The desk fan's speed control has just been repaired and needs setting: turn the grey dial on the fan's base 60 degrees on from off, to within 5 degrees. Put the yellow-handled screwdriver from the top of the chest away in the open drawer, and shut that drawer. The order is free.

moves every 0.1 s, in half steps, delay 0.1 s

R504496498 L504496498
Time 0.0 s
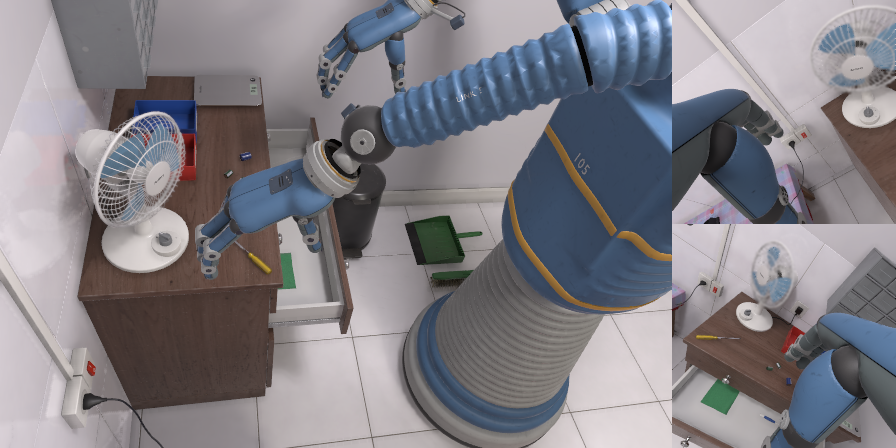C549 R542682520500600500401500484154t526483696i537667699m507668700r478668694e627579617 L492684394500600500599500515154t526517696i537333698m507332700r478331694e619560386

Ri499500500m500497500
Ri496500500m500469498r500484502
Ri493500499m501430477r500434490
Ri492500499m503415440r502407454
Ri494501499m503439433r504421417
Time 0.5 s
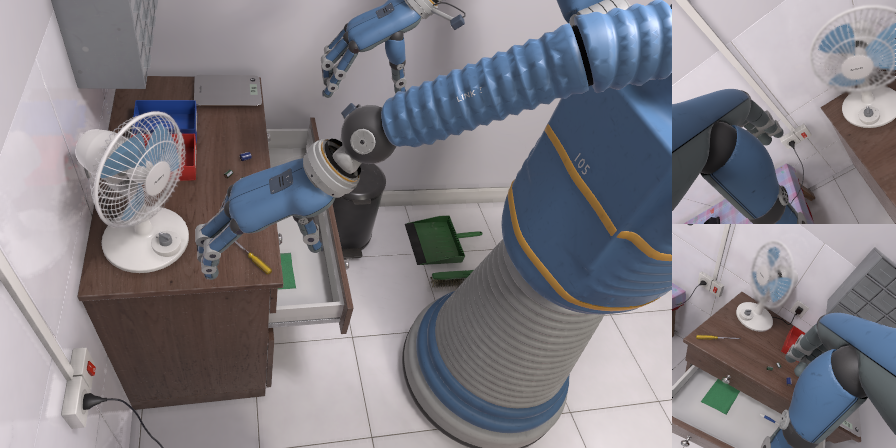C549 R542682520500600500401500485131t526483696i531666698m507612686r478621691e627579617 L492684394500600500599500515154t526517696i537333698m507332700r478331694e619560386

Rm503475453r504465427
Rm501494482
R501498499m500498490r500500489
Rm500500493
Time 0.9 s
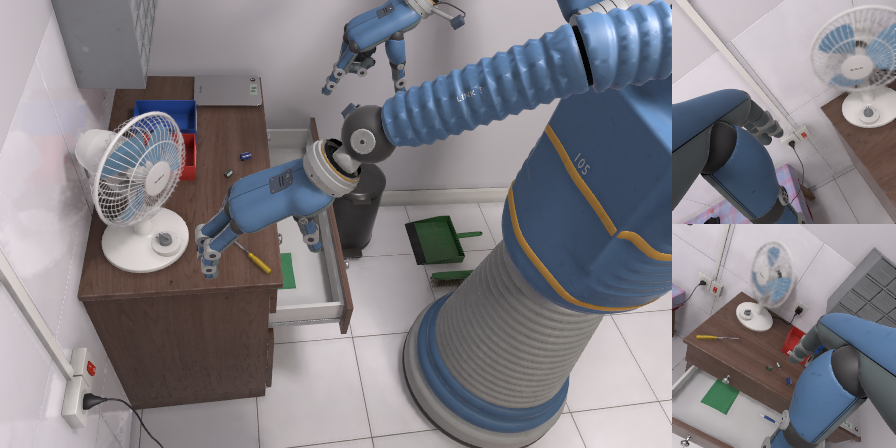C549 R542682520500600500401500485111t526482696i527668697m511570626r482565608e627579617 L492684395500600500599500515154t526517696i537333698m507332700r478331694e619560386

Rr500500499
hold
hold
R494496486500498500500t500504501i499488502 L512498487
R482496472500494500500t500511502i499480503 L520498472
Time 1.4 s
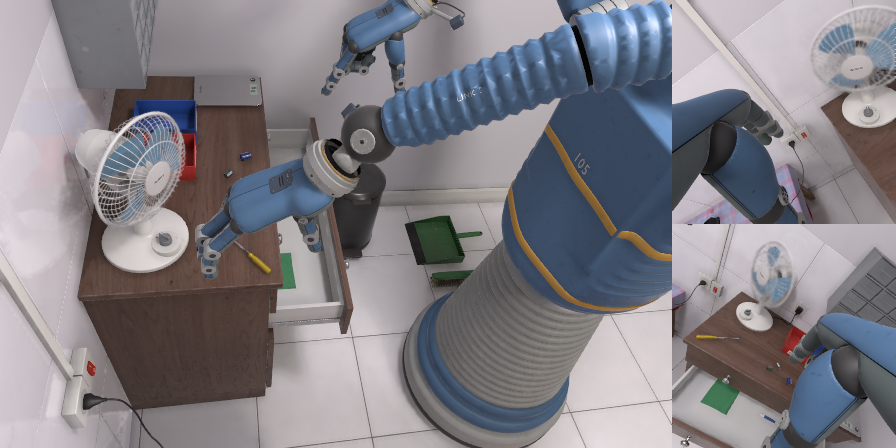C549 R542682520500600500401500485111t526482696i527668697m511570620r482565607e627579617 L492684395500600500599500515154t526517696i537333698m507332700r478331694e619560386

R463496449500488500500i500483501 L535498451
R448496427501482501500t500514500i500488500 L547498435
R433498410500476503500t500511500i500489500 L557498422
R424496399500474503500t500510500i500487500 L561496417
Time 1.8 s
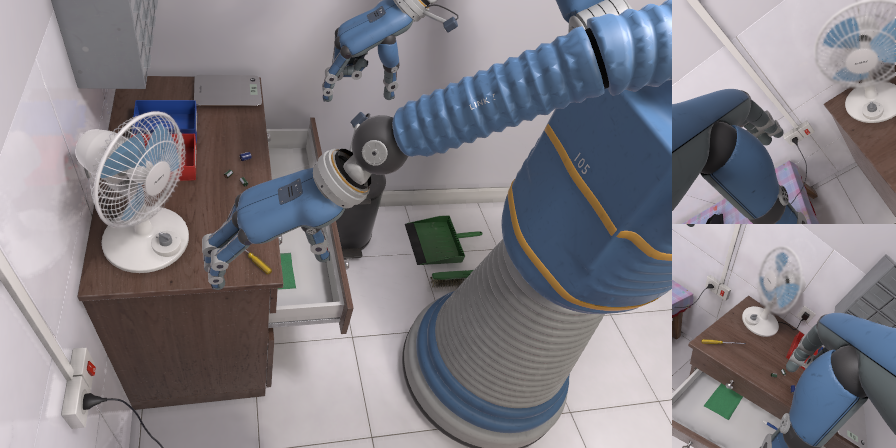C549 R535682511501600501403501477083t527498698i526645700m511570620r482565607e617574606 L498684386499600499599501515154t526517696i537333698m507332700r478331694e624555380

R419496397497472503500t500512500i500488500 L564498417
R417496395496474504500t500511500i500489500e415514415 L564496417
R417496395496474504500t500510500i500488496 L564498417
R417498395496474504500t500510500i501488491 L564498417
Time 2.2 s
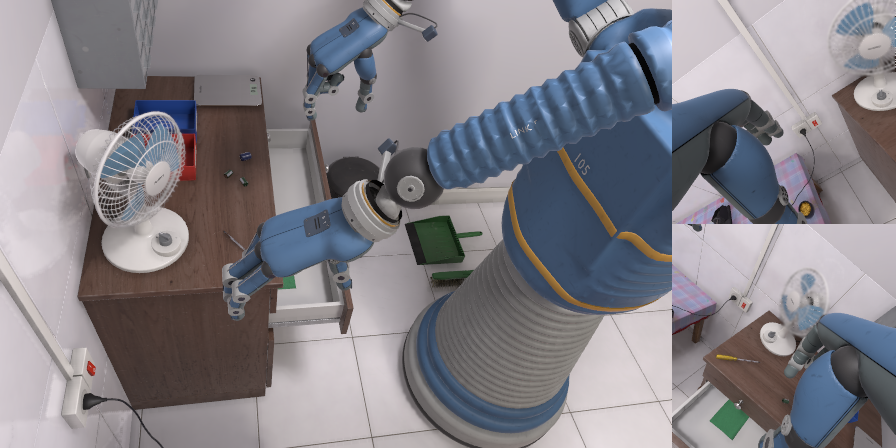C549 R522682495502600502407503463064t527510698i526631700m511570620r482565607e607573594 L507684374499600500599501515154t526517696i537333698m507332700r478331694e629552374

R416496394495472506500t500510500i503488484 L563498414
R416496394495472506500t500510500i504489483 L563498414
R417498395495474506500t501510495i503490489 L558498423
R417498398496474507500t501510488i501497495 L549498436
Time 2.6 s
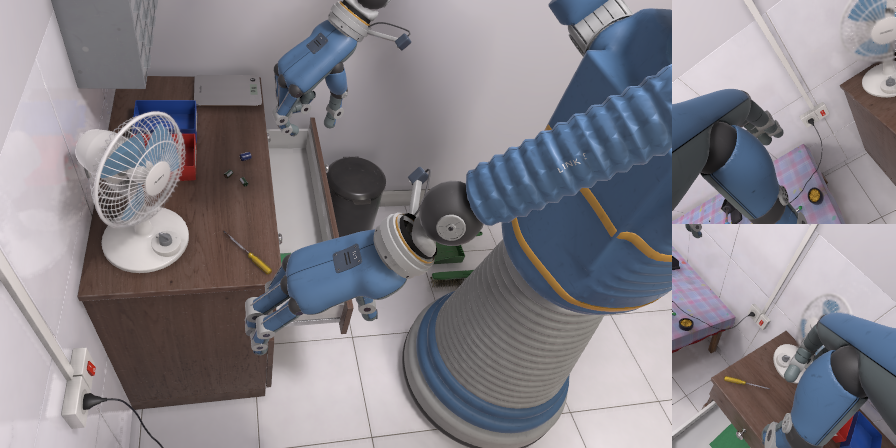C549 R506682475503600502416503446041t527524698i530611681m511570620r482565607e590580576 L518684357499600500599501515154t526517696i537333698m507332700r478331694e639548361

R419502402496476507500t502511482i500497499 L535498453
R422506408496476507500t501509483i500497500 L523496472
R429516415495478506500t501511489 L514496488
R436526424495482506500t500502501i500498499
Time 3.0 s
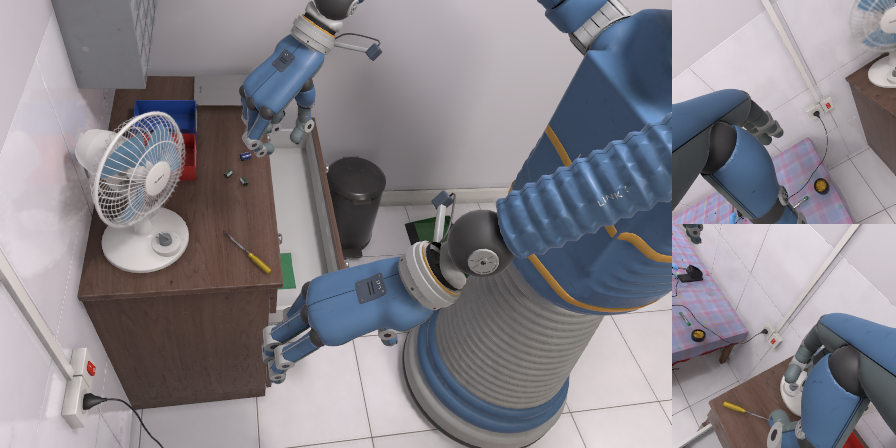C549 R493683459502600502425503434026t529537680i531607678m511570620r482565607e581589565 L524684349499600500599501515154t526517696i537333698m507332700r478331694e642547356

R453542442495486506500t500504501i501493497m500500496r500500497e453602445
R469556463t500500499i500499500m500500499r500500501e458618472
R485562486m500500501r500500501e470604494
R494556500496500504500t500503498e482574499
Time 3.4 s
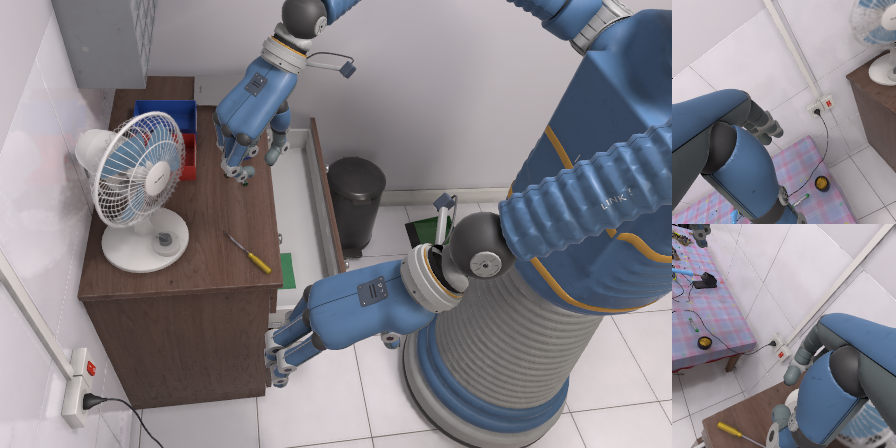C549 R483691447502600502432503427018t529542678i531603678m511570618r482565606e572608554 L525684348500600500599500515154t526517696i537333698m507332700r478331694e643547356

R500534506
R503514503
R503502503 L501496501
hold
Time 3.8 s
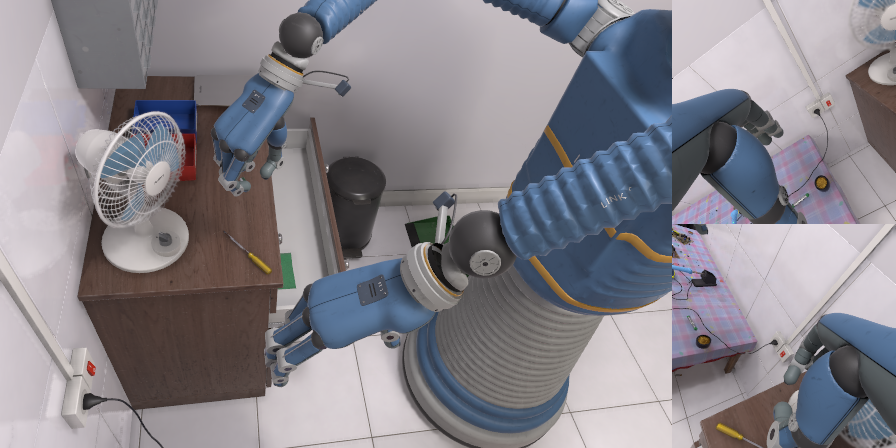C549 R482697447501600500432500427017t529545676i531605678m511570620r482565607e571612555 L525684349500600500599500515154t526517696i537333698m507332700r478331694e643547355

hold
hold
hold
R504494504 L504494504
R504492504 L504492507
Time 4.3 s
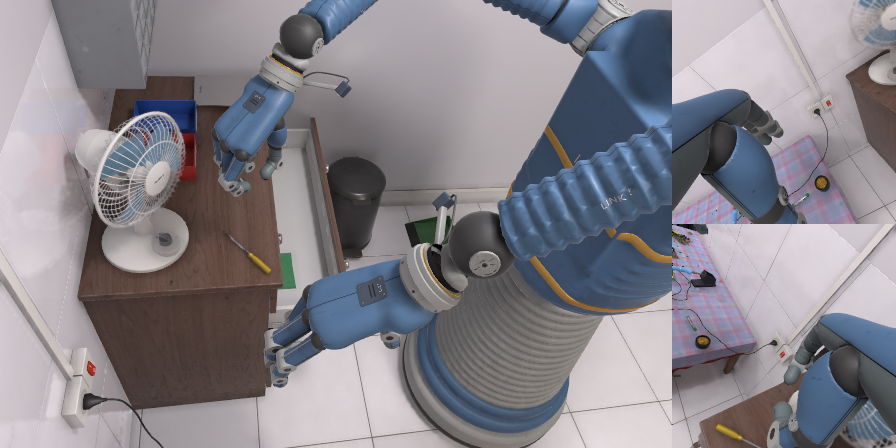C549 R482698447500600500432500427017t529545676i531605678m511570620r482565607e572612556 L524684348500600500599500515154t526517696i537333698m507332700r478331694e643547355

hold
R504494504
hold
hold
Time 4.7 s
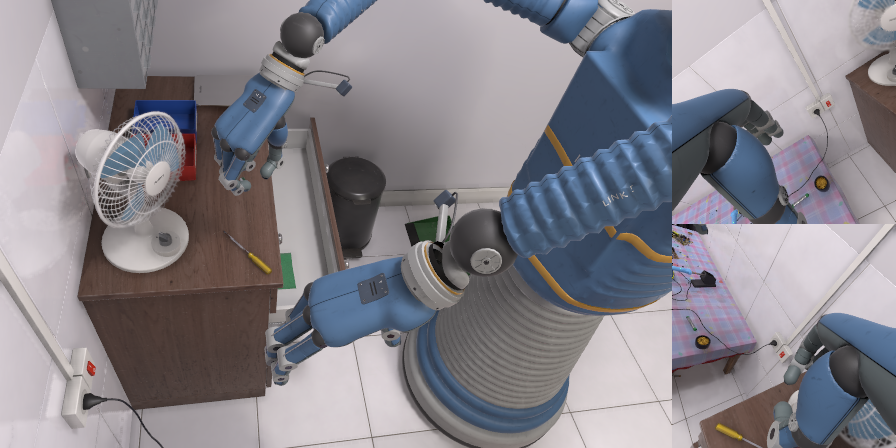C549 R483697447500600500432500427017t529545676i531605678m511570620r482565607e572611556 L525684349500600500599500515154t526517696i537333698m507332700r478331694e643547356

hold
R504498501
R503502503 L503502503e485520486
R503512503e494528486 L503512503e485530486
R503524503e494542486 L503524503e484542488
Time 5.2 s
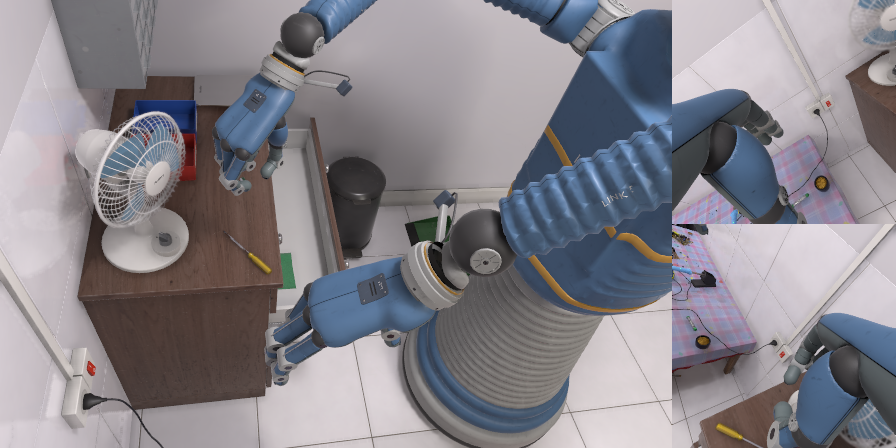C549 R483698447500600500432500427017t529545676i531605678m511570620r482565607e572612556 L525684349500600500599500515154t526517696i537333698m507332700r478331694e643548355

R503536503e494552486 L501534501e484552491
R501546501e494562486 L501544501e484560493
R501554501e494568486 L501552501e481566494
R504560501e494572486 L503560503e479568497
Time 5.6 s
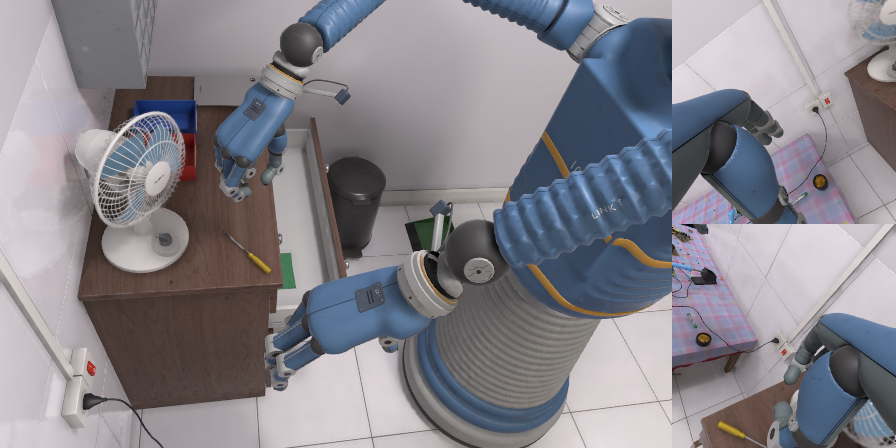C549 R483705447500600500432500427017t529545676i531605678m511570620r482565607e571620556 L525691349500600500599500515154t526517696i537333698m507332700r478331694e643556355

R504558501e495570487 L503558503e479568497
R503552503e495568487 L503552503e481566496
R503548503e495566487 L503548503e484564493
R503544503e495564487 L503544503e486562492
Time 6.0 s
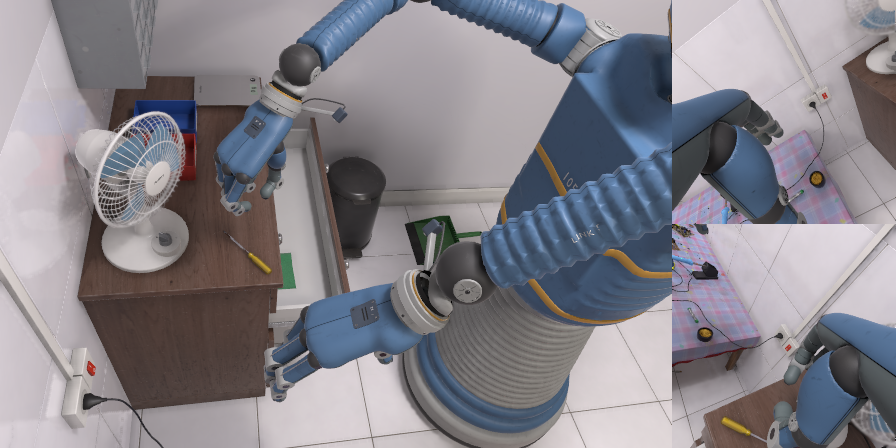C549 R483715447500600500432500427017t529545676i531605678m511570620r482565607e571629556 L525702349500600500599500515154t526517696i537333698m507332700r478331694e642565355

R503542503e495562487 L503542503e486562492
R503546503e495562487 L503546503e484562493
R503546503e495562487 L503546503e484562493
R503546503e495562487 L503546503e484562493
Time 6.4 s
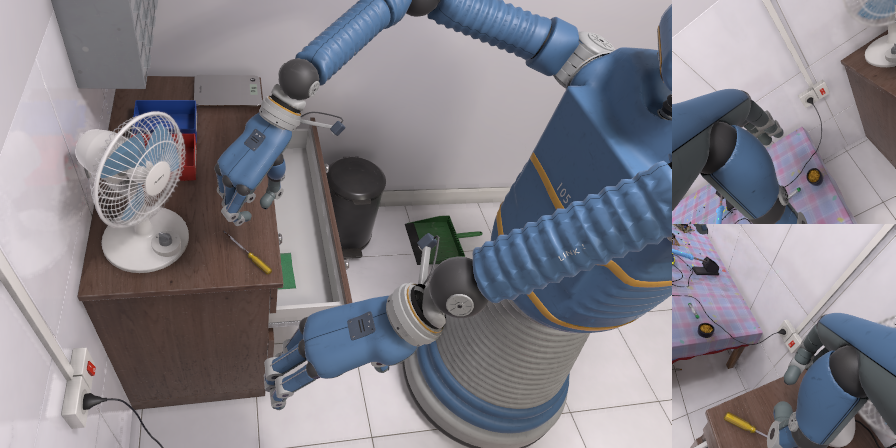C549 R483724447500600500432500427017t529545676i531605678m511570620r482565607e571638556 L525710349500600500599500515154t526517696i537333698m507332700r478331694e642573355

R503544500e495562487 L501544501e487562493
R504546501e495564487 L501546501e484564493
R503546503e495564487 L501546501e486564492
R503546503e495564487 L503544503e487564493
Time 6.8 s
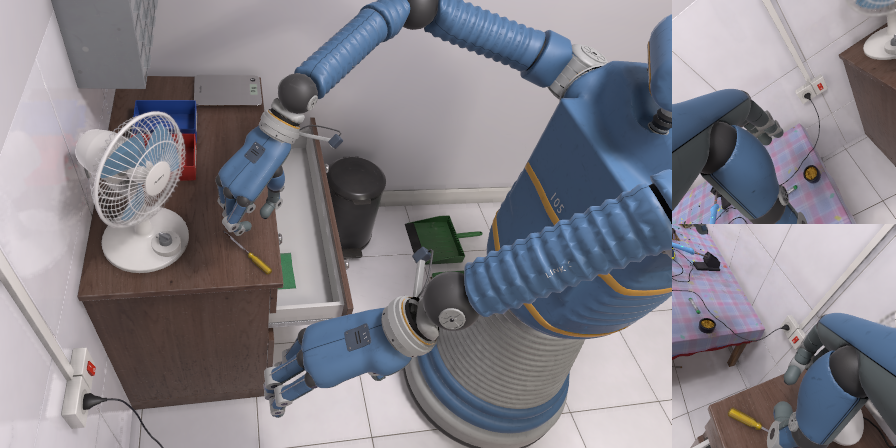C549 R483732447500600500432500427017t529545676i531605678m511570620r482565607e571647556 L525719349500600500599500515154t526517696i537333698m507332700r478331694e642582355

R501546501e495564487 L502546504e487564493
R501548501e495566487 L502548504e486564495
R501548501e495566487 L503548503e484564493
R503548503e495564487 L501548501e484564493
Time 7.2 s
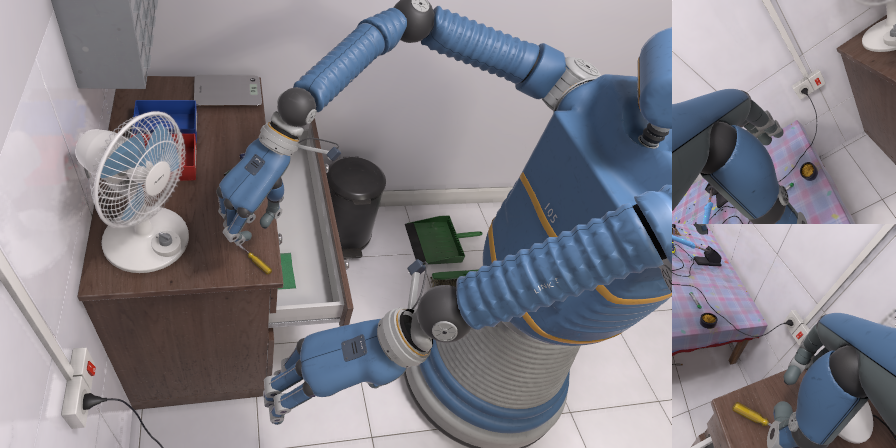C549 R483741447500600500432500427017t529545676i531605678m511570620r482565607e571656556 L525728349500600500599500515154t526517696i537333698m507332700r478331694e642591355

R503546503e497562489 L501546501e487564493
R503548503e497564489 L501548501e486566492
R503548503e495566487 L503548503e487564493
R503548503e495566487 L503546503e487564493
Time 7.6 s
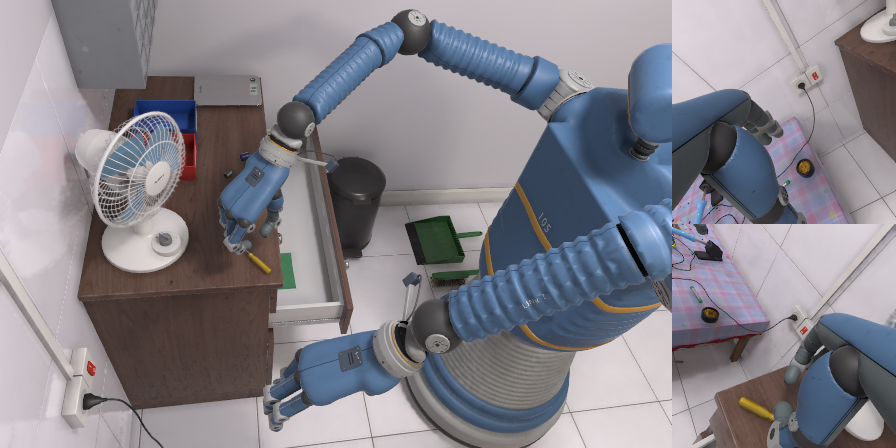C549 R483749447500600500432500427017t529545676i531605678m511570620r482565607e571662556 L525736349500600500599500515154t526517696i537333698m507332700r478331694e642598355

R501548501e495566487 L503548503e487564493
R501546501e495564487 L501544501e488564492
R503538500e497560489 L501538501e493562490
R504528501e497550489 L501528501e493552490
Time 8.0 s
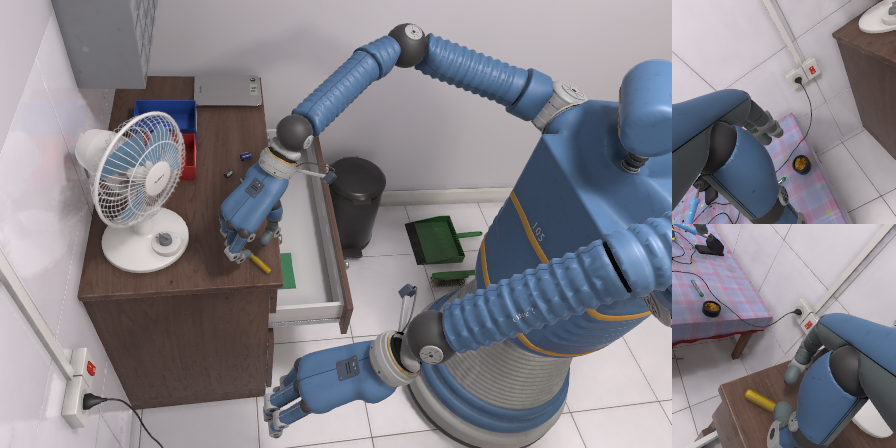C549 R483759447501600500432500427017t529545676i531605678m511570620r482565607e571673556 L525746349500600500599500515154t526517696i537333698m507332700r478331694e642609355

R503516503e497536489 L503516503e491538492
Re497524492
R501500501
hold
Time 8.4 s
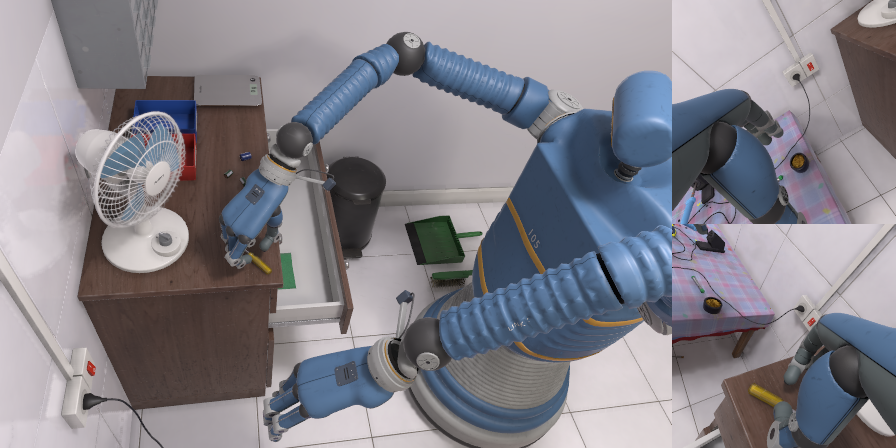C549 R483762447500600500432500427017t529545676i531605678m511570620r482565607e572676556 L525749349500600500599500515154t526517696i537333698m507332700r478331694e643612355

L501498501
hold
hold
R503498503
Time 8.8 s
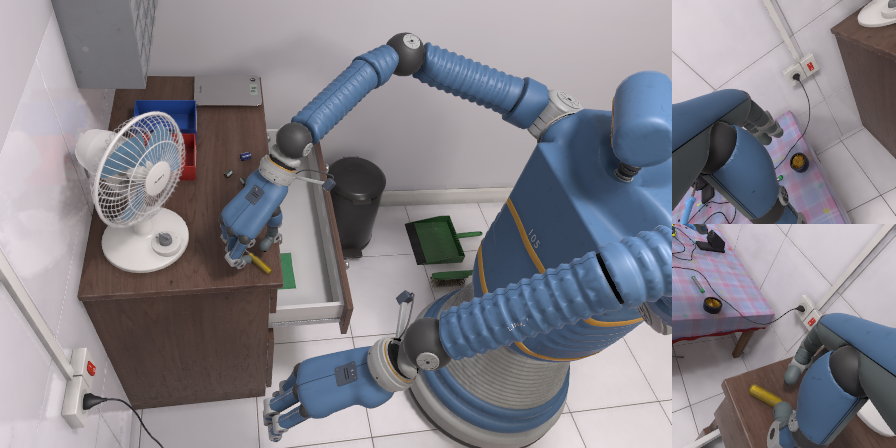C549 R483762447500600500432500427017t529545676i531605678m511570620r482565607e571677556 L525749349500600500599500515154t526517696i537333698m507332700r478331694e643612355

R503502503
R502508504
R503512506
R503512506
R504510504
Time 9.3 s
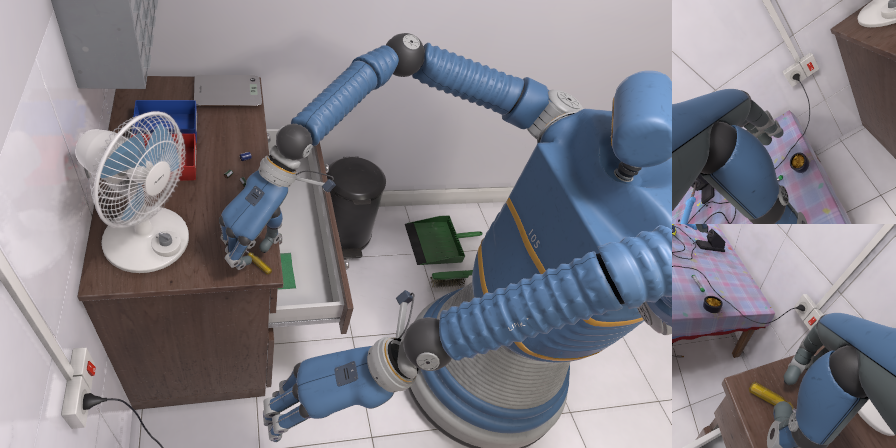C549 R483764448500600500432500427017t529545676i531605678m511570620r482565607e571678556 L525749349500600500599500515154t526517696i537333698m507332700r478331694e643612355

R503510503
R503510503
R503512503
R503512503
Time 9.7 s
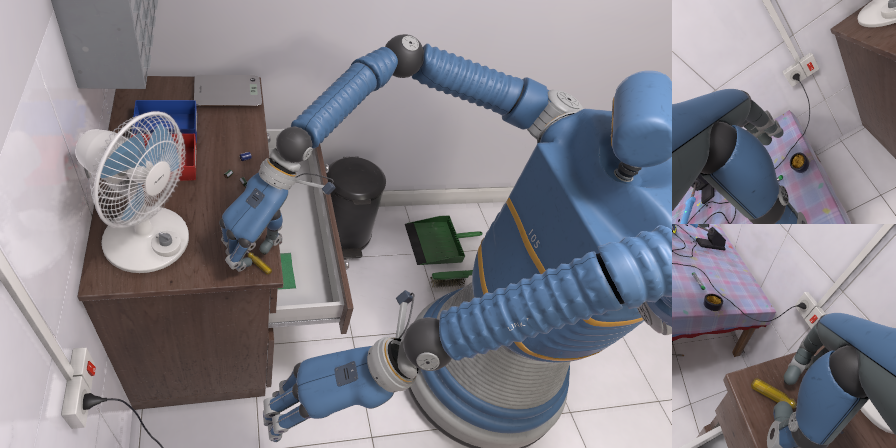C549 R483766448500600500432500427017t529545676i531605678m511570620r482565607e571679556 L525749349500600500599500515154t526517696i537333698m507332700r478331694e643612355

R501512501
R501510501
R501510501
R504512501
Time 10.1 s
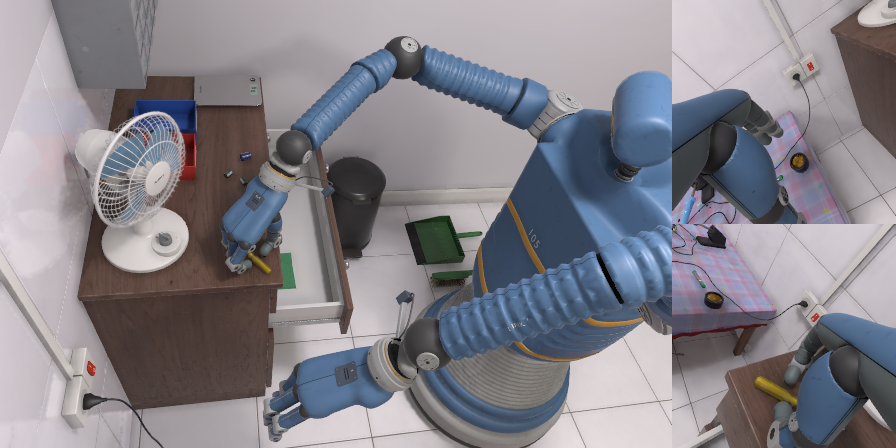C549 R483769448500600500432500427017t529545676i531605678m511570620r482565607e571680556 L525749349500600500599500515154t526517696i537333698m507332700r478331694e643612355

R504512501
R503496503
R503496503i500501501
hold
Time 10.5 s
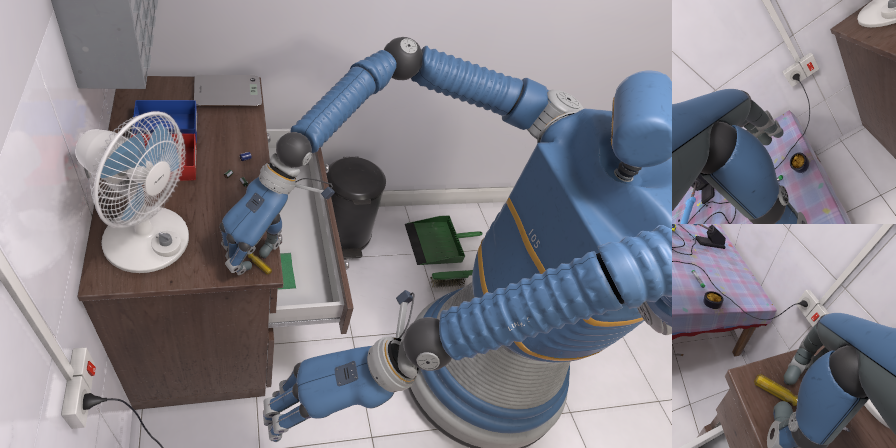C549 R483770448500600500432500427017t529545676i531605678m511570620r482565607e571680556 L525749349500600500599500515154t526517696i537333698m507332700r478331694e643612355

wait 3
Rt500501499
R504498501t500505500i500495500
hold
R504498501i500495500
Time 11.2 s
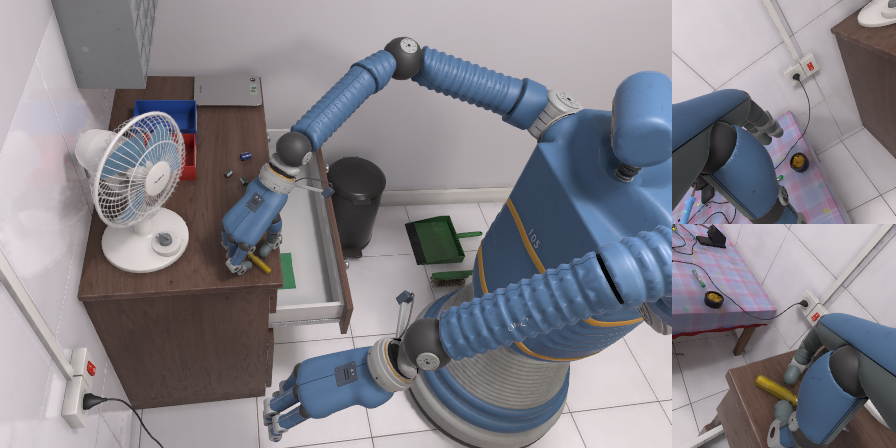C549 R483769448500600500432500427013t529548676i531603678m511570620r482565607e571680556 L525749349500600500599500515154t526517696i537333698m507332700r478331694e643612355

Rt500502500i500495500
Rt500502500i500495500
Rt500502500i500495500
Rt500503500i500495500
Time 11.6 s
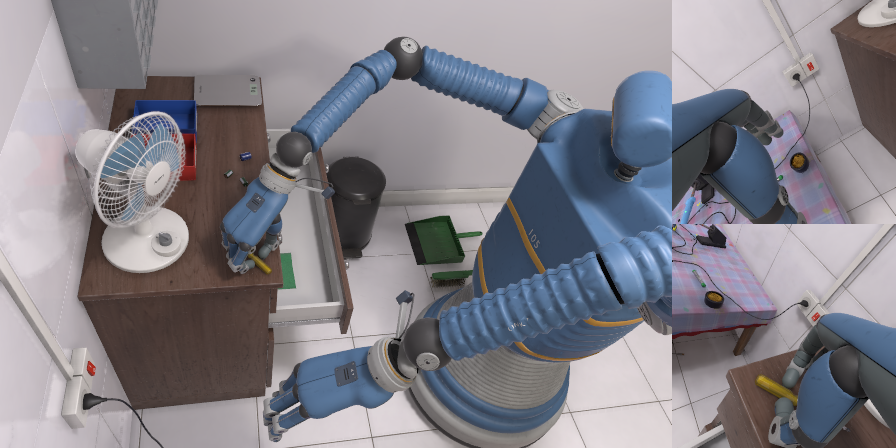C549 R483769448500600500432500427006t529551676i532597678m511570620r482565607e571680556 L525749349500600500599500515154t526517696i537333698m507332700r478331694e643612355

Rt500504500i500495500
Rt500504500i500495500
Rt500500499i500499500
Rt501502498i501497498m500500498r500500498
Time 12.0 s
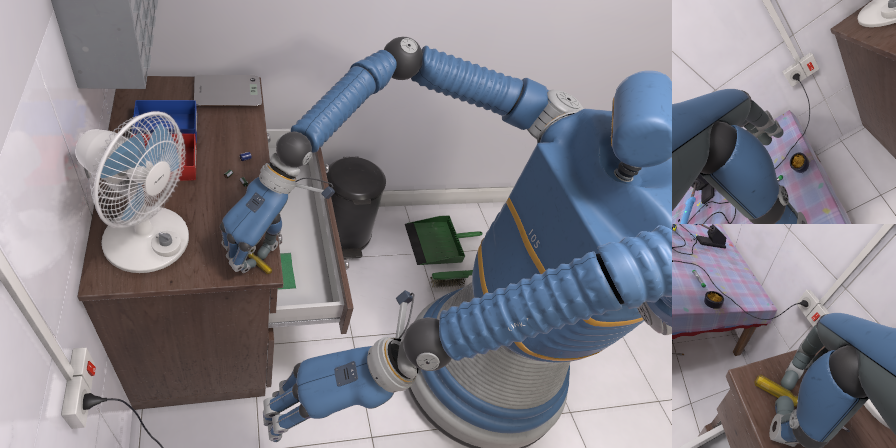C549 R483769448500600500432500427002t529554677i532593679m511570620r482565607e571680556 L525749349500600500599500515154t526517696i537333698m507332700r478331694e643612355

Rt501505497i501494497m500499495r500500495
Rt501507497i501493496m500499495
Ri501494497m500500495r500500495
Rt501508497i501493497m500500495r500500495
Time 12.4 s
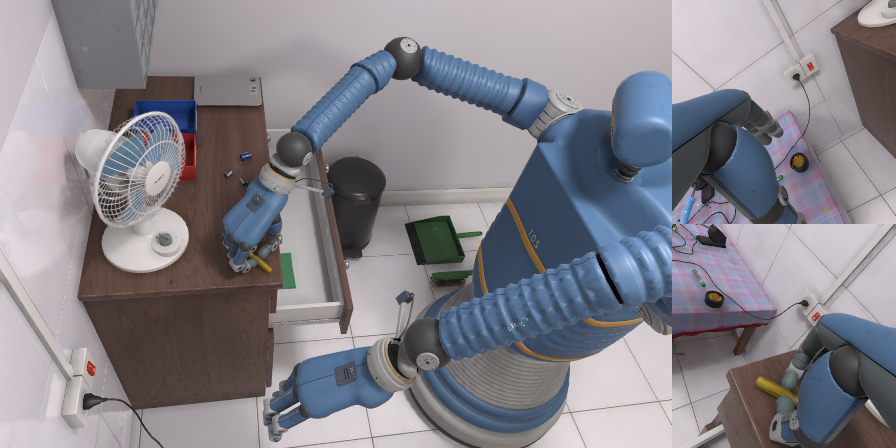C549 R483770448500600500432500427000t529554675i533591678m511569615r482565602e571680556 L525749349500600500599500515154t526517696i537333698m507332700r478331694e643612355

Rm500500495
Rt501508498m500500495r500501496
Rm500500495r500501496
Rm500500495r500501496
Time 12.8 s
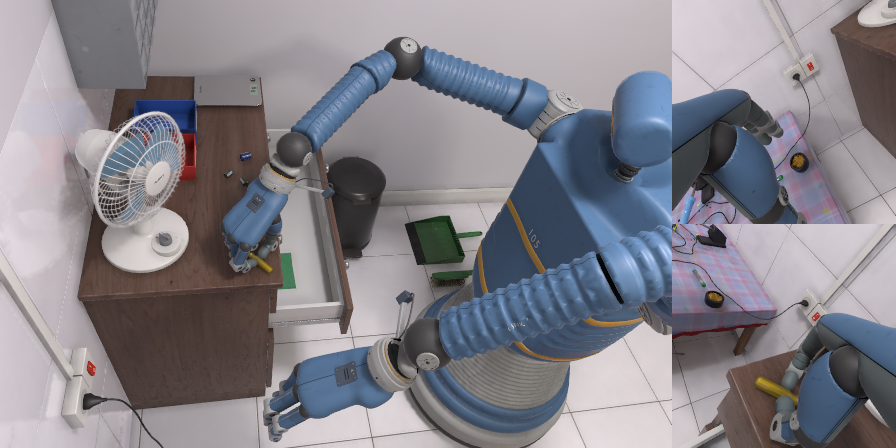C549 R483770448500600500432500427000t529555676i533591678m511570607r482566596e571680556 L525749349500600500599500515154t526517696i537333698m507332700r478331694e643612355

Rm500500495r500501496
hold
Rm500502497r500502497
hold
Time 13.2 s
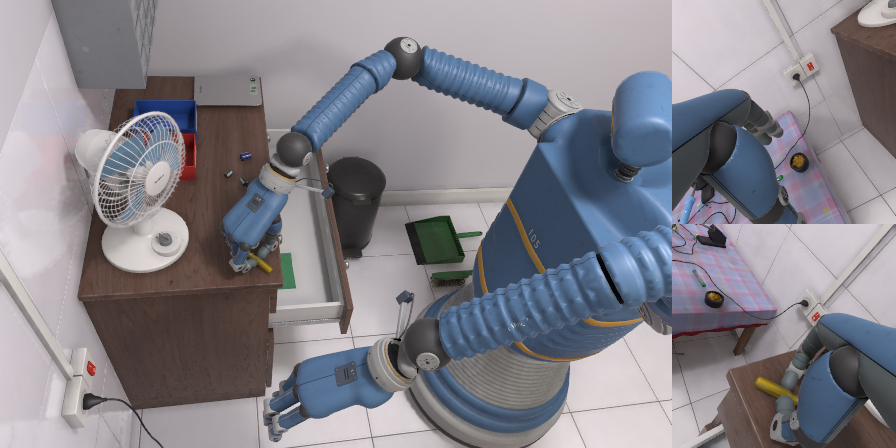C549 R483770448500600500432500427000t529555676i533591678m511570602r482567591e571680556 L525749349500600500599500515154t526517696i537333698m507332700r478331694e643612355

hold
R501474501500502500500
R504448504500506500500
R509420517500514503500
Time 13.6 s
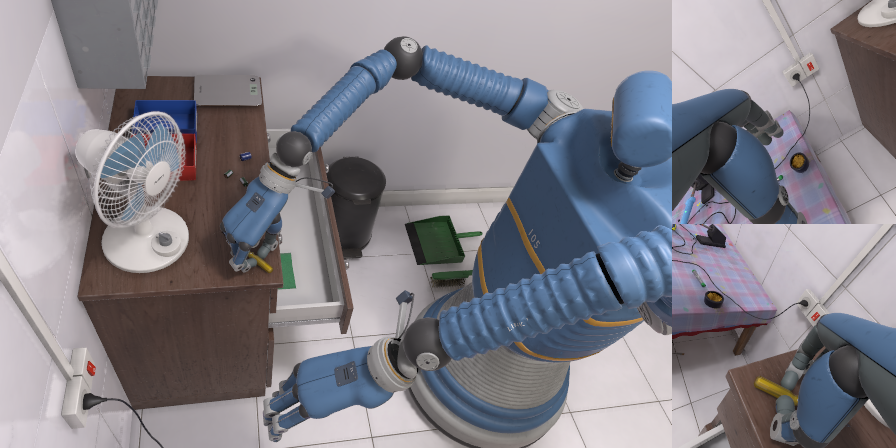C549 R483768448501600500431500427001t529555676i533591678m511572601r482568590e571680556 L525749349500600500599500515154t526517696i537333698m507332700r478331694e643612355

R516410539501522501500
R527430574500532500500
R538456603501538499500
R545482624500542497500
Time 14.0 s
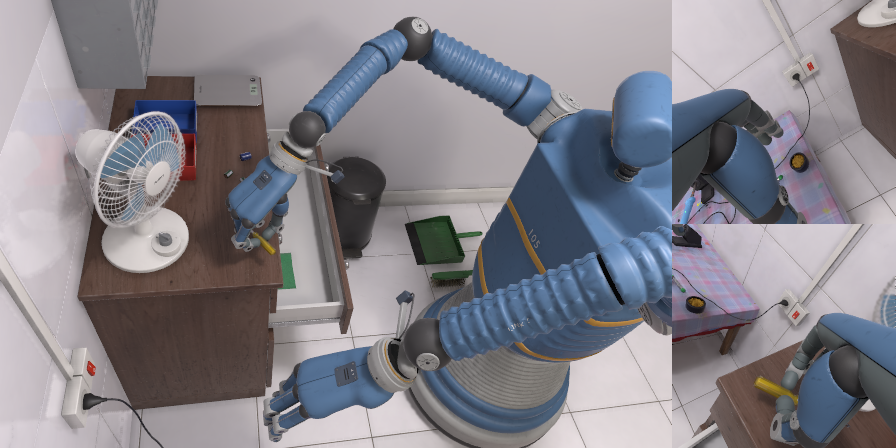C549 R487754458499600500419499441001t529555676i533591678m511572601r482568590e577665566 L525749349500600500599500515154t526517696i537333698m507332700r478331694e643612354

R550494631500544497500
R549498633501546496500
R549500633503546497500
R547500631504546496500
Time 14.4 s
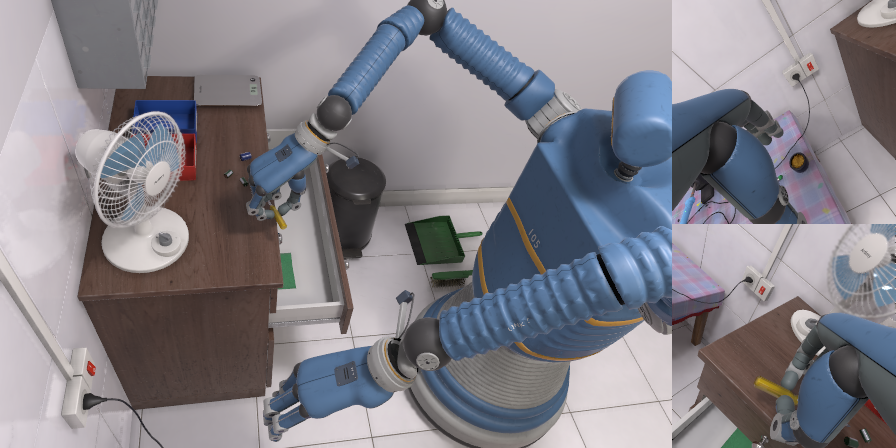C549 R495754480498600498406497465001t529555676i533591678m511572601r482568590e587658583 L525749349500600500599500515154t526517696i537333698m507332700r478331694e643613354

R547500631504546496500
R548500630504546493500e540496562
R550500631504544493500
R550500631505544494500
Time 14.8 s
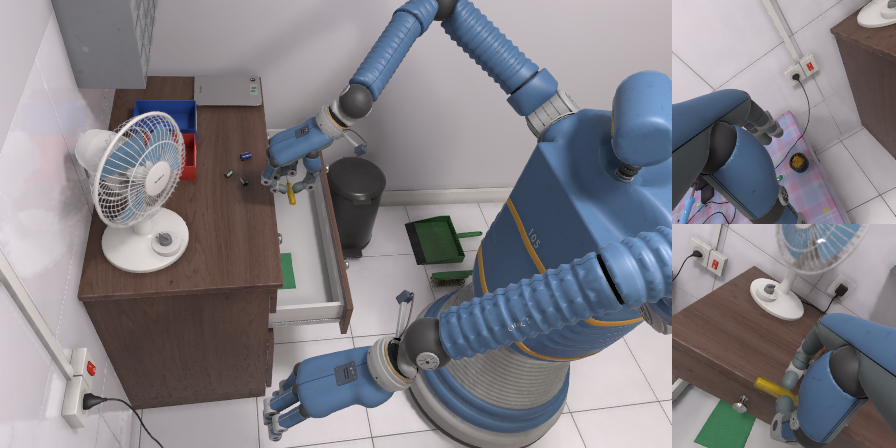C549 R503754503498600498400498492001t529555676i533591678m511572601r482568590e597656597 L525749349500600500599500515154t526517696i537333698m507332700r478331694e643613354

R549500633505546494500
R548504630504546496500
R547514626504546496500
R539542605504540496500e515522528
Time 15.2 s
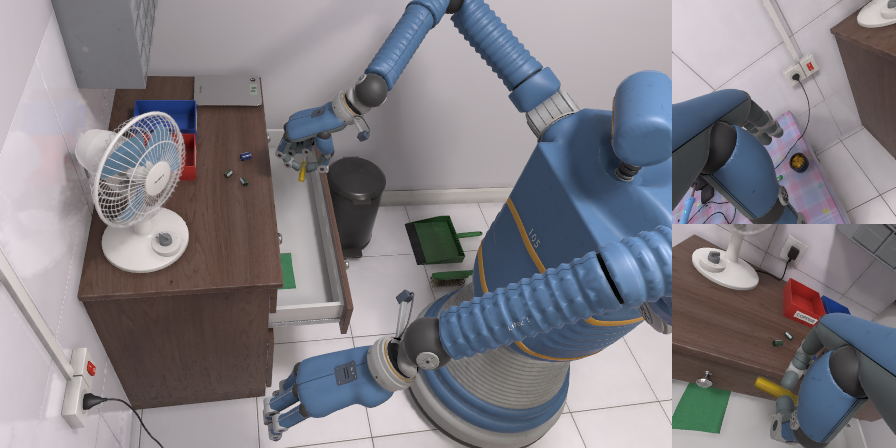C549 R511754525497600498402498520001t529555676i533591678m511572601r482568590e607657609 L525749349500600500599500515154t526517696i537333698m507332700r478331694e643613354

R530570577505534494500e492530509
R517578543505524494500
R508568518504514496500
R504540504
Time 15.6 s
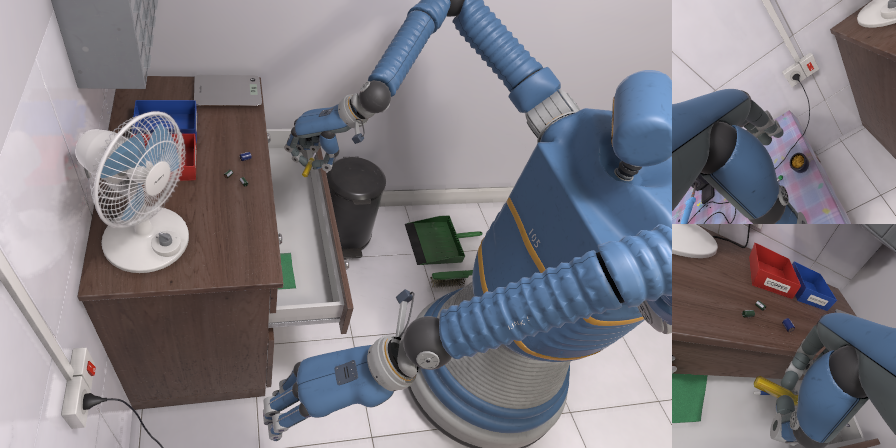C549 R515767535499600499407500536001t529555676i533591678m511572601r482568590e606661611 L525749349500600500599500515154t526517696i537333698m507332700r478331694e643613354

R503516500
hold
hold
hold
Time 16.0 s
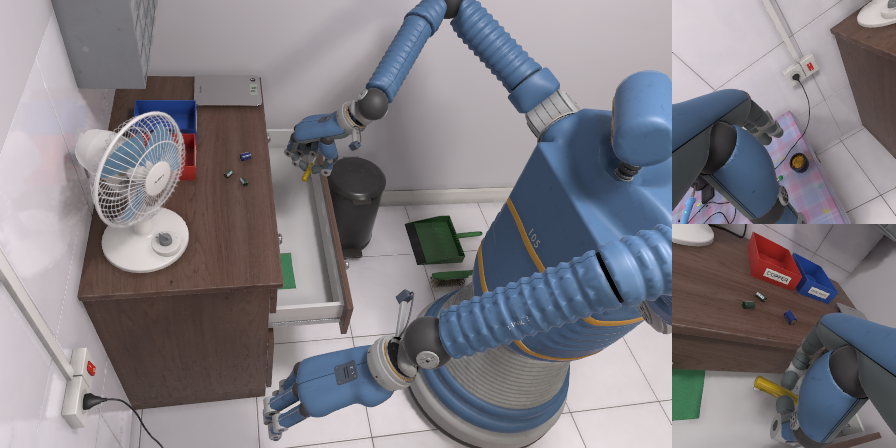C549 R515769535500600500407500537001t529555676i533591678m511572601r482568590e605662610 L525749349500600500599500515154t526517696i537333698m507332700r478331694e643613355

hold
hold
R503496497
R501496496t502508497i501493498r499501500
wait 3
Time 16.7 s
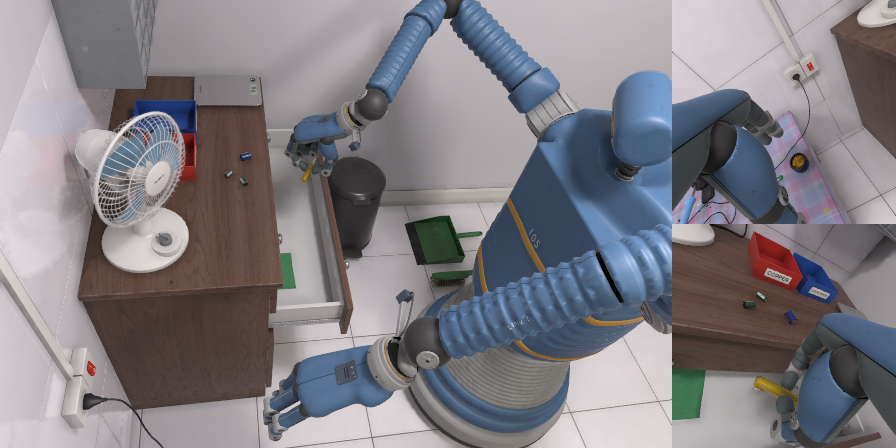C549 R515769535500600500407500536001t529555676i533591679m511572601r481569590e605662610 L525749349500600500599500515154t526517696i537333698m507332700r478331694e643613355

R499520499
R496546499
R493584499
R489608500e454550473
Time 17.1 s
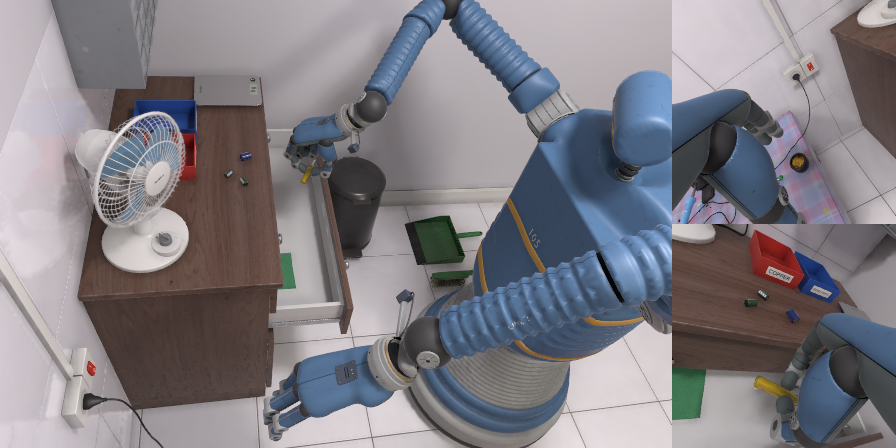C549 R514774535500600500407500536001t529555676i533591679m511572601r481569590e602664608 L525749349500600500599500515154t526517696i537333698m507332700r478331694e643613355

R487624499e448562468
R487632499e448568468
R489636498e449574466
R489636498e449576461
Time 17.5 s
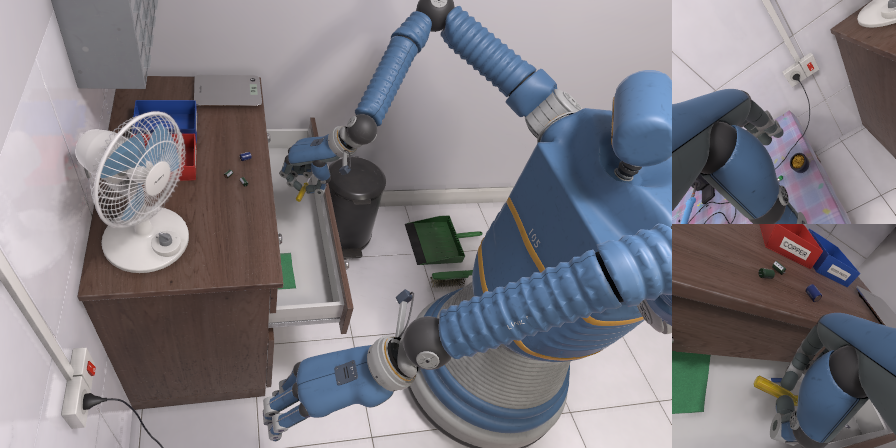C549 R512793535501600500407501536001t529555676i533591679m511572601r481569590e596671604 L525749349500600500599500515154t526517696i537333698m507332700r478331694e643613355

R489636498e452580461
R489634498e453584456
R489630498e459586459
R489622498e463582457
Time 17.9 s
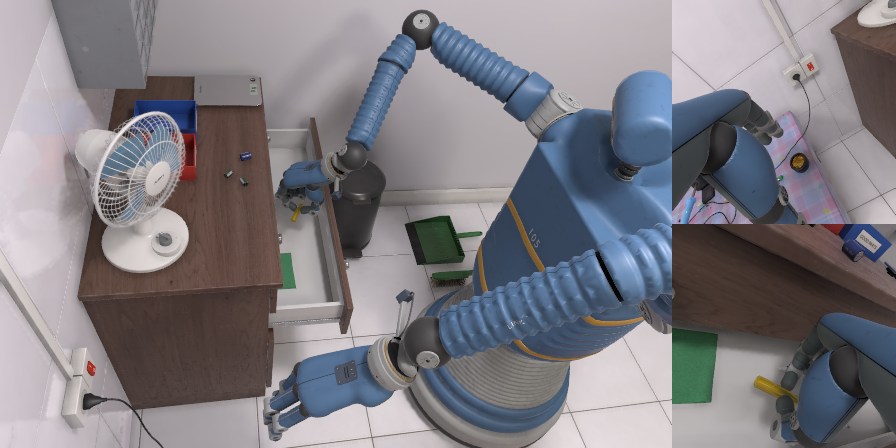C549 R510818534502600500407501536001t529555676i533591679m511572601r481569590e588683598 L525749349500600500599500515154t526517696i537333698m507332700r478331694e643612355

R491600497e472572466
R494574497e479562472
R497548497
R499532499t502506498i501495498
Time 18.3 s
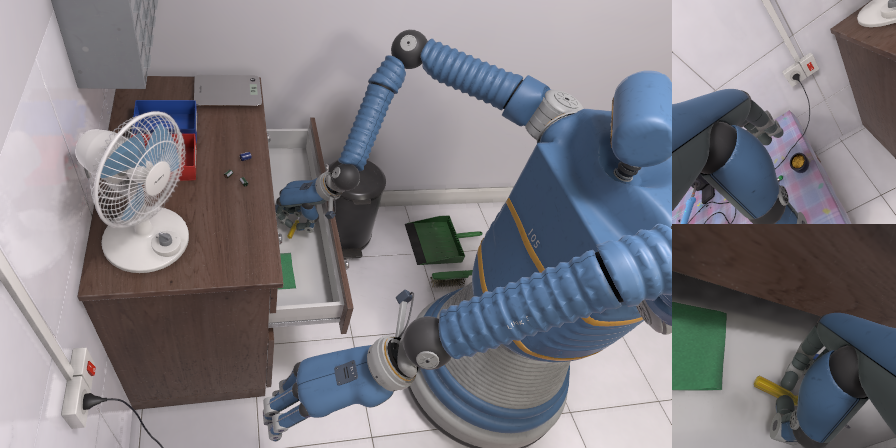C549 R508837534501600500407501536001t529555676i533591679m511572601r481569590e583695592 L525749349500600500599500515154t526517696i537333698m507332700r478331694e643612355

R499518501t500502499i500498499
R500508500t500499500i500501500
Rt500498500i500502500
Rt500497500i499503500
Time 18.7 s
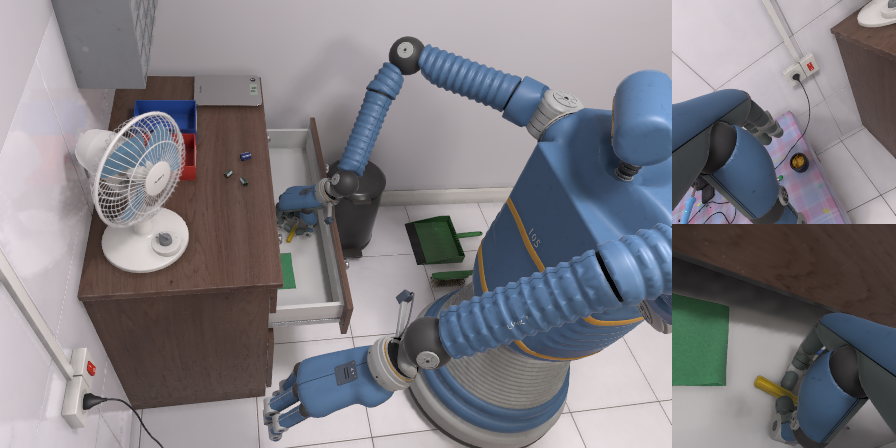C549 R507842534500600500407500536002t529554676i533592679m511572601r481569590e582699591 L525749349500600500599500515154t526517696i537333698m507332700r478331694e643612355

Rt500496500i499504500
Rt500489501i498513500m500498508r501497507
R500496500t500493500i498514500m500499509r501498508
Rt500497500i498513500m500501511r500499508
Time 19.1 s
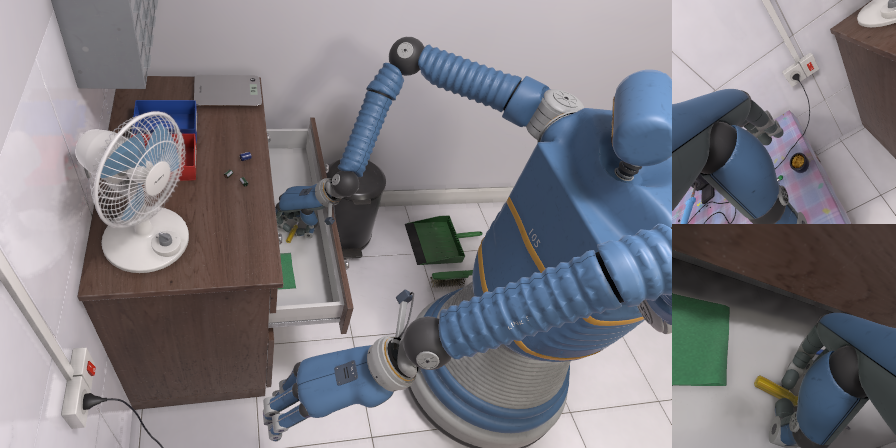C549 R507842534500600500407500536014t529546677i532601678m511570606r481567594e582699591 L525749349500600500599500515154t526517696i537333698m507332700r478331694e643612355

Ri499508500m500500510r500499508
Ri500504500m500499508r500498507
Ri500501500m500499505r500498506
Ri500498500r500499503
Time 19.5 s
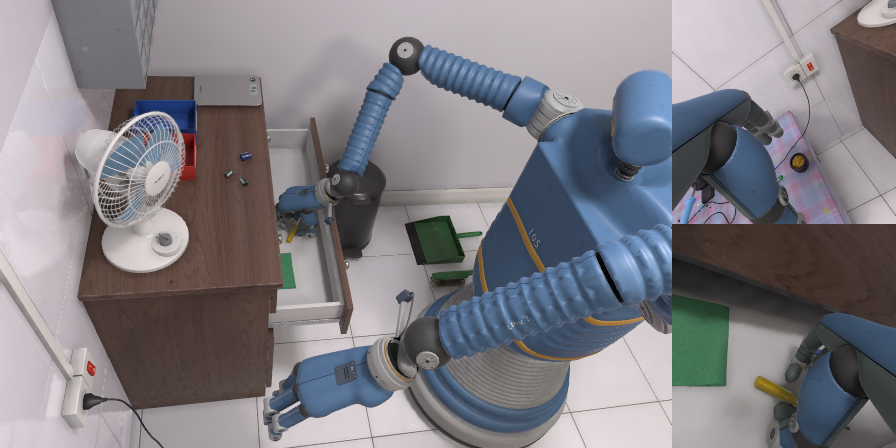C549 R507842534500600500407500536019t529545676i531611678m511570618r481565604e582699591 L525749349500600500599500515154t526517696i537333698m507332700r478331694e643612355

Ri500497500m500500501
Ri500496500
Ri500496500
hold
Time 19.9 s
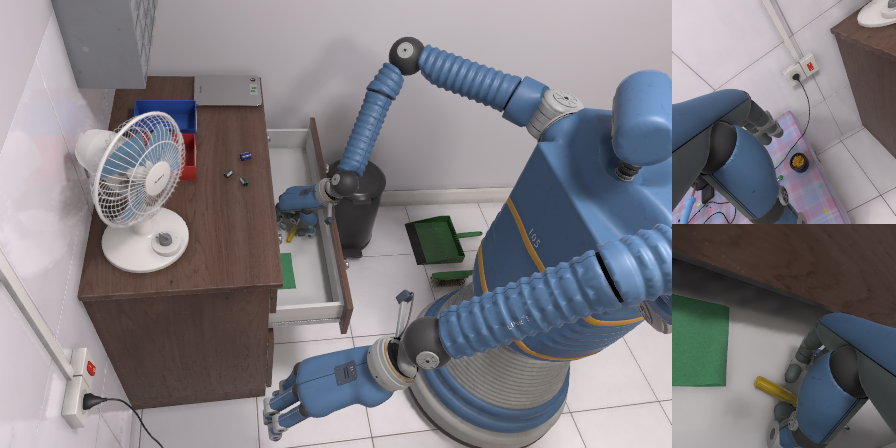C549 R507842534500600500407500536018t529545676i531608678m511570619r481564606e582699591 L525749349500600500599500515154t526517696i537333698m507332700r478331694e643612355

Ri500498500
hold
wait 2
R504476498
R506452500
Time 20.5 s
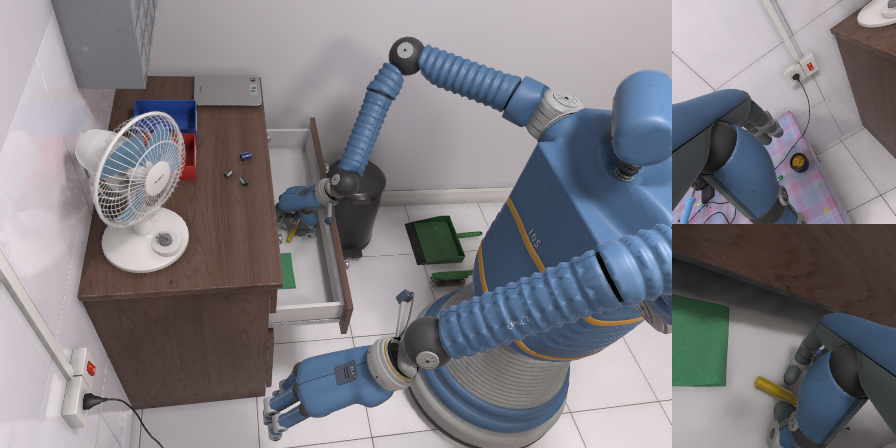C549 R507841534500600500407500536016t529545676i531605678m511570619r481564606e582698591 L525749349500600500599500515154t526517696i537333698m507332700r478331694e643612355

R510416501501498501500
R513390504e522440529
R516372504500496500500e531432537
R521366503500496500500e537430540
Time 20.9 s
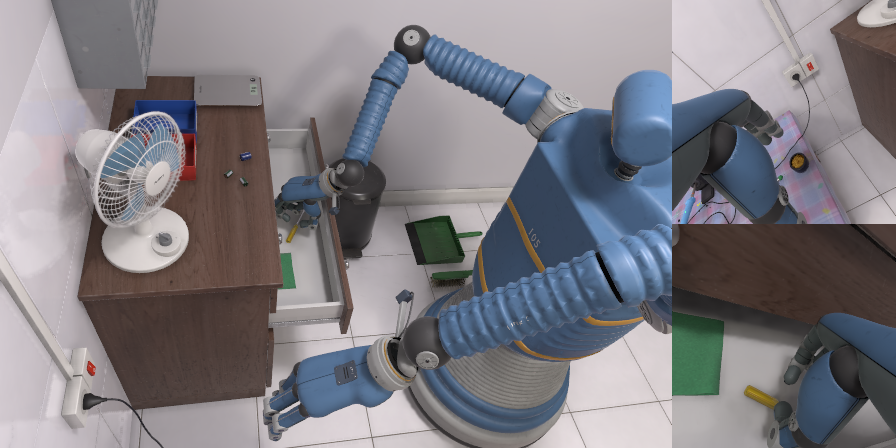C549 R509825534498600500406498535016t529545676i531605678m511570619r481564606e586689597 L525749349500600500599500515154t526517696i537333698m507332700r478331694e643613354

R538372506502490504500e547434549
R564386510503484508500e562450566
R597422516503474514500e578480586
R620458521504468520500e590514597
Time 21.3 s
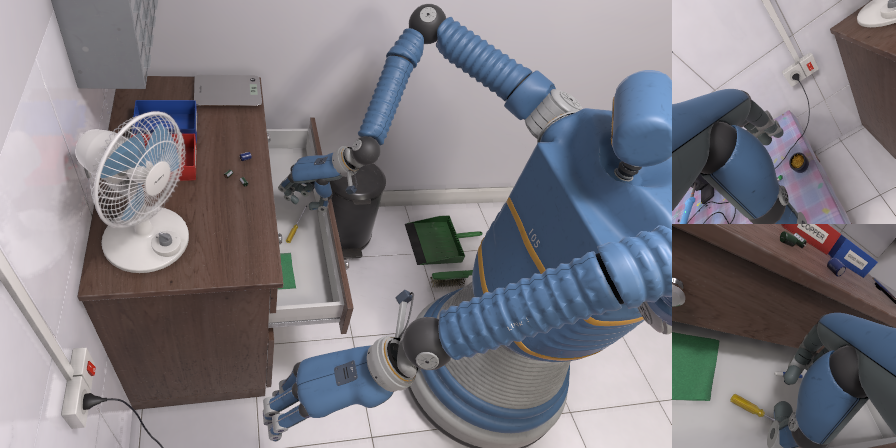C549 R518805536492600501404492527016t529545676i531605678m511570619r481564606e598679610 L525749349500600500599500515154t526517696i537333698m507332700r478331694e643613354

R634486521502464521500e600540601
R637500521502462521500e613560602
R635514519502462521500
R632530519502464521500
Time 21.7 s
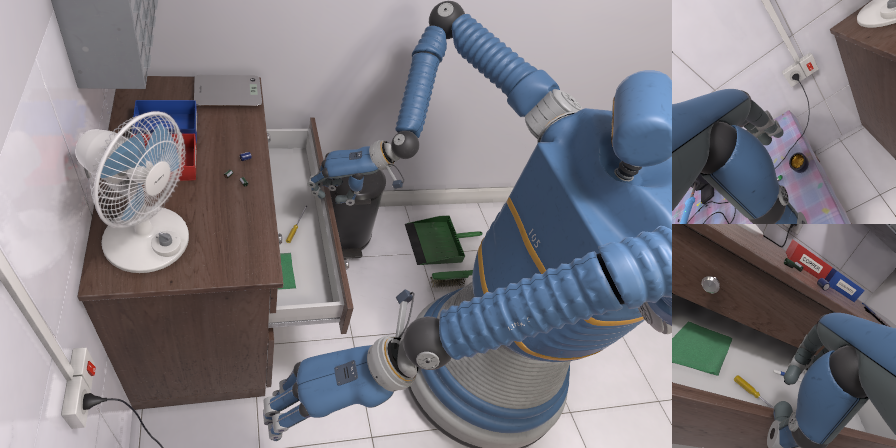C549 R539803539476597499403476504016t529545676i531605678m511570619r481564606e618688629 L525749349500600500599500515154t526517696i537333698m507332700r478331694e643613354

R621560517502468518500
R601588515500472514500
R570614510500482508500
R540630507500490503500e442548468
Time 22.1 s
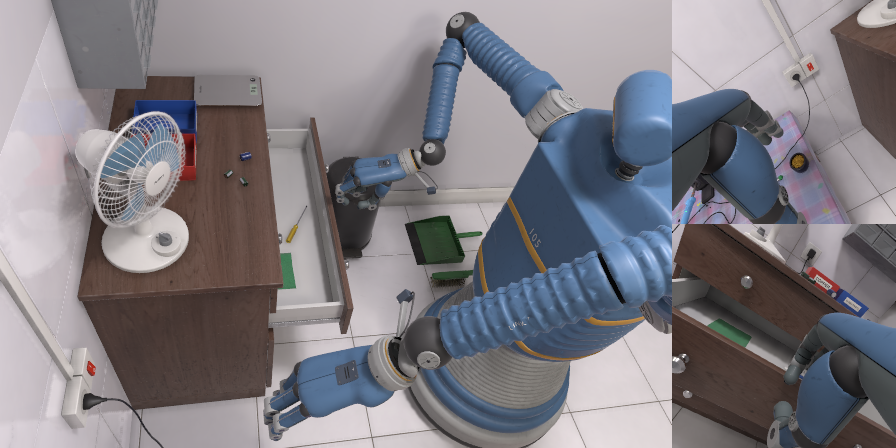C549 R556816542465594496407465488016t529545676i531605678m511570619r481564606e631700636 L525749349500600500599500515154t526517696i537333698m507332700r478331694e643613354

R518632501 L501498499
R508622500
R506596497498498496500 L504498498
R504564498
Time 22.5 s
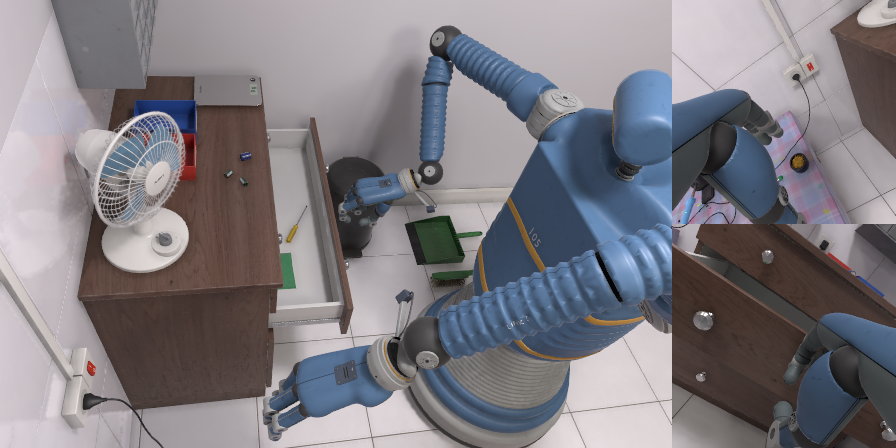C549 R558836542465593495408464486016t529545676i531605678m511570619r481564606e619707630 L525749349500600500599500515154t526517696i537333698m507332700r478331694e642613355

R503532500
R503512500 L501496499
R501500501501500499500
hold
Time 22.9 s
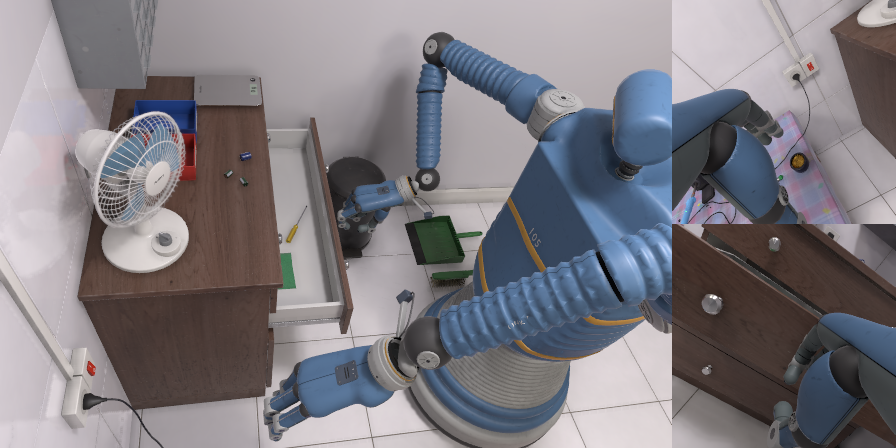C549 R559842542466594494407465486016t529545676i531605678m511570619r481564606e614711626 L525749349500600500599500515154t526517696i537333698m507332700r478331694e642613355

R501496499 L503498500
R499496499
R484496496
R467496494
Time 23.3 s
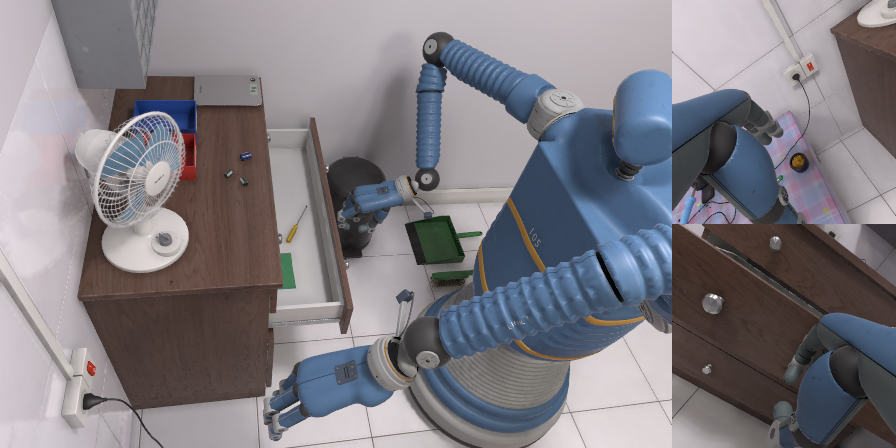C549 R558842542466594495407466486016t529545676i531605678m511570619r481564606e614711626 L525749349500600500599500515154t526517696i537333698m507332700r478331694e642613355

R447496492e477494484
R434496488e469494477
R416494487e462492470
R396496485e450488459
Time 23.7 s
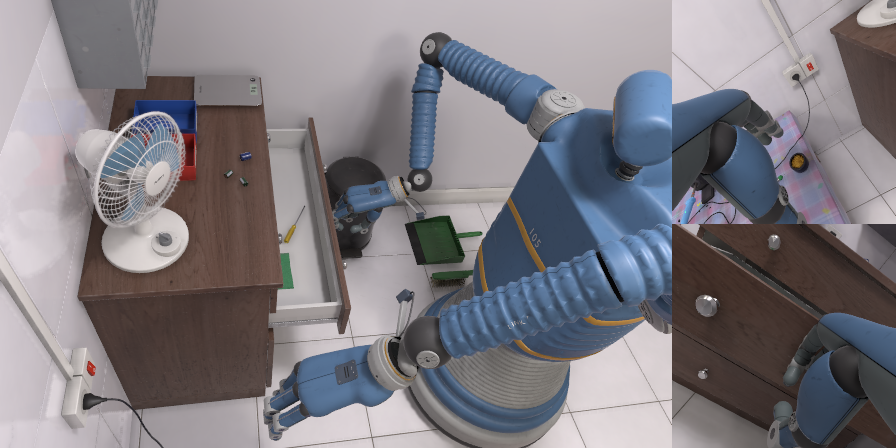C549 R551842541465594494408465486014t529545676i532601678m511570619r481564606e611711624 L525749350500600500599500515154t526517696i537333698m507332700r478331694e642613355

R385494483i499505501e446480455
R385494483i499506501e446480452
R388492483e447482451
R388492483i499505501e449486449
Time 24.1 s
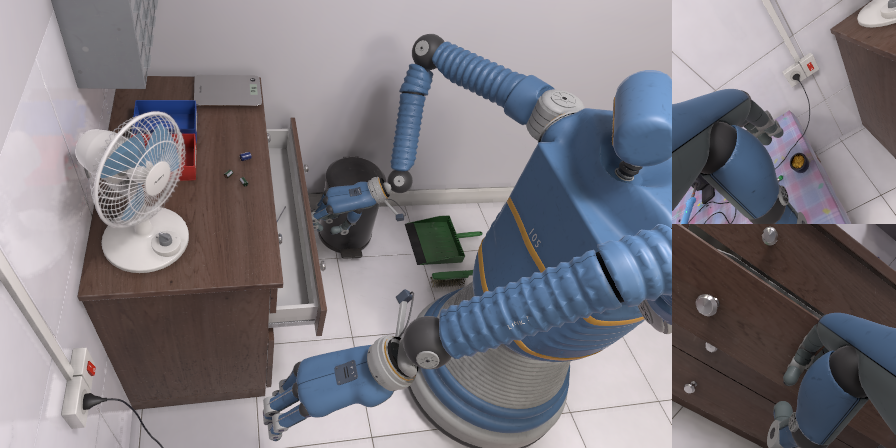C549 R532843538465593494408464485015t529545676i531603678m511570619r481564606e604709618 L525749349500600500599500515154t526517696i537333698m507332700r478331694e642613355

R389492484i499505501e449488447
R389492484e448490444
R395492484e454490449
R406492486
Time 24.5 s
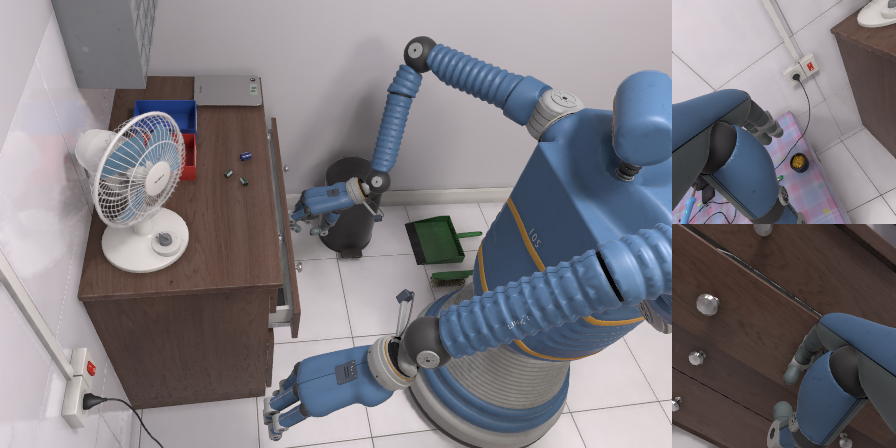C549 R514843535465593494408464485016t529545676i531605679m511570619r481564606e596708611 L525749349500600500599500515154t526517696i537333698m507332700r478331694e643613355

R429490488
R452490493
R473490497
hold
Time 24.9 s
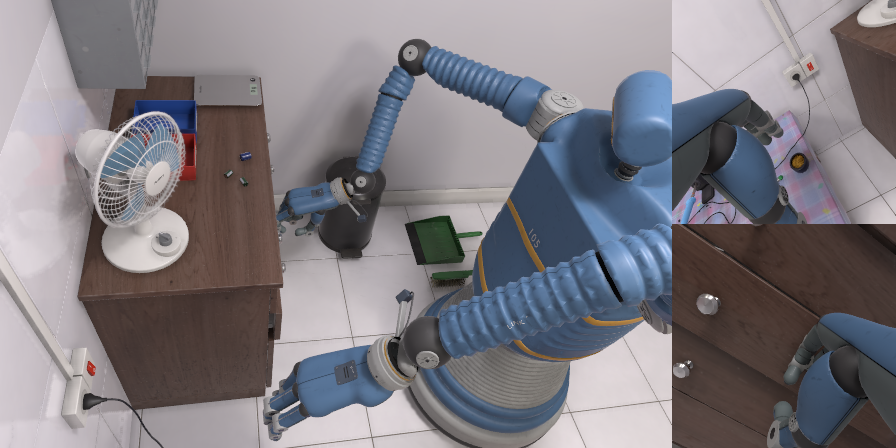C549 R503843533466594494407465485016t529545676i531605679m511570619r481564606e591707605 L525749349500600500599500515154t526517696i537333698m507332700r478331694e643613355

hold
hold
R490492499
R484492499
R482490499
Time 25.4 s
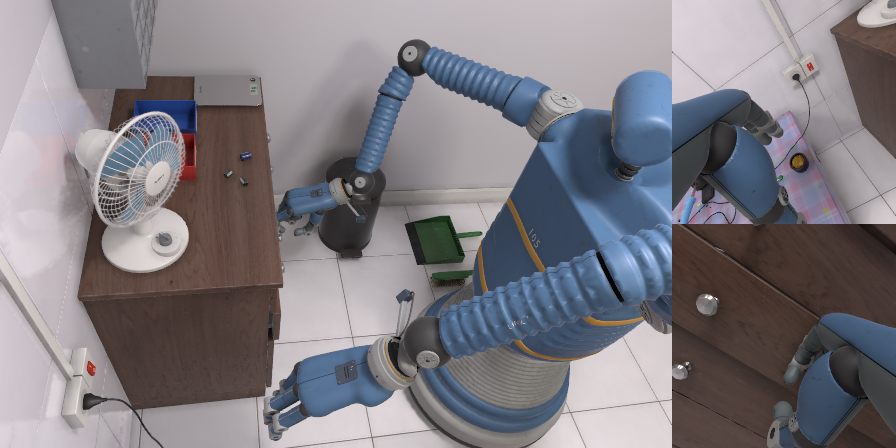C549 R503843533465593494408464486016t529545676i531604679m511570619r481564606e591708604 L525749349500600500599500515154t526517696i537333698m507332700r478331694e643613355

R477490498
R477490498
R477490498
R479488499
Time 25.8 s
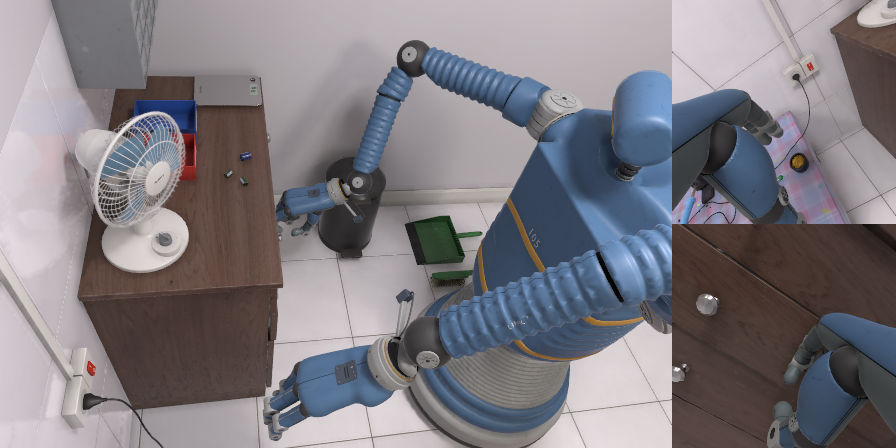C549 R501843533465593494408464485016t529545676i531604679m511570619r481564606e590708604 L525749349500600500599500515154t526517696i537333698m507332700r478331694e643613355

R479488499i499505500
R479488499
R474488498
R472488498
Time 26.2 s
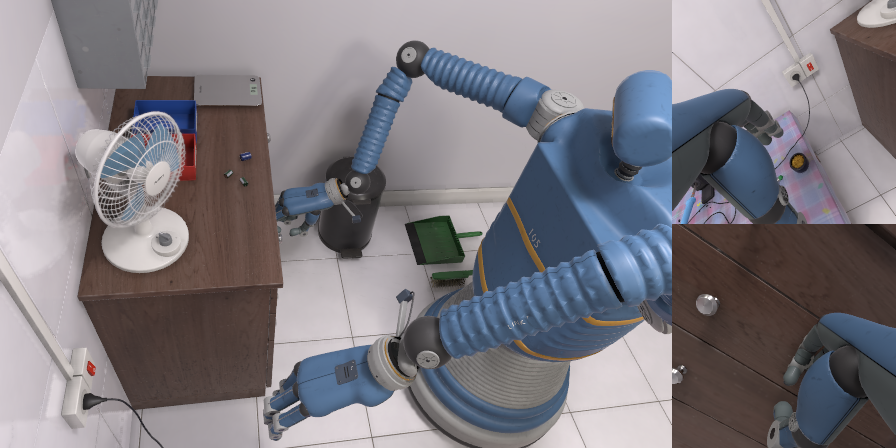C549 R499843533464593494408463485015t529545676i531602678m511570619r481564606e590708603 L525749349500600500599500515154t526517696i537333698m507332700r478331694e643613355

R503496500500500500500
Ri499509501
Ri499509501
hold
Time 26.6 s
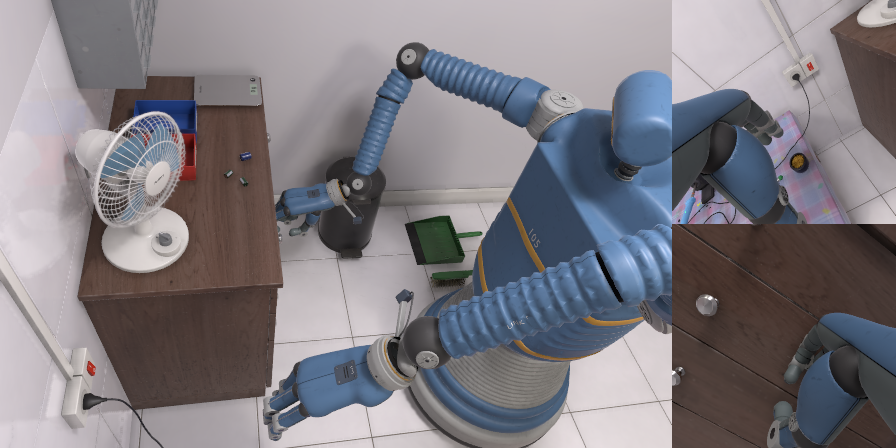C549 R499843533461592494409461485017t529545676i531607678m511570619r481564606e591710603 L525749349500600500599500515154t526517696i537333698m507332700r478331694e643613355

hold
R497494497i500502500
R504488498504498496500t500493500i499508500
R518474501506496500500i499509500
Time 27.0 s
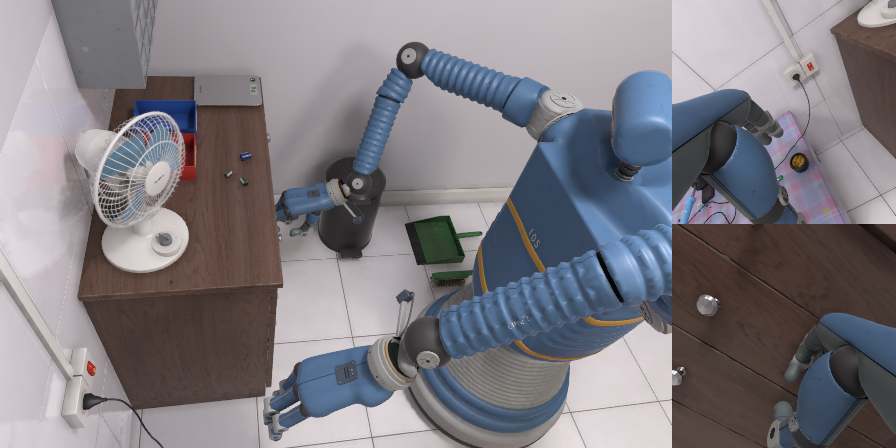C549 R500843533463593494409462485020t529544676i531609678m511570619r481564606e590709603 L525749349500600500599500515154t526517696i537333698m507332700r478331694e643613355

R538450503509492503500
R561426505512486508500i500502500
R572406502515480511500i500496500e544448552 Le488510495
R566390488519476515500i501495500e544442549
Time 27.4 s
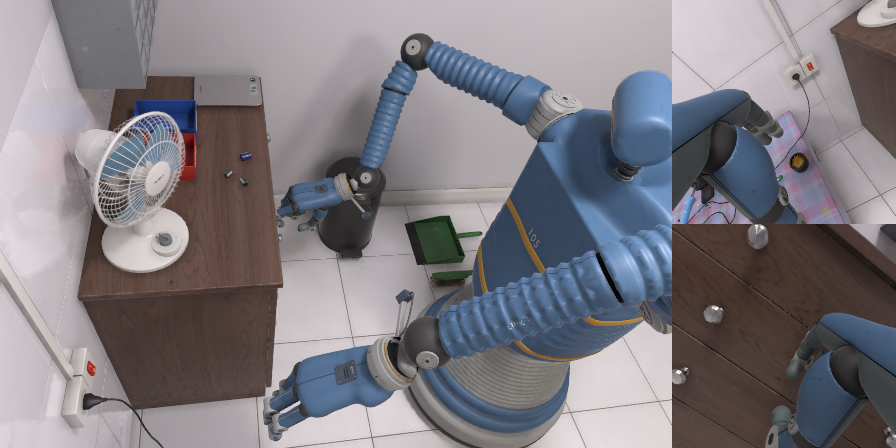C549 R506834533460591496411460478029t529539676i530617679m511570619r481564606e593704607 L525749349500600500599500515154t526517696i537333698m507332700r478331694e643613354

R549378474522472518500e537436537
R533374459523470519500i500498500e525434520
R520372453523470519500e520430513
R512372449523470519500
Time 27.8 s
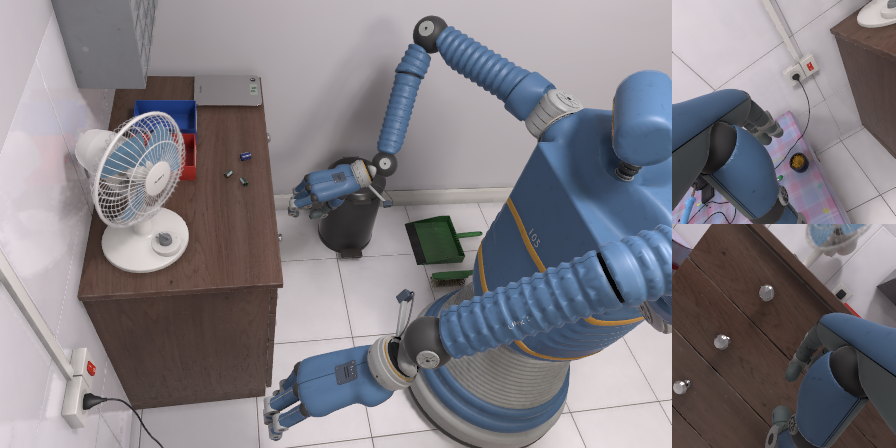C549 R514813529449586500421454459026t529538676i530612679m511570619r481564606e601693616 L525748349500600500599500515154t526517696i537333698m507332700r478331694e643613354

R511372447522470520500
R511370447523468522500
R512370449523468522500e520426499
R512370449525468523500e523426499
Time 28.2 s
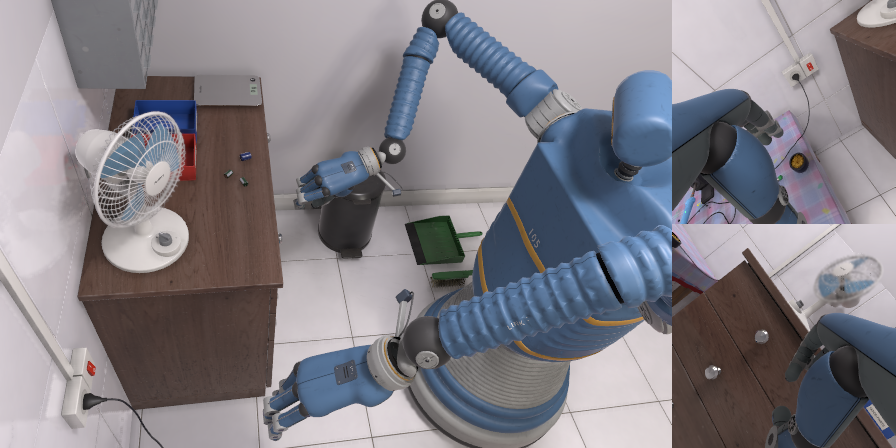C549 R515791520439579501437452439026t529538676i530611679m511570619r481564606e605681617 L525749349500600500599500515154t526517696i537333698m507332700r478331694e643613354

R511370447523468522500
R507372446523468522500
R498376446523470522500
R487384441524470525500e506428473
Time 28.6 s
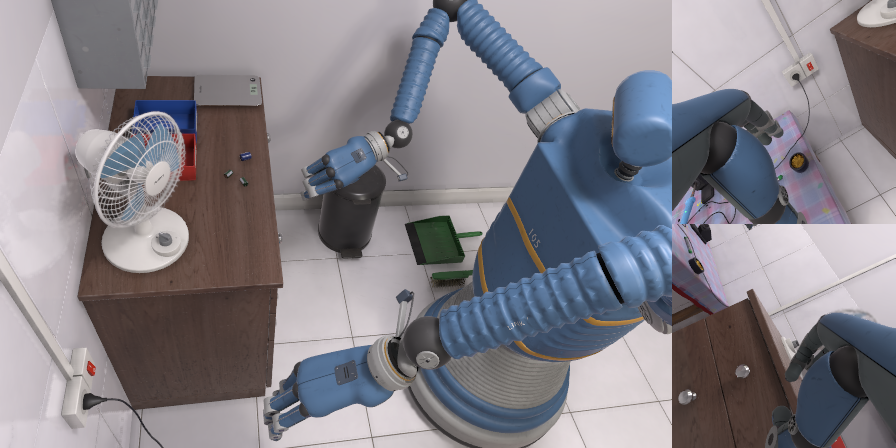C549 R515766510428569499460456420026t529538676i530611679m511570619r481564606e611664616 L525749349500600500599500515154t526517696i537333698m507332700r478331694e643613354

R472396436524468525500e495440465
R455410431524468525500e480454457
R439424427524468525500e466466449
R424442423522468523500e451488444
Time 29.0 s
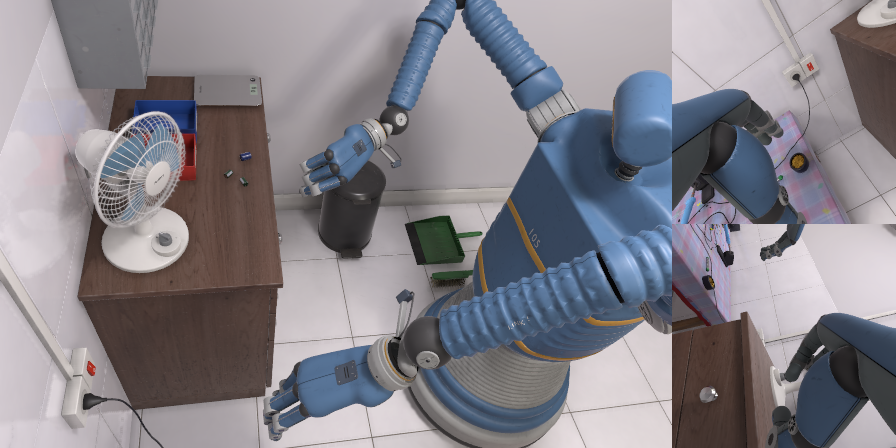C549 R509751500420560494479463409026t529538676i530611679m511570619r481564606e611655612 L525749349500600500599500515154t526517696i537333698m507332700r478331694e643613354

R409458421521470522500e440512444
R401474421519472521500
R394484423516472521500
R391490423516472521500
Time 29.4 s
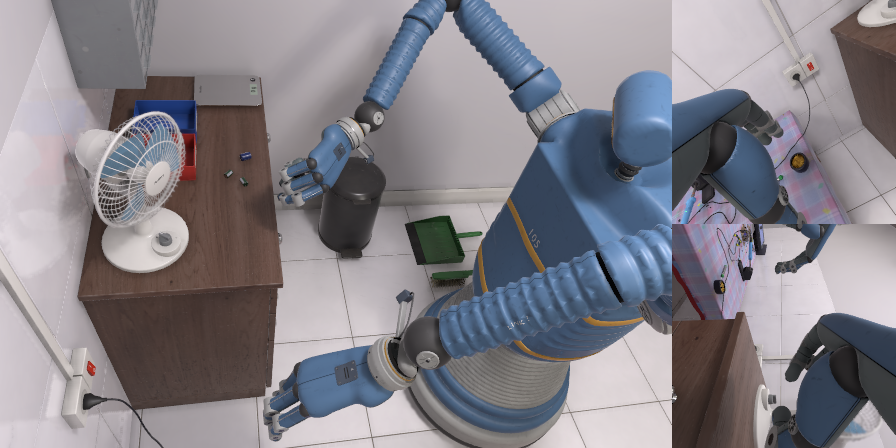C549 R490744484415550487502477403026t529538676i530611679m511570619r481564606e599654599 L525749349500600500599500515154t526517696i537333698m507332700r478331694e643613355

R401494433515476519500
R428496452510482515500
R455498469503488511500
R471496481500492508500
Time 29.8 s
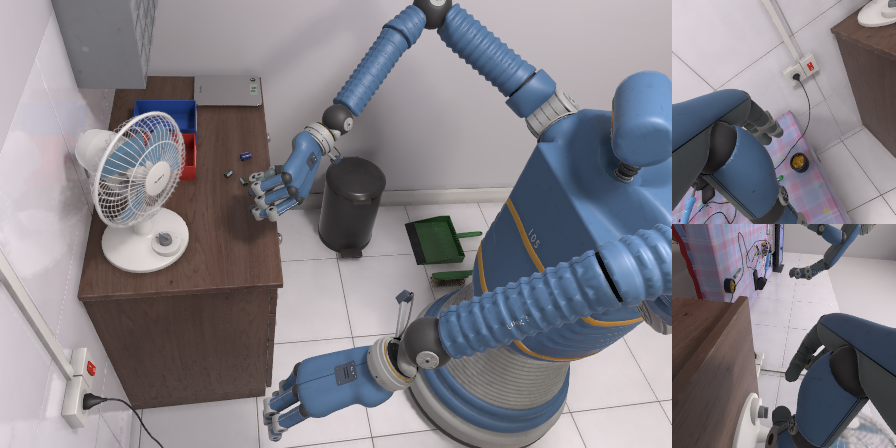C549 R476743474413545481515486402026t529538676i530611679m511570619r481564606e591662593 L525749349500600500599500515154t526517696i537333698m507332700r478331694e643612355

R477496484500494508500
R475498482502494507500
R478500477502492507500
R476498475503492506500
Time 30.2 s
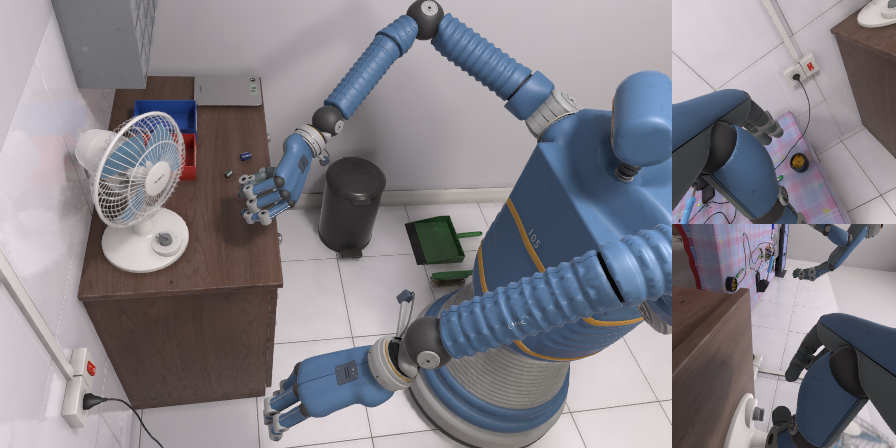C549 R470743470412542477520489403026t529538676i530611679m511570619r481564606e587674594 L525749349500600500599500515154t526517696i537333698m507332700r478331694e643612355

R474498481503494506500
R470496485502496507500
R468498484502494507500
R470498480503494508500
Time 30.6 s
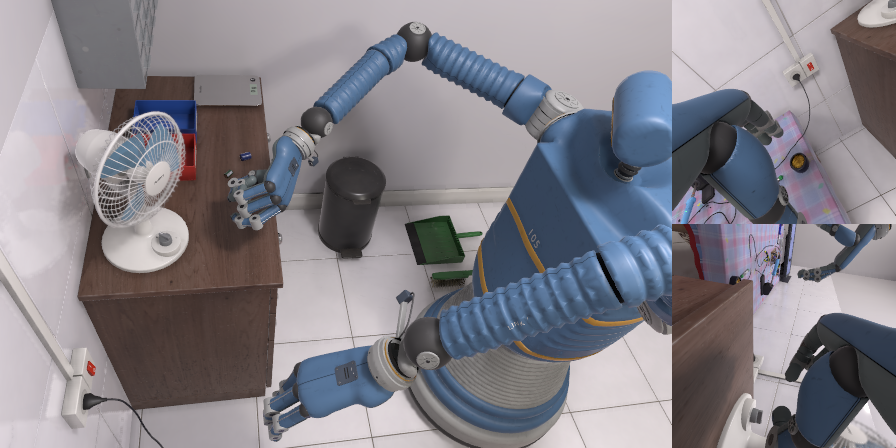C549 R465743467412541476523493403026t529538676i530611679m511570619r481564606e585689595 L525749349500600500599500515154t526517696i537333698m507332700r478331694e643612355

R469498477503492508500
R468496476503492508500
R455502472503492508500
R436508463505492510500
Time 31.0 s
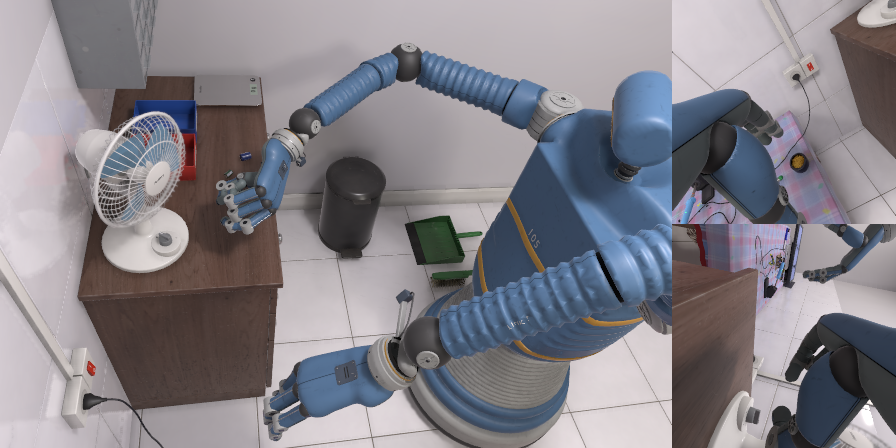C549 R457743463412538472529497404026t529538676i530611679m511570619r481564606e581707589 L525749349500600500599500515154t526517696i537333698m507332700r478331694e643612355

R424522459503492508500
R419532460502496507500
R430536470
R443530477
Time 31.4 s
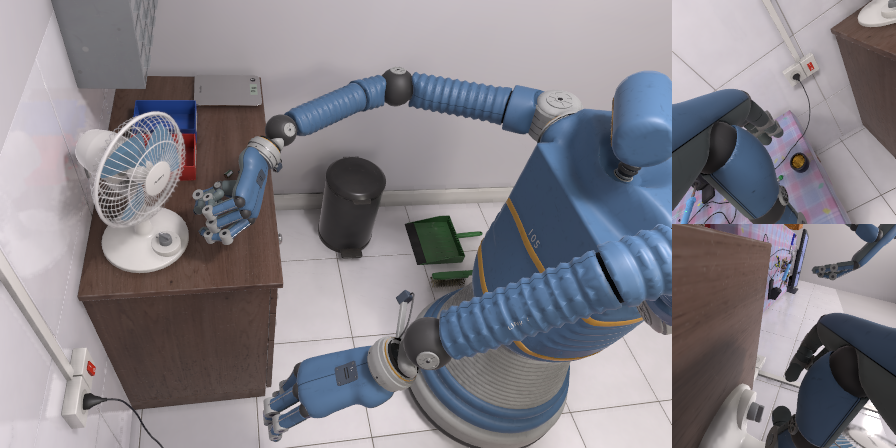C549 R444748456413537468534500406026t529538676i530611679m511570619r481564606e575718573 L525749349500600500599500515154t526517696i537333698m507332700r478331694e643612355

R461520486500504503500
R480508492
hold
hold
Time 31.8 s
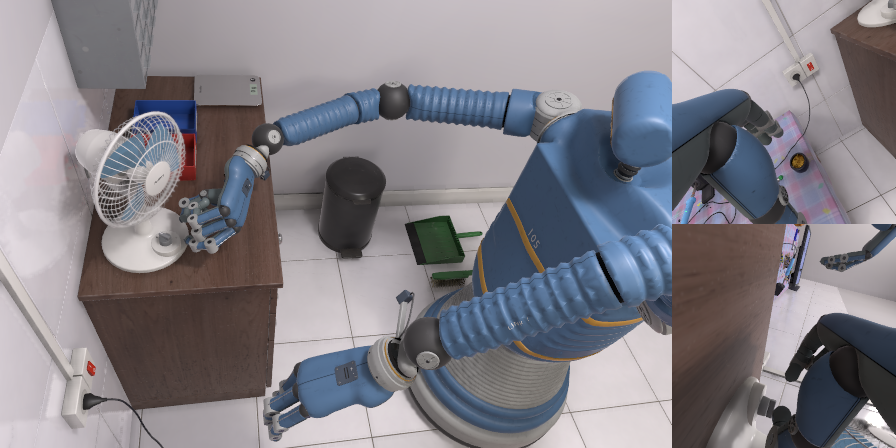C549 R438752454412536469533500406026t529538676i530611679m511570619r481564606e573721566 L525749349500600500599500515154t526517696i537333698m507332700r478331694e643612355

hold
hold
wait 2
R504494504
hold
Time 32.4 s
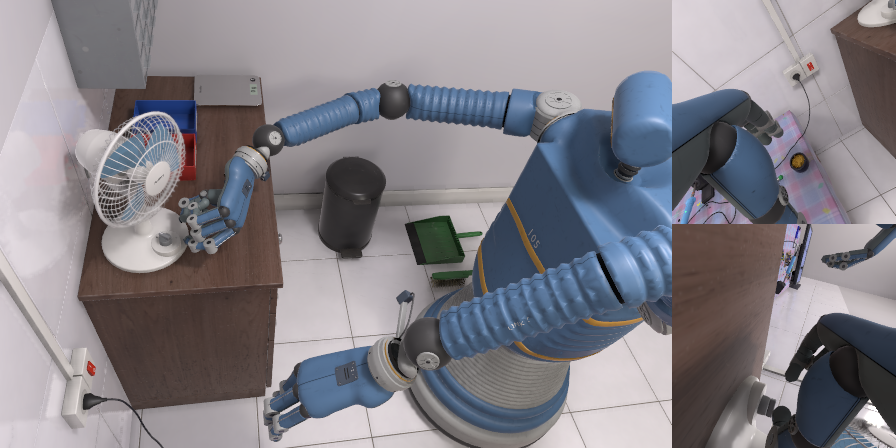C549 R438751454412536470533500405026t529538676i530611679m511570619r481564606e573720566 L525749349500600500599500515154t526517696i537333698m507332700r478331694e643612355

hold
hold
hold
R491502497
R479508494
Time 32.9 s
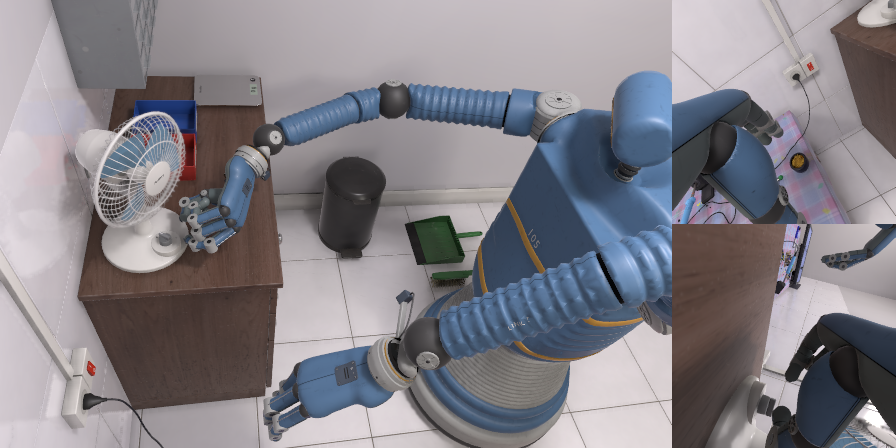C549 R438751454412536470533500405026t529538676i530611679m511570619r481564606e573720566 L525749349500600500599500515154t526517696i537333698m507332700r478331694e643612355

R464514489
R458516486
R457514487
R460514487t500503500i500495500
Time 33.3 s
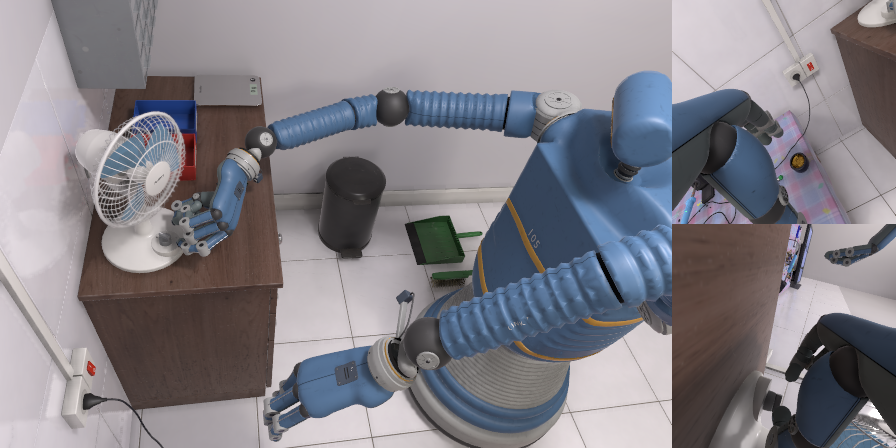C549 R432754452412536469533500406026t529538676i530611679m511570619r481564606e571723555 L525749349500600500599500515154t526517696i537333698m507332700r478331694e643612355

R466512490t500511500i501488500
R473510491i501488500
R486504495t501506500i501494500
Rt500502500i500497500
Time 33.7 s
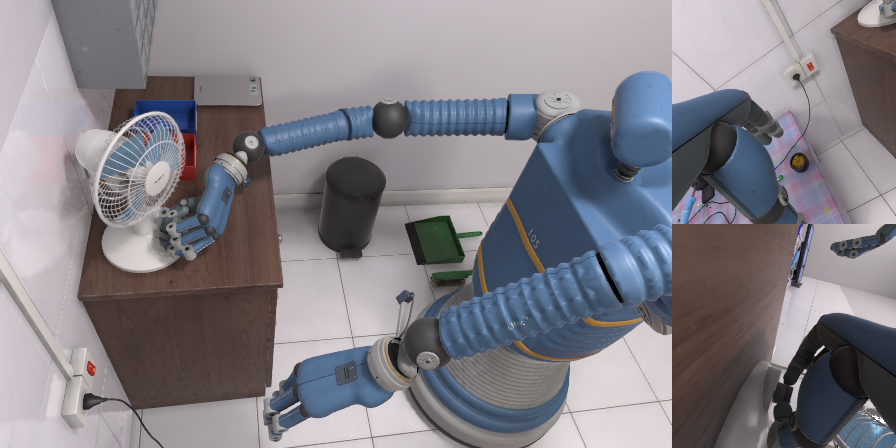C549 R426757451412536468534500406013t529547676i531601679m511570619r481564606e570723546 L525749349500600500599500515154t526517696i537333698m507332700r478331694e643612355

R501496501t500498499i500498499
Rt501501498i501495498m500500496r500501496
Rt501505497i502492496m500499495r500500495
Ri501493497m500499495r500500495
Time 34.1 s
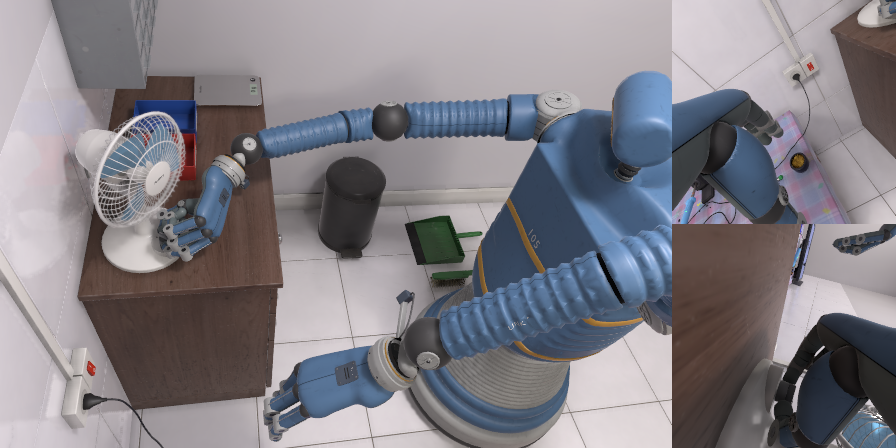C549 R425757450412536469533500406012t530547675i532599678m511570617r481565604e570723544 L525749349500600500599500515154t526517696i537333698m507332700r478331694e643612355

Rt500508498i501492497m500500495r500500495
R504496504i501492498m500500495r500501495
R504496504500508500500m500500495r500501496
R503496503500518500500m500500495r500501496
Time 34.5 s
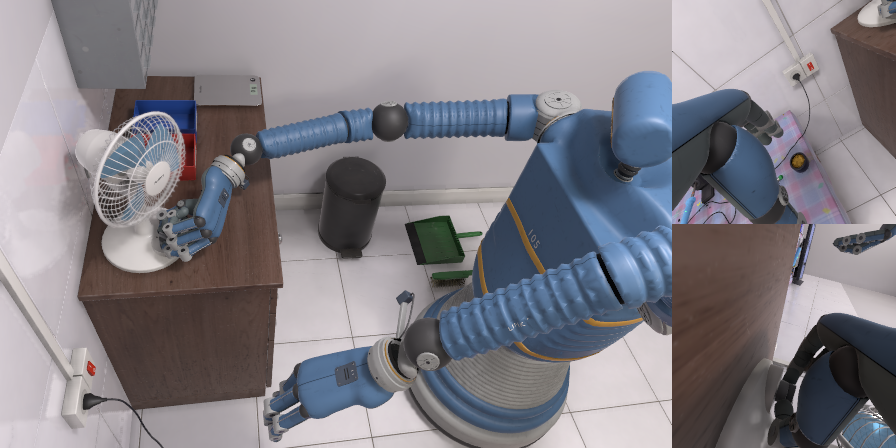C549 R425757450412536470532500405010t529548675i532598678m511569610r481566597e570723545 L525749349500600500599500515154t526517696i537333698m507332700r478331694e643612355

R501496501500528500500t501507498m500500495r500501496e502498518
R503494500501532501500m500500495r500501496
R504496501500528503500m500501496r500501496
R504494501500518503500
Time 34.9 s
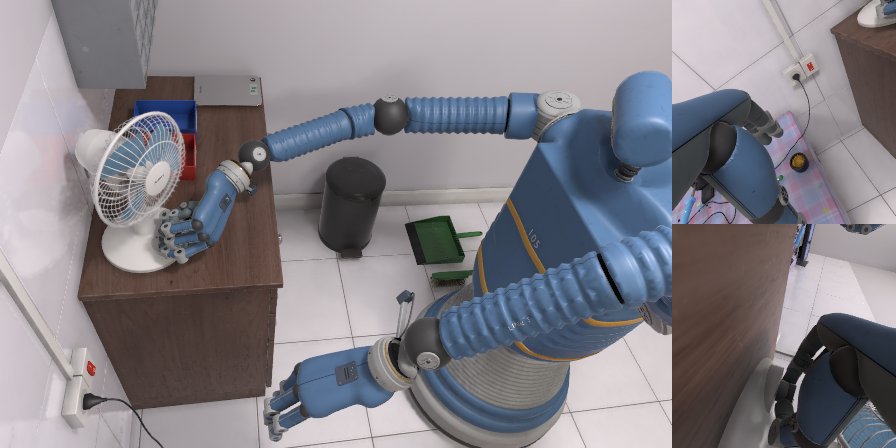C549 R424757450408536483518500402010t529548675i532598678m511569605r481567593e570720550 L525749349500600500599500515154t526517696i537333698m507332700r478331694e643612355

R504494501500510500500m500502498r500502498
R506494503500506500500
R508494500500506500500
R514498483499506499500
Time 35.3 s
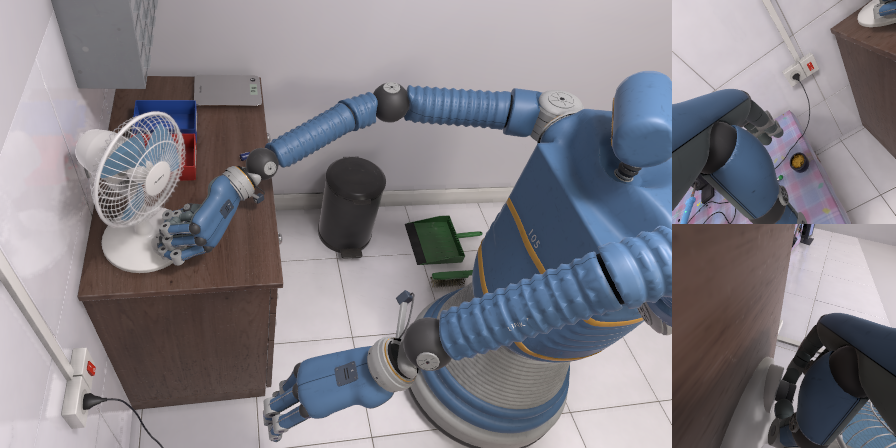C549 R424757451407535492509500400011t529548675i532598678m511571602r481569590e569711552 L525749349500600500599500515154t526517696i537333698m507332700r478331694e643612355

R519502471500506497500
R520504470500506497500t501506499m500501500
R515502487501506499500i501496498
R510496504501508499500t502508498i500498499e498420443
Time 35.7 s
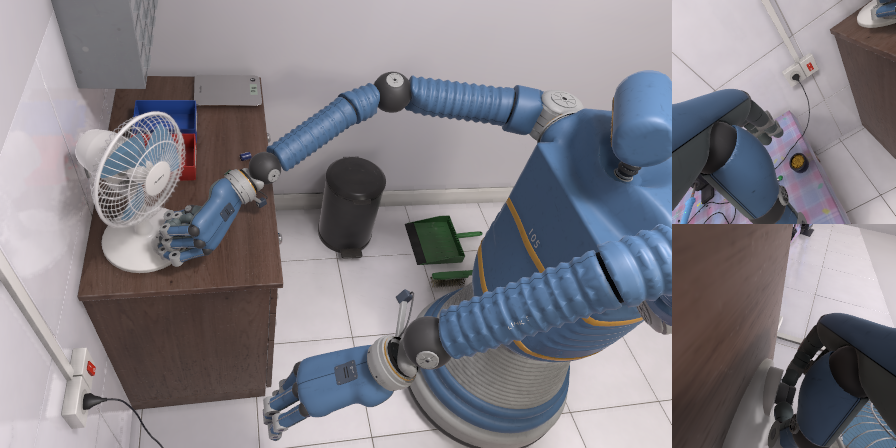C549 R424758450407535495504499400013t528544676i533594677m511572601r481569590e568700549 L525749349500600500599500515154t526517696i537333698m507332700r478331694e643612355

R508498500501512499500i500499500
R504496501501516499500t503507498i500499500
R503496503503522497500 L500496503
R500494503504524498500
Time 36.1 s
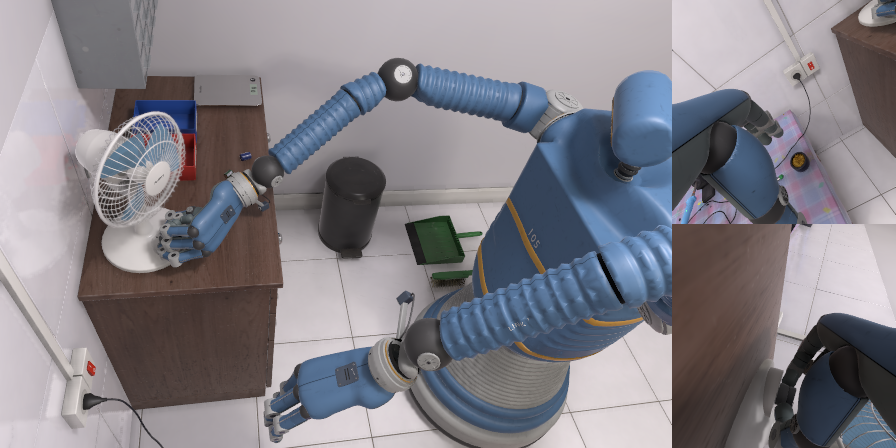C549 R425758450406535501498498400013t527545677i532596678m511572601r481569590e569681536 L525749349500600500599500516154t526517696i537333698m507332700r478331694e643612355

R501496501504526498500t503506498
R501496501503530500500i500498499 L503496503
R501496501503534500500t503506498i501497499
R500496500503536500500i501496498
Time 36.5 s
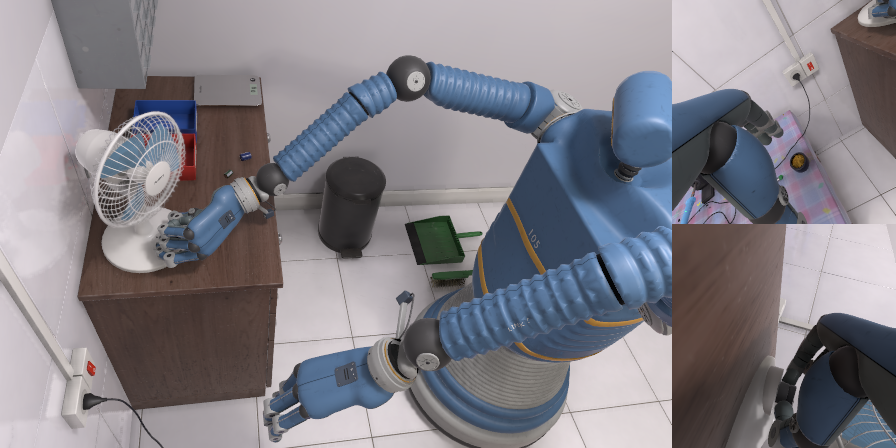C549 R424758451408536512486498401013t528546676i532597678m511572601r481569590e571673523 L525749349500600500599500515154t526517696i537333698m507332700r478331694e643612355

R500496500503538500500t503506499i501494498
R501496501503538500500t502506499
R503496500503536500500t502507498i501493497
R503496503501532501500i501492497
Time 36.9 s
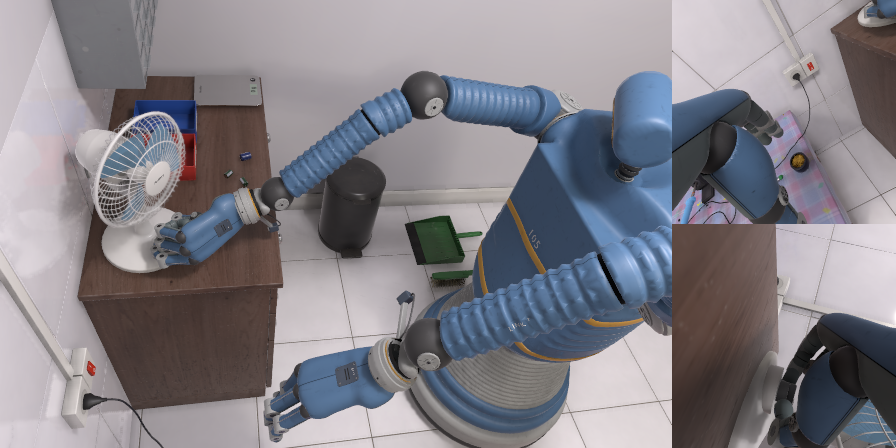C549 R424758453413537533464498407011t530548675i532598679m511572601r481569590e580670494 L525749349500600500599500515154t526517696i537333698m507332700r478331694e643612355

R503494500503530503500e540562390
R504494501502526504500e530564415 L502496504
R504492498502524504500t501506499e516562444
R506494500500522503500e502558469
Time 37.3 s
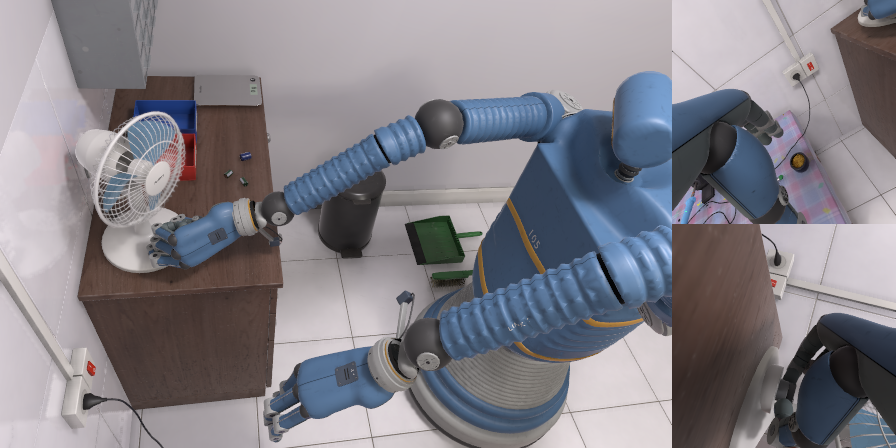C549 R424757453420537547449499414011t531548675i532598678m511572601r481569590e585676479 L525749349500600500599500515154t526517696i537333698m507332700r478331694e643612355

R506494500501522501500e495554490
R506496500501524501500 L501496501
R506498503500520500500e477558516
Rt500506498i501494498
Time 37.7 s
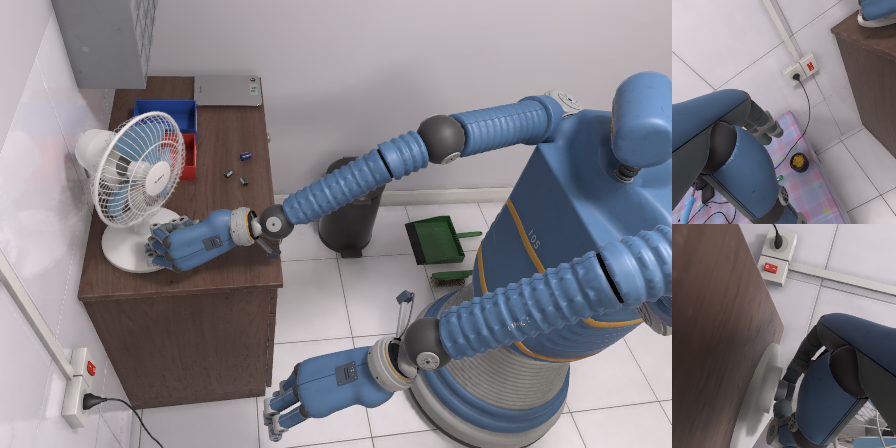C549 R424757453426536557439499421011t531547676i532597678m511572601r481569590e586681477 L525749349500600500599500515154t526517696i537333698m507332700r478331694e643612355

Rt500503499i501497499
R507498504499500501500t500501500i500499500
R509496503t500499500i500501500e486522515
Rt500497500i499502499
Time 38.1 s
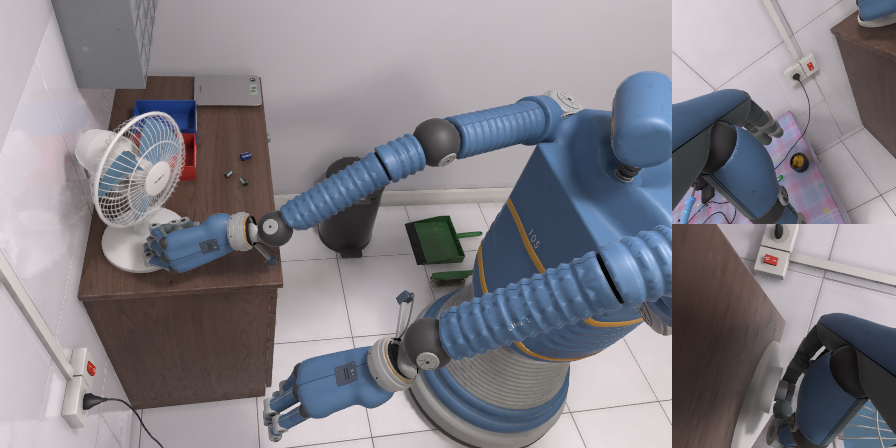C549 R425757453430536561434499425012t531547676i532598679m511572601r481569590e584683478 L525749349500600500599500515154t526517696i537333698m507332700r478331694e643612355

Rt501496500i500503499
Rt500493500i499508499m500499504r500499503
Rt499493500i498512500m500498510r500498508
Rt499496500i499509500m500497512r500498508
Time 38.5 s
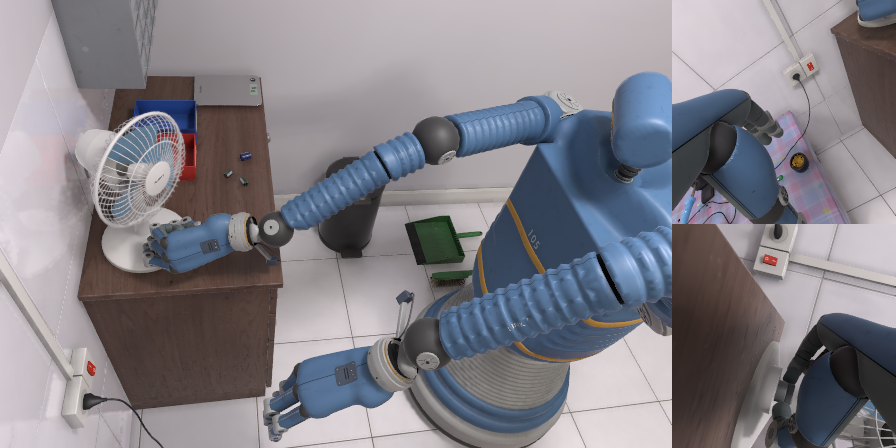C549 R425757453429536561434498425021t531541676i531605678m511572604r481568592e584683479 L525749349500600500599500515154t526517696i537333698m507332700r478331694e643612355

Rt499499500m500499511r500499509
Rm500500508r500498508
Rr500498507
R509496503500500500500m500500503 L503496503
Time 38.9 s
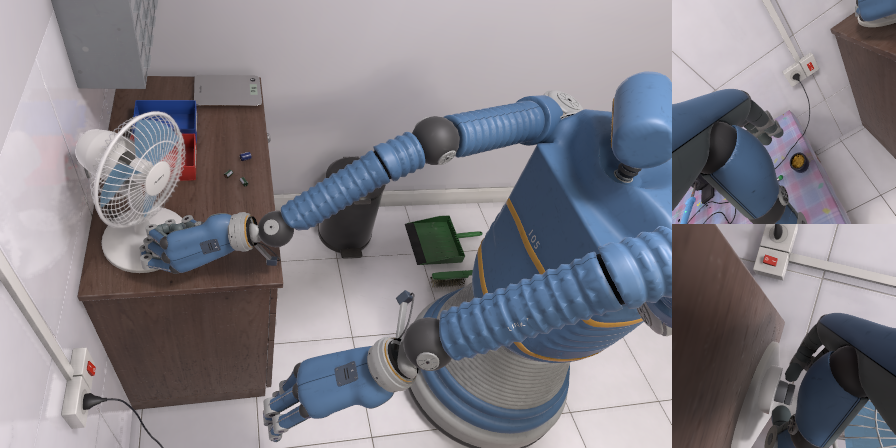C549 R425757453429536561434498425026t530539676i530611678m511570617r481566602e584683479 L525749349500600500599500515154t526517696i537333698m507332700r478331694e643612355

R518490492e495510506
R532480480r500500501e499492504
R550466467e503470503
R562454460e506454508
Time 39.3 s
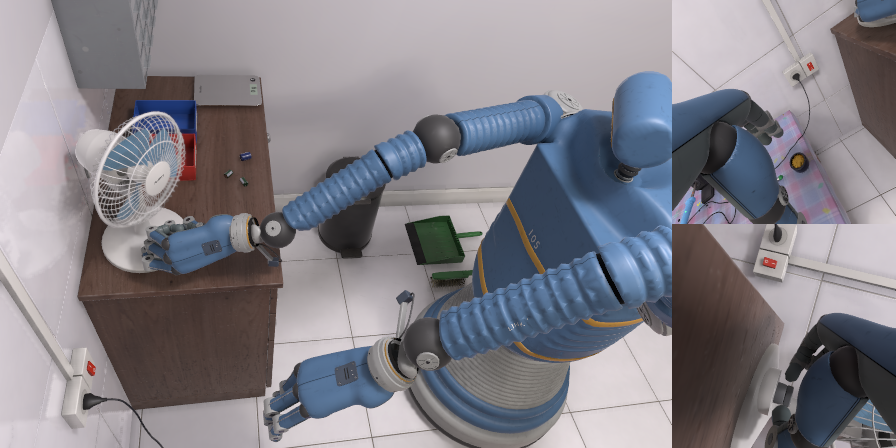C549 R427756451429536561434498425026t530539676i530611678m511570619r481565606e585678479 L525749349500600500599500515154t526517696i537333698m507332700r478331694e643612355

R575444455e506442517
R580434455e504438528
R585428453e500440538
R583426455e494450544
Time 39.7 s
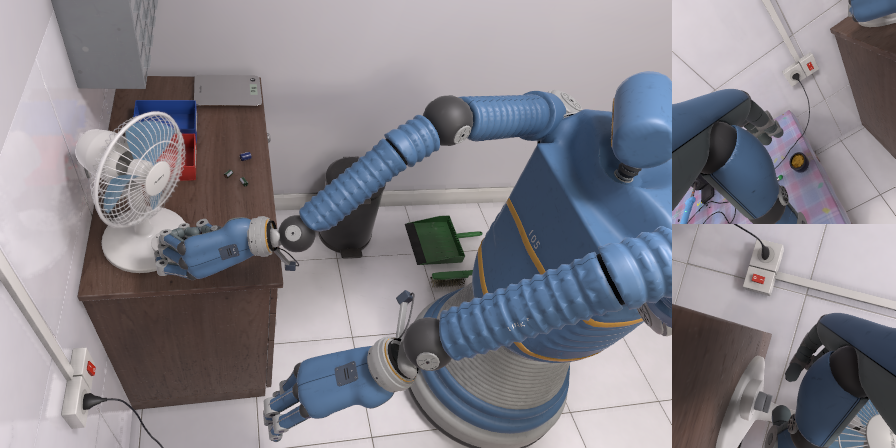C549 R440747442428535560435498424026t530539676i530611678m511570620r481565606e588663482 L525749349500600500599500515154t526517696i537333698m507332700r478331694e643612355

R578430458e490466543
R568438465t499498504i498504507e490480537
R551452474t499496506e492494520
R536466485
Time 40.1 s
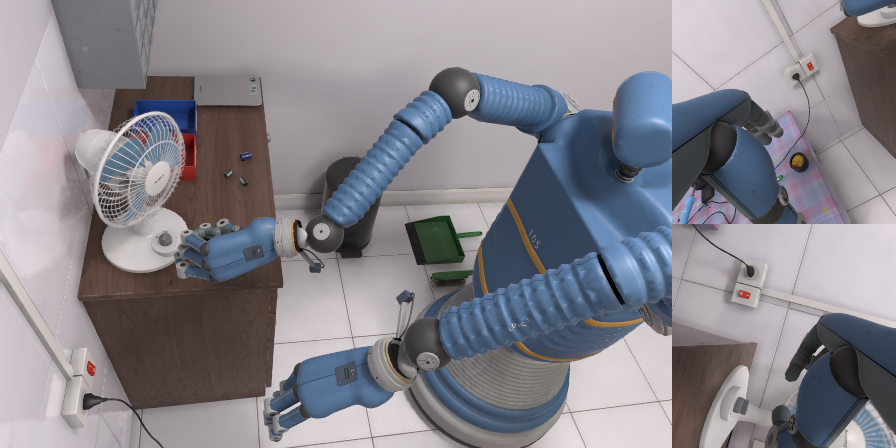C549 R453735434428536560435498424029t529537678i529614683m511570620r481565606e588654490 L525749349500600500599500515154t526517696i537333698m507332700r478331694e643612355

R520482494t499496504
Rt499495503
R503496503t500498501
Rt500501499
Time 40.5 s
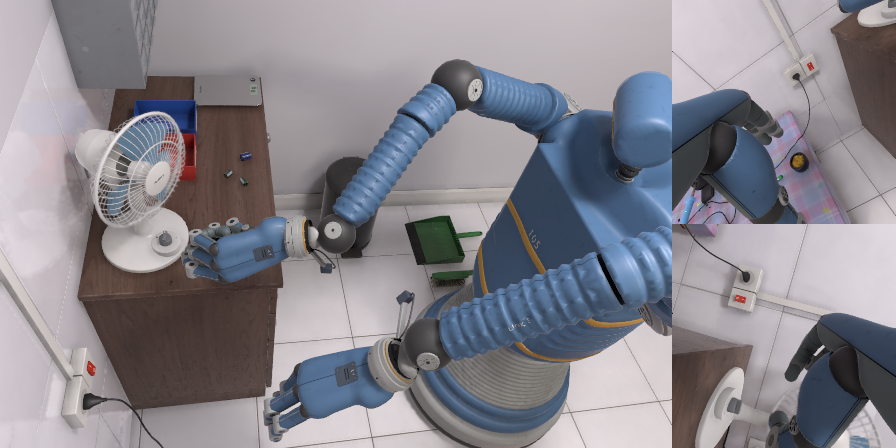C549 R456733433429536561434498424035t528532684i529616685m511570620r481565606e589653490 L525749349500600500599500515154t526517696i537333698m507332700r478331694e643612355

hold
hold
hold
hold
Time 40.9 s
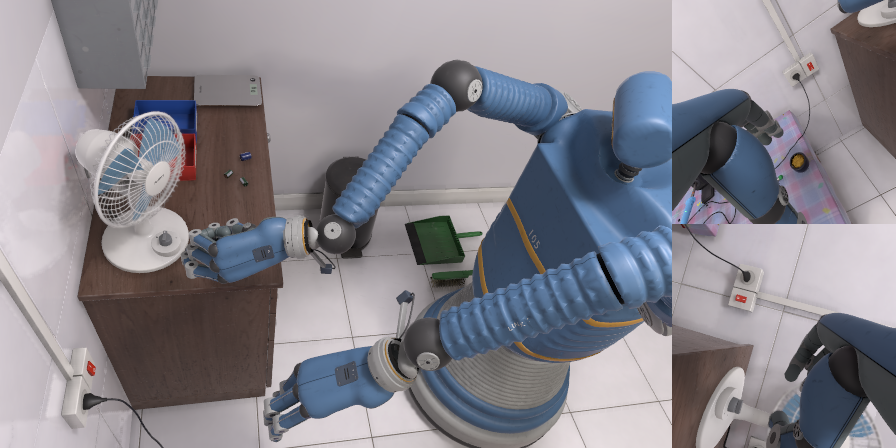C549 R456733433429536561434499425033t529534683i529616685m511570620r481565606e589653490 L525749349500600500599500515154t526517696i537333698m507332700r478331694e643612355

hold
hold
hold
hold
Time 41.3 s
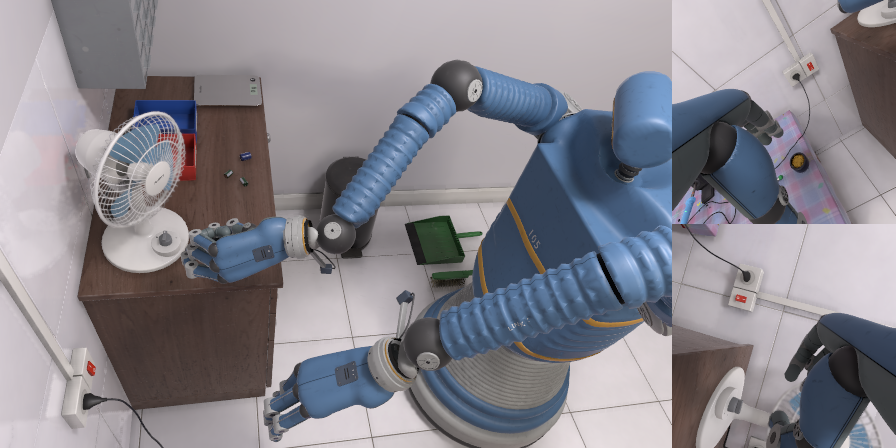C549 R456733433429536561434499425033t528534683i529616685m511570620r481565606e589653490 L525749349500600500599500515154t526517696i537333698m507332700r478331694e643612355

hold
hold
hold
hold
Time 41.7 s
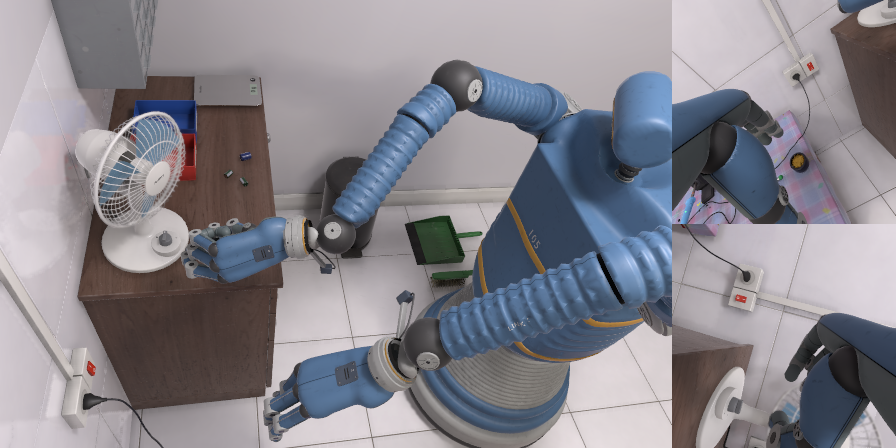C549 R456733433429536561434499425033t528534683i529616685m511570620r481565606e589653490 L525749349500600500599500515154t526517696i537333698m507332700r478331694e643612355

hold
hold
hold
hold
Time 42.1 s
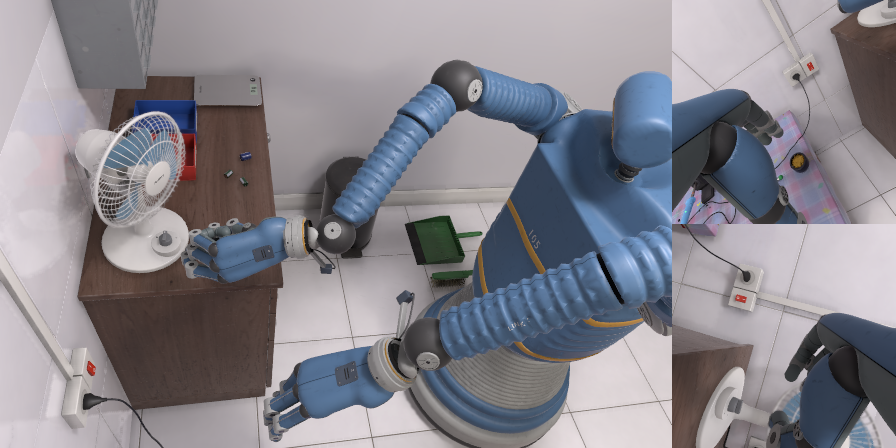C549 R456733433429536561434499425033t528534683i529616685m511570620r481565606e589653490 L525749349500600500599500515154t526517696i537333698m507332700r478331694e643612355

hold
hold
hold
hold
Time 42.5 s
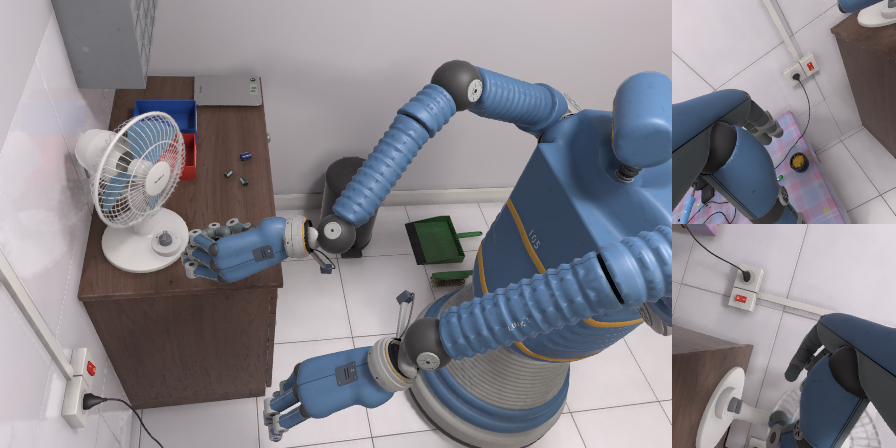C549 R456733433429536561434499425033t528534683i529616685m511570620r481565606e589653490 L525749349500600500599500515154t526517696i537333698m507332700r478331694e643612355

hold
hold
hold
hold
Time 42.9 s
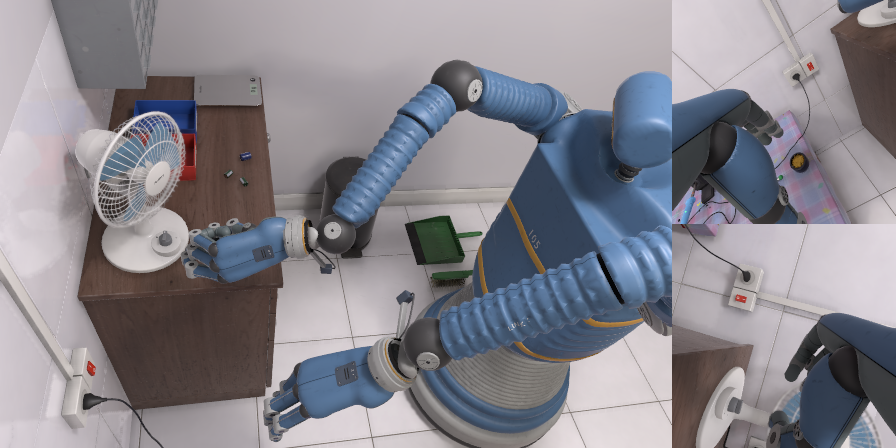C549 R456733433429536561434499425033t528534683i529616685m511570620r481565606e589653490 L525749349500600500599500515154t526517696i537333698m507332700r478331694e643612355

hold
hold
hold
hold
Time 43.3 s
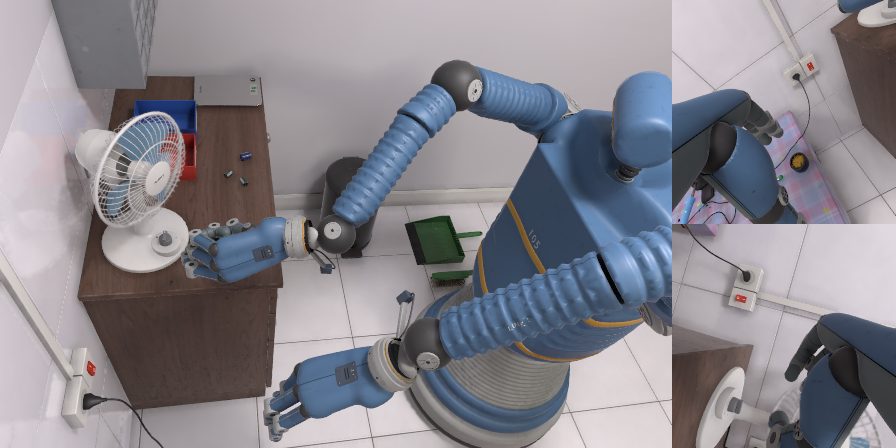C549 R456733433429536561434499425033t528534683i529616685m511570620r481565606e589653490 L525749349500600500599500515154t526517696i537333698m507332700r478331694e643612355

hold
hold
hold
hold
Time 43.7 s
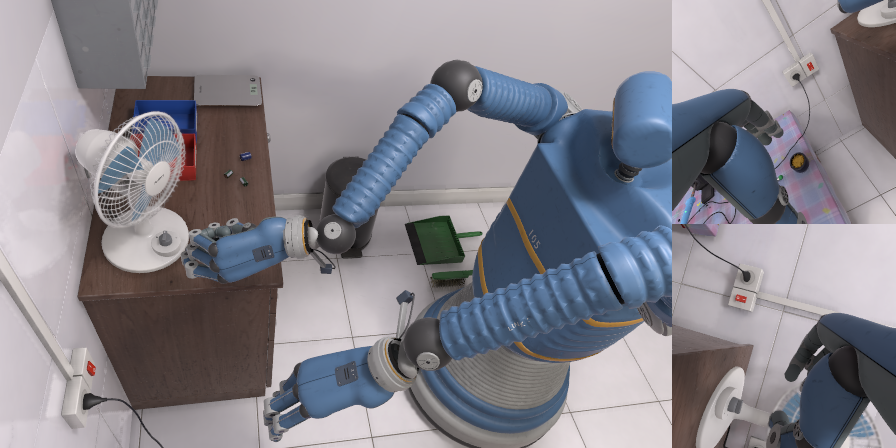C549 R456733433429536561434499425033t528534683i529616685m511570620r481565606e589653490 L525749349500600500599500515154t526517696i537333698m507332700r478331694e643612355

hold
hold
hold
hold
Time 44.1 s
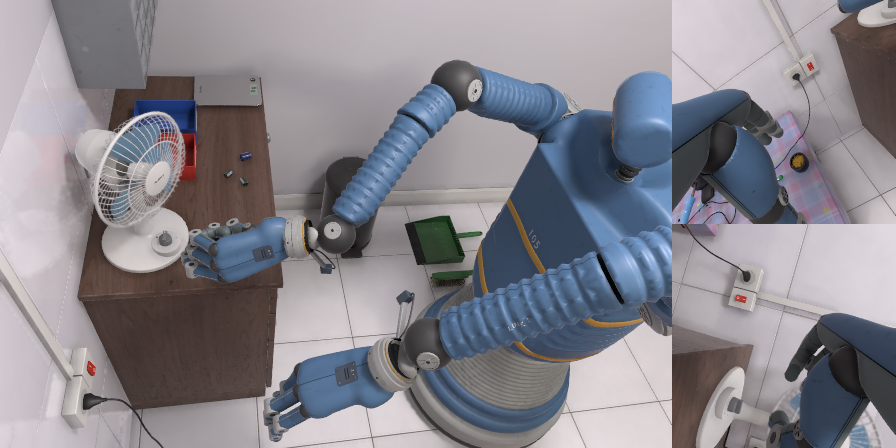C549 R456733433429536561434499425033t528534683i529616685m511570620r481565606e589653490 L525749349500600500599500515154t526517696i537333698m507332700r478331694e643612355

hold
hold
hold
hold
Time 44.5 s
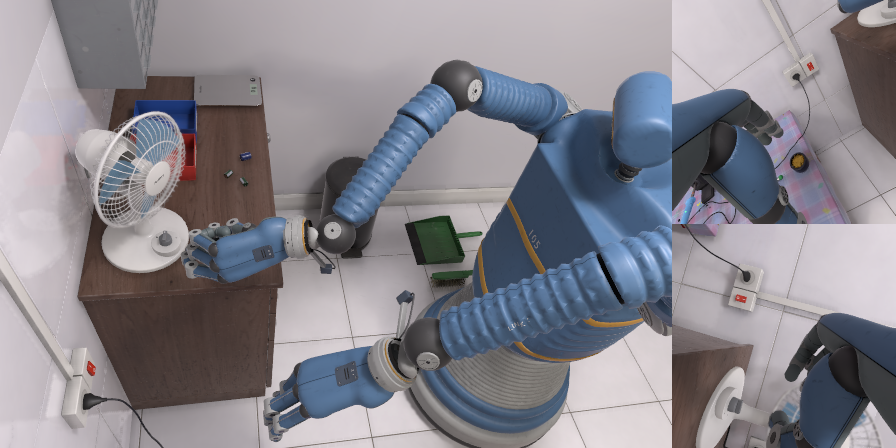C549 R456733433429536561434499425033t528534683i529616685m511570620r481565606e589653490 L525749349500600500599500515154t526517696i537333698m507332700r478331694e643612355

hold
hold
hold
hold
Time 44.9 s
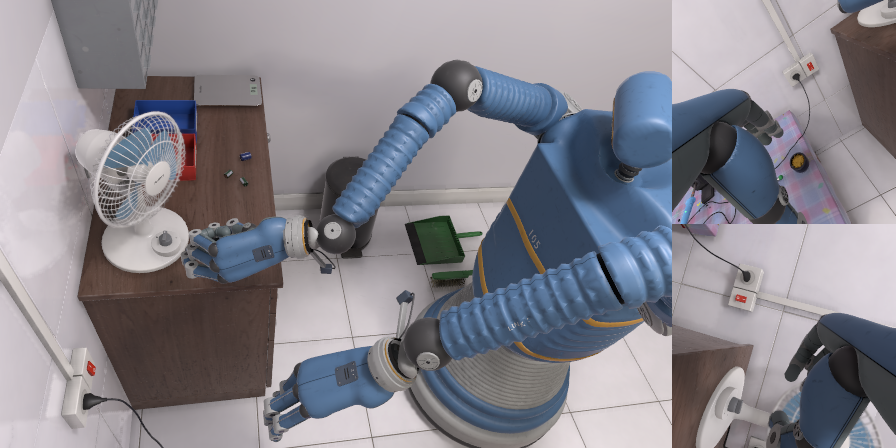C549 R456733433429536561434499425033t528534683i529616685m511570620r481565606e589653490 L525749349500600500599500515154t526517696i537333698m507332700r478331694e643612355

hold
hold
hold
hold
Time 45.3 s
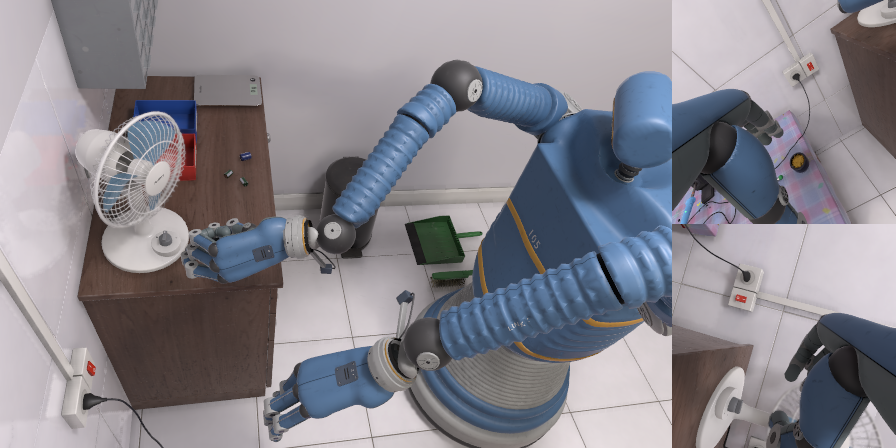C549 R456733433429536561434499425033t528534683i529616685m511570620r481565606e589653490 L525749349500600500599500515154t526517696i537333698m507332700r478331694e643612355

hold
hold
hold
hold
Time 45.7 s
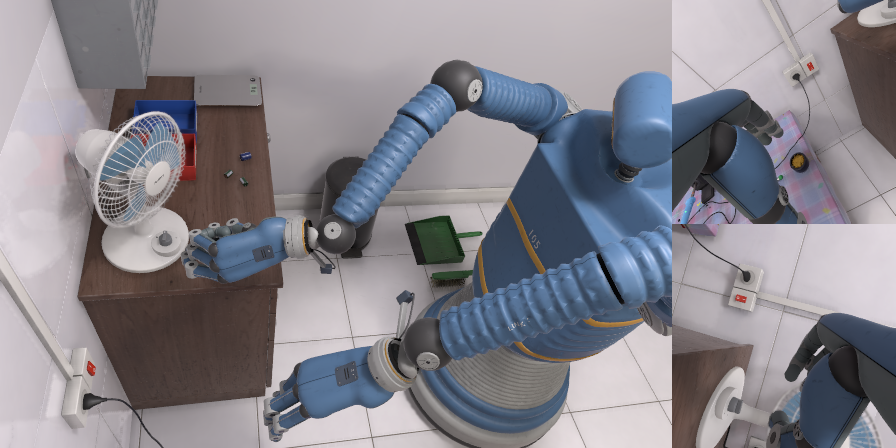C549 R456733433429536561434499425033t528534683i529616685m511570620r481565606e589653490 L525749349500600500599500515154t526517696i537333698m507332700r478331694e643612355

hold
hold
hold
hold
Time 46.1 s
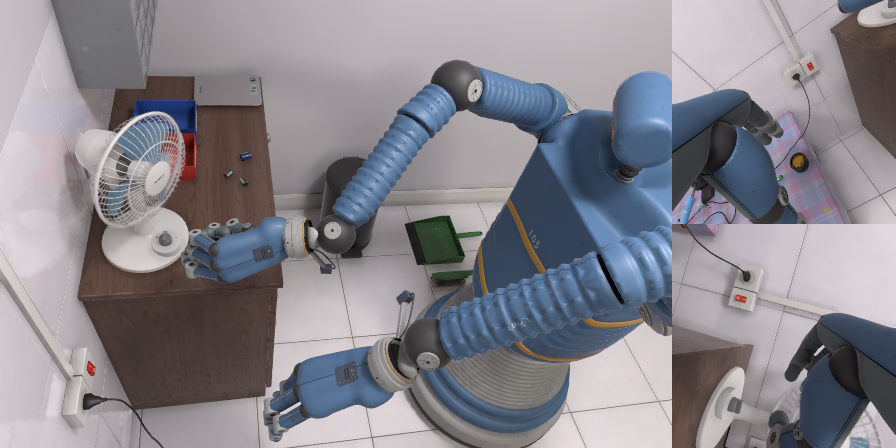C549 R456733433429536561434499425033t528534683i529616685m511570620r481565606e589653490 L525749349500600500599500515154t526517696i537333698m507332700r478331694e643612355

hold
hold
hold
hold
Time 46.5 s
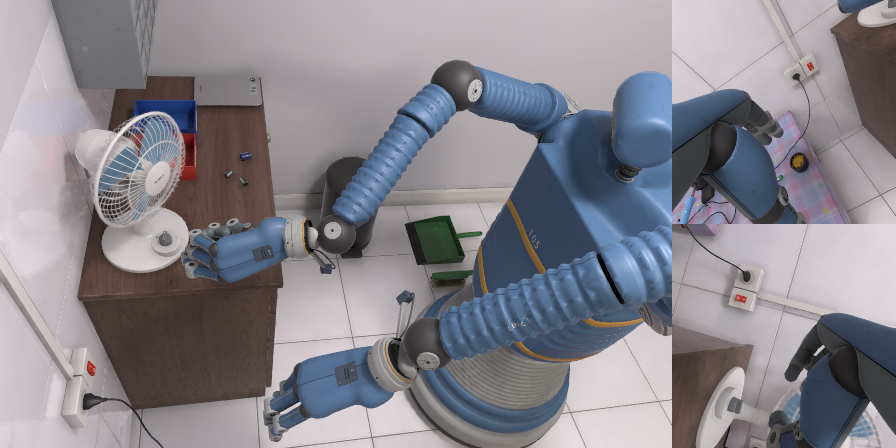C549 R456733433429536561434499425033t528534683i529616685m511570620r481565606e589653490 L525749349500600500599500515154t526517696i537333698m507332700r478331694e643612355

hold
hold
hold
hold
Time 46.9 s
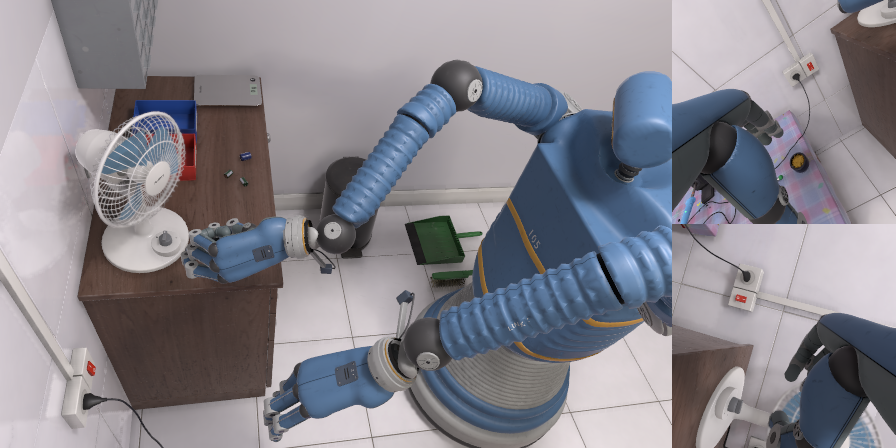C549 R456733433429536561434499425033t528534683i529616685m511570620r481565606e589653490 L525749349500600500599500515154t526517696i537333698m507332700r478331694e643612355

done
